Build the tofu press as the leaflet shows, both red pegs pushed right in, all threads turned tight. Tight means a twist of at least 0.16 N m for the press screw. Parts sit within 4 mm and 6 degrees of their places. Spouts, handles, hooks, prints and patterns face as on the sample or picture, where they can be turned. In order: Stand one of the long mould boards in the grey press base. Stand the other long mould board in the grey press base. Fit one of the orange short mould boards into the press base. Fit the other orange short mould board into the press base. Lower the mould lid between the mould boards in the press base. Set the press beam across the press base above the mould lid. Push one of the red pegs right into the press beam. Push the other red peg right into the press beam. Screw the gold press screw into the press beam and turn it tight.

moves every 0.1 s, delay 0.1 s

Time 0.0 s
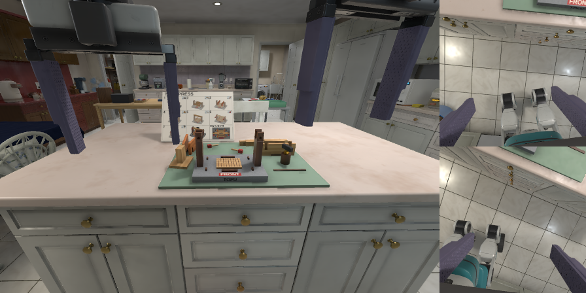C522 R544514315500600500597500526128e592480267 L464525315500600500596500526128e434478249 E485523

hold
R500498500 L500498500
R500494500e500493500 L500493500e500493500
R500487500e501486500 L500487500e500486500
R500481500e500481500 L500482500e500481500
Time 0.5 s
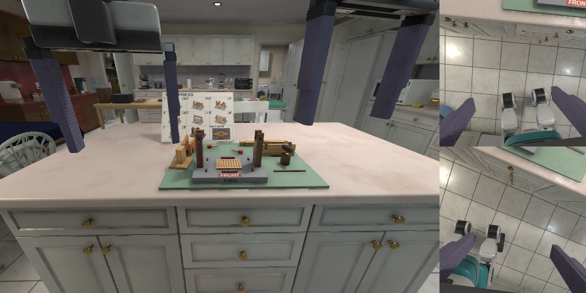C522 R544514315500600500597500526128e592480267 L464524315500600500596500526128e435479249 E485523

R500477500e498479500 L500477500e501480500
R500474500e497478500 L500474500e502480501
R500477500e499479500 L500476500e501480501
R500480500e500480500 L500480500e500480500
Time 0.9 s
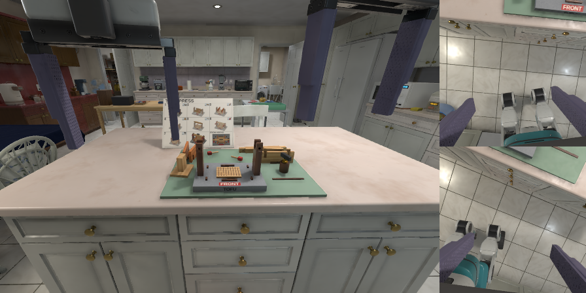C522 R544512315500600500597500526128e591479267 L464522315500600500596500526128e435478249 E485523

R500480500e500480500 L500481500e500480500
R500481500e501480500 L500481500e499480500
R500481500e501480500 L500481500e499479500
R500479500e500479500 L500479500e500479500
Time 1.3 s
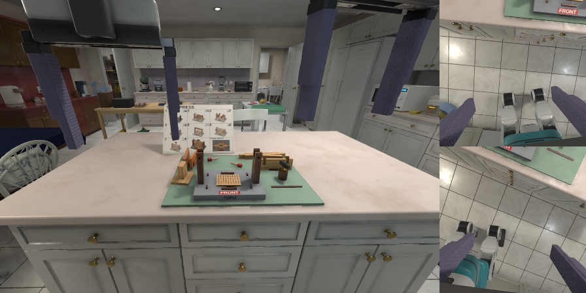C522 R544513315500600500597500526128e592479267 L464523315500600500596500526128e435478249 E485523

R500479500e500479500 L500479500e500479500
R500480500e500479500 L500480500e500479500
R500480500e501480500 L500480500e500479500
R500479500e500480500 L500479500e500479500
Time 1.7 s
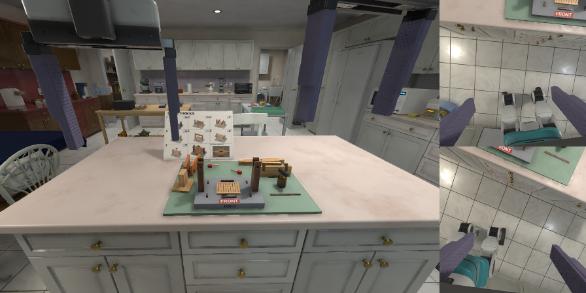C522 R544513315500600500597500526128e592480267 L464523315500600500596500526128e435479249 E485523

R500480500e500480500 L500480500e500479500
R500484500e502480500 L500484500e499479499
R500490500e503484500 L500489500e498482499
R500495500
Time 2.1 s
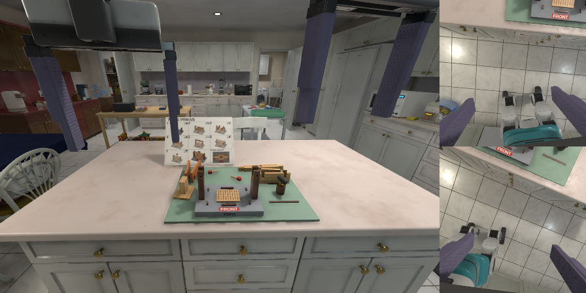C522 R544514315500600500597500526128e592480267 L464524315500600500596500526128e435479249 E485523

R500499500
hold
hold
hold
hold
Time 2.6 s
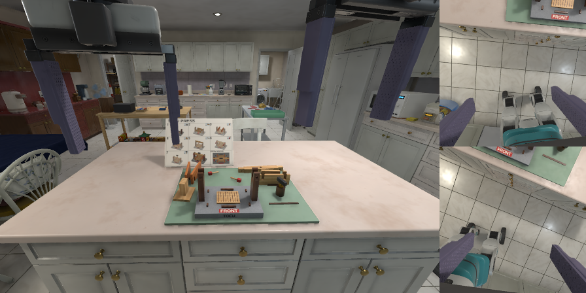C522 R544514315500600500597500526128e592480267 L464525315500600500596500526128e434478249 E485523

B502500494
B506500484
B510500472
R501500501 L501500501 B514499461
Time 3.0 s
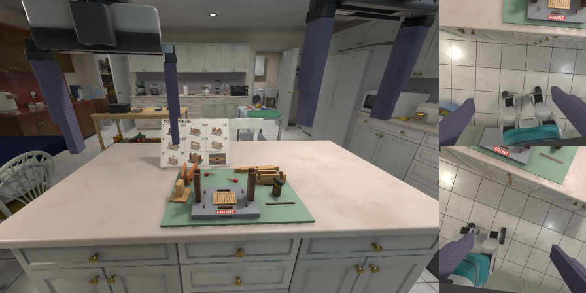C522 R544514315500600500597500526128e592480268 L464524315500600500596500526128e434478248 E485522

L501500501 B518499451
R502500500 L502500501 B521499442
B523499435
B525498429
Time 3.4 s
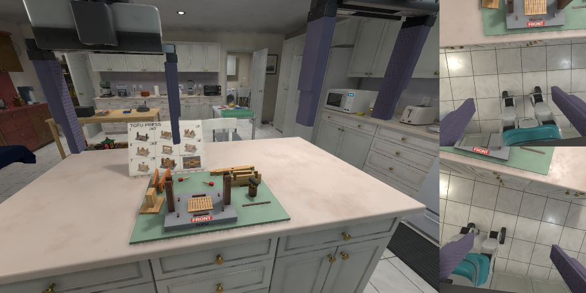C522 R544514315500600500597500526128e593480267 L464524315500600500596500526128e435478249 E485522

B527498425
B528498423
B528498423
B527498424
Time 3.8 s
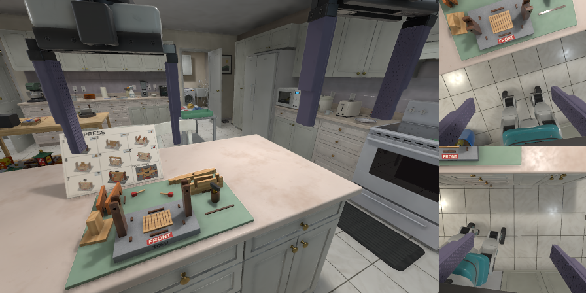C522 R544514315500600500597500526128e593480267 L464525315500600500596500526128e435478249 E485523

B525498427
B524499432
B522499439
B519499447
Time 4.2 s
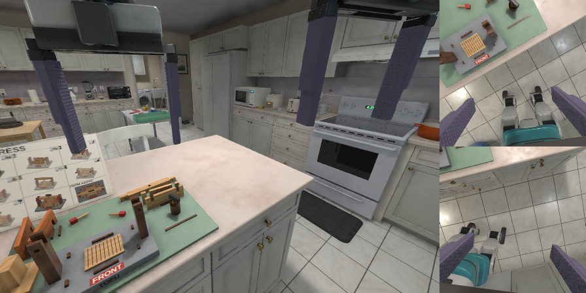C522 R544514315500600500597500526128e592480268 L464524315500600500596500526128e434478246 E485523

B515499456
B512500467
B508500478
R498500500 L498500499 B504500490
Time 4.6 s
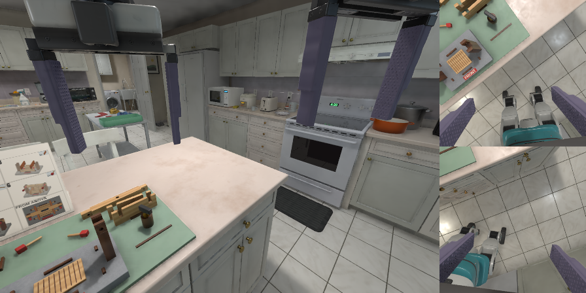C522 R544514315500600500597500526128e592480267 L464524315500600500596500526128e434478248 E485523

R498500500 B502500502
B506500515
B511500528
L498501502 B517500540
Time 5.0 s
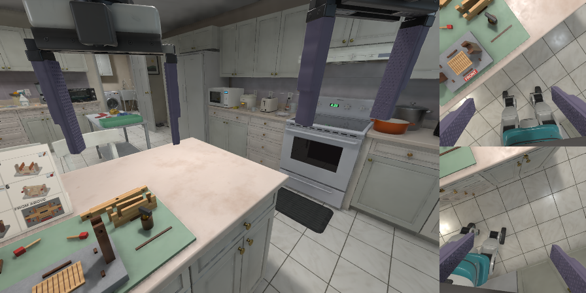C522 R544514315500600500597500526128e592480268 L464524315500600500596500526128e434478249 E485522

B522501551
R498500501 L498500500 B526502560
B529502567
B531502572
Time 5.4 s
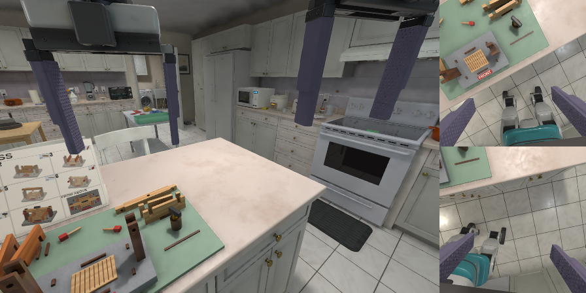C522 R544514315500600500597500526128e594479263 L463525315500600500596500526128e435478249 E485522

B532502575
B532502575
B530502573
B528502568
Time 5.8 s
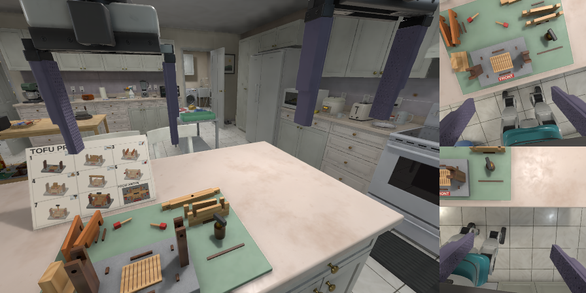C522 R544514315500600500597500526128e594479263 L463525315500600500596500526128e435478249 E485523

B526502561
B522501552
B518501542
B513500530
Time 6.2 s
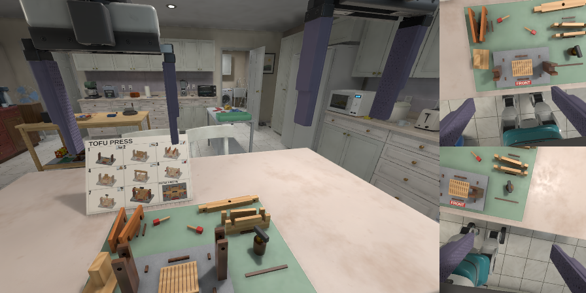C523 R544514315500600500597500526128e593479265 L463525315500600500596500526128e435478248 E485523

L501499499 B507500517
R502500499 L502499500
hold
L501500499
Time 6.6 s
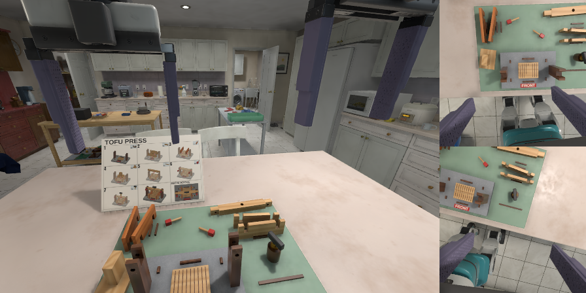C522 R544514315500600500597500526128e592479267 L464524315500600500596500526128e434478249 E485523

R500500500
hold
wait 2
E502505
E509526
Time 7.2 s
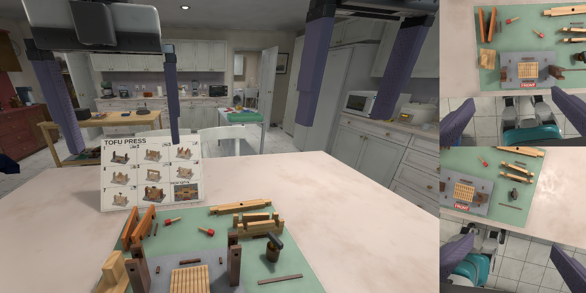C522 R544514315500600500597500526128e592480267 L464524315500600500596500526128e434478249 E485523

E519554
E527576
E528577
E520556
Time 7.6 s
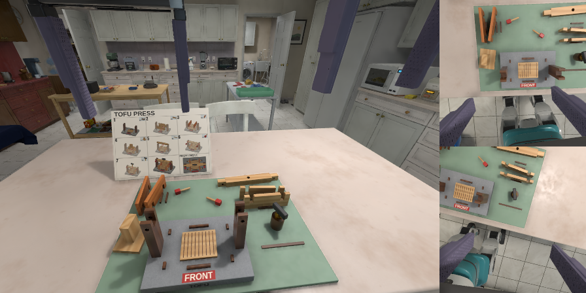C533 R549511313500600500598500520128e595476262 L469521318500600500598500520128e436475254 E489533

hold
hold
hold
hold
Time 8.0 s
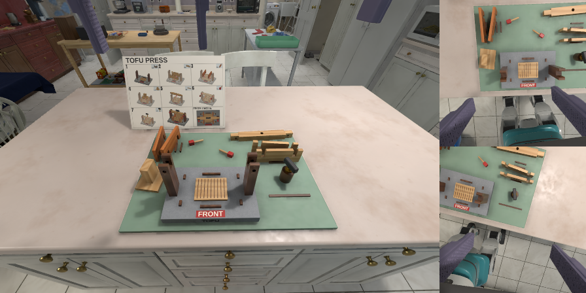C544 R555507311500600500599500513128e597472257 L475517322500600500599500513128e438471260 E493544

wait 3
R501500500
R504500501501500501500
R508500502502500501500
R513500502503501502500e509503491
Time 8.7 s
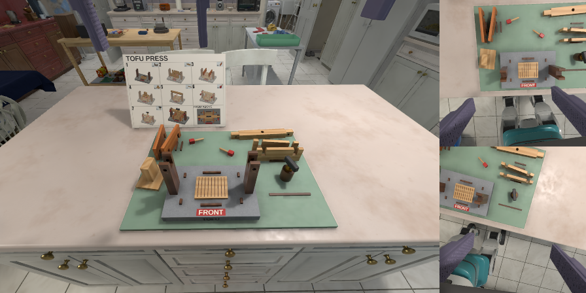C544 R557507311499600501599501513128e598473256 L476517322500600500599500513128e438471261 E493544

R518499503504501503500e513504487
R523500504505501504500e517507486
R527502504506500505500e520510484
R530503505507500505500e523513481
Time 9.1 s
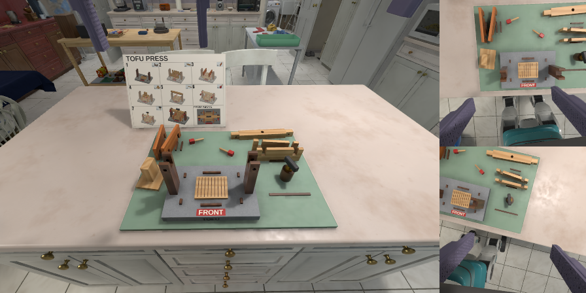C544 R566507313493599509599506512128e606476250 L476517322500600500599500513128e438471261 E493544

R533505505508500505500e525516481
R534509505508499506500e527521480
R534513505508498507500e527525480
R533517507509496508500e528529481
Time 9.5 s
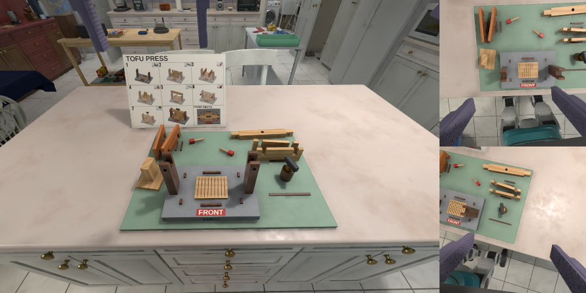C544 R581511315483596521598514515128e617485242 L476517322500600500599500513128e438471261 E493544

R530521508510495508500e528534484
R526525509510494507500e526538488
R521529512509492508500e524542492
R515532515509491508500e522545498
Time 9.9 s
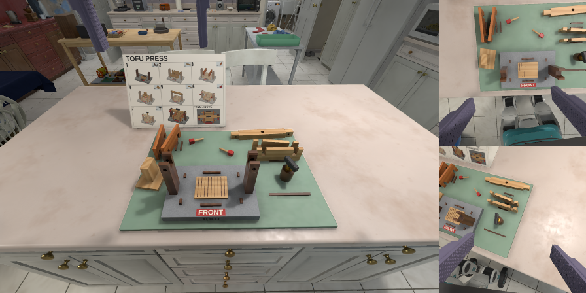C544 R593522320468589532593524527128e629502236 L476517322500600500599500513128e438471261 E493544

R509535517509490508500e519547504
R503538520507489508500e515548511
R498540522505489508500
R492542523503489508500e506544523
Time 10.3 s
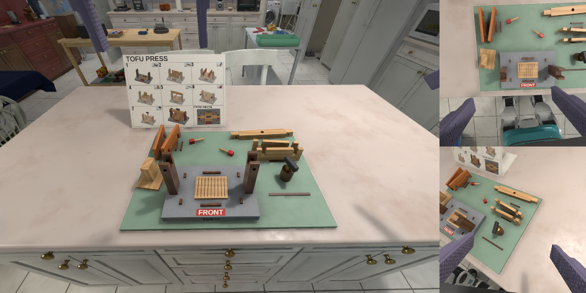C544 R595536327453581535585531543128e635518239 L476517322500600500599500513128e437471261 E493544

R486543523501489506500e502538528
R479543523499488504500e496535533
R472541523499486503500e492530537 Le500499500
R466539523499485501500e489523539
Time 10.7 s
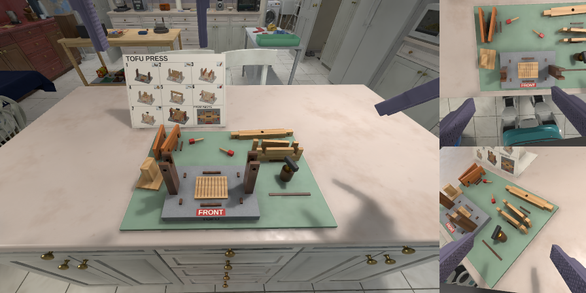C544 R586557338439575524570538560128e635539255 L476517322500600500599500513128e438471260 E493544

R461534522500484498500e485517541
R457532519500483496500e482511541
R457528516501482494500e479506541
R459525514502482492500e477499540
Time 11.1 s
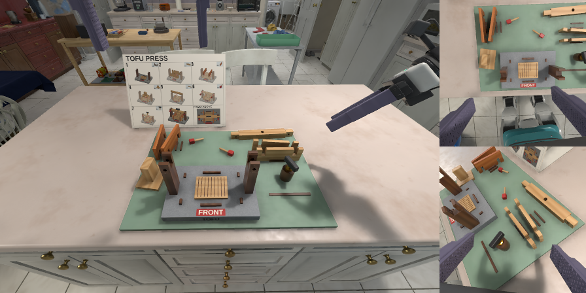C544 R570569346438578510556536575128e629544269 L476517322500600500599500513128e438471260 E493544

R461522513502483491500e476492537
R465518511502484489500e475488534
R471515510503484488500e474488531
R477512509504485487500e475485527
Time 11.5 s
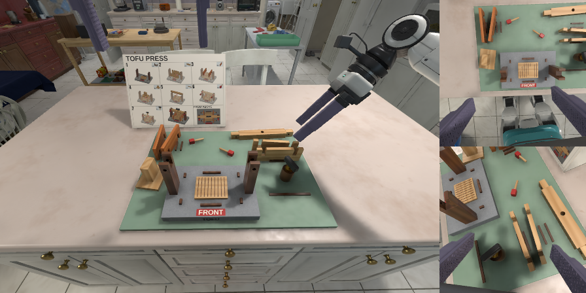C544 R553578351449586496539526588128e618542286 L476517322500600500599500513128e438471260 E493544

R482509509504486486500e475481523 Le500499500
R487506510504488486500e476479519
R492504510504489486500e478479515
R496501510504490486500e479479512
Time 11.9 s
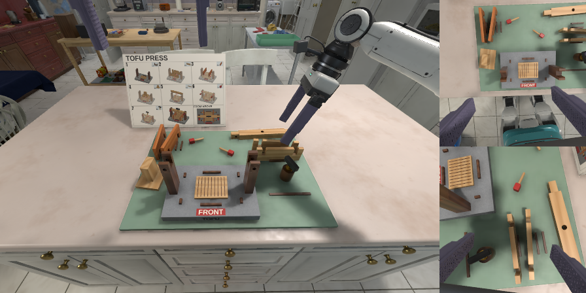C544 R546582356472596493522513597128e604531298 L475517322500600500599500513128e438471260 E493544

R498498510504492487500e480482511
R500497509504493488500e483482507
R501496508504494490500e485483506
R502495508503495491500e487487504
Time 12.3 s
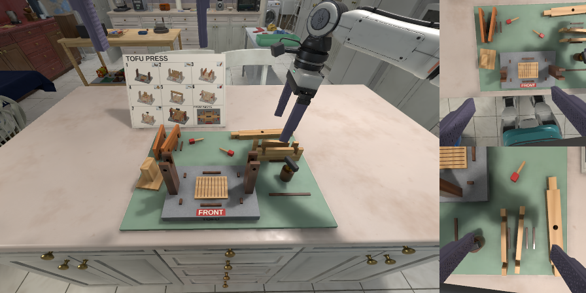C544 R546581360489599496513505599128e597525302 L476517322500600500599500513128e438471260 E493544

R503495507503497493500e490489503
R502496505502497495500e493491501
R502497503502498496500
hold
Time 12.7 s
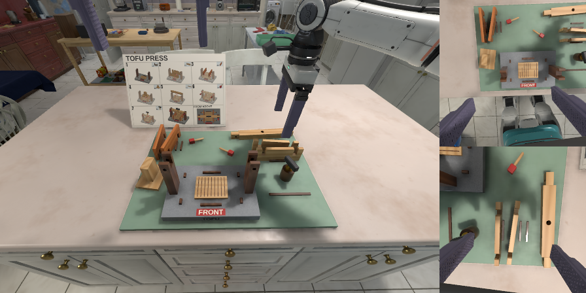C544 R547579362499600499508501600128e593520303 L475517322500600500599500513128e438471260 E493544

hold
R500508500500500500460 L497507504500500500460e494503505
R500516500500500500460 L493514510500501500460e488507510
R500525501500500500460 L488523516500501500460e484511514
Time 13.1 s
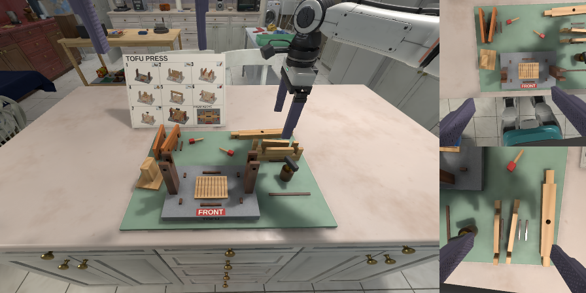C544 R547582362500600500508500600122e593521303 L474520324500600500599500512128e435472263 E493544

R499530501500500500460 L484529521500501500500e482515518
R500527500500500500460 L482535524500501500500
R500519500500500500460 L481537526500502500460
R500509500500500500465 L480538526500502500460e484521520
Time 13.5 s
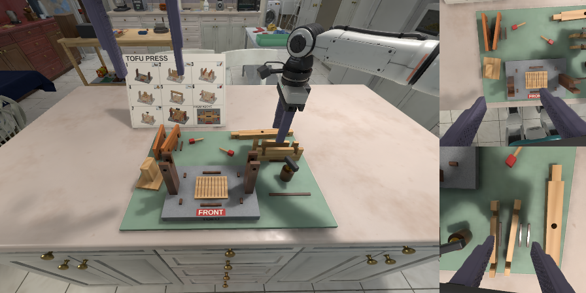C544 R547593363500600500508500600042e594526304 L467535334500600499599500510071e429479270 E493544

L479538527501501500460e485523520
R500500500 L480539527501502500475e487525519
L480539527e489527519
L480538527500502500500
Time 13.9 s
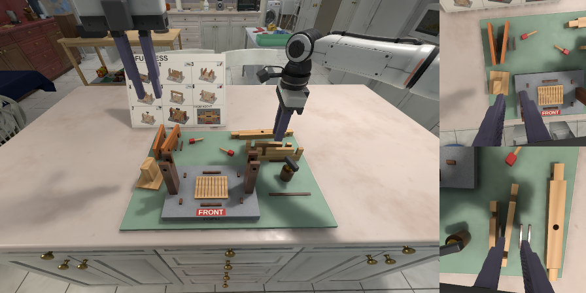C544 R547594363500600500508500600026e594526304 L458552345500600500600500508026e423491279 E493544

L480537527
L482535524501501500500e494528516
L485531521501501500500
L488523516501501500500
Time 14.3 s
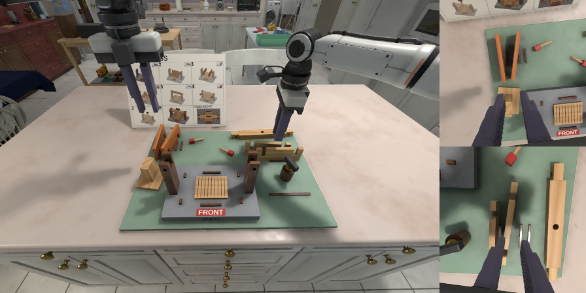C544 R547594363500600500508500600026e594526304 L450567356501600499600499506026e421503287 E493544

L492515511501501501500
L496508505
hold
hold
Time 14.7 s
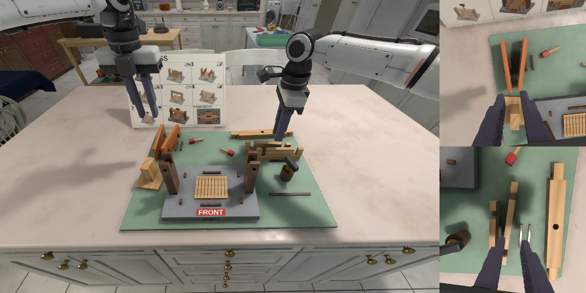C544 R547594363500600500508500600026e594526304 L448571359500600500600500505026e422506288 E493544

hold
R493500499500500500494
R485500498
R477500497
R473500496499500501500
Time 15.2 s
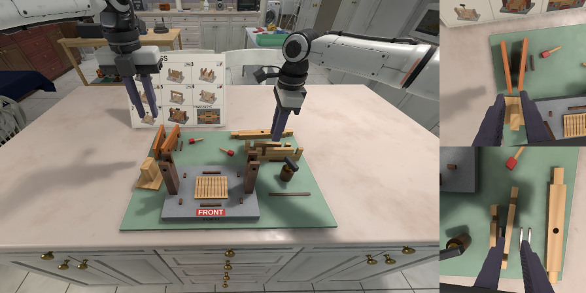C544 R544594362500600500508500600021e592526305 L447571359500600500600500505026e421506288 E493544

R477500497
R483500498
R491500498
hold
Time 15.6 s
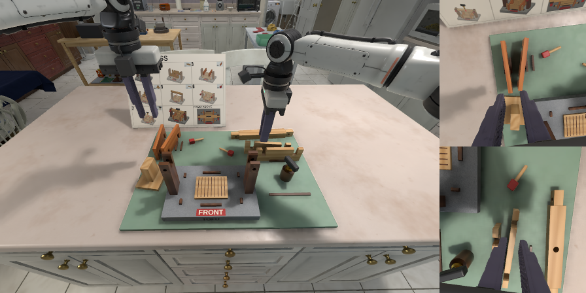C544 R533594361500600499508501600020e586526307 L447571359500600500600500505026e422506288 E493544

R500500500
hold
R500501500
R500507500
R500514500
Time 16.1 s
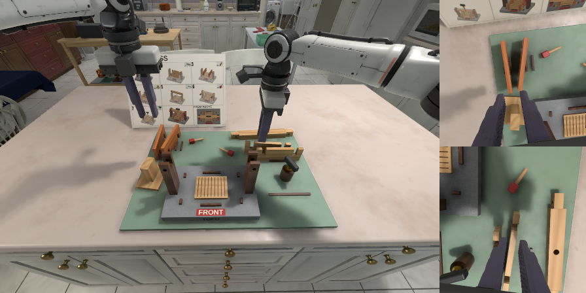C544 R533594361499600499508501600020e586526307 L448571359500600500600500505026e422506288 E493544

R500519500e499503501
R500520501e499504501
R500517500e500507501
R501515500
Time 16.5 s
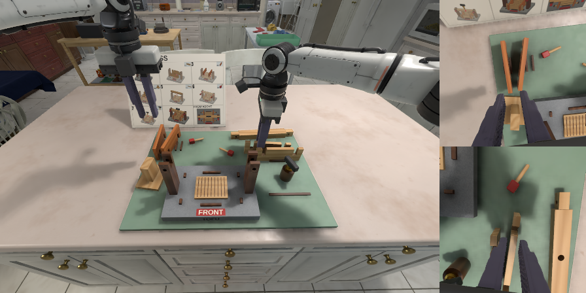C544 R533603361500600499508501600020e586530308 L448571359500600500600500505026e422506288 E493544

R501509500
hold
hold
R500499500500500500480
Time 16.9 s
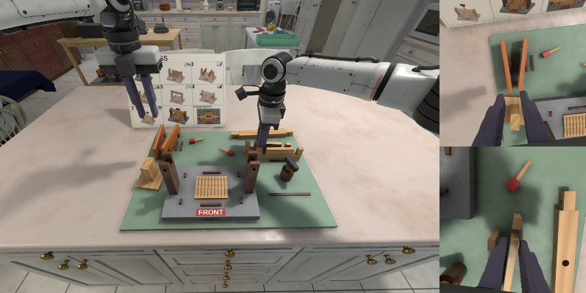C544 R533606361499600499508501600020e586531308 L447571359500600500600500505026e422506288 E493544

hold
hold
hold
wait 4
R500492500
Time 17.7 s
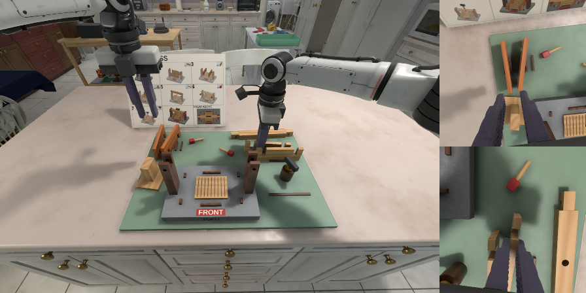C544 R533605361499600499508501600010e586531308 L447571359500600500600500505026e421506288 E493544

R500482500
R500471500
R498463499500499499500
R492464496500498499500
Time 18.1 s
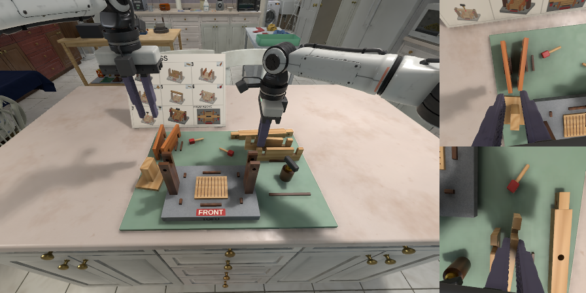C544 R533596361499600500508500600010e586526307 L447571359500600500600500505026e421506288 E493544

R484471491500498500500
R473485483500498500500e490488501
R464497477500498500500
R459503474500498500500
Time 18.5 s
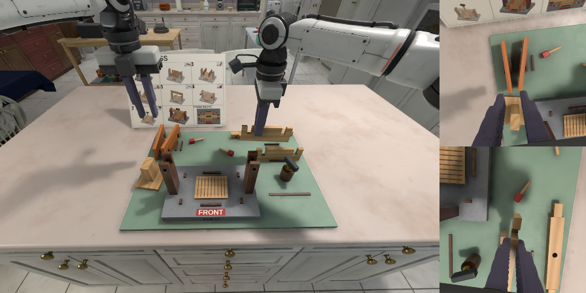C544 R527586357500600500505500600010e583522307 L447571359500600500600500505026e421506288 E493544

R458504474
R457505474500498500500
R457504473e473498505
R457504473499498501500e474496503
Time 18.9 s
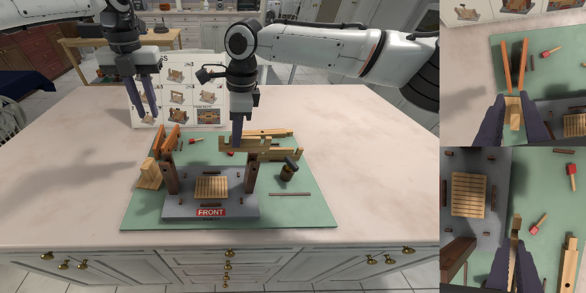C544 R508588345500600500502500600010e574522310 L447571359500600500600500505026e421506288 E493544

R459504475499498501500
R465507478500498500500
R472510483
R484512490500499501500
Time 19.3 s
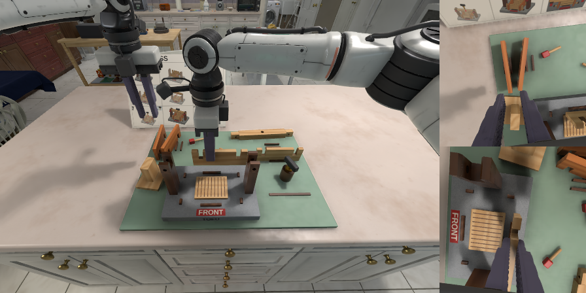C544 R489591333501600500499500600010e560522311 L448571359500600500600500505026e422506288 E493544

R494513497
R499509499
hold
hold
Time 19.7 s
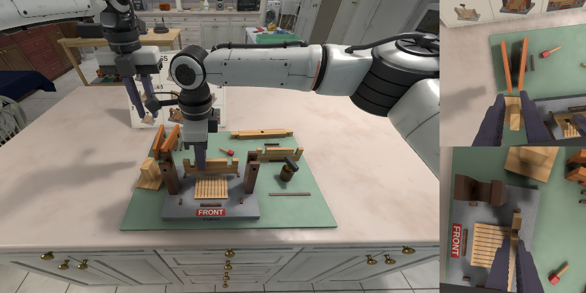C544 R486595331499600500499500600010e559524311 L447571359500600500600500505026e421506288 E493544

hold
R501504501
R501508501
R500510500
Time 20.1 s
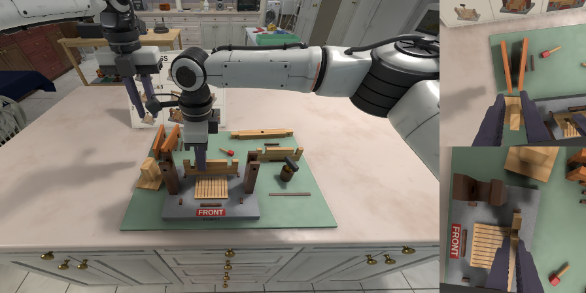C544 R487597332499600500499500600010e559525312 L447571359500600500600500505026e421506288 E493544

R500510500
R500507500
hold
hold
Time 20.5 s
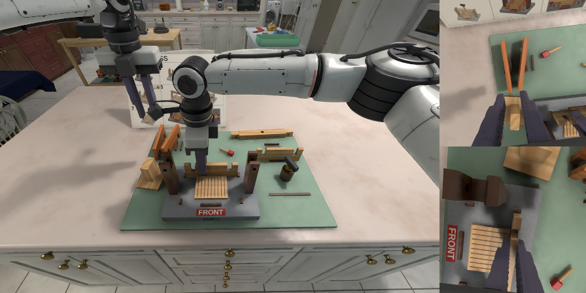C544 R487600332500600500499500600010e559526312 L447571359500600500600500505026e421506288 E493544

R500501500500500500517 L500500501
hold
hold
hold
hold
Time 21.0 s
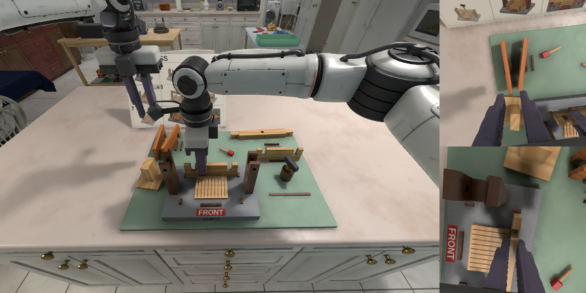C544 R487600332500600500499500600023e559526312 L447571359500600500600500505026e422506288 E493544

hold
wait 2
R500491500
R500481500500500500506e500488498
R501471500e500482497
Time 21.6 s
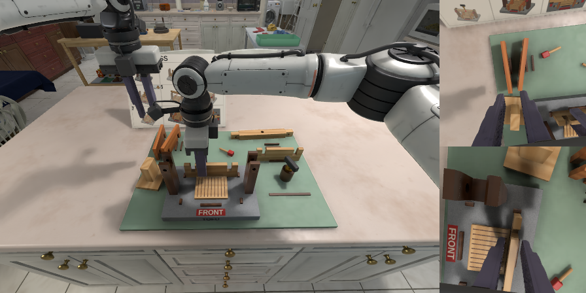C544 R487598331500600500499500600027e559526312 L448571359500600500600500505026e422506288 E493544

R506467501
R522477508
R539492514
R548501517
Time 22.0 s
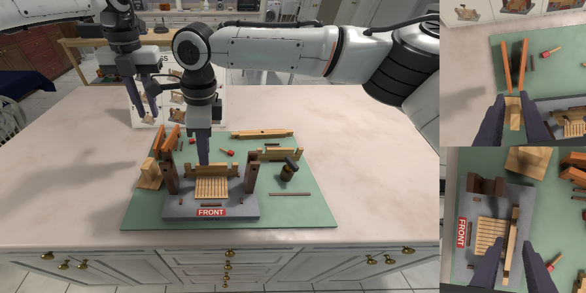C544 R493586334499600500499500600033e567520310 L448571359500600500600500505026e422506288 E493544

R549503517e538502494
R548503517e536501492
R549502517e534503491
R549502517e532504490
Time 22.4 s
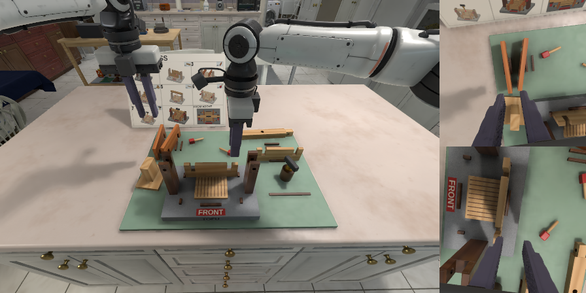C544 R512587340499600500499500600033e580520308 L448571359500600500600500505026e422506288 E493544

R549503517e529505490
R549503517500500499500e527504489
R548503517e524504489
R542506515e520505490
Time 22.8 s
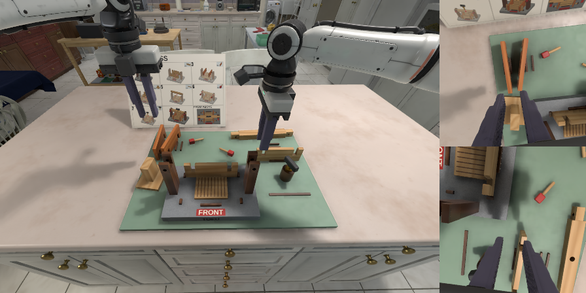C544 R533588348499600500498500600033e594523303 L448571359500600500600500505026e422506288 E493544

R533509512
R520512507
R508513503
R502508501
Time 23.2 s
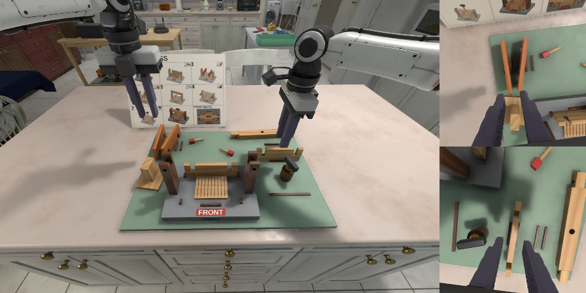C544 R548593353500600500499500600033e601526300 L447571359500600500600500505026e422506288 E493544

R500503500
hold
hold
R499506500
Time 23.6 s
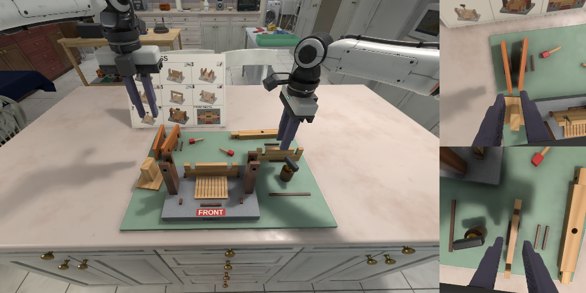C544 R548594353500600500499500600033e601526300 L447571359500600500600500505026e422506288 E493544

R499514500
R500519500
R500520500
R500519499
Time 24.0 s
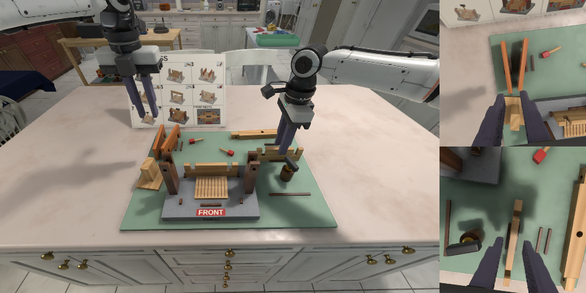C544 R548600353500600500498500600033e601528300 L448571359500600500600500505026e422506288 E493544

R500515500
R500508500
R500502500
hold
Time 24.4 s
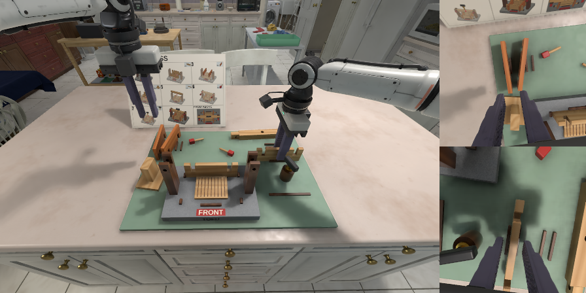C544 R548606353500600500499500600033e601531300 L448571359500600500600500505026e422506288 E493544

R500500500500500500467
hold
hold
hold
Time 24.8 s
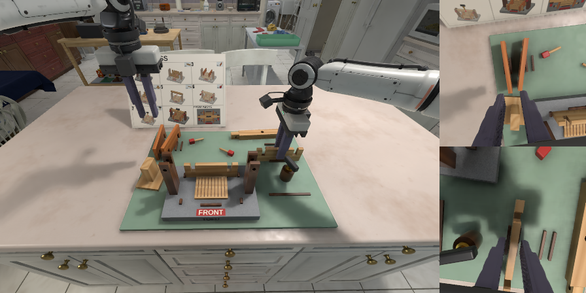C544 R548606353500600500498500600014e601531300 L448571359500600500600500505026e422506288 E493544

hold
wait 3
R500490500
R500479500e501488498
R499465500e499481498
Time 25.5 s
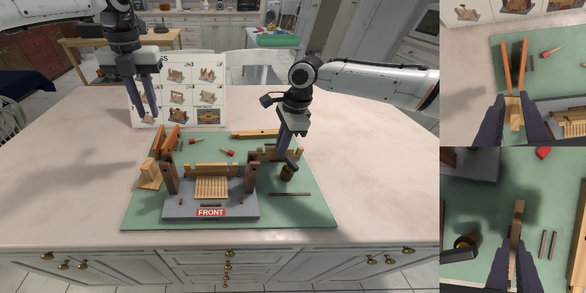C544 R548604353500600500498500600010e601531300 L448571359500600500600500505026e422506288 E493544

R497457499
R487457495
R475463489
R464471484
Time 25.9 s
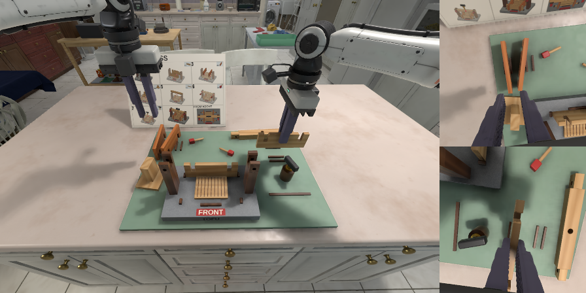C544 R544585352500600500499500600010e598521301 L447571359500600500600500505026e422506288 E493544

R456476482
R453478481e473484509
R452479480e471484508
R453479479e469485507
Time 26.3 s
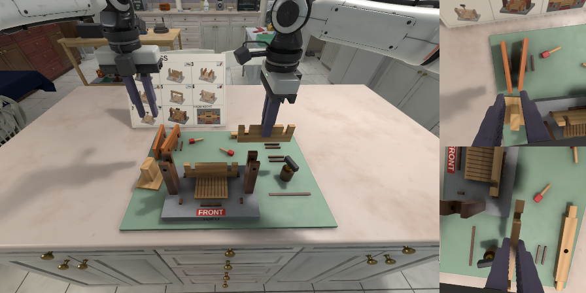C544 R528576345500600500498500600010e590517304 L448571359500600500600500505026e422506288 E493544

R455479478e470486505
R459479474e472486503
R464480468e477485500
R469480463
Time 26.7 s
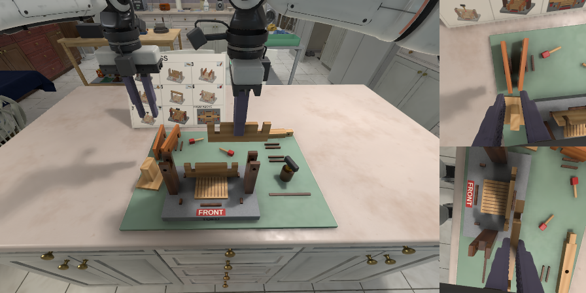C544 R508567334500600500499500600010e576510306 L448571359500600500600500505026e422506288 E493544

R474482460
R480491462
R485502467
R489517476e495501501
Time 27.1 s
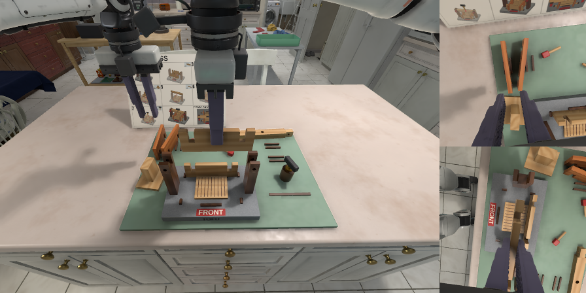C544 R496560316500600500499500600010e569504305 L448571359500600500600500505026e422506288 E493544

R492531485
R496543493
R499551498
R500551500e502523508
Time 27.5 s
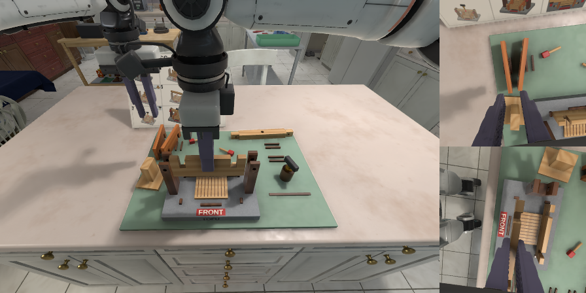C544 R493575310500600500499500600010e568511308 L448571359500600500600500505026e422506288 E493544

R500546500e500519506
R500535500e500514504
R500524500
R501512500
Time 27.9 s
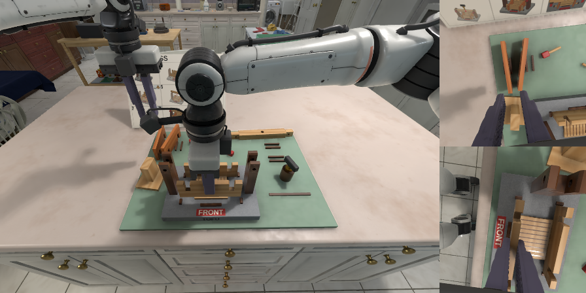C544 R493592310500600500499500600010e568517310 L448571359500600500600500505026e422506288 E493544

hold
hold
hold
R500502500
R500505500
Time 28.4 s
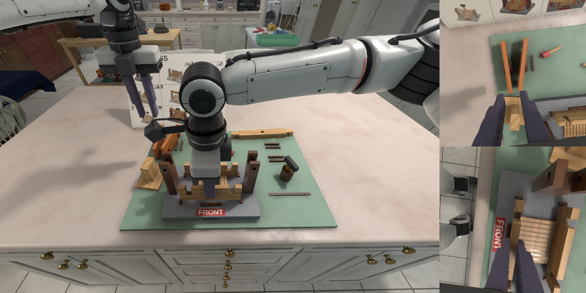C544 R493595310500600500498500600010e568519310 L447571359500600500600500505026e422506288 E493544

R500510500
R500512500
R500508500
R500502499500500501500
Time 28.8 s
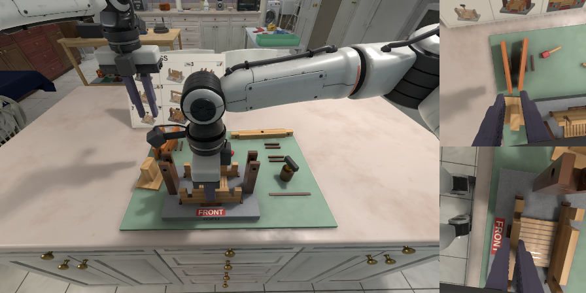C544 R493599310500600500498500600010e567521310 L448571359500600500600500505026e422506288 E493544

hold
hold
R500501500500500500517
hold
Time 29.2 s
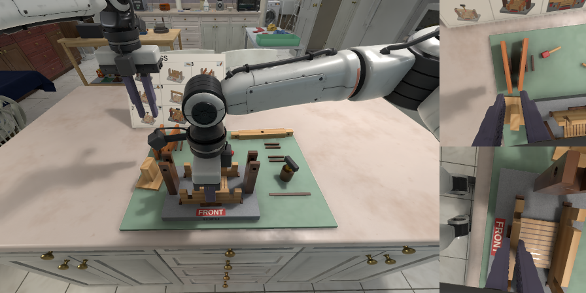C544 R493599310500600500498500600010e568521310 L448571359500600500600500505026e422506288 E493544

hold
hold
hold
hold
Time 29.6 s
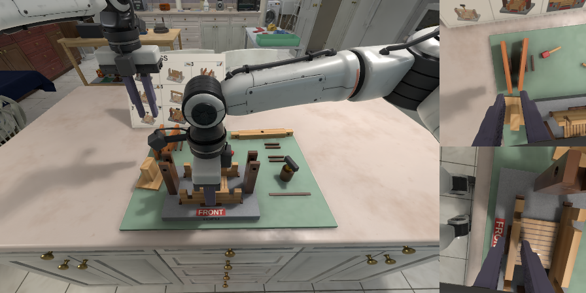C544 R493600310500600500498500600027e568521310 L448571359500600500600500505026e422506288 E493544

R499490501 L499507503502500500500
R501480502500500500526 L498516507505500500500
R506475511 L496525511508500500500
R513474523500499500500 L496532514511500500500
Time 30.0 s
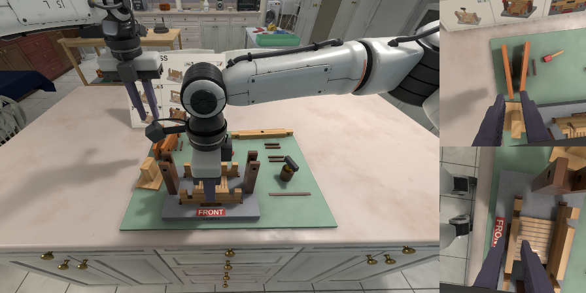C544 R494594311500600500498500600027e568519310 L447576361500600505600500505026e420506288 E493544

R520478534 L496534516512500501500
R524483543500499500500e517495496 L496532515511500501500e484513499
R526485546500499500500 L497525512509500500500e487511499
R527485547500498499500 L498517508507500500500
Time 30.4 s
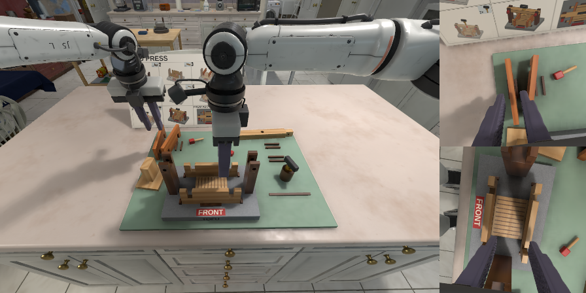C544 R504584329499600499497501600053e576516308 L445591368499597523600500505026e412511287 E493544

R527485546 L499508504
R527485546501499500500
R527485547501499500500 L500500500
R526485546e493496501
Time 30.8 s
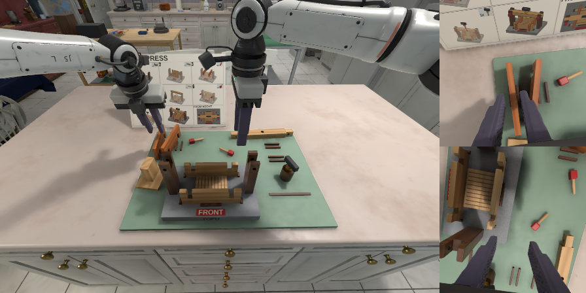C544 R514578347499600499495501600053e578517308 L445593369498597526600500505026e411512287 E493544

R524486543501499499500e487495502
R522487540501498499500e484497502
R517491531
R511494520
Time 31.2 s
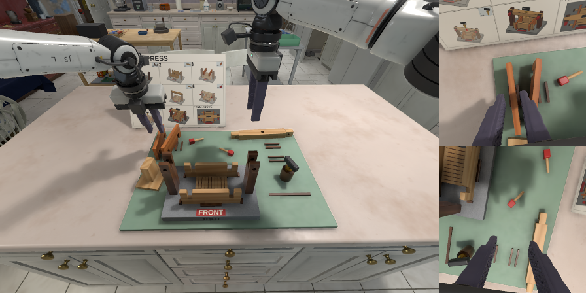C544 R525572366500600499493501600053e573516308 L445593369498597526600500505026e411512287 E493544

R505497510
hold
hold
hold
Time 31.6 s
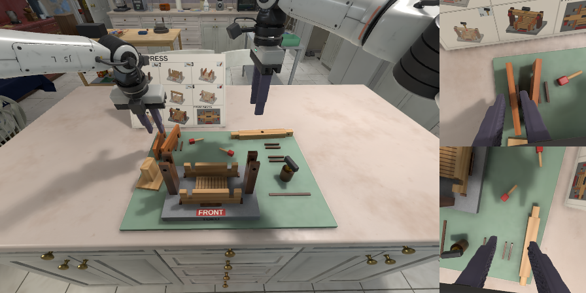C544 R527571369500600499493501600053e569516309 L445593369498597526600500505026e411512287 E493544

L500507500
L500514500
L500519500
L500520500
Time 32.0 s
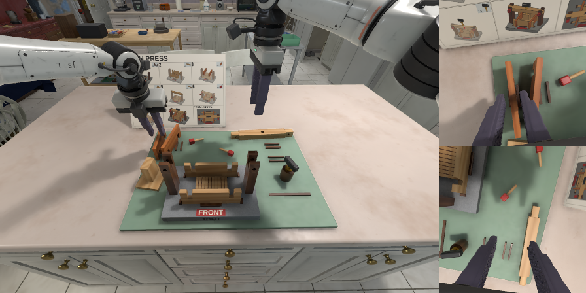C544 R527571369500600500493500600053e570516309 L445597369498597526600500505026e411513287 E493544

L500519500
L500515500
L500508500500500499500
L499502500
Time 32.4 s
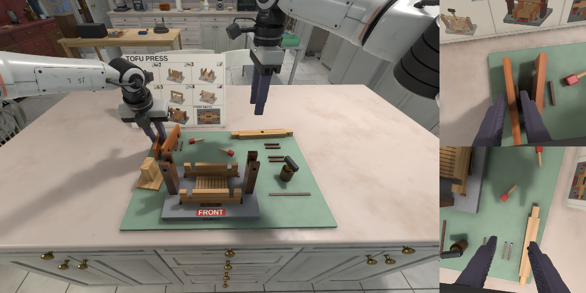C544 R527571369500600500493500600053e570516309 L445605369499597526600500505026e411517289 E493544

hold
L500500500500500500474
hold
hold
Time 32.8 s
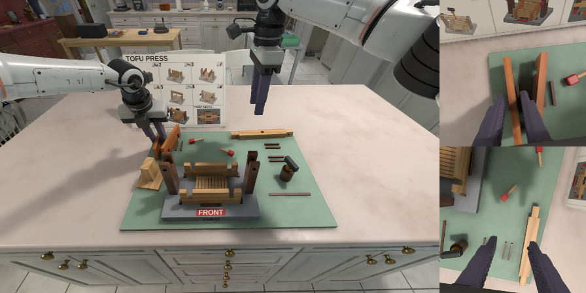C544 R527571369500600500493500600053e570516309 L445605369499597526600499505022e410517289 E493544

hold
hold
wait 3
L500491500
L500481500
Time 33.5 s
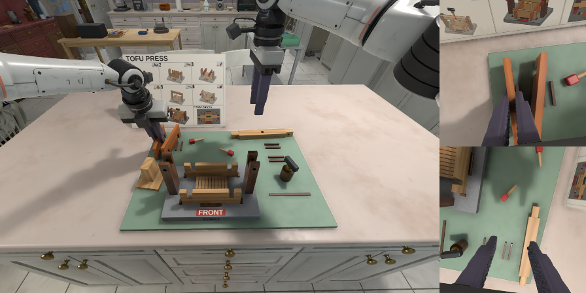C544 R527571369500600500493500600053e570516309 L444605369499597526600500505010e410517288 E493544

L500468500
L501460500500501500500
L504457497
L509461492
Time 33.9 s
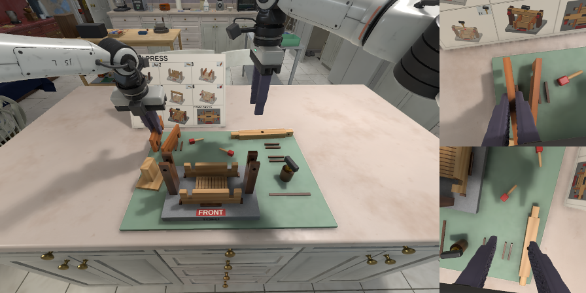C544 R527571369500600500493500600053e570516309 L445590369499597526600500504010e410510286 E493544

L520472484e505479493
L530484477e507479493
L537492472
L540497469500501500500
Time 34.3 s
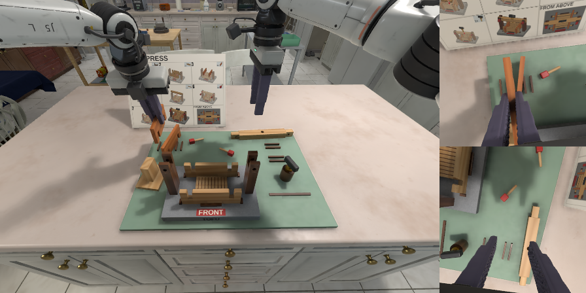C544 R527571369500600500493500600053e570516309 L453580363499597526600500504010e412503283 E493544

L541499468
L541499468
L541498467499501500500
L541498467e521486498
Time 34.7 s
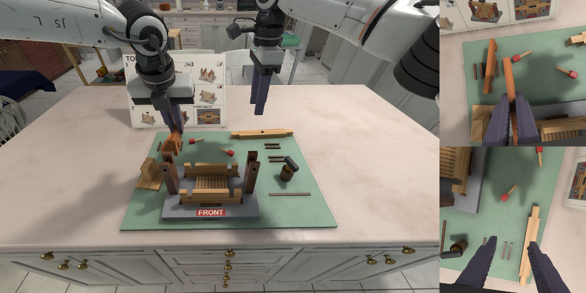C544 R527571369500600500493500600053e570516309 L471579349499596527600500503010e417497282 E493544

L541498468e524486497
L542499468e525489498
L542499468e526491498
L540499469500501499500e527491497
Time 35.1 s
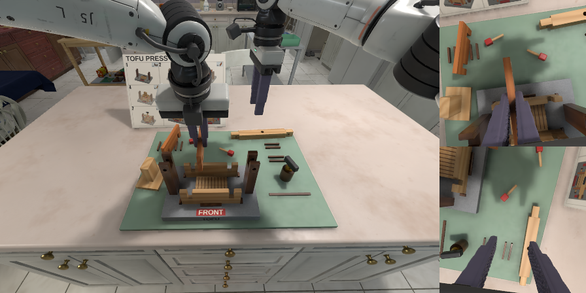C544 R527571369500600500493500600053e569516309 L489578335499597526600500503010e427491281 E493544

L535502472
L528505478
L517510487
L507512494
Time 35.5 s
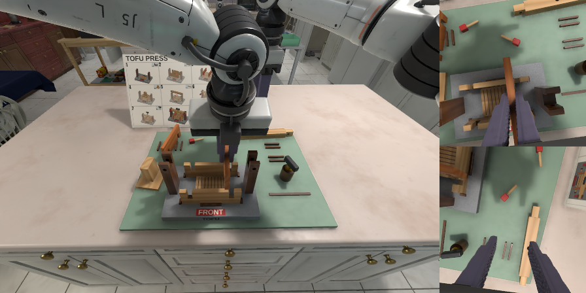C544 R527571369500600500493500600053e569516309 L505579322500596526600500502010e439489280 E493544

L502509498
L500503500
hold
hold
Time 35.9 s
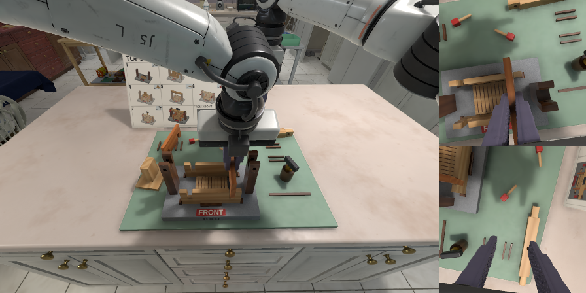C544 R527571369500600500493500600053e569516309 L506582321500597526600500502010e440489281 E493544

L499502501
L499506501
L500511501
L500515500
L500518500
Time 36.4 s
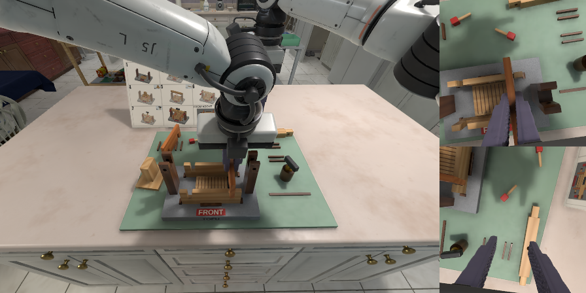C544 R527571369500600500493500600053e570516309 L506586322500597526600500502010e441491282 E493544

L500518500
L500517500
L500517499e506504503
L500517500
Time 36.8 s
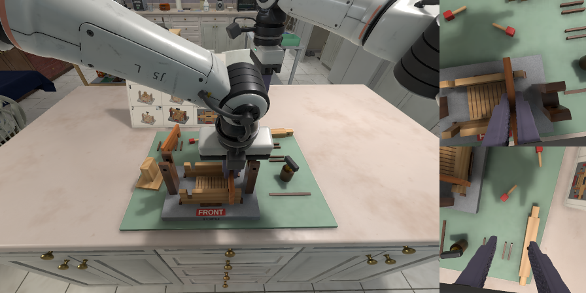C544 R527571369500600500493500600053e570516309 L506593321500597526600500502010e442494284 E493544

L500514500
L500509500
hold
hold
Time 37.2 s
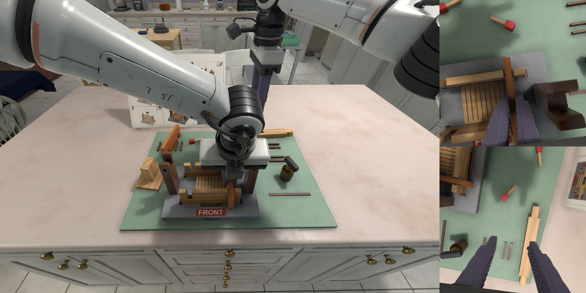C544 R527571369500600500493500600053e570516309 L506599321500597526600500502010e444496285 E493544

L500500500500500500517
hold
hold
hold
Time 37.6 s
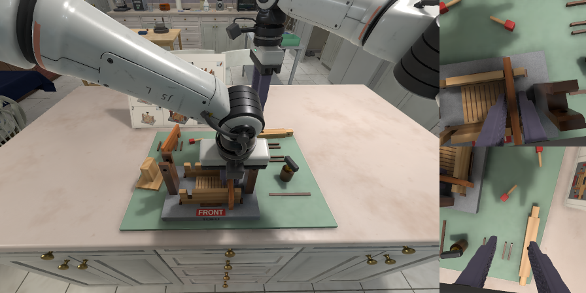C544 R527571369500600500493500600053e570516309 L506599321500597526600500502027e444496285 E493544

hold
hold
L500491500
L500480500500500500506
L498469502500501500500
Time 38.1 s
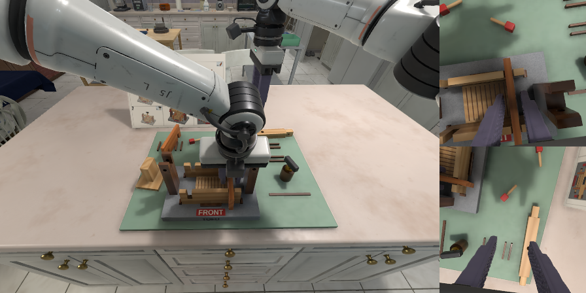C544 R527571369500600500493500600053e570516309 L506596321500597526600500502027e443495285 E493544

L494466506500502500500
L481478518500503500500
L468494531500504500500e473505502
L460503538499504500500e471511504
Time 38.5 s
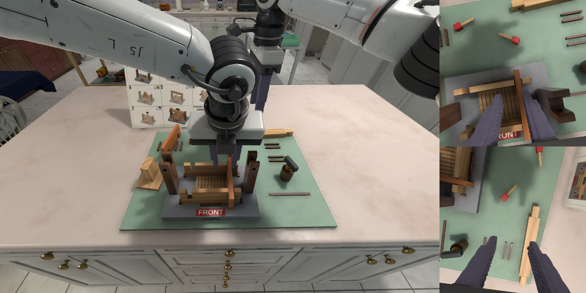C544 R527571369500600500493500600053e569516309 L500585327501596526600499498033e436492283 E493544

L460504538500505500500
L461503537500505501500
L461503538500504501500
L461503538500504500500
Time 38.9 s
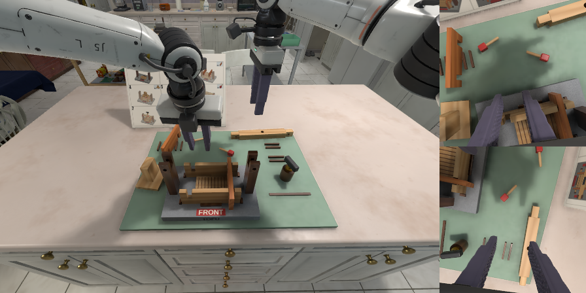C544 R527571369500600500493500600053e570516309 L483586343503597525600500491033e424498285 E493544

L460503538501504500500
L460503537501504501500
L462503536501504501500e492515504
L467505533501504500500e496515505
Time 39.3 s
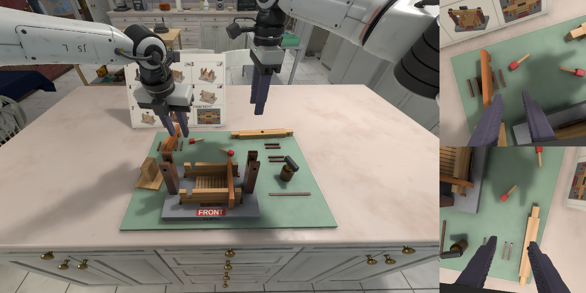C544 R527571369500600500493500600053e570516309 L465588360504597525599500485033e416506287 E493544

L472508528501504500500
L483512517500503500500
L493513507
L499508502501501501500
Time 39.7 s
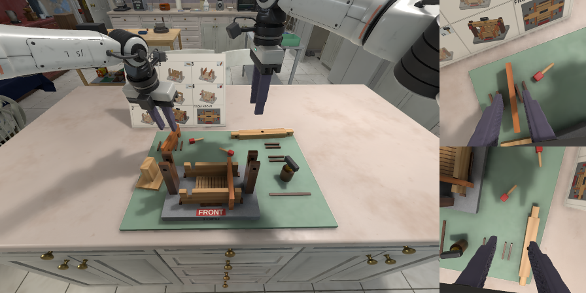C544 R527571369500600500493500600053e570516309 L455592370506597524598499480033e414513289 E493544

hold
L500500500
hold
L500501500
L500506500
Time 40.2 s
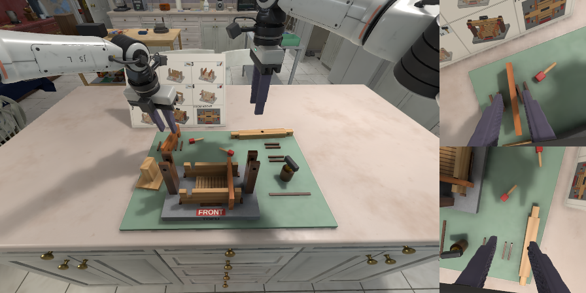C544 R527571369500600500493500600053e569516309 L455593370505597525598500479033e414514289 E493544

L500513500
L500518500
L501521499
L501518499
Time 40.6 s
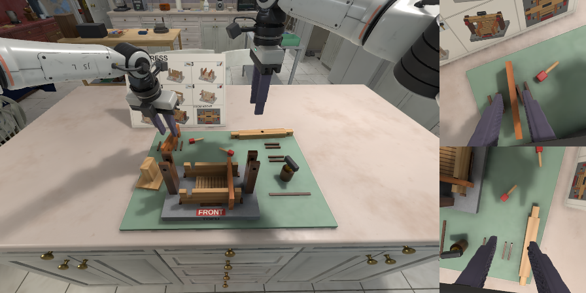C544 R527571369500600500493500600053e569516309 L455599370505597525598500479033e414517290 E493544

L500514499
L499508500
hold
L500500500
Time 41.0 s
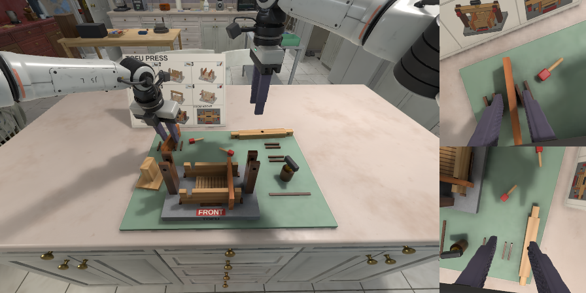C544 R527571369500600500493500600053e569516309 L455604370505597525598500479033e414519290 E493544

L500500500500500500467
hold
hold
hold
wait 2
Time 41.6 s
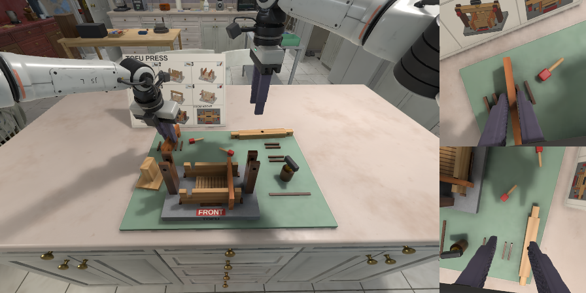C544 R527571369500600500493500600053e569516309 L455604370505597525598500479011e414519291 E493544

hold
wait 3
L500491500
L500480500
L500467500500498500500
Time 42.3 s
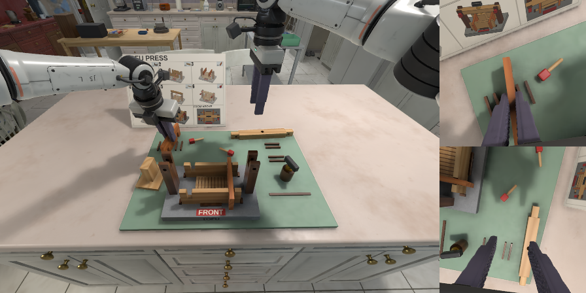C544 R527571369500600500493500600053e570516309 L455602370505597525598500479010e414519290 E493544

L502460499500497500500e503479495
L511462494500496500500e507477495
L521470488500496500500e509479496
L532481481500496500500e511482496
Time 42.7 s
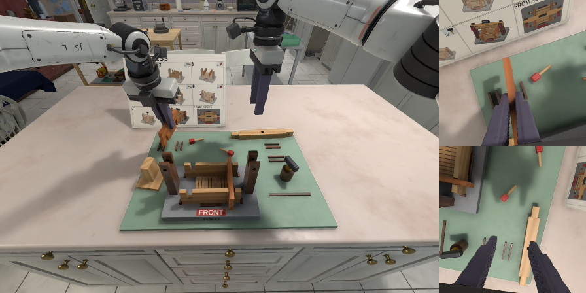C544 R527571369500600500493500600053e570516309 L458586368504597526599500484010e415511288 E493544

L538489474499496500500e513483497
L535494467499496500500e509482494
L528494462500496500500e503480490
L518494456500496499500e496478486
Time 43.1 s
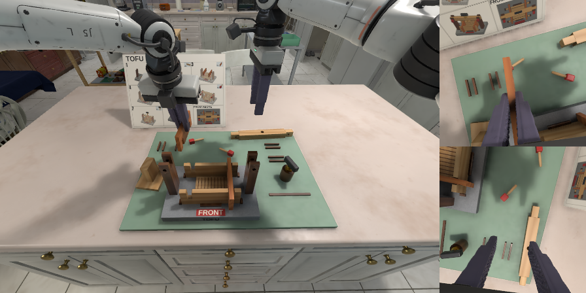C544 R527571369500600500493500600053e569516309 L474581353502597526600501491010e420500285 E493544

L512493451499496499500
L508493448499496500500
L507494449499496500500
L506497455499496500500e497482485
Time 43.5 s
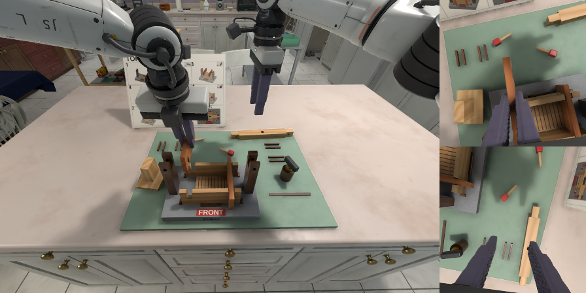C544 R527571369500600500493500600053e570516309 L478579334501596527600500496010e417493279 E493544

L505502463499496500500e500486488
L503508478e502494495
L501512491499499499500
L500508498
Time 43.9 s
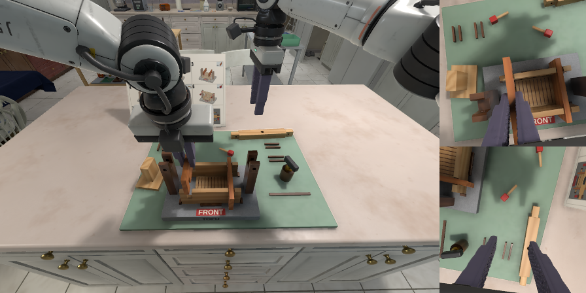C544 R527571369500600500493500600053e569516309 L480581321500597526600500501010e417487275 E493544

L500503500
hold
hold
L500502500501500501500
L500506500
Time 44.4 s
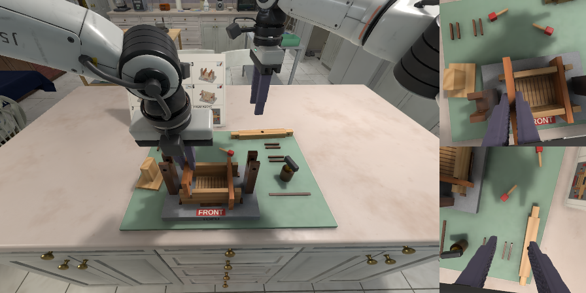C544 R527571369500600500493500600053e569516309 L480582321500597526600500501010e417487275 E493544

L500511500501500500500
L500515500
L500517500
L500518500
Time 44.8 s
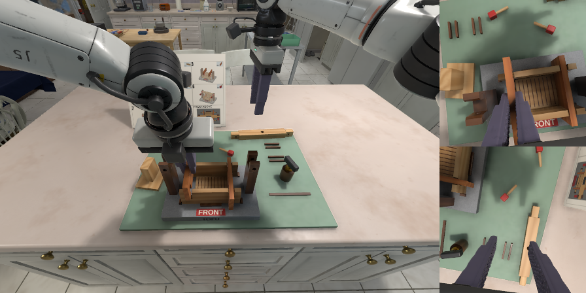C544 R527571369500600500493500600053e570516309 L480587321500596527600500501010e418488276 E493544

L500518500
L500518500
L500517500
L500515500e507503505
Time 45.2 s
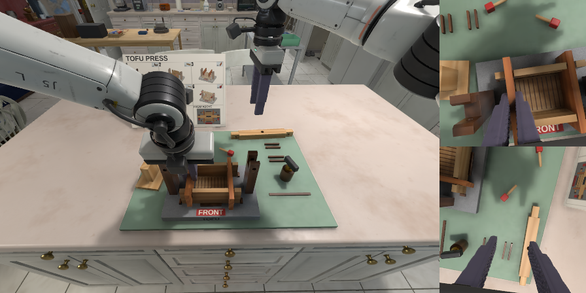C544 R527571369500600500493500600053e570516309 L480595321500596527600500501010e420492279 E493544

L500508500e505500502
hold
L500501500
hold
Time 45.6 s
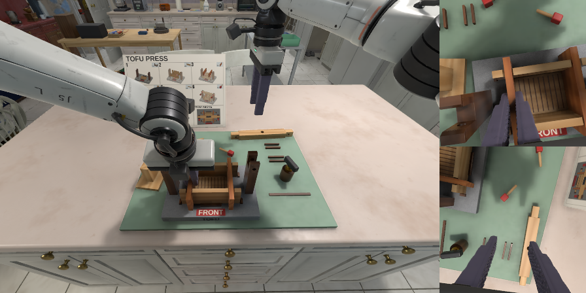C544 R527571369500600500493500600053e570516309 L480599321500596526600500501010e421493281 E493544

L500501500501500500517
hold
hold
hold
hold
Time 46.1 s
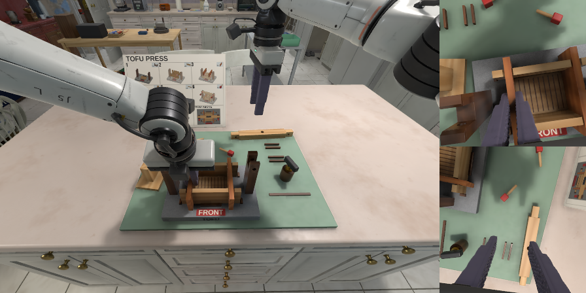C544 R527571369500600500493500600053e570516309 L480599321500596527600500501021e421492281 E493544

hold
hold
hold
L500491500
L500481500
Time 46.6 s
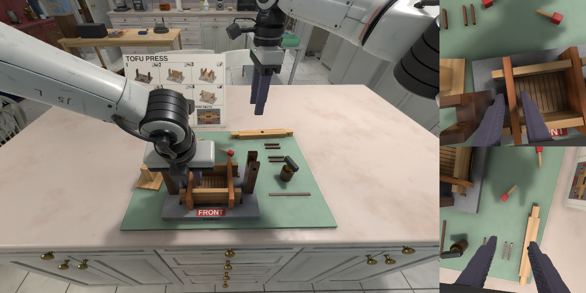C544 R527571369500600500493500600053e570516309 L480599321500596527600500501027e421492280 E493544

L500469500
L500460501
L499454502499500500500
L498456505498500500519e493489487
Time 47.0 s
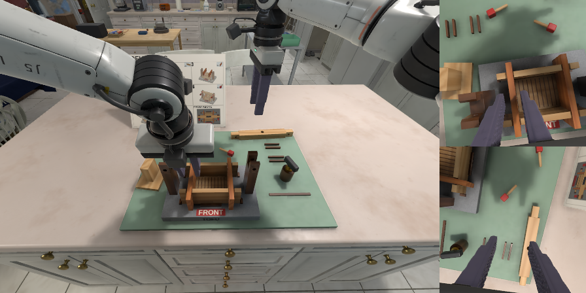C544 R527571369500600500493500600053e570516309 L480586321500596528600500501027e418488276 E493544

L494468514497501501500
L490483524495503501500
L482498530493504501500
L474508531492504501500
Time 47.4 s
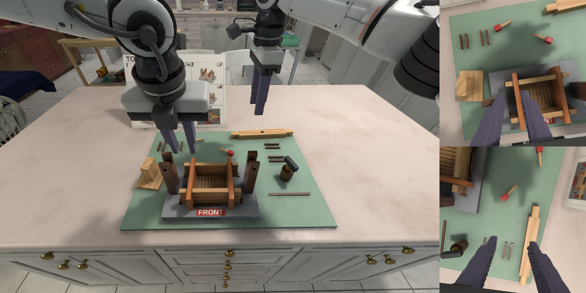C544 R527571369500600500493500600053e569516309 L477572327500597523600501499040e415487274 E493544

L465512520491505501500
L457513507491505500500e478516501
L453514500492505500500
L455515497493504501500
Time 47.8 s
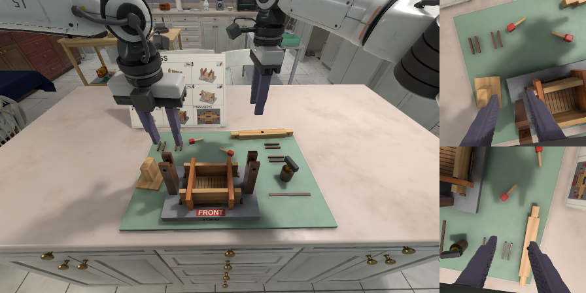C544 R527571369500600500493500600053e570516309 L463576335500600509600501492046e409496278 E493544

L465521497494503501500
L478525498496502500500
L489524499
L497518499500501501500
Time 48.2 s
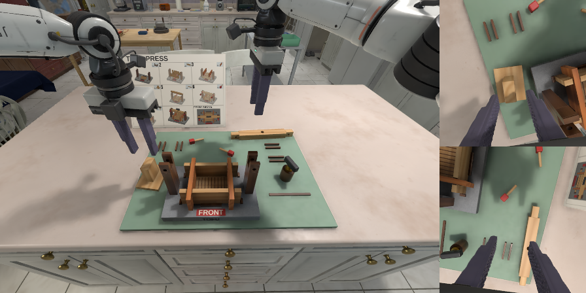C544 R527571369500600500493500600053e570516309 L447585334501600500599499487046e400503277 E493544

L500510499
hold
hold
hold
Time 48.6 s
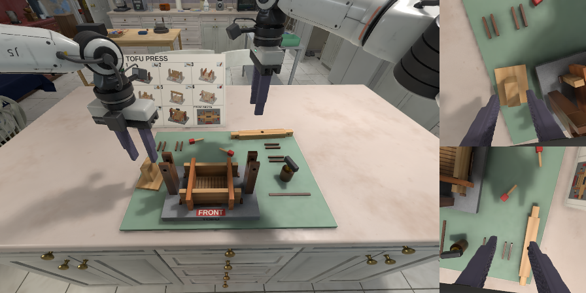C544 R527571369500600500493500600053e570516309 L447590334500600500599500486046e400505278 E493544

L500506501e502499501
L500513501
L500517500
L500519500
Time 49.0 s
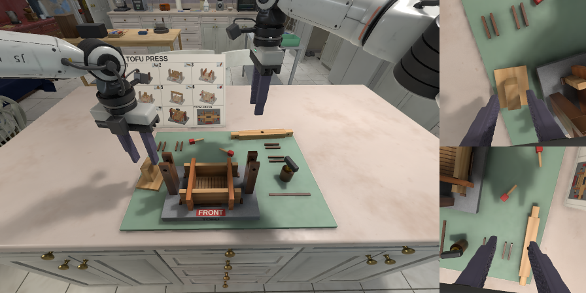C544 R527571369500600500493500600053e570516309 L446594334500600500599500486046e400506278 E493544

L500517500
L500513500
L500508500
hold
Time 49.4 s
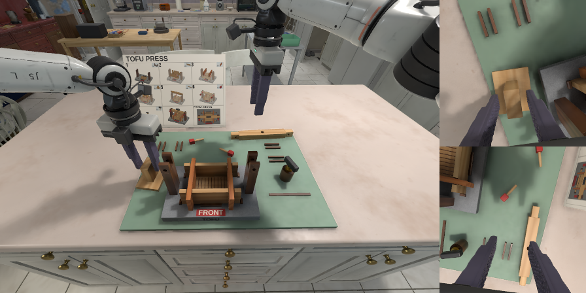C544 R527571369500600500493500600053e570516309 L446601334500600500599500486046e400509280 E493544

hold
L500499500500500500460
L500499500500500500460
L500500500500500500460
L500500500500500500460
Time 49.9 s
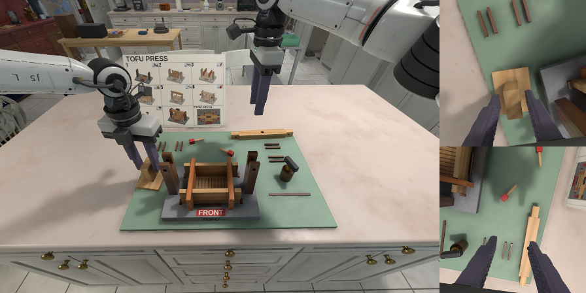C544 R527571369500600500493500600053e570516309 L446601334500600500599500486032e400509280 E493544

L500500500500500500476
hold
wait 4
L500491500
L500481500500498500500
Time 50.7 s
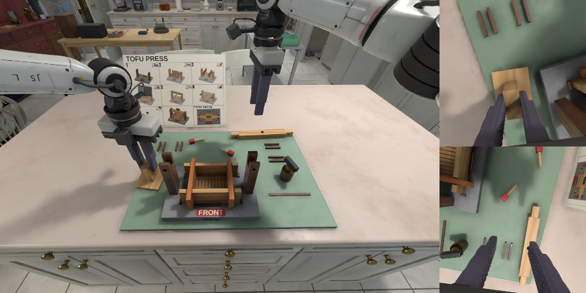C544 R527571369500600500493500600053e570516309 L446601334500600500599500486024e400509280 E493544

L500468500500492500500
L500459500500485500500e502480490
L500452500500481500500e505476489
L501449500500479500500e507476489
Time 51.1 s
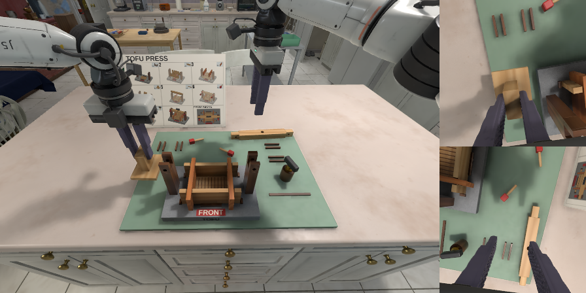C544 R527571369500600500493500600053e570516309 L446585334500600500600500502024e400503277 E493544

L502449500500477500500e508477490
L503451499500477500500e510479491
L508458497500478500500e512481493
L514465496500478500500e515483495
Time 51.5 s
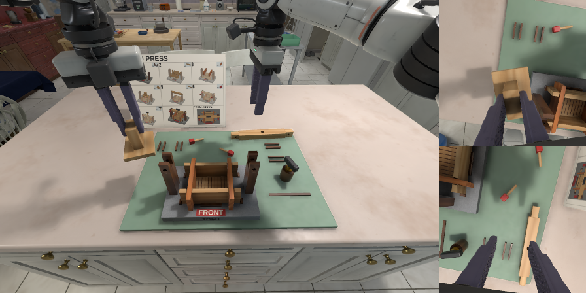C544 R527571369500600500493500600053e570516309 L448562333500600500592500539024e405492272 E493544

L521474494500477500500e518484497
L528482492500477500500e520486498
L536492490500478500500e523487500
L542499489500478500500e526488501
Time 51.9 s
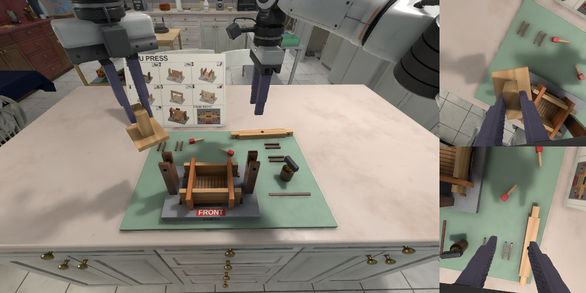C544 R527571369500600500493500600053e570516309 L458553331500600500576500565024e411486271 E493544

L546504487500477500500e529490502
L548507486500477499500e530491502
L545512487500477499500e530493502
L540517489500477499500e529496502
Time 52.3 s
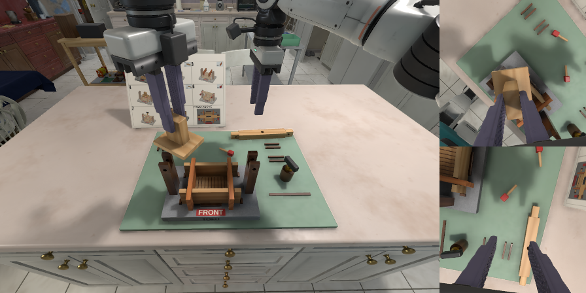C544 R527571369500600500493500600053e569516309 L478556325500600500550500587024e424482272 E493544

L532523491500477500500
L525528493500478500500
L517532495500479499500
L509533497500481499500
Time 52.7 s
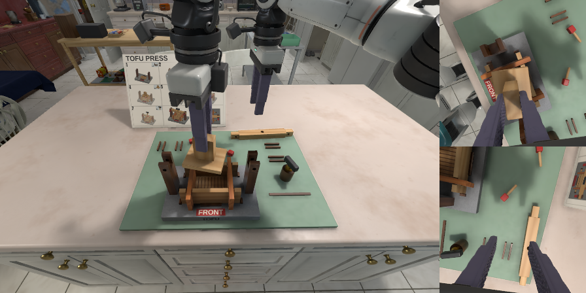C544 R527571369500600500493500600053e569516309 L491567322500600500518500598024e436481273 E493544

L504528499500486500500
L501520500500491500500
L500510500501495500500
hold
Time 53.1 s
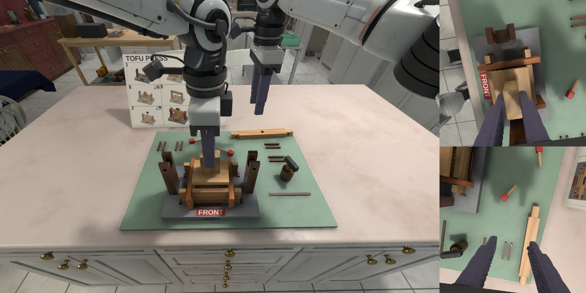C544 R527571369500600500493500600053e569516309 L493578321500600500498500600024e439483276 E493544

L500499499500500500500
hold
hold
L500502500
L499505500500501499500
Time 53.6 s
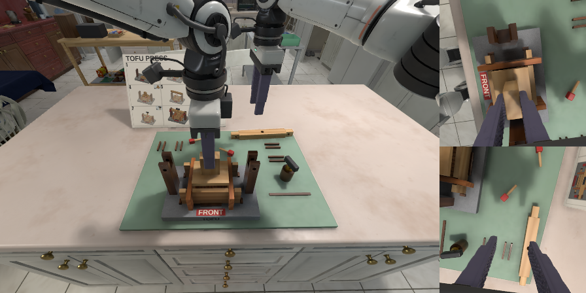C544 R527571369500600500493500600053e570516309 L493578321500600500498500600024e440483276 E493544

L499509500e501501502
L499512500
L501515500
L500516500
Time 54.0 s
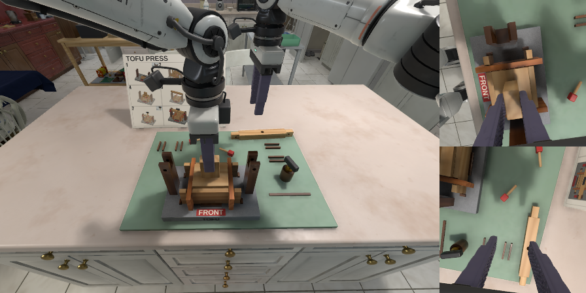C544 R527571369500600500493500600053e570516309 L493582321501600500499500600024e440484277 E493544

L500516500
L500515500
L500514500
L500513500
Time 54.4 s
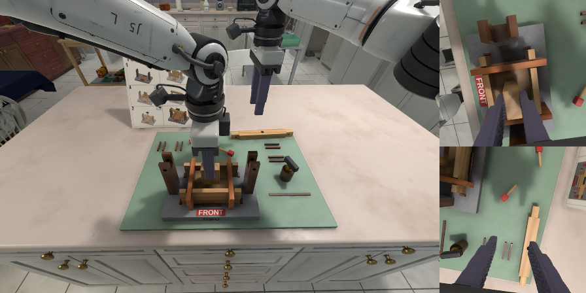C544 R527571369500600500493500600053e570516309 L493589321501600500499500600024e441487279 E493544

L500508500
hold
hold
L500501500500500500517
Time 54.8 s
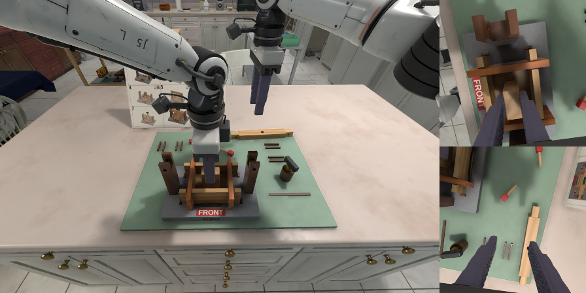C544 R527571369500600500493500600053e570516309 L493593321500600500499500600024e441488280 E493544

hold
hold
hold
hold
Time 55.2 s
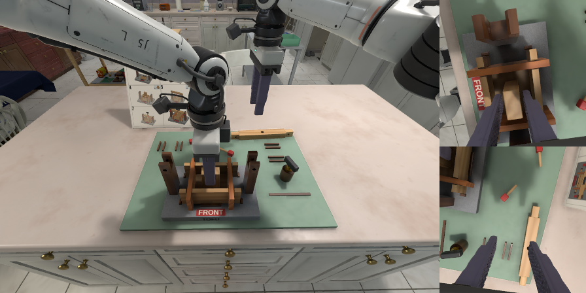C544 R527571369500600500493500600053e570516309 L493593321500600500499500600041e442488280 E493544

hold
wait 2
R503507503 L500491500
R506515507 L500481500500499500500
R511524512 L500470500500494500500
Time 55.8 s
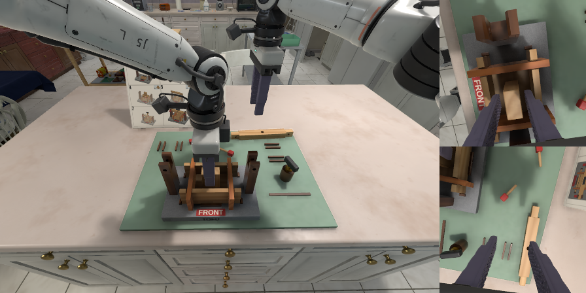C544 R527572370500600500493500600053e570516309 L493592321500600500499500600041e441488280 E493544

R514531516 L498463501500488500500
R516538518 L489464505499479500500
R517540520 L478471509499472500500e481495494
R516538519 L466482516500469500500e469505501
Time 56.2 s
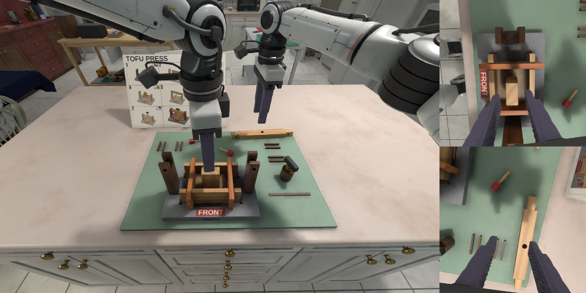C544 R534588377500600499493501600053e567527312 L489575323501600500475500597041e436482275 E493544

R514533517 L457491520500469500500e463512505
R510525513 L454493522500469500500e464514505
R507516508 L454494521500469500500e468513503
R504508504 L454494521500469501500e471515503
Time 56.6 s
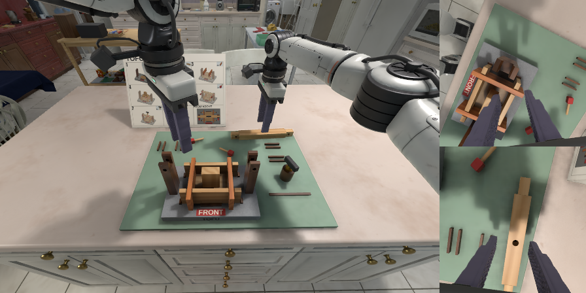C544 R539600383500600499493501600053e563532312 L474571330501600500438501578041e424486276 E493544

L454493521500469501500e475514502
L454493522500469500500e479513501
L454494521500470500500e482512501
L460498518500472501500e485514503
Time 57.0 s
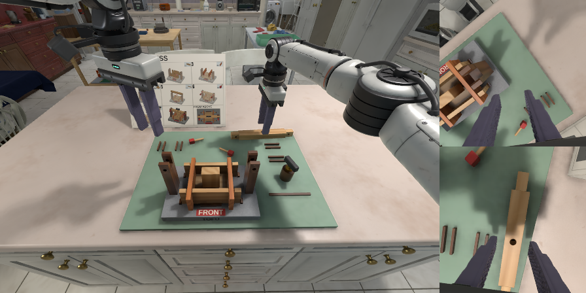C544 R540602384500600500493500600053e562534312 L453568339501600500409501541041e412492276 E493544

L469503514500475501500e490512504
L482509509500482501500
L493511504500488501500
L499508501
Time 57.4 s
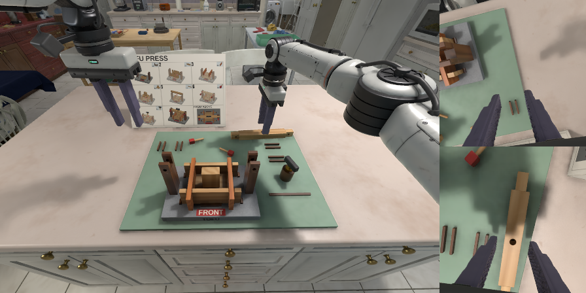C544 R540602384500600500493500600053e562534312 L439570345500600500400500503041e407497278 E493544

L500503500501498500500
hold
L500500500500500500500
hold
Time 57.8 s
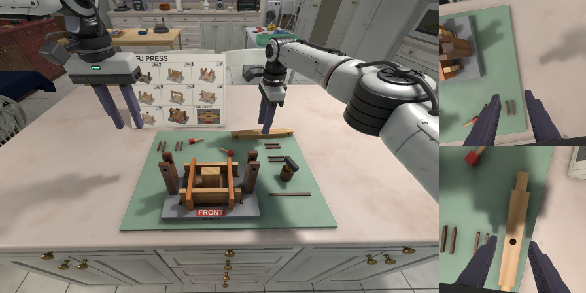C544 R540602384500600500493500600053e562534312 L439571345500600501400500499041e407497277 E493544

hold
R500506500
R500512500
R500517501
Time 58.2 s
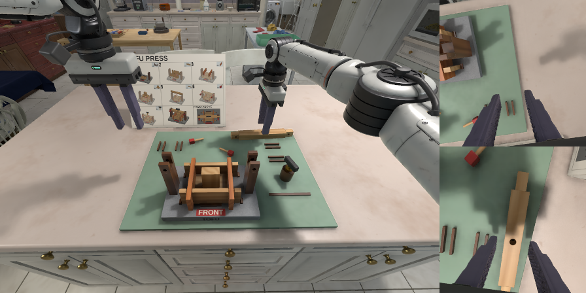C544 R540603384500600500493500600053e562534313 L439571346500600500400500499041e407498278 E493544

R500518501
R500516500
R501513500
R501507500
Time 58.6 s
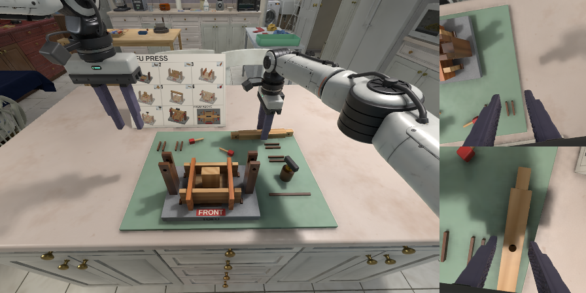C544 R540610384500600500493500600053e561538312 L439571345500600500400500499041e407497278 E493544

R500502500
hold
R500500500500500500460
R500500500500500500460
R500500500500500500460
hold
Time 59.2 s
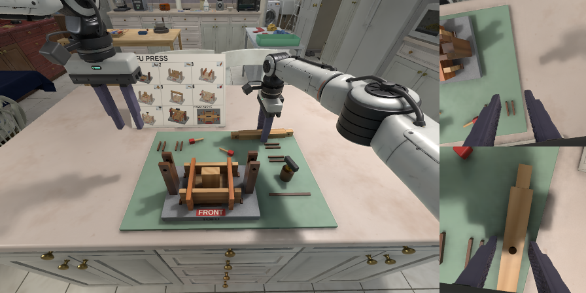C544 R540612384500600500493500600053e561539312 L439571346500600500400500499041e407497278 E493544

R500500500500500500460
R500500500500500500490
R500500500500500500490
R500500500500500500490
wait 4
R499492499
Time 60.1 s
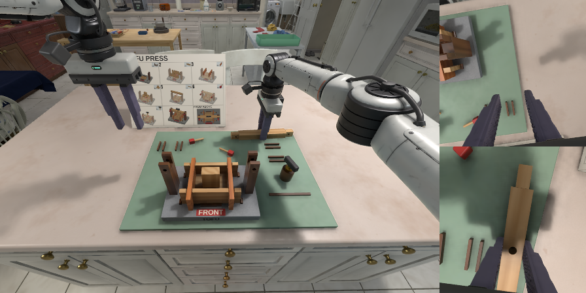C544 R540612384500600500493500600031e561539313 L439571346500600500400500499041e407497278 E493544

R498483497
R491477489e519481498
R484476478
R478475469
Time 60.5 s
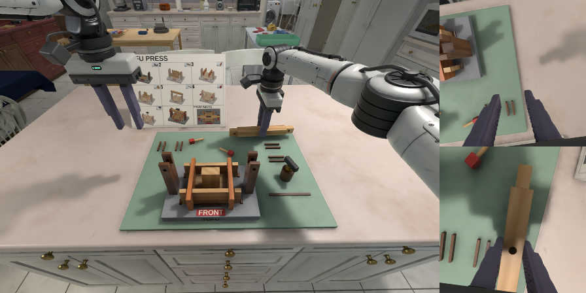C544 R538605381501600500493500600031e566535312 L439571345500600500400500499041e407498278 E493544

R475474465499501501500
R473473464
R472473464
R472474464499501500500
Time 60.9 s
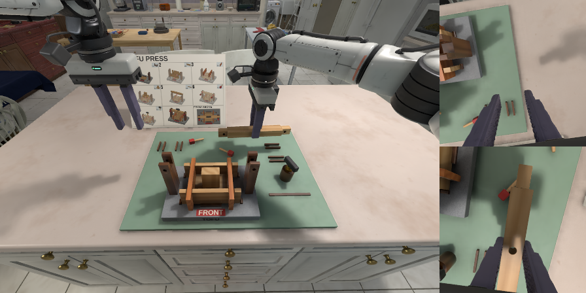C544 R527594366500600500494500600031e576527310 L439571345500600500400500499041e407498278 E493544

R473474464e501482496
R473473464e498481496
R473474464499501500500e495484497
R472474464e493484497
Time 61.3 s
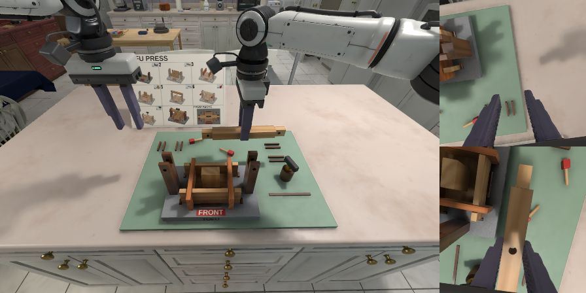C544 R515582350500600500495500600031e577519308 L439571345500600500400500499041e407497278 E493544

R472474464500501500500e490483497
R472474464e488483497
R473475464499501501500e486484497
R474477465
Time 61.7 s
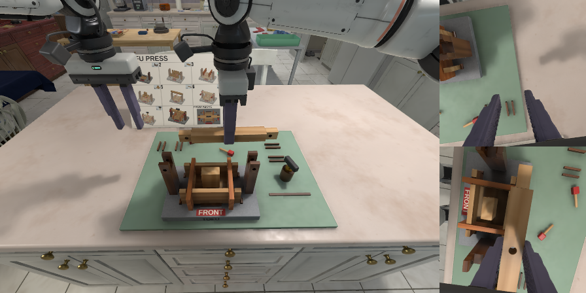C544 R503571334500600501496499600031e573512307 L439571346500600500400500499041e407498278 E493544

R476482468499501500500
R482495476 L500499500
R489509485
R495516493
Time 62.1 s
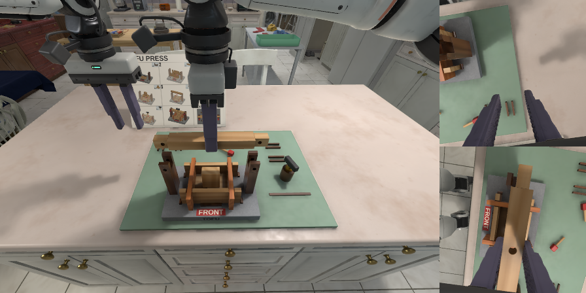C544 R494567321500600500498500600031e567507306 L439571346500600500400500499041e407497278 E493544

R498515498
R499509500
hold
hold
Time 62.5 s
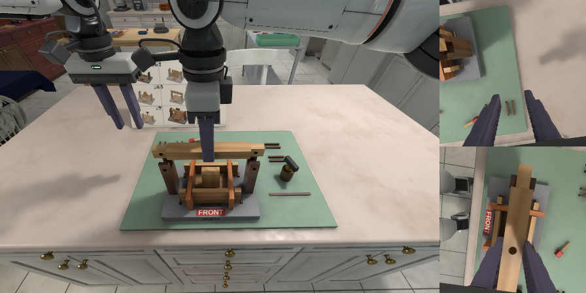C544 R493571321500600499498501600031e566509307 L439571345500600500400500499041e407497278 E493544

hold
R500502501501501500500
R500505501
R501509500
R500512500
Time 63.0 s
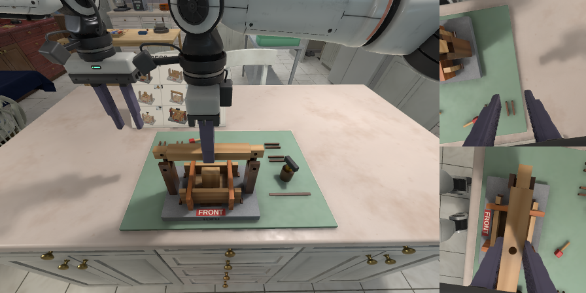C544 R493573321500600500498500600031e566509307 L439571345500600500400500499041e407497278 E493544

R500514500e501503501
R500516500
R500515500
R500513500
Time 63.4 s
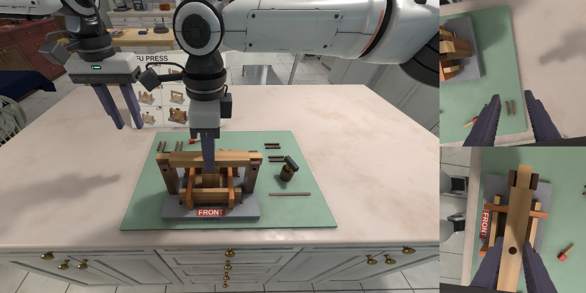C544 R493580321500600500499500600031e567512308 L439571345500600500400500499041e407497278 E493544

R500508500
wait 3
R500500500
hold
hold
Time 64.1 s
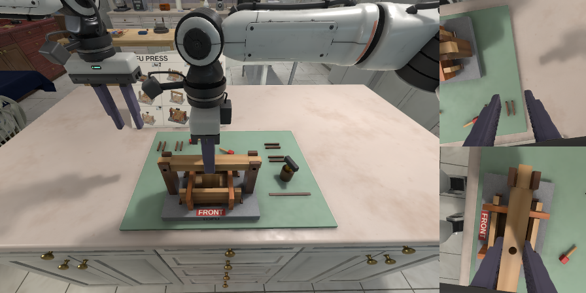C544 R493581321500600500499500600031e567513309 L439571345500600500400500499041e407497278 E493544

hold
R500500500500500500516
hold
hold
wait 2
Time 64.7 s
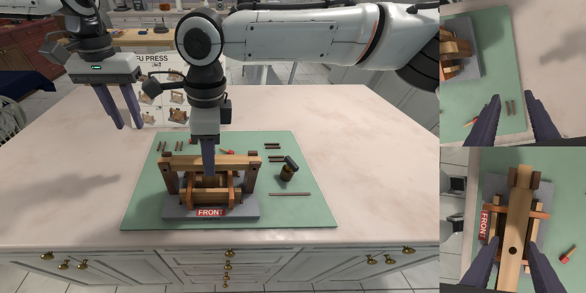C544 R493581321500600500499500600047e567513309 L439571345500600500400500499041e407497278 E493544

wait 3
R500493500
R500484500
R500473501500502501500
R501468504501504503492
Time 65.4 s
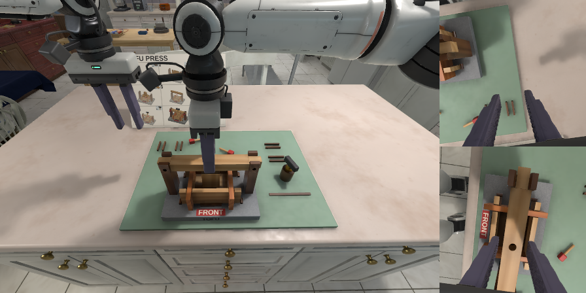C544 R493575321499600500500500600047e567511308 L439571345500600500400500499041e407497278 E493544

R508480518503508504500
R516497533503510506500e522502497
R520509542503511507500e526509498
R521512544503512507500e525513499
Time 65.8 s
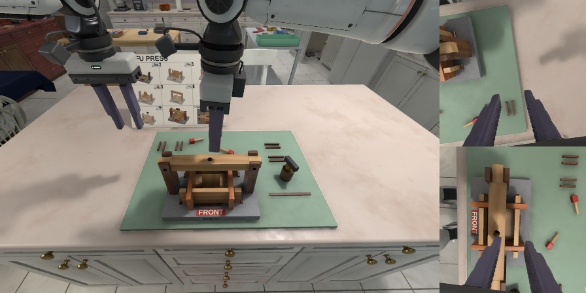C544 R498570331493600504511497599039e573509307 L439571345500600500400500499041e407497278 E493544

R520514541503512507500e521515500
R518517539503511508500e521516499
R516522534503511508500e520516498
R513526528503512508500
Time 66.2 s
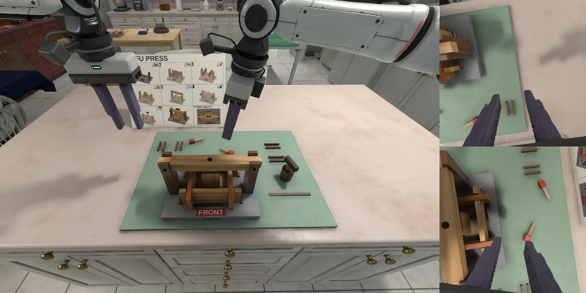C544 R507579350481598511531495595039e584518306 L439571345500600500400500499041e407497278 E493544

R509531521502511508500
R506534516502511508500
R503536511502510507500
R501535506501509507500
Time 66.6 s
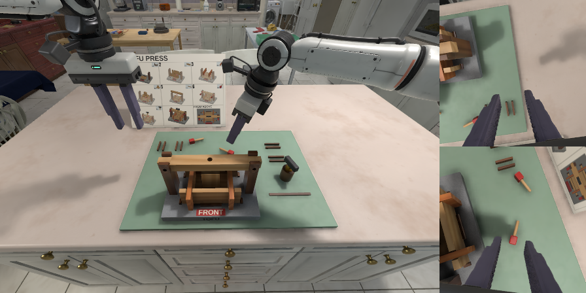C544 R510591358473595517546497589039e590525305 L439571345500600500400500499041e407497278 E493544

R500528502501506505500
R500519501501504503500e505506498
R499510500500502502500
hold
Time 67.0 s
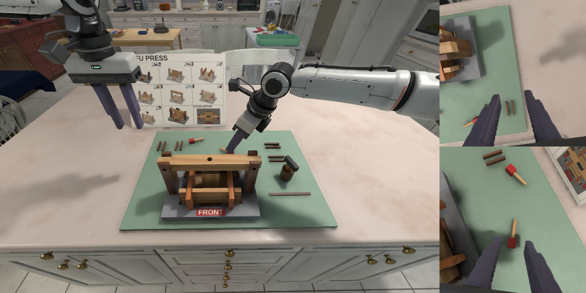C544 R510602359469593520553500585039e593531305 L439571345500600500400500499041e407497278 E493544

hold
hold
R501508499
R502517499500499500500
R502521499
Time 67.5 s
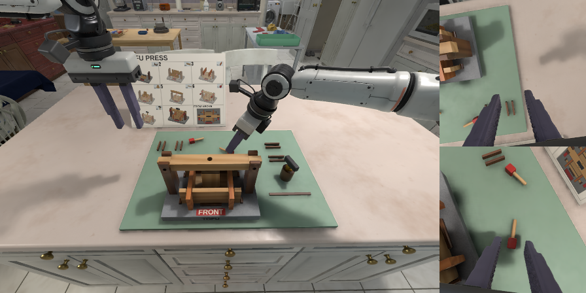C544 R510603359468593520553500585039e594532305 L439571345500600500400500499041e407497278 E493544

R501518500
R500511500
hold
hold
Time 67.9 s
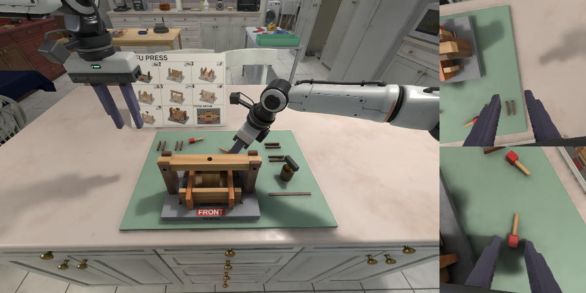C544 R510611358468593520552500585039e594535305 L439571345500600500400500499041e407497278 E493544

R500500500500500500461
hold
hold
hold
hold
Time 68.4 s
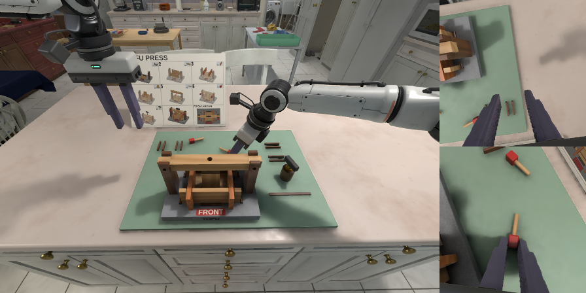C544 R510611358468593520552500585016e594535305 L439571345500600500400500499041e407497278 E493544

hold
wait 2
R500490500
R500479500500501500500
R500466500499505499500
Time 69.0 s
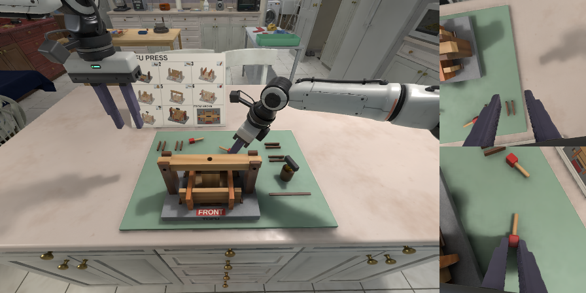C544 R510607358468593520553500585016e594534304 L439571345500600500400500499041e407497278 E493544

R500457500499509499500e498476499
R500451499499511499500e496472499
R499451497499512499500e494473499
R494456491498513499500e491474499
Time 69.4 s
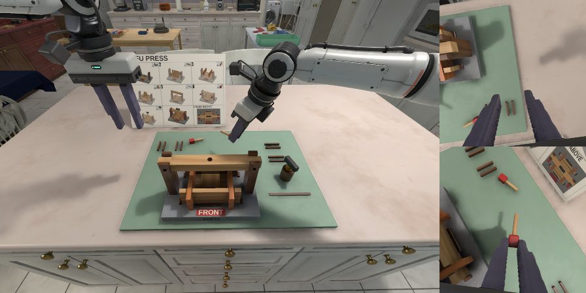C544 R510589358472593523564500577016e593526304 L439571345500600500400500499041e407497278 E493544

R488464484498513499500
R481474475499513499500
R475482467500513499500
R471488462500513499500
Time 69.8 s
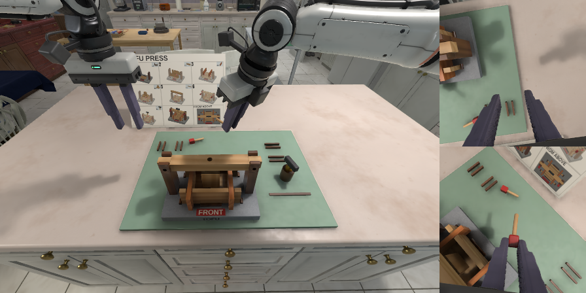C544 R504575349478594526578500563016e589516304 L439571345500600500400500499041e407497278 E493544

R469491459499513499500
R468492458499513500500e469479501
R468492458500513500500
R469492457500513500500
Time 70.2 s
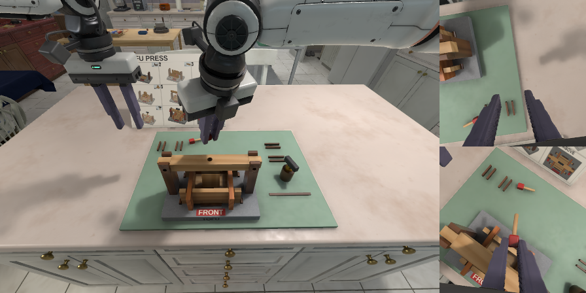C544 R490571332485594530589499546016e577507304 L439571345500600500400500499041e407497278 E493544

R468492457500513501500 L502501499500500500460
R468493458500513501500 L509503495499500497500
R469494459501513501500e455481489 L519507490499500493500
R473500464501513501500e457485487 L530512484498500489500
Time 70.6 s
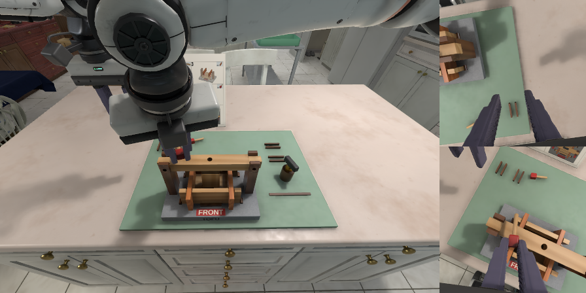C544 R477568313491594533596499528016e559499303 L442572344503600499400503499030e407498278 E493544

R477508469501513501500 L540515479497500485500
R484519479501512501500 L544515477497500484500
R491526488501511501500 L542514478497500485500
R496525494501508501500 L533511483498500488500
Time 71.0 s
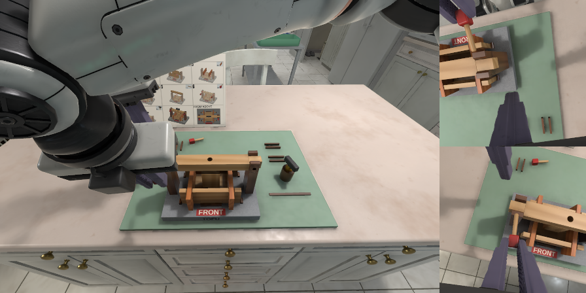C544 R468573301498593537600499509016e542495298 L459578335524597496403524499000e402501277 E493544

R499520498501505501500 L523508488499500491500
R501511500 L511504494499500495500
R500503500500501500500
hold
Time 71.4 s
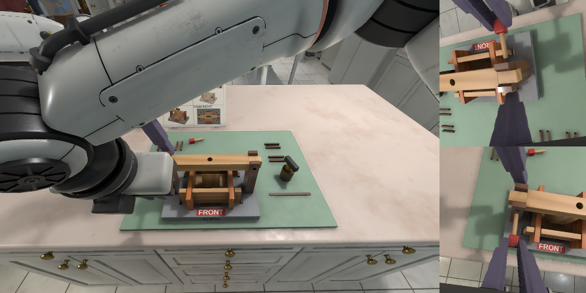C544 R467580300499593538600500502016e537497298 L467581331534594494406534498000e398505277 E493544

R500500500
R500500501 L500500499
R500500503 L500500496
R501499506501500500500 L500499493
R501499508 L500499493
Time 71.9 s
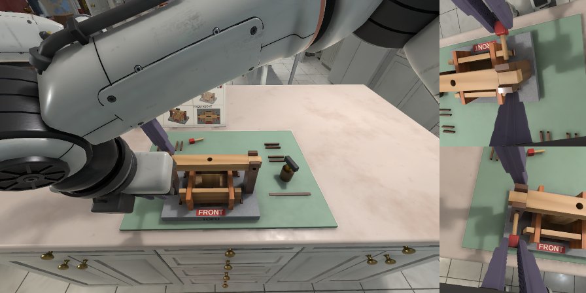C544 R467580301500593538600500502016e536498298 L467581330534594494406534498000e398505276 E493544

R500500508 L500500495
R500499509 L500500495
R500499508 L501500494
R500499506
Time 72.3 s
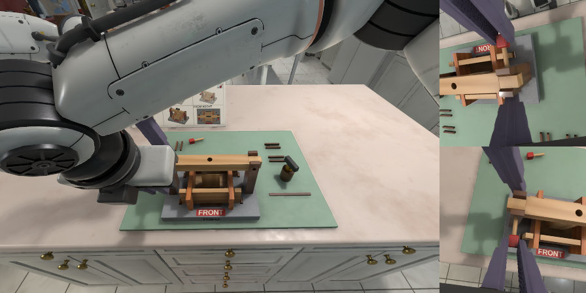C544 R468580304500593538600500502016e538498298 L467581328535594495406534498000e397504275 E493544

hold
L500501494
R500499500501501500500
hold
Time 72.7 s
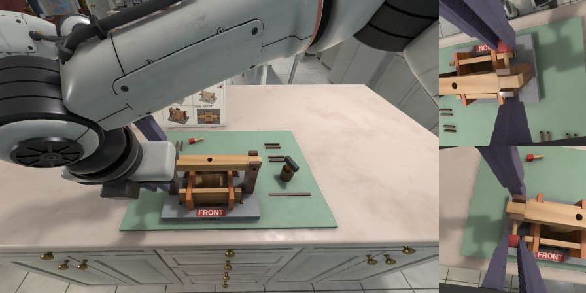C544 R468580305500593538600500502016e538498299 L467581328535594496406535498000e397504274 E493544

hold
R500499504 L501501496
R500499509e502498500 L501501497
R500499512
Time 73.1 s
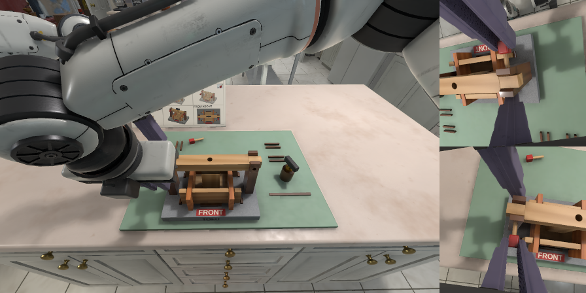C544 R467580306500592538600500501016e538499299 L467581329534594495406534498000e397504275 E493544

R500499512 L500501497
R500499512 L500501496
R500499511 L500501494
R500499507
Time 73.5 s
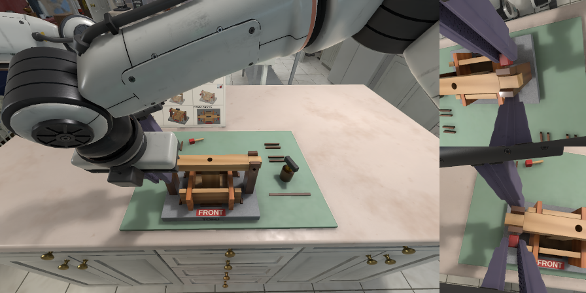C544 R467580311500593537600500501016e539499299 L467581328535594495406535498000e397504275 E493544

hold
hold
R500499502 L501501498
R500499501502500500515 L501501501
R500499500 L500501502
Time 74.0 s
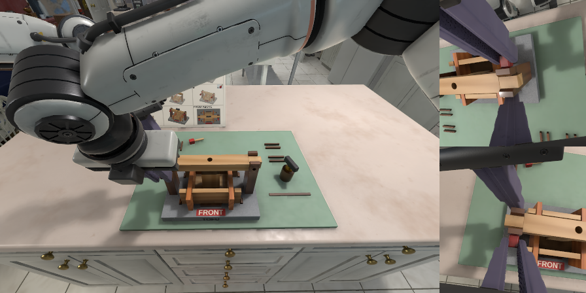C544 R467580311500593538600500501016e539499300 L467581329534594495406534498000e397504275 E493544

L500500502
hold
hold
hold
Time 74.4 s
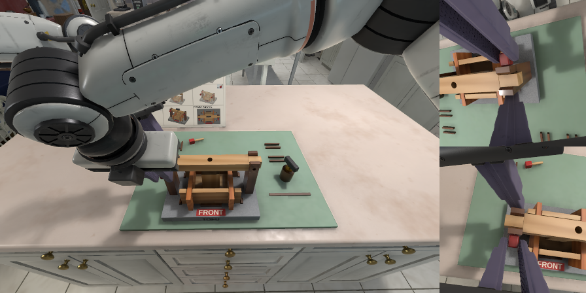C544 R467580311500592539600500501030e539499300 L467581329534594494406534498000e398505276 E493544

hold
hold
R500492495500499500500 L500496506
R502484492499497499500 L500493513502503500539
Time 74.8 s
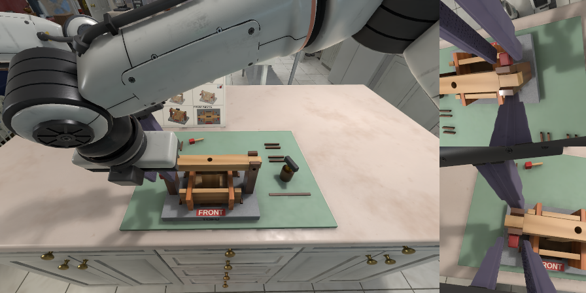C544 R467578310500592539600500501031e539498299 L467580330534594494406534498000e398505276 E493544

R508479498497489496500 L501500522506510499500e509505509
R516479508495480492500 L503510529510518498500e510512512
R528487521493474490500 L504518535514525498500
R538497530493471490500 L504522538517528498500
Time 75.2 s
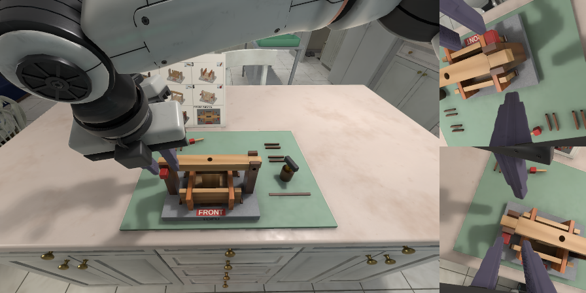C544 R472570312499594534597492523031e544497300 L468582340535594497409535520008e401507280 E493544

R542502534493469490500e545514511 L504523539518529498500
R543502534493468490500e542514507 L504522539518530499500
R542501533493468491500e539515505 L503522539519530500500
R542501533493468492500e534517504 L503523538519529501500
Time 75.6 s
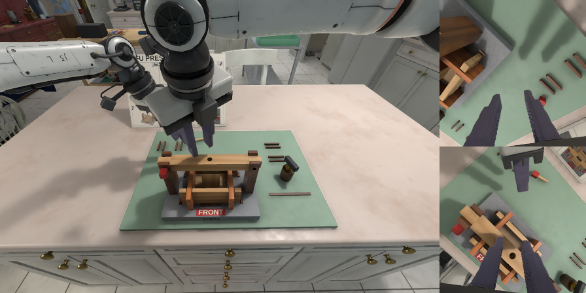C544 R491571326499597523575485565031e564503305 L470592357538592505429525566039e407519288 E493544

R542500534493468493500e530516502 L503521535517526501500
R542500534493468494500e526514500 L503518531515523501500
R542501534493467495500e521512499 L502513524512517501500
R541501533493467496500 L502509516509511501500
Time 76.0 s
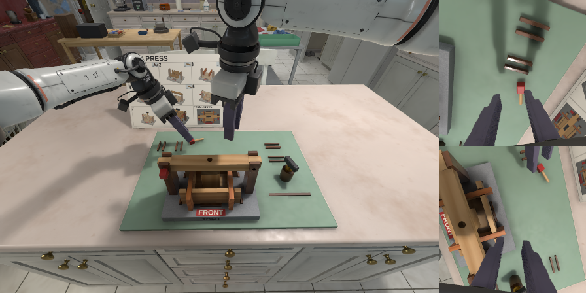C544 R511571343500600510528491595031e579511305 L471602372540591512461504592039e418531294 E493544

R539500531494469497500 L501504508505506501500
R535500528495472498500
R527500521496479499500
R518500514497486499500
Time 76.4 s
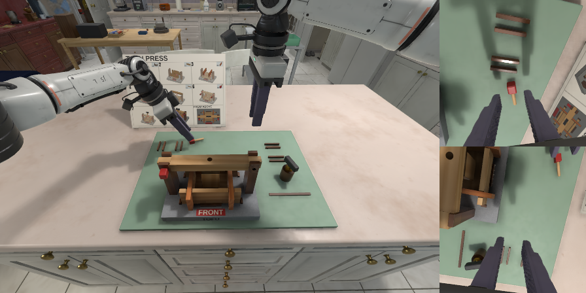C544 R526571355500600501488499599031e583516306 L471603374540591514466500594039e419533294 E493544

R509500507499492499500
hold
R500500500501500500500
hold
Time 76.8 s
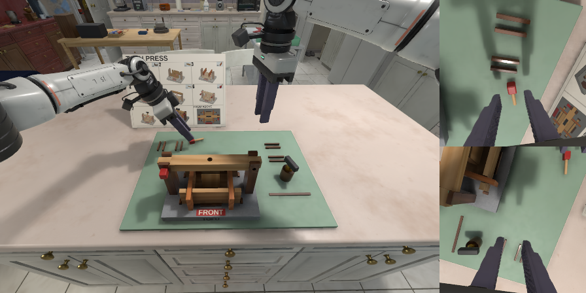C544 R529571357500600500481500598031e583516306 L471603374540591514466500594039e419533294 E493544

L500501500
L500508500
L500516500500499500500
L500520500
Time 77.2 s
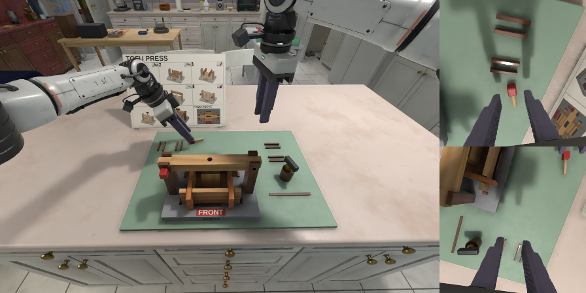C544 R529571357500600500482500598031e583516306 L471605374540591514466500594039e419533294 E493544

L500518500500499500500
L500511500
hold
hold
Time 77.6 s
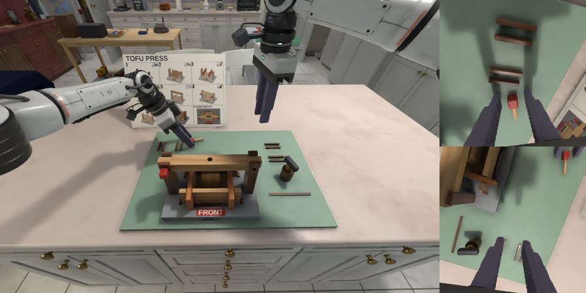C544 R529571357500600500482500598031e583516306 L471611374540591515465500594039e420537294 E493544

L500500500500500500461
hold
hold
hold
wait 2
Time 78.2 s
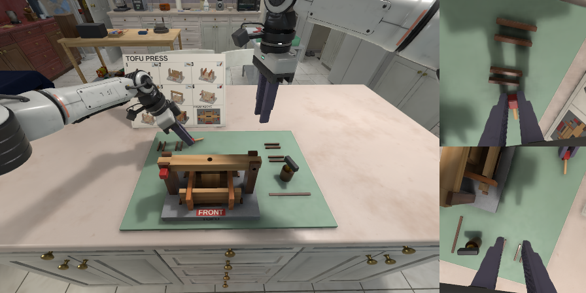C544 R529571357500600500482500598031e583516306 L471611374540591515465500594016e420537294 E493544

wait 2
L500490500500499500500
L500479500500498500500
R500499500 L499465500499495501500
L499457499498491502500
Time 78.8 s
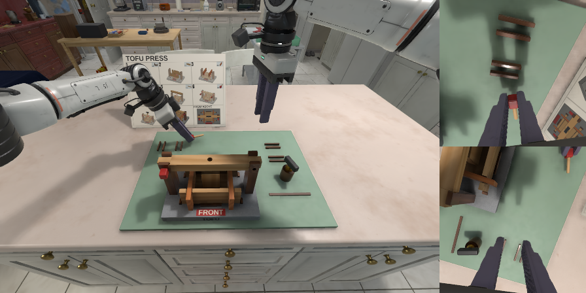C544 R529571357500600500482500598031e583516306 L471602374539591516461500592016e418532294 E493544

L503454495498488502500
L508458488498486502500
L516467476498486502500e491462488
L523477466498486502500
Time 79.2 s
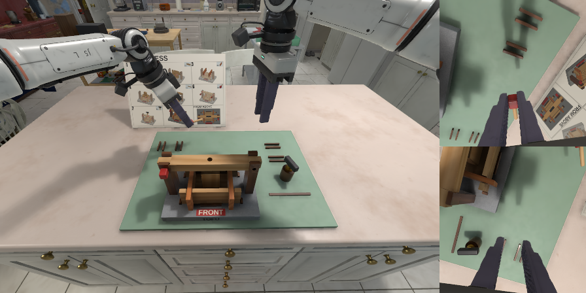C544 R529571357500600500482500598031e583516306 L473586371533592520445501584016e416521292 E493544

L527482460499485501500
L528484457499485501500
L529486456498486501500
L527487459498487501500
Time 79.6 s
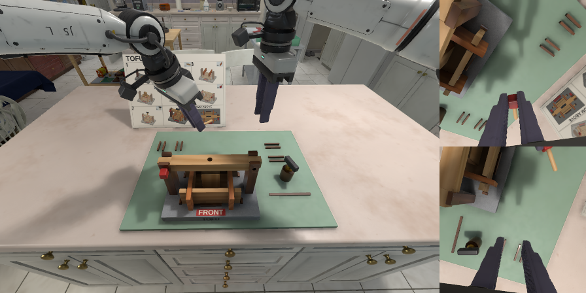C544 R529571357500600500482500598031e583516306 L485578353525593526428500570016e414505285 E493544

L517492474499492500500e504489495
Le493513505
L500501500499499499500e488526510
L499501501e489528510
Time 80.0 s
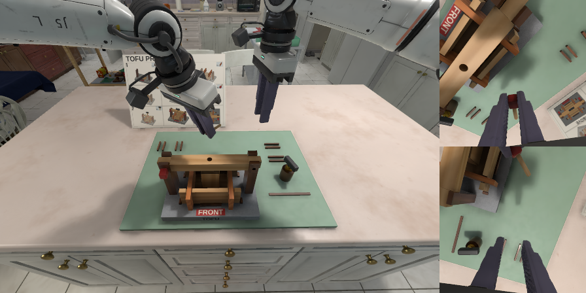C544 R529571357500600500482500598031e583516306 L491575344523593527422501562016e414503284 E493544

Le492528510
L500500500e494528509
R499501499500499500469 L502499496500499500500e496527508
R498502497499494501500 L513493481500493500500e503511505
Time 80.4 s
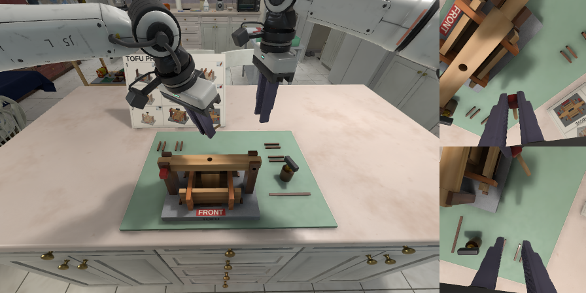C544 R529571357500600500482500598031e583516306 L491575344522594527421501562016e411512287 E493544

R497503492498487503500 L524487464500488501500e514490502
R496505486498479506500 L529484456501486501500
R494508483497472508500e514508497 L529485456501485501500
R492509481497468509500 L529485457500485500500
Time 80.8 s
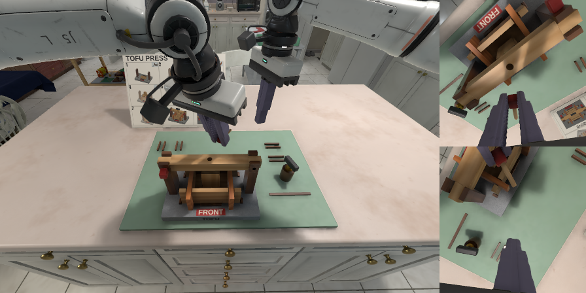C544 R526573352493600496453501588000e587519306 L503569326515593533410499544016e419507288 E493544

R491509479498467510500 L528486457500486500500
R491509478499466512500 L527490459501486500500
R492509479501466513500 L525495463501485499500
R491509479502466513500e516513494 L520506470501485499500
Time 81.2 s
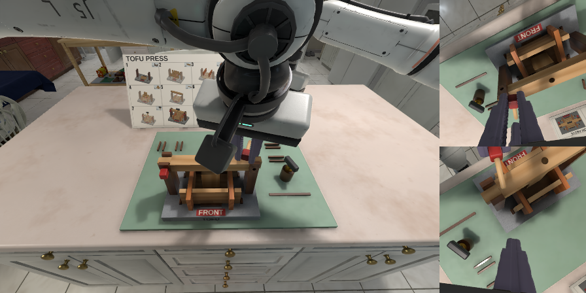C544 R523577343482598489420492559000e591524305 L513565311509593537404499527016e430500287 E493544

R491508479502467513500 L514516477502486499500
R492507480503469512500 L509526485502487499500
R494507483503473511500 L505530492502488499500
R495505488503480509500 L502527496502491499500
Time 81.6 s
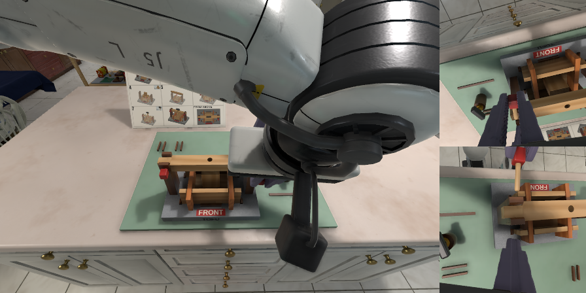C544 R520581334471594482405474515000e597530303 L519573302502591541400499506016e444497286 E493544

R496503492502488507500 L501520499501494499500
R498502495501494503500 L500511500
hold
hold
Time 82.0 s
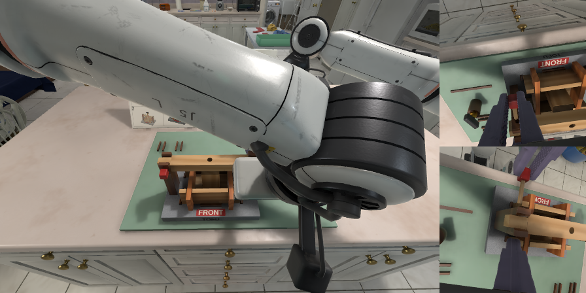C544 R518582331467592479406466498000e600534301 L519580301499591542400500498016e449499287 E493544

hold
R500500498 L500499504
R500500495 L500500507499499500500
R500500494 L499500509
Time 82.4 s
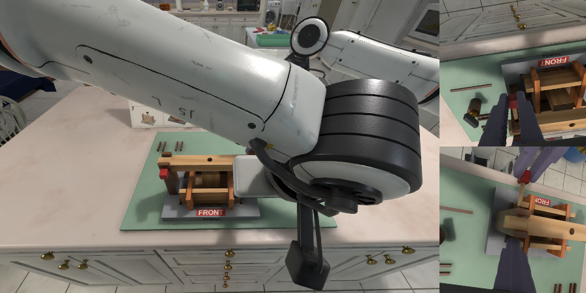C544 R518582331467592479406466498000e600534301 L519580302499591542400500498016e448499287 E493544

R500500495 L500500510
R500500496 L500500510
R500500495 L500500510
R499500494
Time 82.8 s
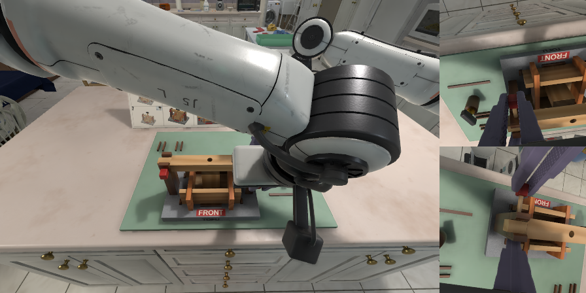C544 R519582329467592480406466499000e601534300 L519580306499591541400500498016e448500287 E493544

L500500503
hold
hold
R500500496 L500500504
R500500498 L500500509
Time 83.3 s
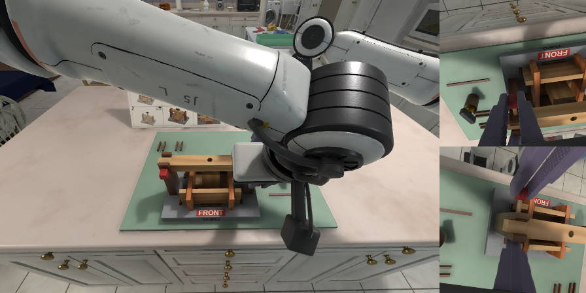C544 R518582329467592481406466499000e601534300 L519580307499591541400500498016e447500288 E493544

L500500511
L500500512
R500501496 L500500512
R500501495 L500500511
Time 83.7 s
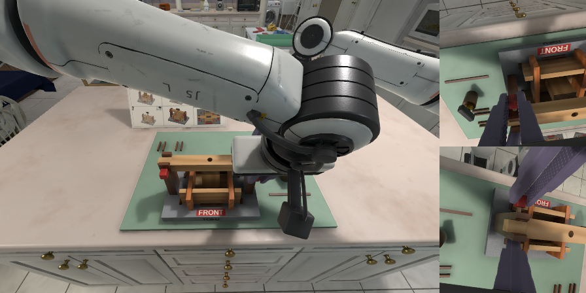C544 R518582330467592480406466499000e601534301 L519580311499591541400500498016e447502288 E493544

L500500507
hold
R499501494
hold
R500501495
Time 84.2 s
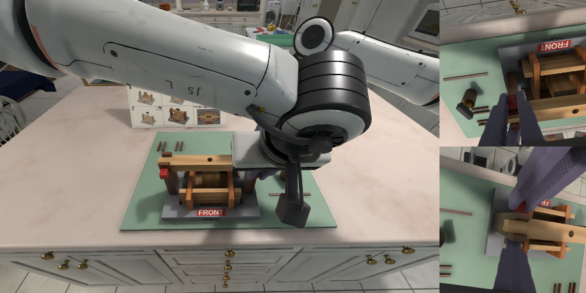C544 R518582330467592481406466499000e601534300 L519580312499591540400500498016e447502289 E493544

R500501498 L500500503
R500501501 L500500500501500500515
R499501502e498497501
hold
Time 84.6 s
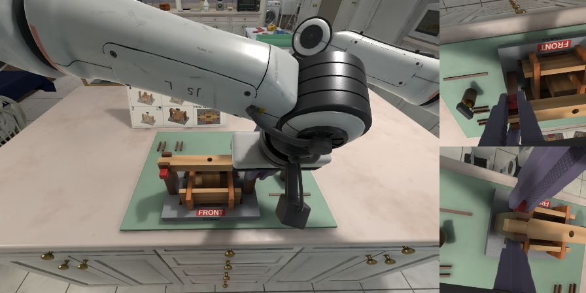C544 R518582330467592479406466498000e601534301 L519580312499591541400500497016e447502288 E493544

hold
hold
hold
hold
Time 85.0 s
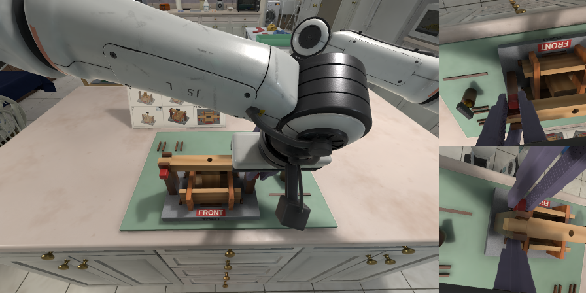C544 R518582330467592479406466498000e600533301 L519580312499591541400500498031e447502288 E493544

hold
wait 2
R502495506 L499494495
R506492511501499499500 L497488490499500500539
R520496509505495495500 L485488487497500500500
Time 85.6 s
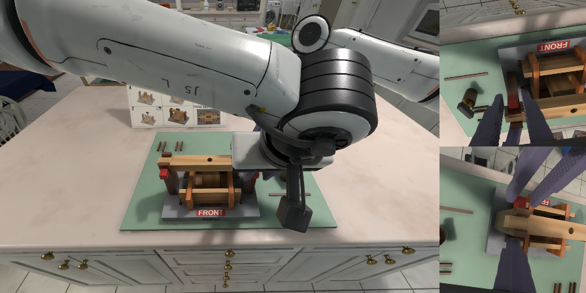C544 R519580332468592479406467498000e599533301 L519577310499591541400500498031e446500288 E493544

R537502505509492492500 L472491486495500500500
R549507503511490489500 L461495484493500499500
R553509502511489487537e522494483 L455497483492500500500
R549511501510489487500 L452498483492500500500e451501491
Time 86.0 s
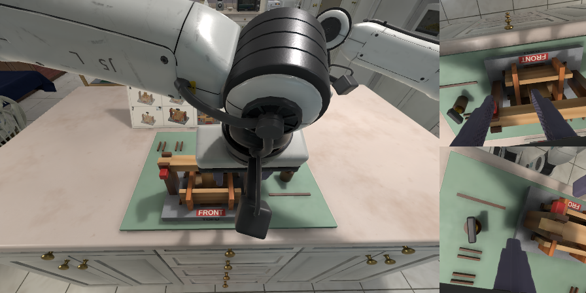C544 R539582334485598490404483480000e607530296 L503574304500595533400501498070e429499287 E493544

R540512501509490488500 L451498483492500501500
R525514501506492491500 L451498483491499501500
R511515501504495493500 L452498482491499501500
R503510501 L452498483491500500500
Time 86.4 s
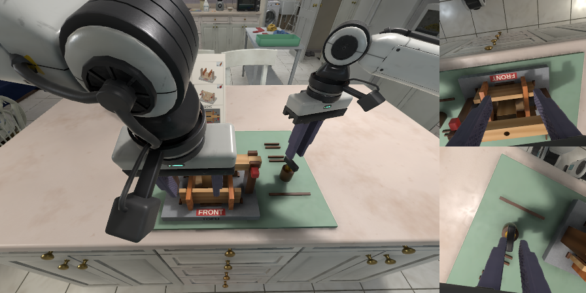C544 R551588335499600500405499468037e612531292 L482573296500598521400501497070e407502280 E493544

L451497483491500500500
L451497482491500501500
L452498483492500501500
L456498485492500501500
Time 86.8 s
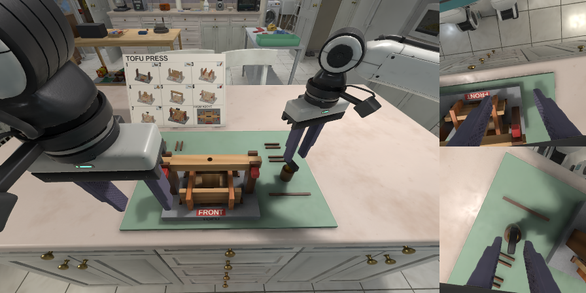C544 R551589335500600500405500467037e612531292 L464572289501599510400501498070e391507272 E493544

L462498486493500501500e472510472
L471498489494500501500
L481498493496500501500
L490499497
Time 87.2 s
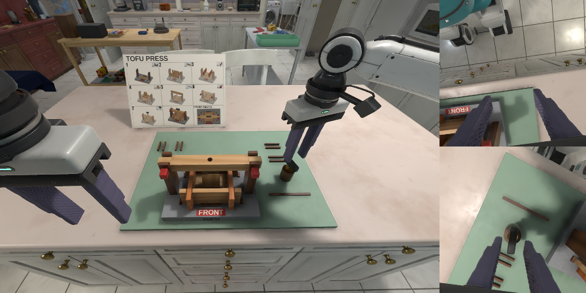C544 R551589335500600500405500468037e612531292 L449571284501600501400501498070e378512260 E493544

hold
hold
hold
R500505500500499500500
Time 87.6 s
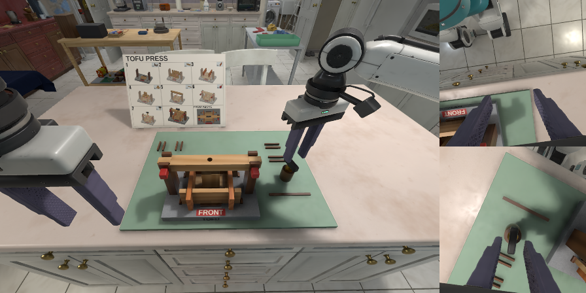C544 R551589335500600500405500468037e612531292 L447571283500600500400500498070e377513258 E493544

R500511500
R500516500
R500518500
R500516500
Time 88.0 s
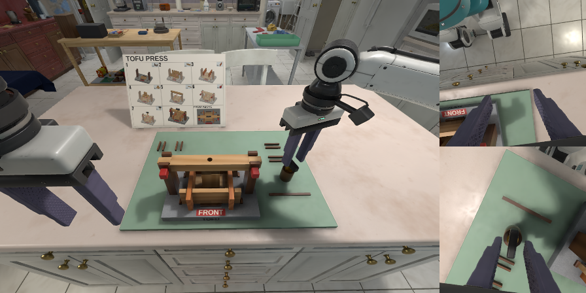C544 R551594335500600500406500467037e612533292 L447571283500600500400500498070e377513258 E493544

R500512500
R500506500
R500502500
hold
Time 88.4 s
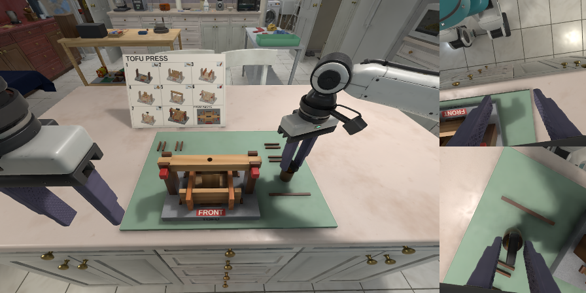C544 R551599335500600500406500467037e612535292 L447571283500600500400500498070e377513258 E493544

R500500500500500500463
hold
hold
hold
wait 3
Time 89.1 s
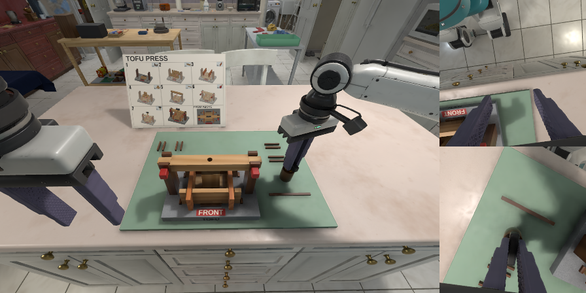C544 R551599335500600500406500467014e613535292 L447571283500600500400500498070e377513258 E493544

hold
R500492500
R500482500
R500470500
R498462501500503500500
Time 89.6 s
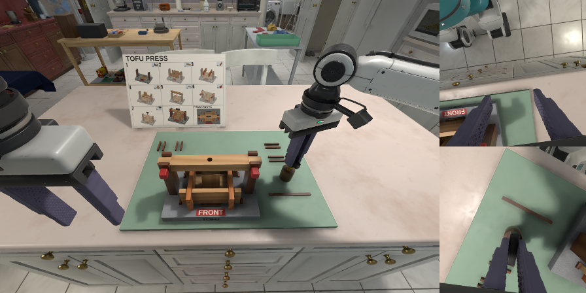C544 R551594334500600500406500467014e612534292 L447571283500600500400500498070e377513258 E493544

R489461501500515500500e490481507
R478466501499527500500
R465473503499533500500
R456479504500535500500
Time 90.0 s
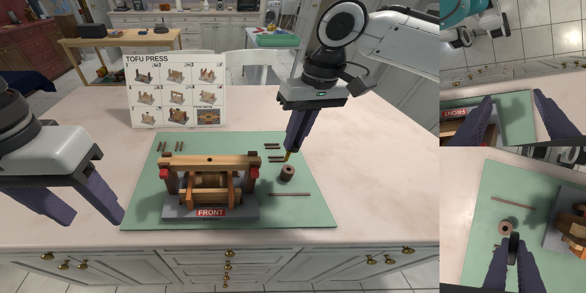C544 R544578335500600500400500494014e608527295 L447571283500600500400500498070e377513258 E493544

R453481504501535499500
R453481503500535500500e460482517
R453481502500535501500e461481513 L500500500
R455482499501535501500e462482510
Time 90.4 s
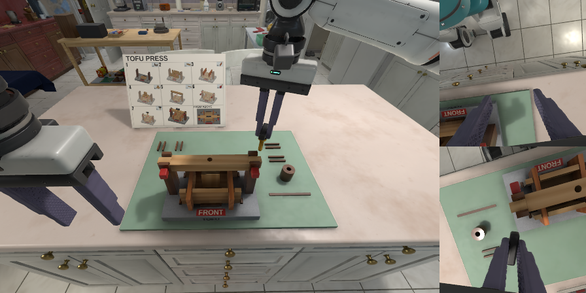C544 R524569337500600499411501546014e591520304 L447571283500600500400500498070e377513258 E493544

R457482493501535500500e464484507
R459482485500535500500e467483503
R462482478500535500500e472483500
R466484473500535500500e476481497
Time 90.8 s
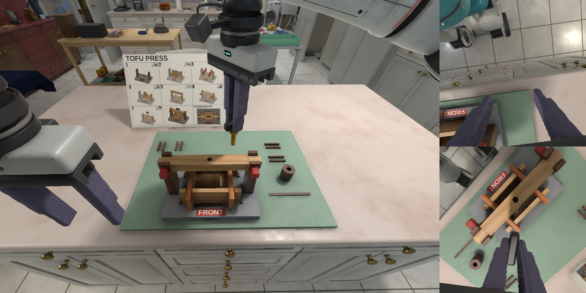C544 R505561332501600500446500584014e575512307 L447571283500600500400500498070e377513258 E493544

R471489473500532501500e481485497
R477496478500528501500e485491498
R487504487500521500500e492497499
R495510495500515500500e498501500
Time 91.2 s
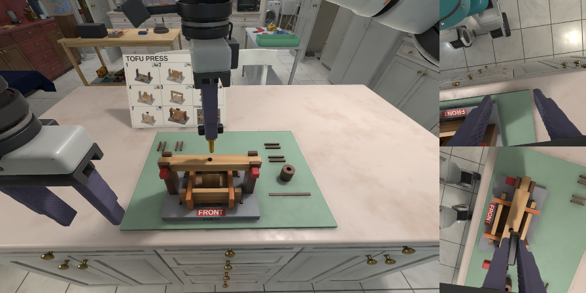C544 R494558322500600500488500599014e566506306 L447571283500600500400500498070e377513258 E493544

R499508499
R500502500499502501500
hold
R500500500500500500500
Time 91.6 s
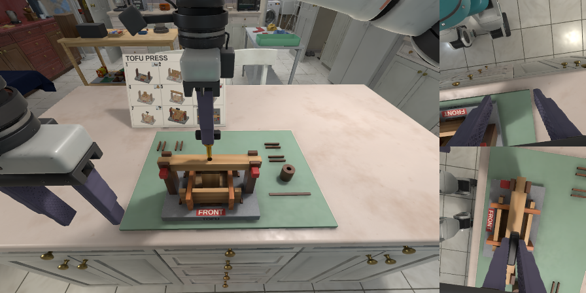C544 R493560321499600500498500600014e565506306 L447571283500600500400500498070e377513258 E493544

R500501500
R500505500
R500509500
R501511501
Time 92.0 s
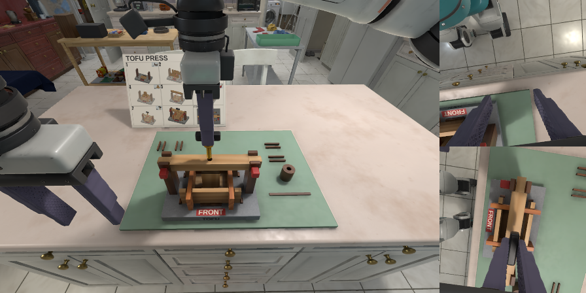C544 R493561321500600500498500600014e565506306 L447571283500600500400500498070e377513258 E493544

R500510501
R500506500
hold
hold
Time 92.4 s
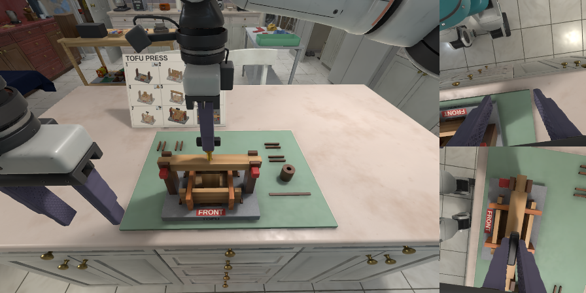C544 R493565321500600500498500600014e566508307 L447571283500600500400500498070e377513258 E493544

R500506500
R500512500
R500514500
R500512500500503500500
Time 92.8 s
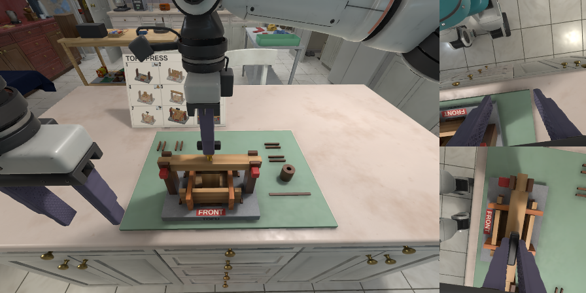C544 R493568321500600500498500600014e566510307 L447571283500600500400500498070e377513258 E493544

R500508500500520500500e500497499
R500503500500537500500e500491497
R500503500500545500500
R500503500500543500500
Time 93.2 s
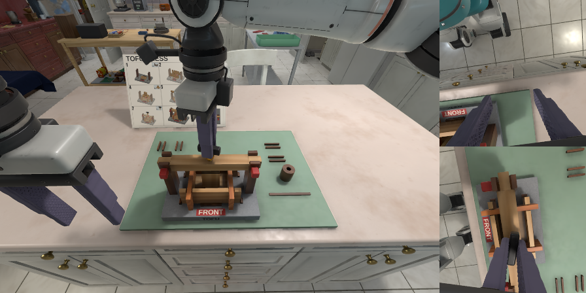C544 R493571321500600500534500594014e566509307 L447571283500600500400500498070e377513258 E493544

R500503500500527500500
R500503500500510500500
hold
hold
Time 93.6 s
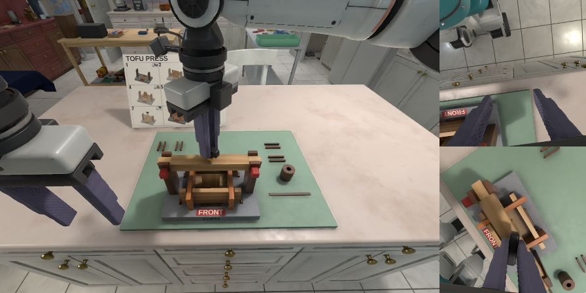C544 R493571321500600500563500578014e566507307 L447571283500600500400500498070e377513258 E493544

R500502500
R500501500500500500540
R500501500500500500540
R500501500500500500540
R500501500500500500540
R500499500500500500522
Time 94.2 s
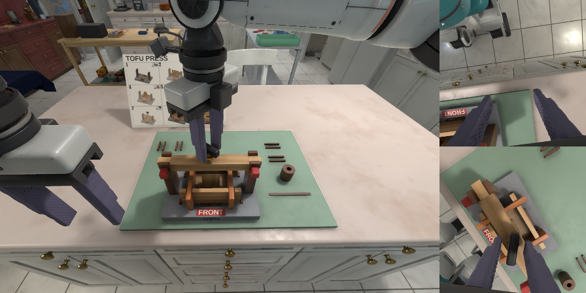C544 R493571321500600500563500578048e566507307 L447571283500600500400500498070e377513258 E493544

R500499500
hold
hold
R497500507
R495500515
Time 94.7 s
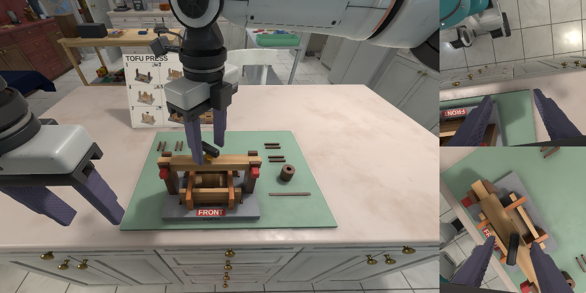C544 R493571321500600500563500578059e566507306 L447571283500600500400500498070e377513258 E493544

R498500522500499500500
R503500525500497500500
R510500523500495500500e502502501
R516501519501494500500e509501500
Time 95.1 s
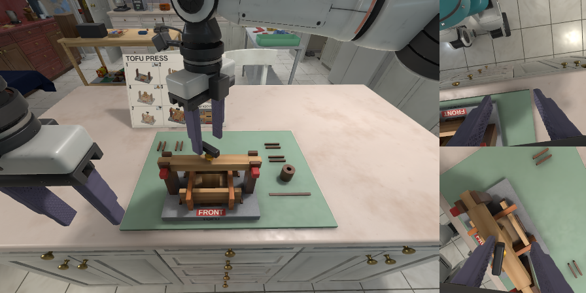C544 R492570329500600499561501579060e564509307 L447571283500600500400500498070e377513258 E493544

R521500511501493500500e516501499
R522501500500493500500e520501498
R518500490500493500500
R513500483500493500500
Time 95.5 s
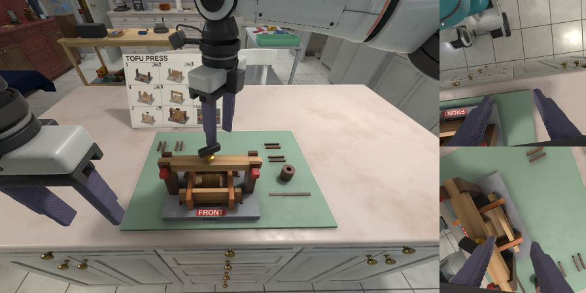C544 R500571334500600500553500585059e570510307 L447571283500600500400500498070e377513258 E493544

R503500479500493499500
R494500478500492499500
R484501481500492500500
R477501487500493500500
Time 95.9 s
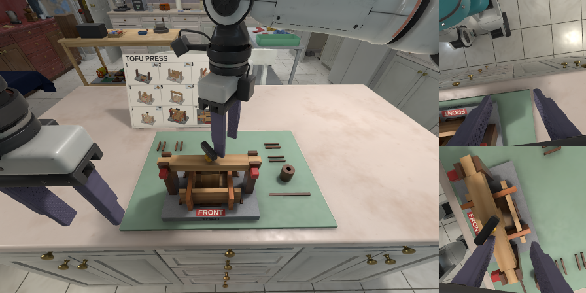C544 R502571326500600500544500590059e574509306 L447571283500600500400500498070e377513258 E493544

R475500498499493500500
R475500508499493500500
R480501517500493501500
R488501522500493501500e484501501
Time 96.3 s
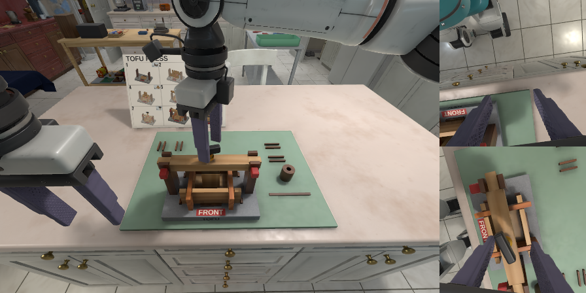C544 R491571325500600500532500595059e562511308 L447571283500600500400500498070e377513258 E493544

R499501524500493500500
R508501523501493500500
R516501516501493500500
R521500508501493500500
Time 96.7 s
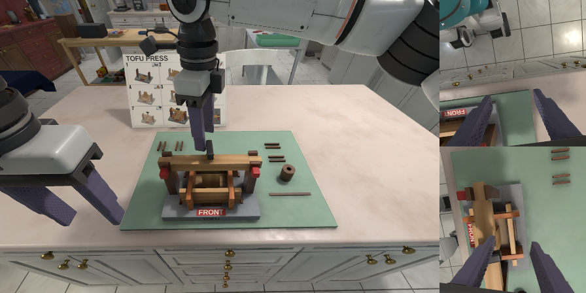C544 R491571334500600499523501597059e561511308 L447571283500600500400500498070e377513258 E493544

R522500497501493500500
R518500488500493500500
R510500481500493500500
R501500477500493500500
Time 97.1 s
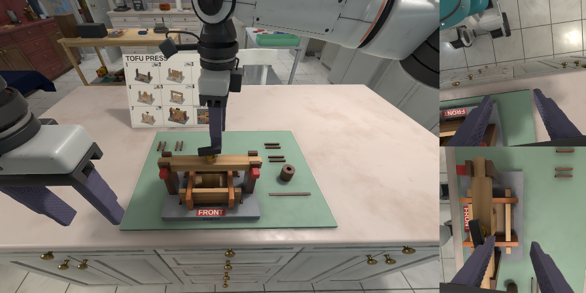C544 R499571334500600500512500599059e569512308 L447571283500600500400500498070e377513258 E493544

R491501477499493499500
R483500481499492499500e488495500
R476500490499492500500
R473500499500493500500
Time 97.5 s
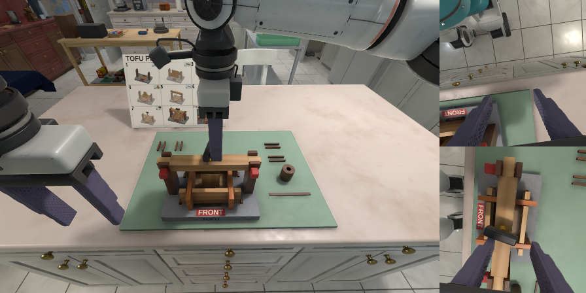C544 R496572325500600500501500600059e569511308 L447571283500600500400500498070e377513258 E493544

R476501509500493500500
R482501517500493501500
R492501522500493501500
R500501524500493501500
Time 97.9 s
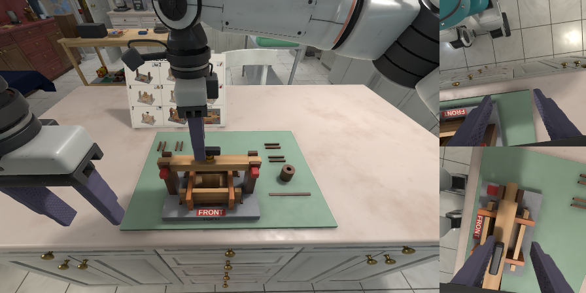C544 R486572329500600500488500599060e557513309 L447571283500600500400500498070e377513258 E493544

R510501520501493500500
R517500513501493500500
R521500504501493500500
R521500494500493500500e523497498
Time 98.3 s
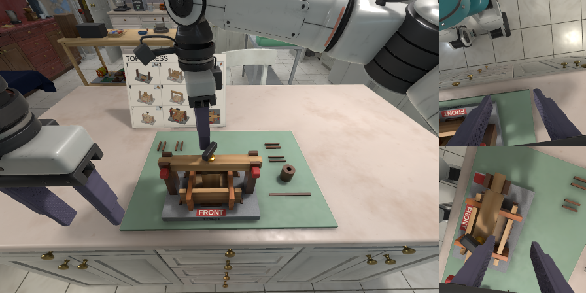C544 R491572336500600500478500597059e562514309 L447571283500600500400500498070e377513258 E493544

R516500485500493500500
R509500479500493500500
R498501475499493500500
R489500477499493500500
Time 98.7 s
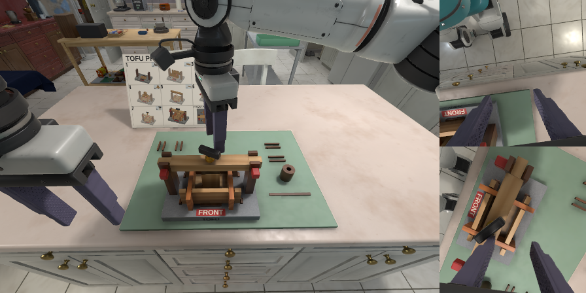C544 R496572330500600501469499595059e568513308 L447571283500600500400500498070e377513258 E493544

R481500483500493499500
R476501490500493499500
R479500497499494500500
R486500502499496501500
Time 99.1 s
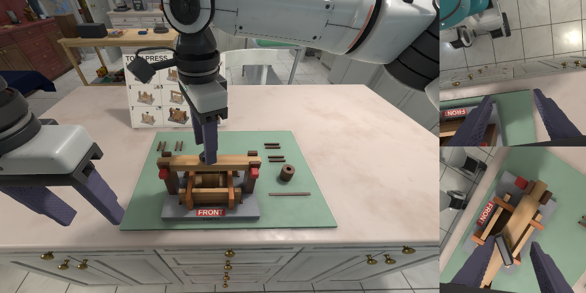C544 R489572323501600501458500591059e562513309 L447571283500600500400500498070e377513258 E493544

R493500503
R499500501
R507500498
R514501496e515497499
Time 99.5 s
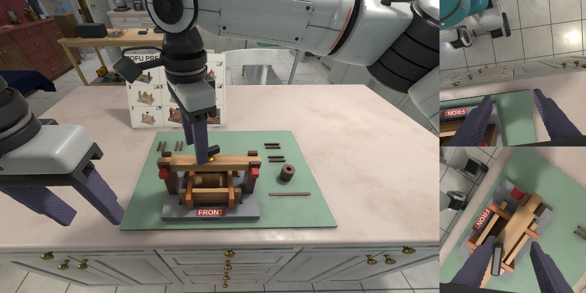C544 R486572323500600500455500589059e559514309 L447571283500600500400500498070e377513258 E493544

R517501495
R517500495
R510500496
R503500499500500499500
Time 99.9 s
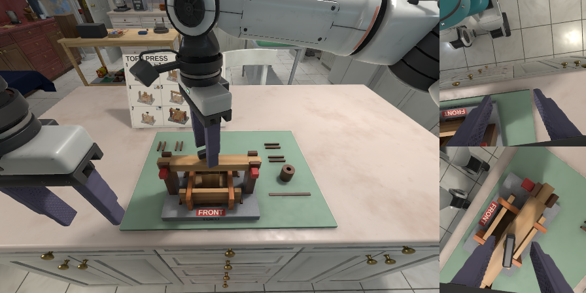C544 R493573321499600500455500589059e567513309 L447571283500600500400500498070e377513258 E493544

R500500500
hold
R500500500500500500460
R500500500500500500460
R500500500500500500460
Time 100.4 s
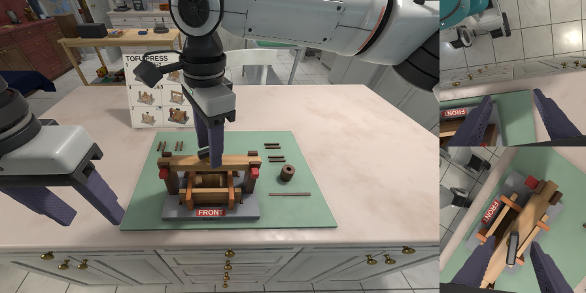C544 R493573321500600500455500589059e566513309 L447571283500600500400500498070e377513258 E493544

hold
R500500500500500500460
R500500500500500500466
hold
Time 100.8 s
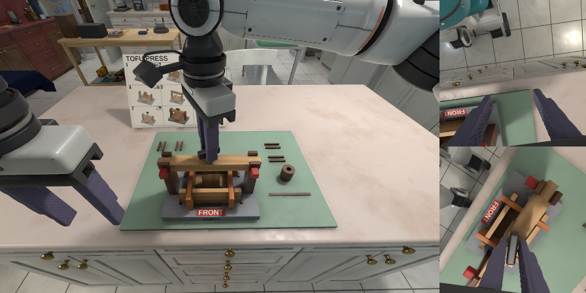C544 R493573321500600500455500589019e566513309 L447571283500600500400500498070e377513258 E493544

hold
hold
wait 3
R500500500500521500504
R500500500500542500500e501492497
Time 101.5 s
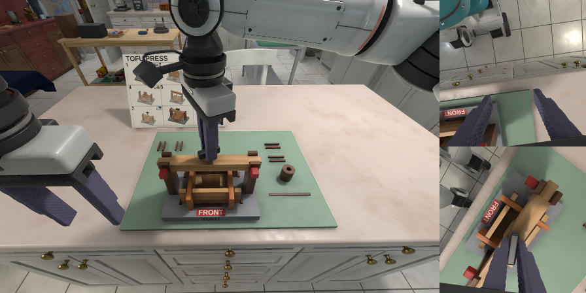C544 R493573321500600500455500589014e566513309 L447571283500600500400500498070e377513258 E493544

R500500500500550500500
R500500500500550500500
R500500500500550500500e500491497
R500500501500551500500
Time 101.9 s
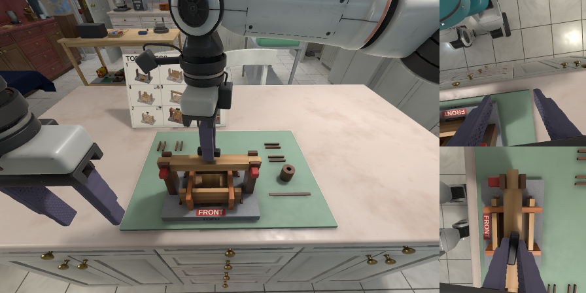C544 R493573321500600500522500597014e566510308 L447571283500600500400500498070e377513258 E493544

R500501501501551500500
R500501501501550500500e499489495
R500500501500550500500
R500500501500551500500
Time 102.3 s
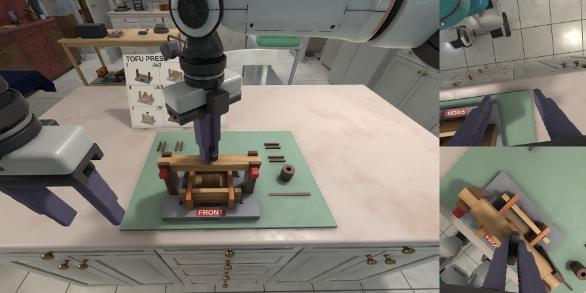C544 R493573321500600500588500547014e566505305 L447571283500600500400500498070e377513258 E493544

R500500501501551500500e499488495
R500501501501550500500
R500501501501550500500e498487493
R500501501500550500500
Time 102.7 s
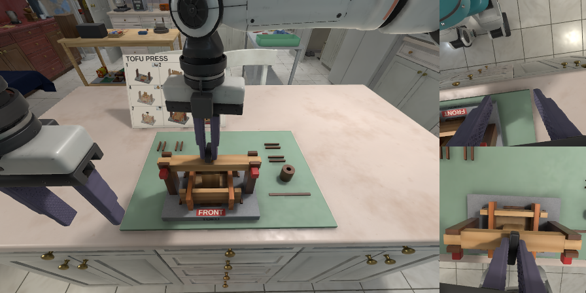C544 R493573321500600500598500482014e566502304 L447571283500600500400500498070e377513258 E493544

R500501501500550500500
R501501501500551499500e496486492
R501501501500551499500
R500500500500496500504
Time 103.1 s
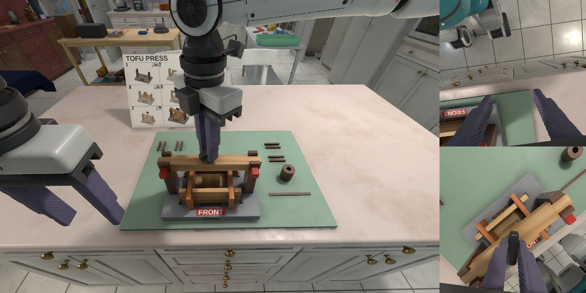C544 R493573321500600499555500417020e564495300 L447571283500600500400500498070e377513258 E493544

R499500500500478500504
R500500500500491500504
R500500500500501500504
hold
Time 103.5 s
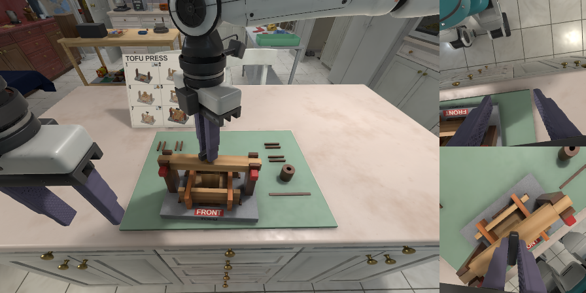C544 R493573321500600500565500424016e565497301 L447571283500600500400500498070e377513258 E493544

R500500500500500500529
hold
hold
hold
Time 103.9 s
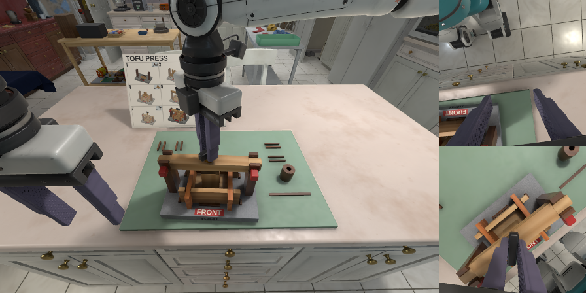C544 R493573321500600500565500424017e565497301 L447571283500600500400500498070e377513258 E493544

hold
hold
hold
R500493500
R500485500
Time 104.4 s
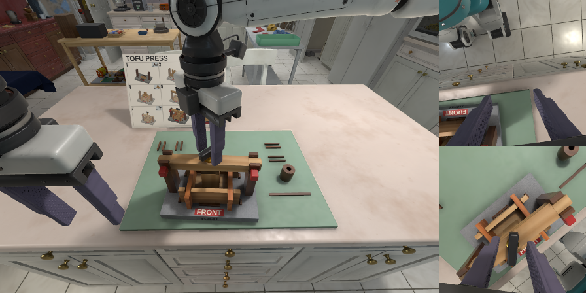C544 R493573321500600500564500423045e565497301 L447571283500600500400500498070e377513258 E493544

R502475500
R506468499e504486491
R518470498e516487489
R533478497e530492489
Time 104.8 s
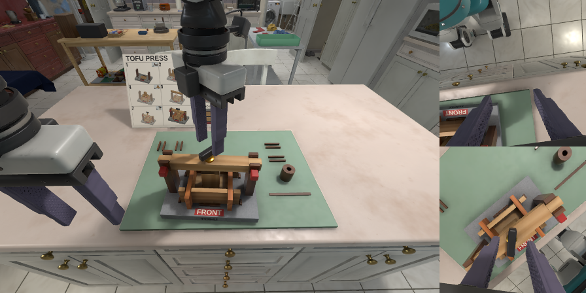C544 R495561321500600500564500423045e568492298 L447571283500600500400500498070e377513258 E493544

R541486496e537497489
R540490496e536499489
R531493497
R522496498
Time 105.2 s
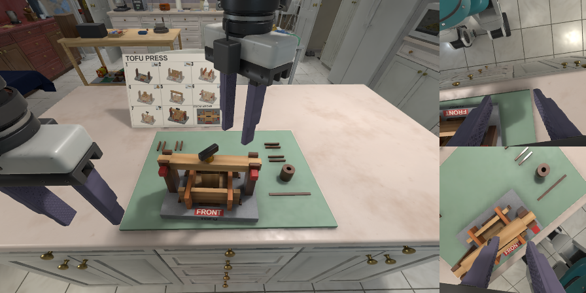C544 R510555319499600500564501424045e581491294 L447571283500600500400500498070e377513258 E493544

R512498499
hold
hold
hold
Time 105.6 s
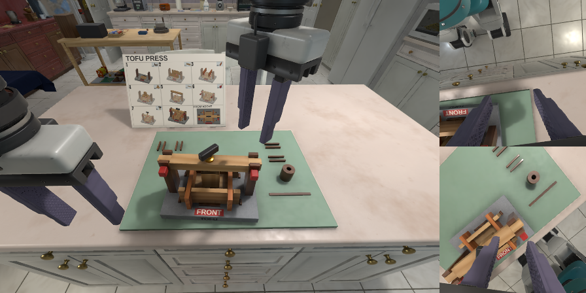C544 R516554319499600500564500424045e586492292 L447571283500600500400500498070e377513258 E493544

hold
hold
hold
hold
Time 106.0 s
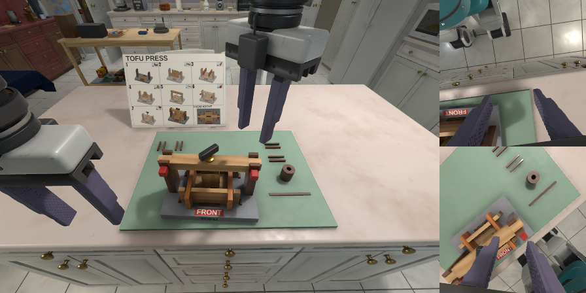C544 R516554319500600500564500423045e586492292 L447571283500600500400500498070e377513258 E493544

hold
hold
hold
hold
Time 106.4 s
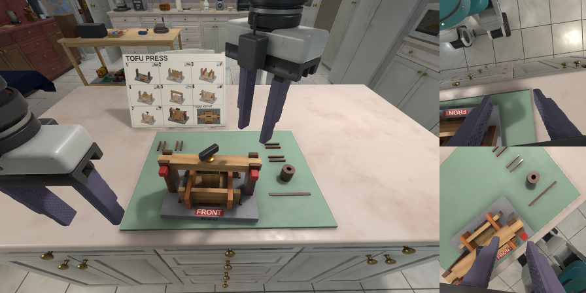C544 R516554319500600500564500423045e586492292 L447571283500600500400500498070e377513258 E493544

done
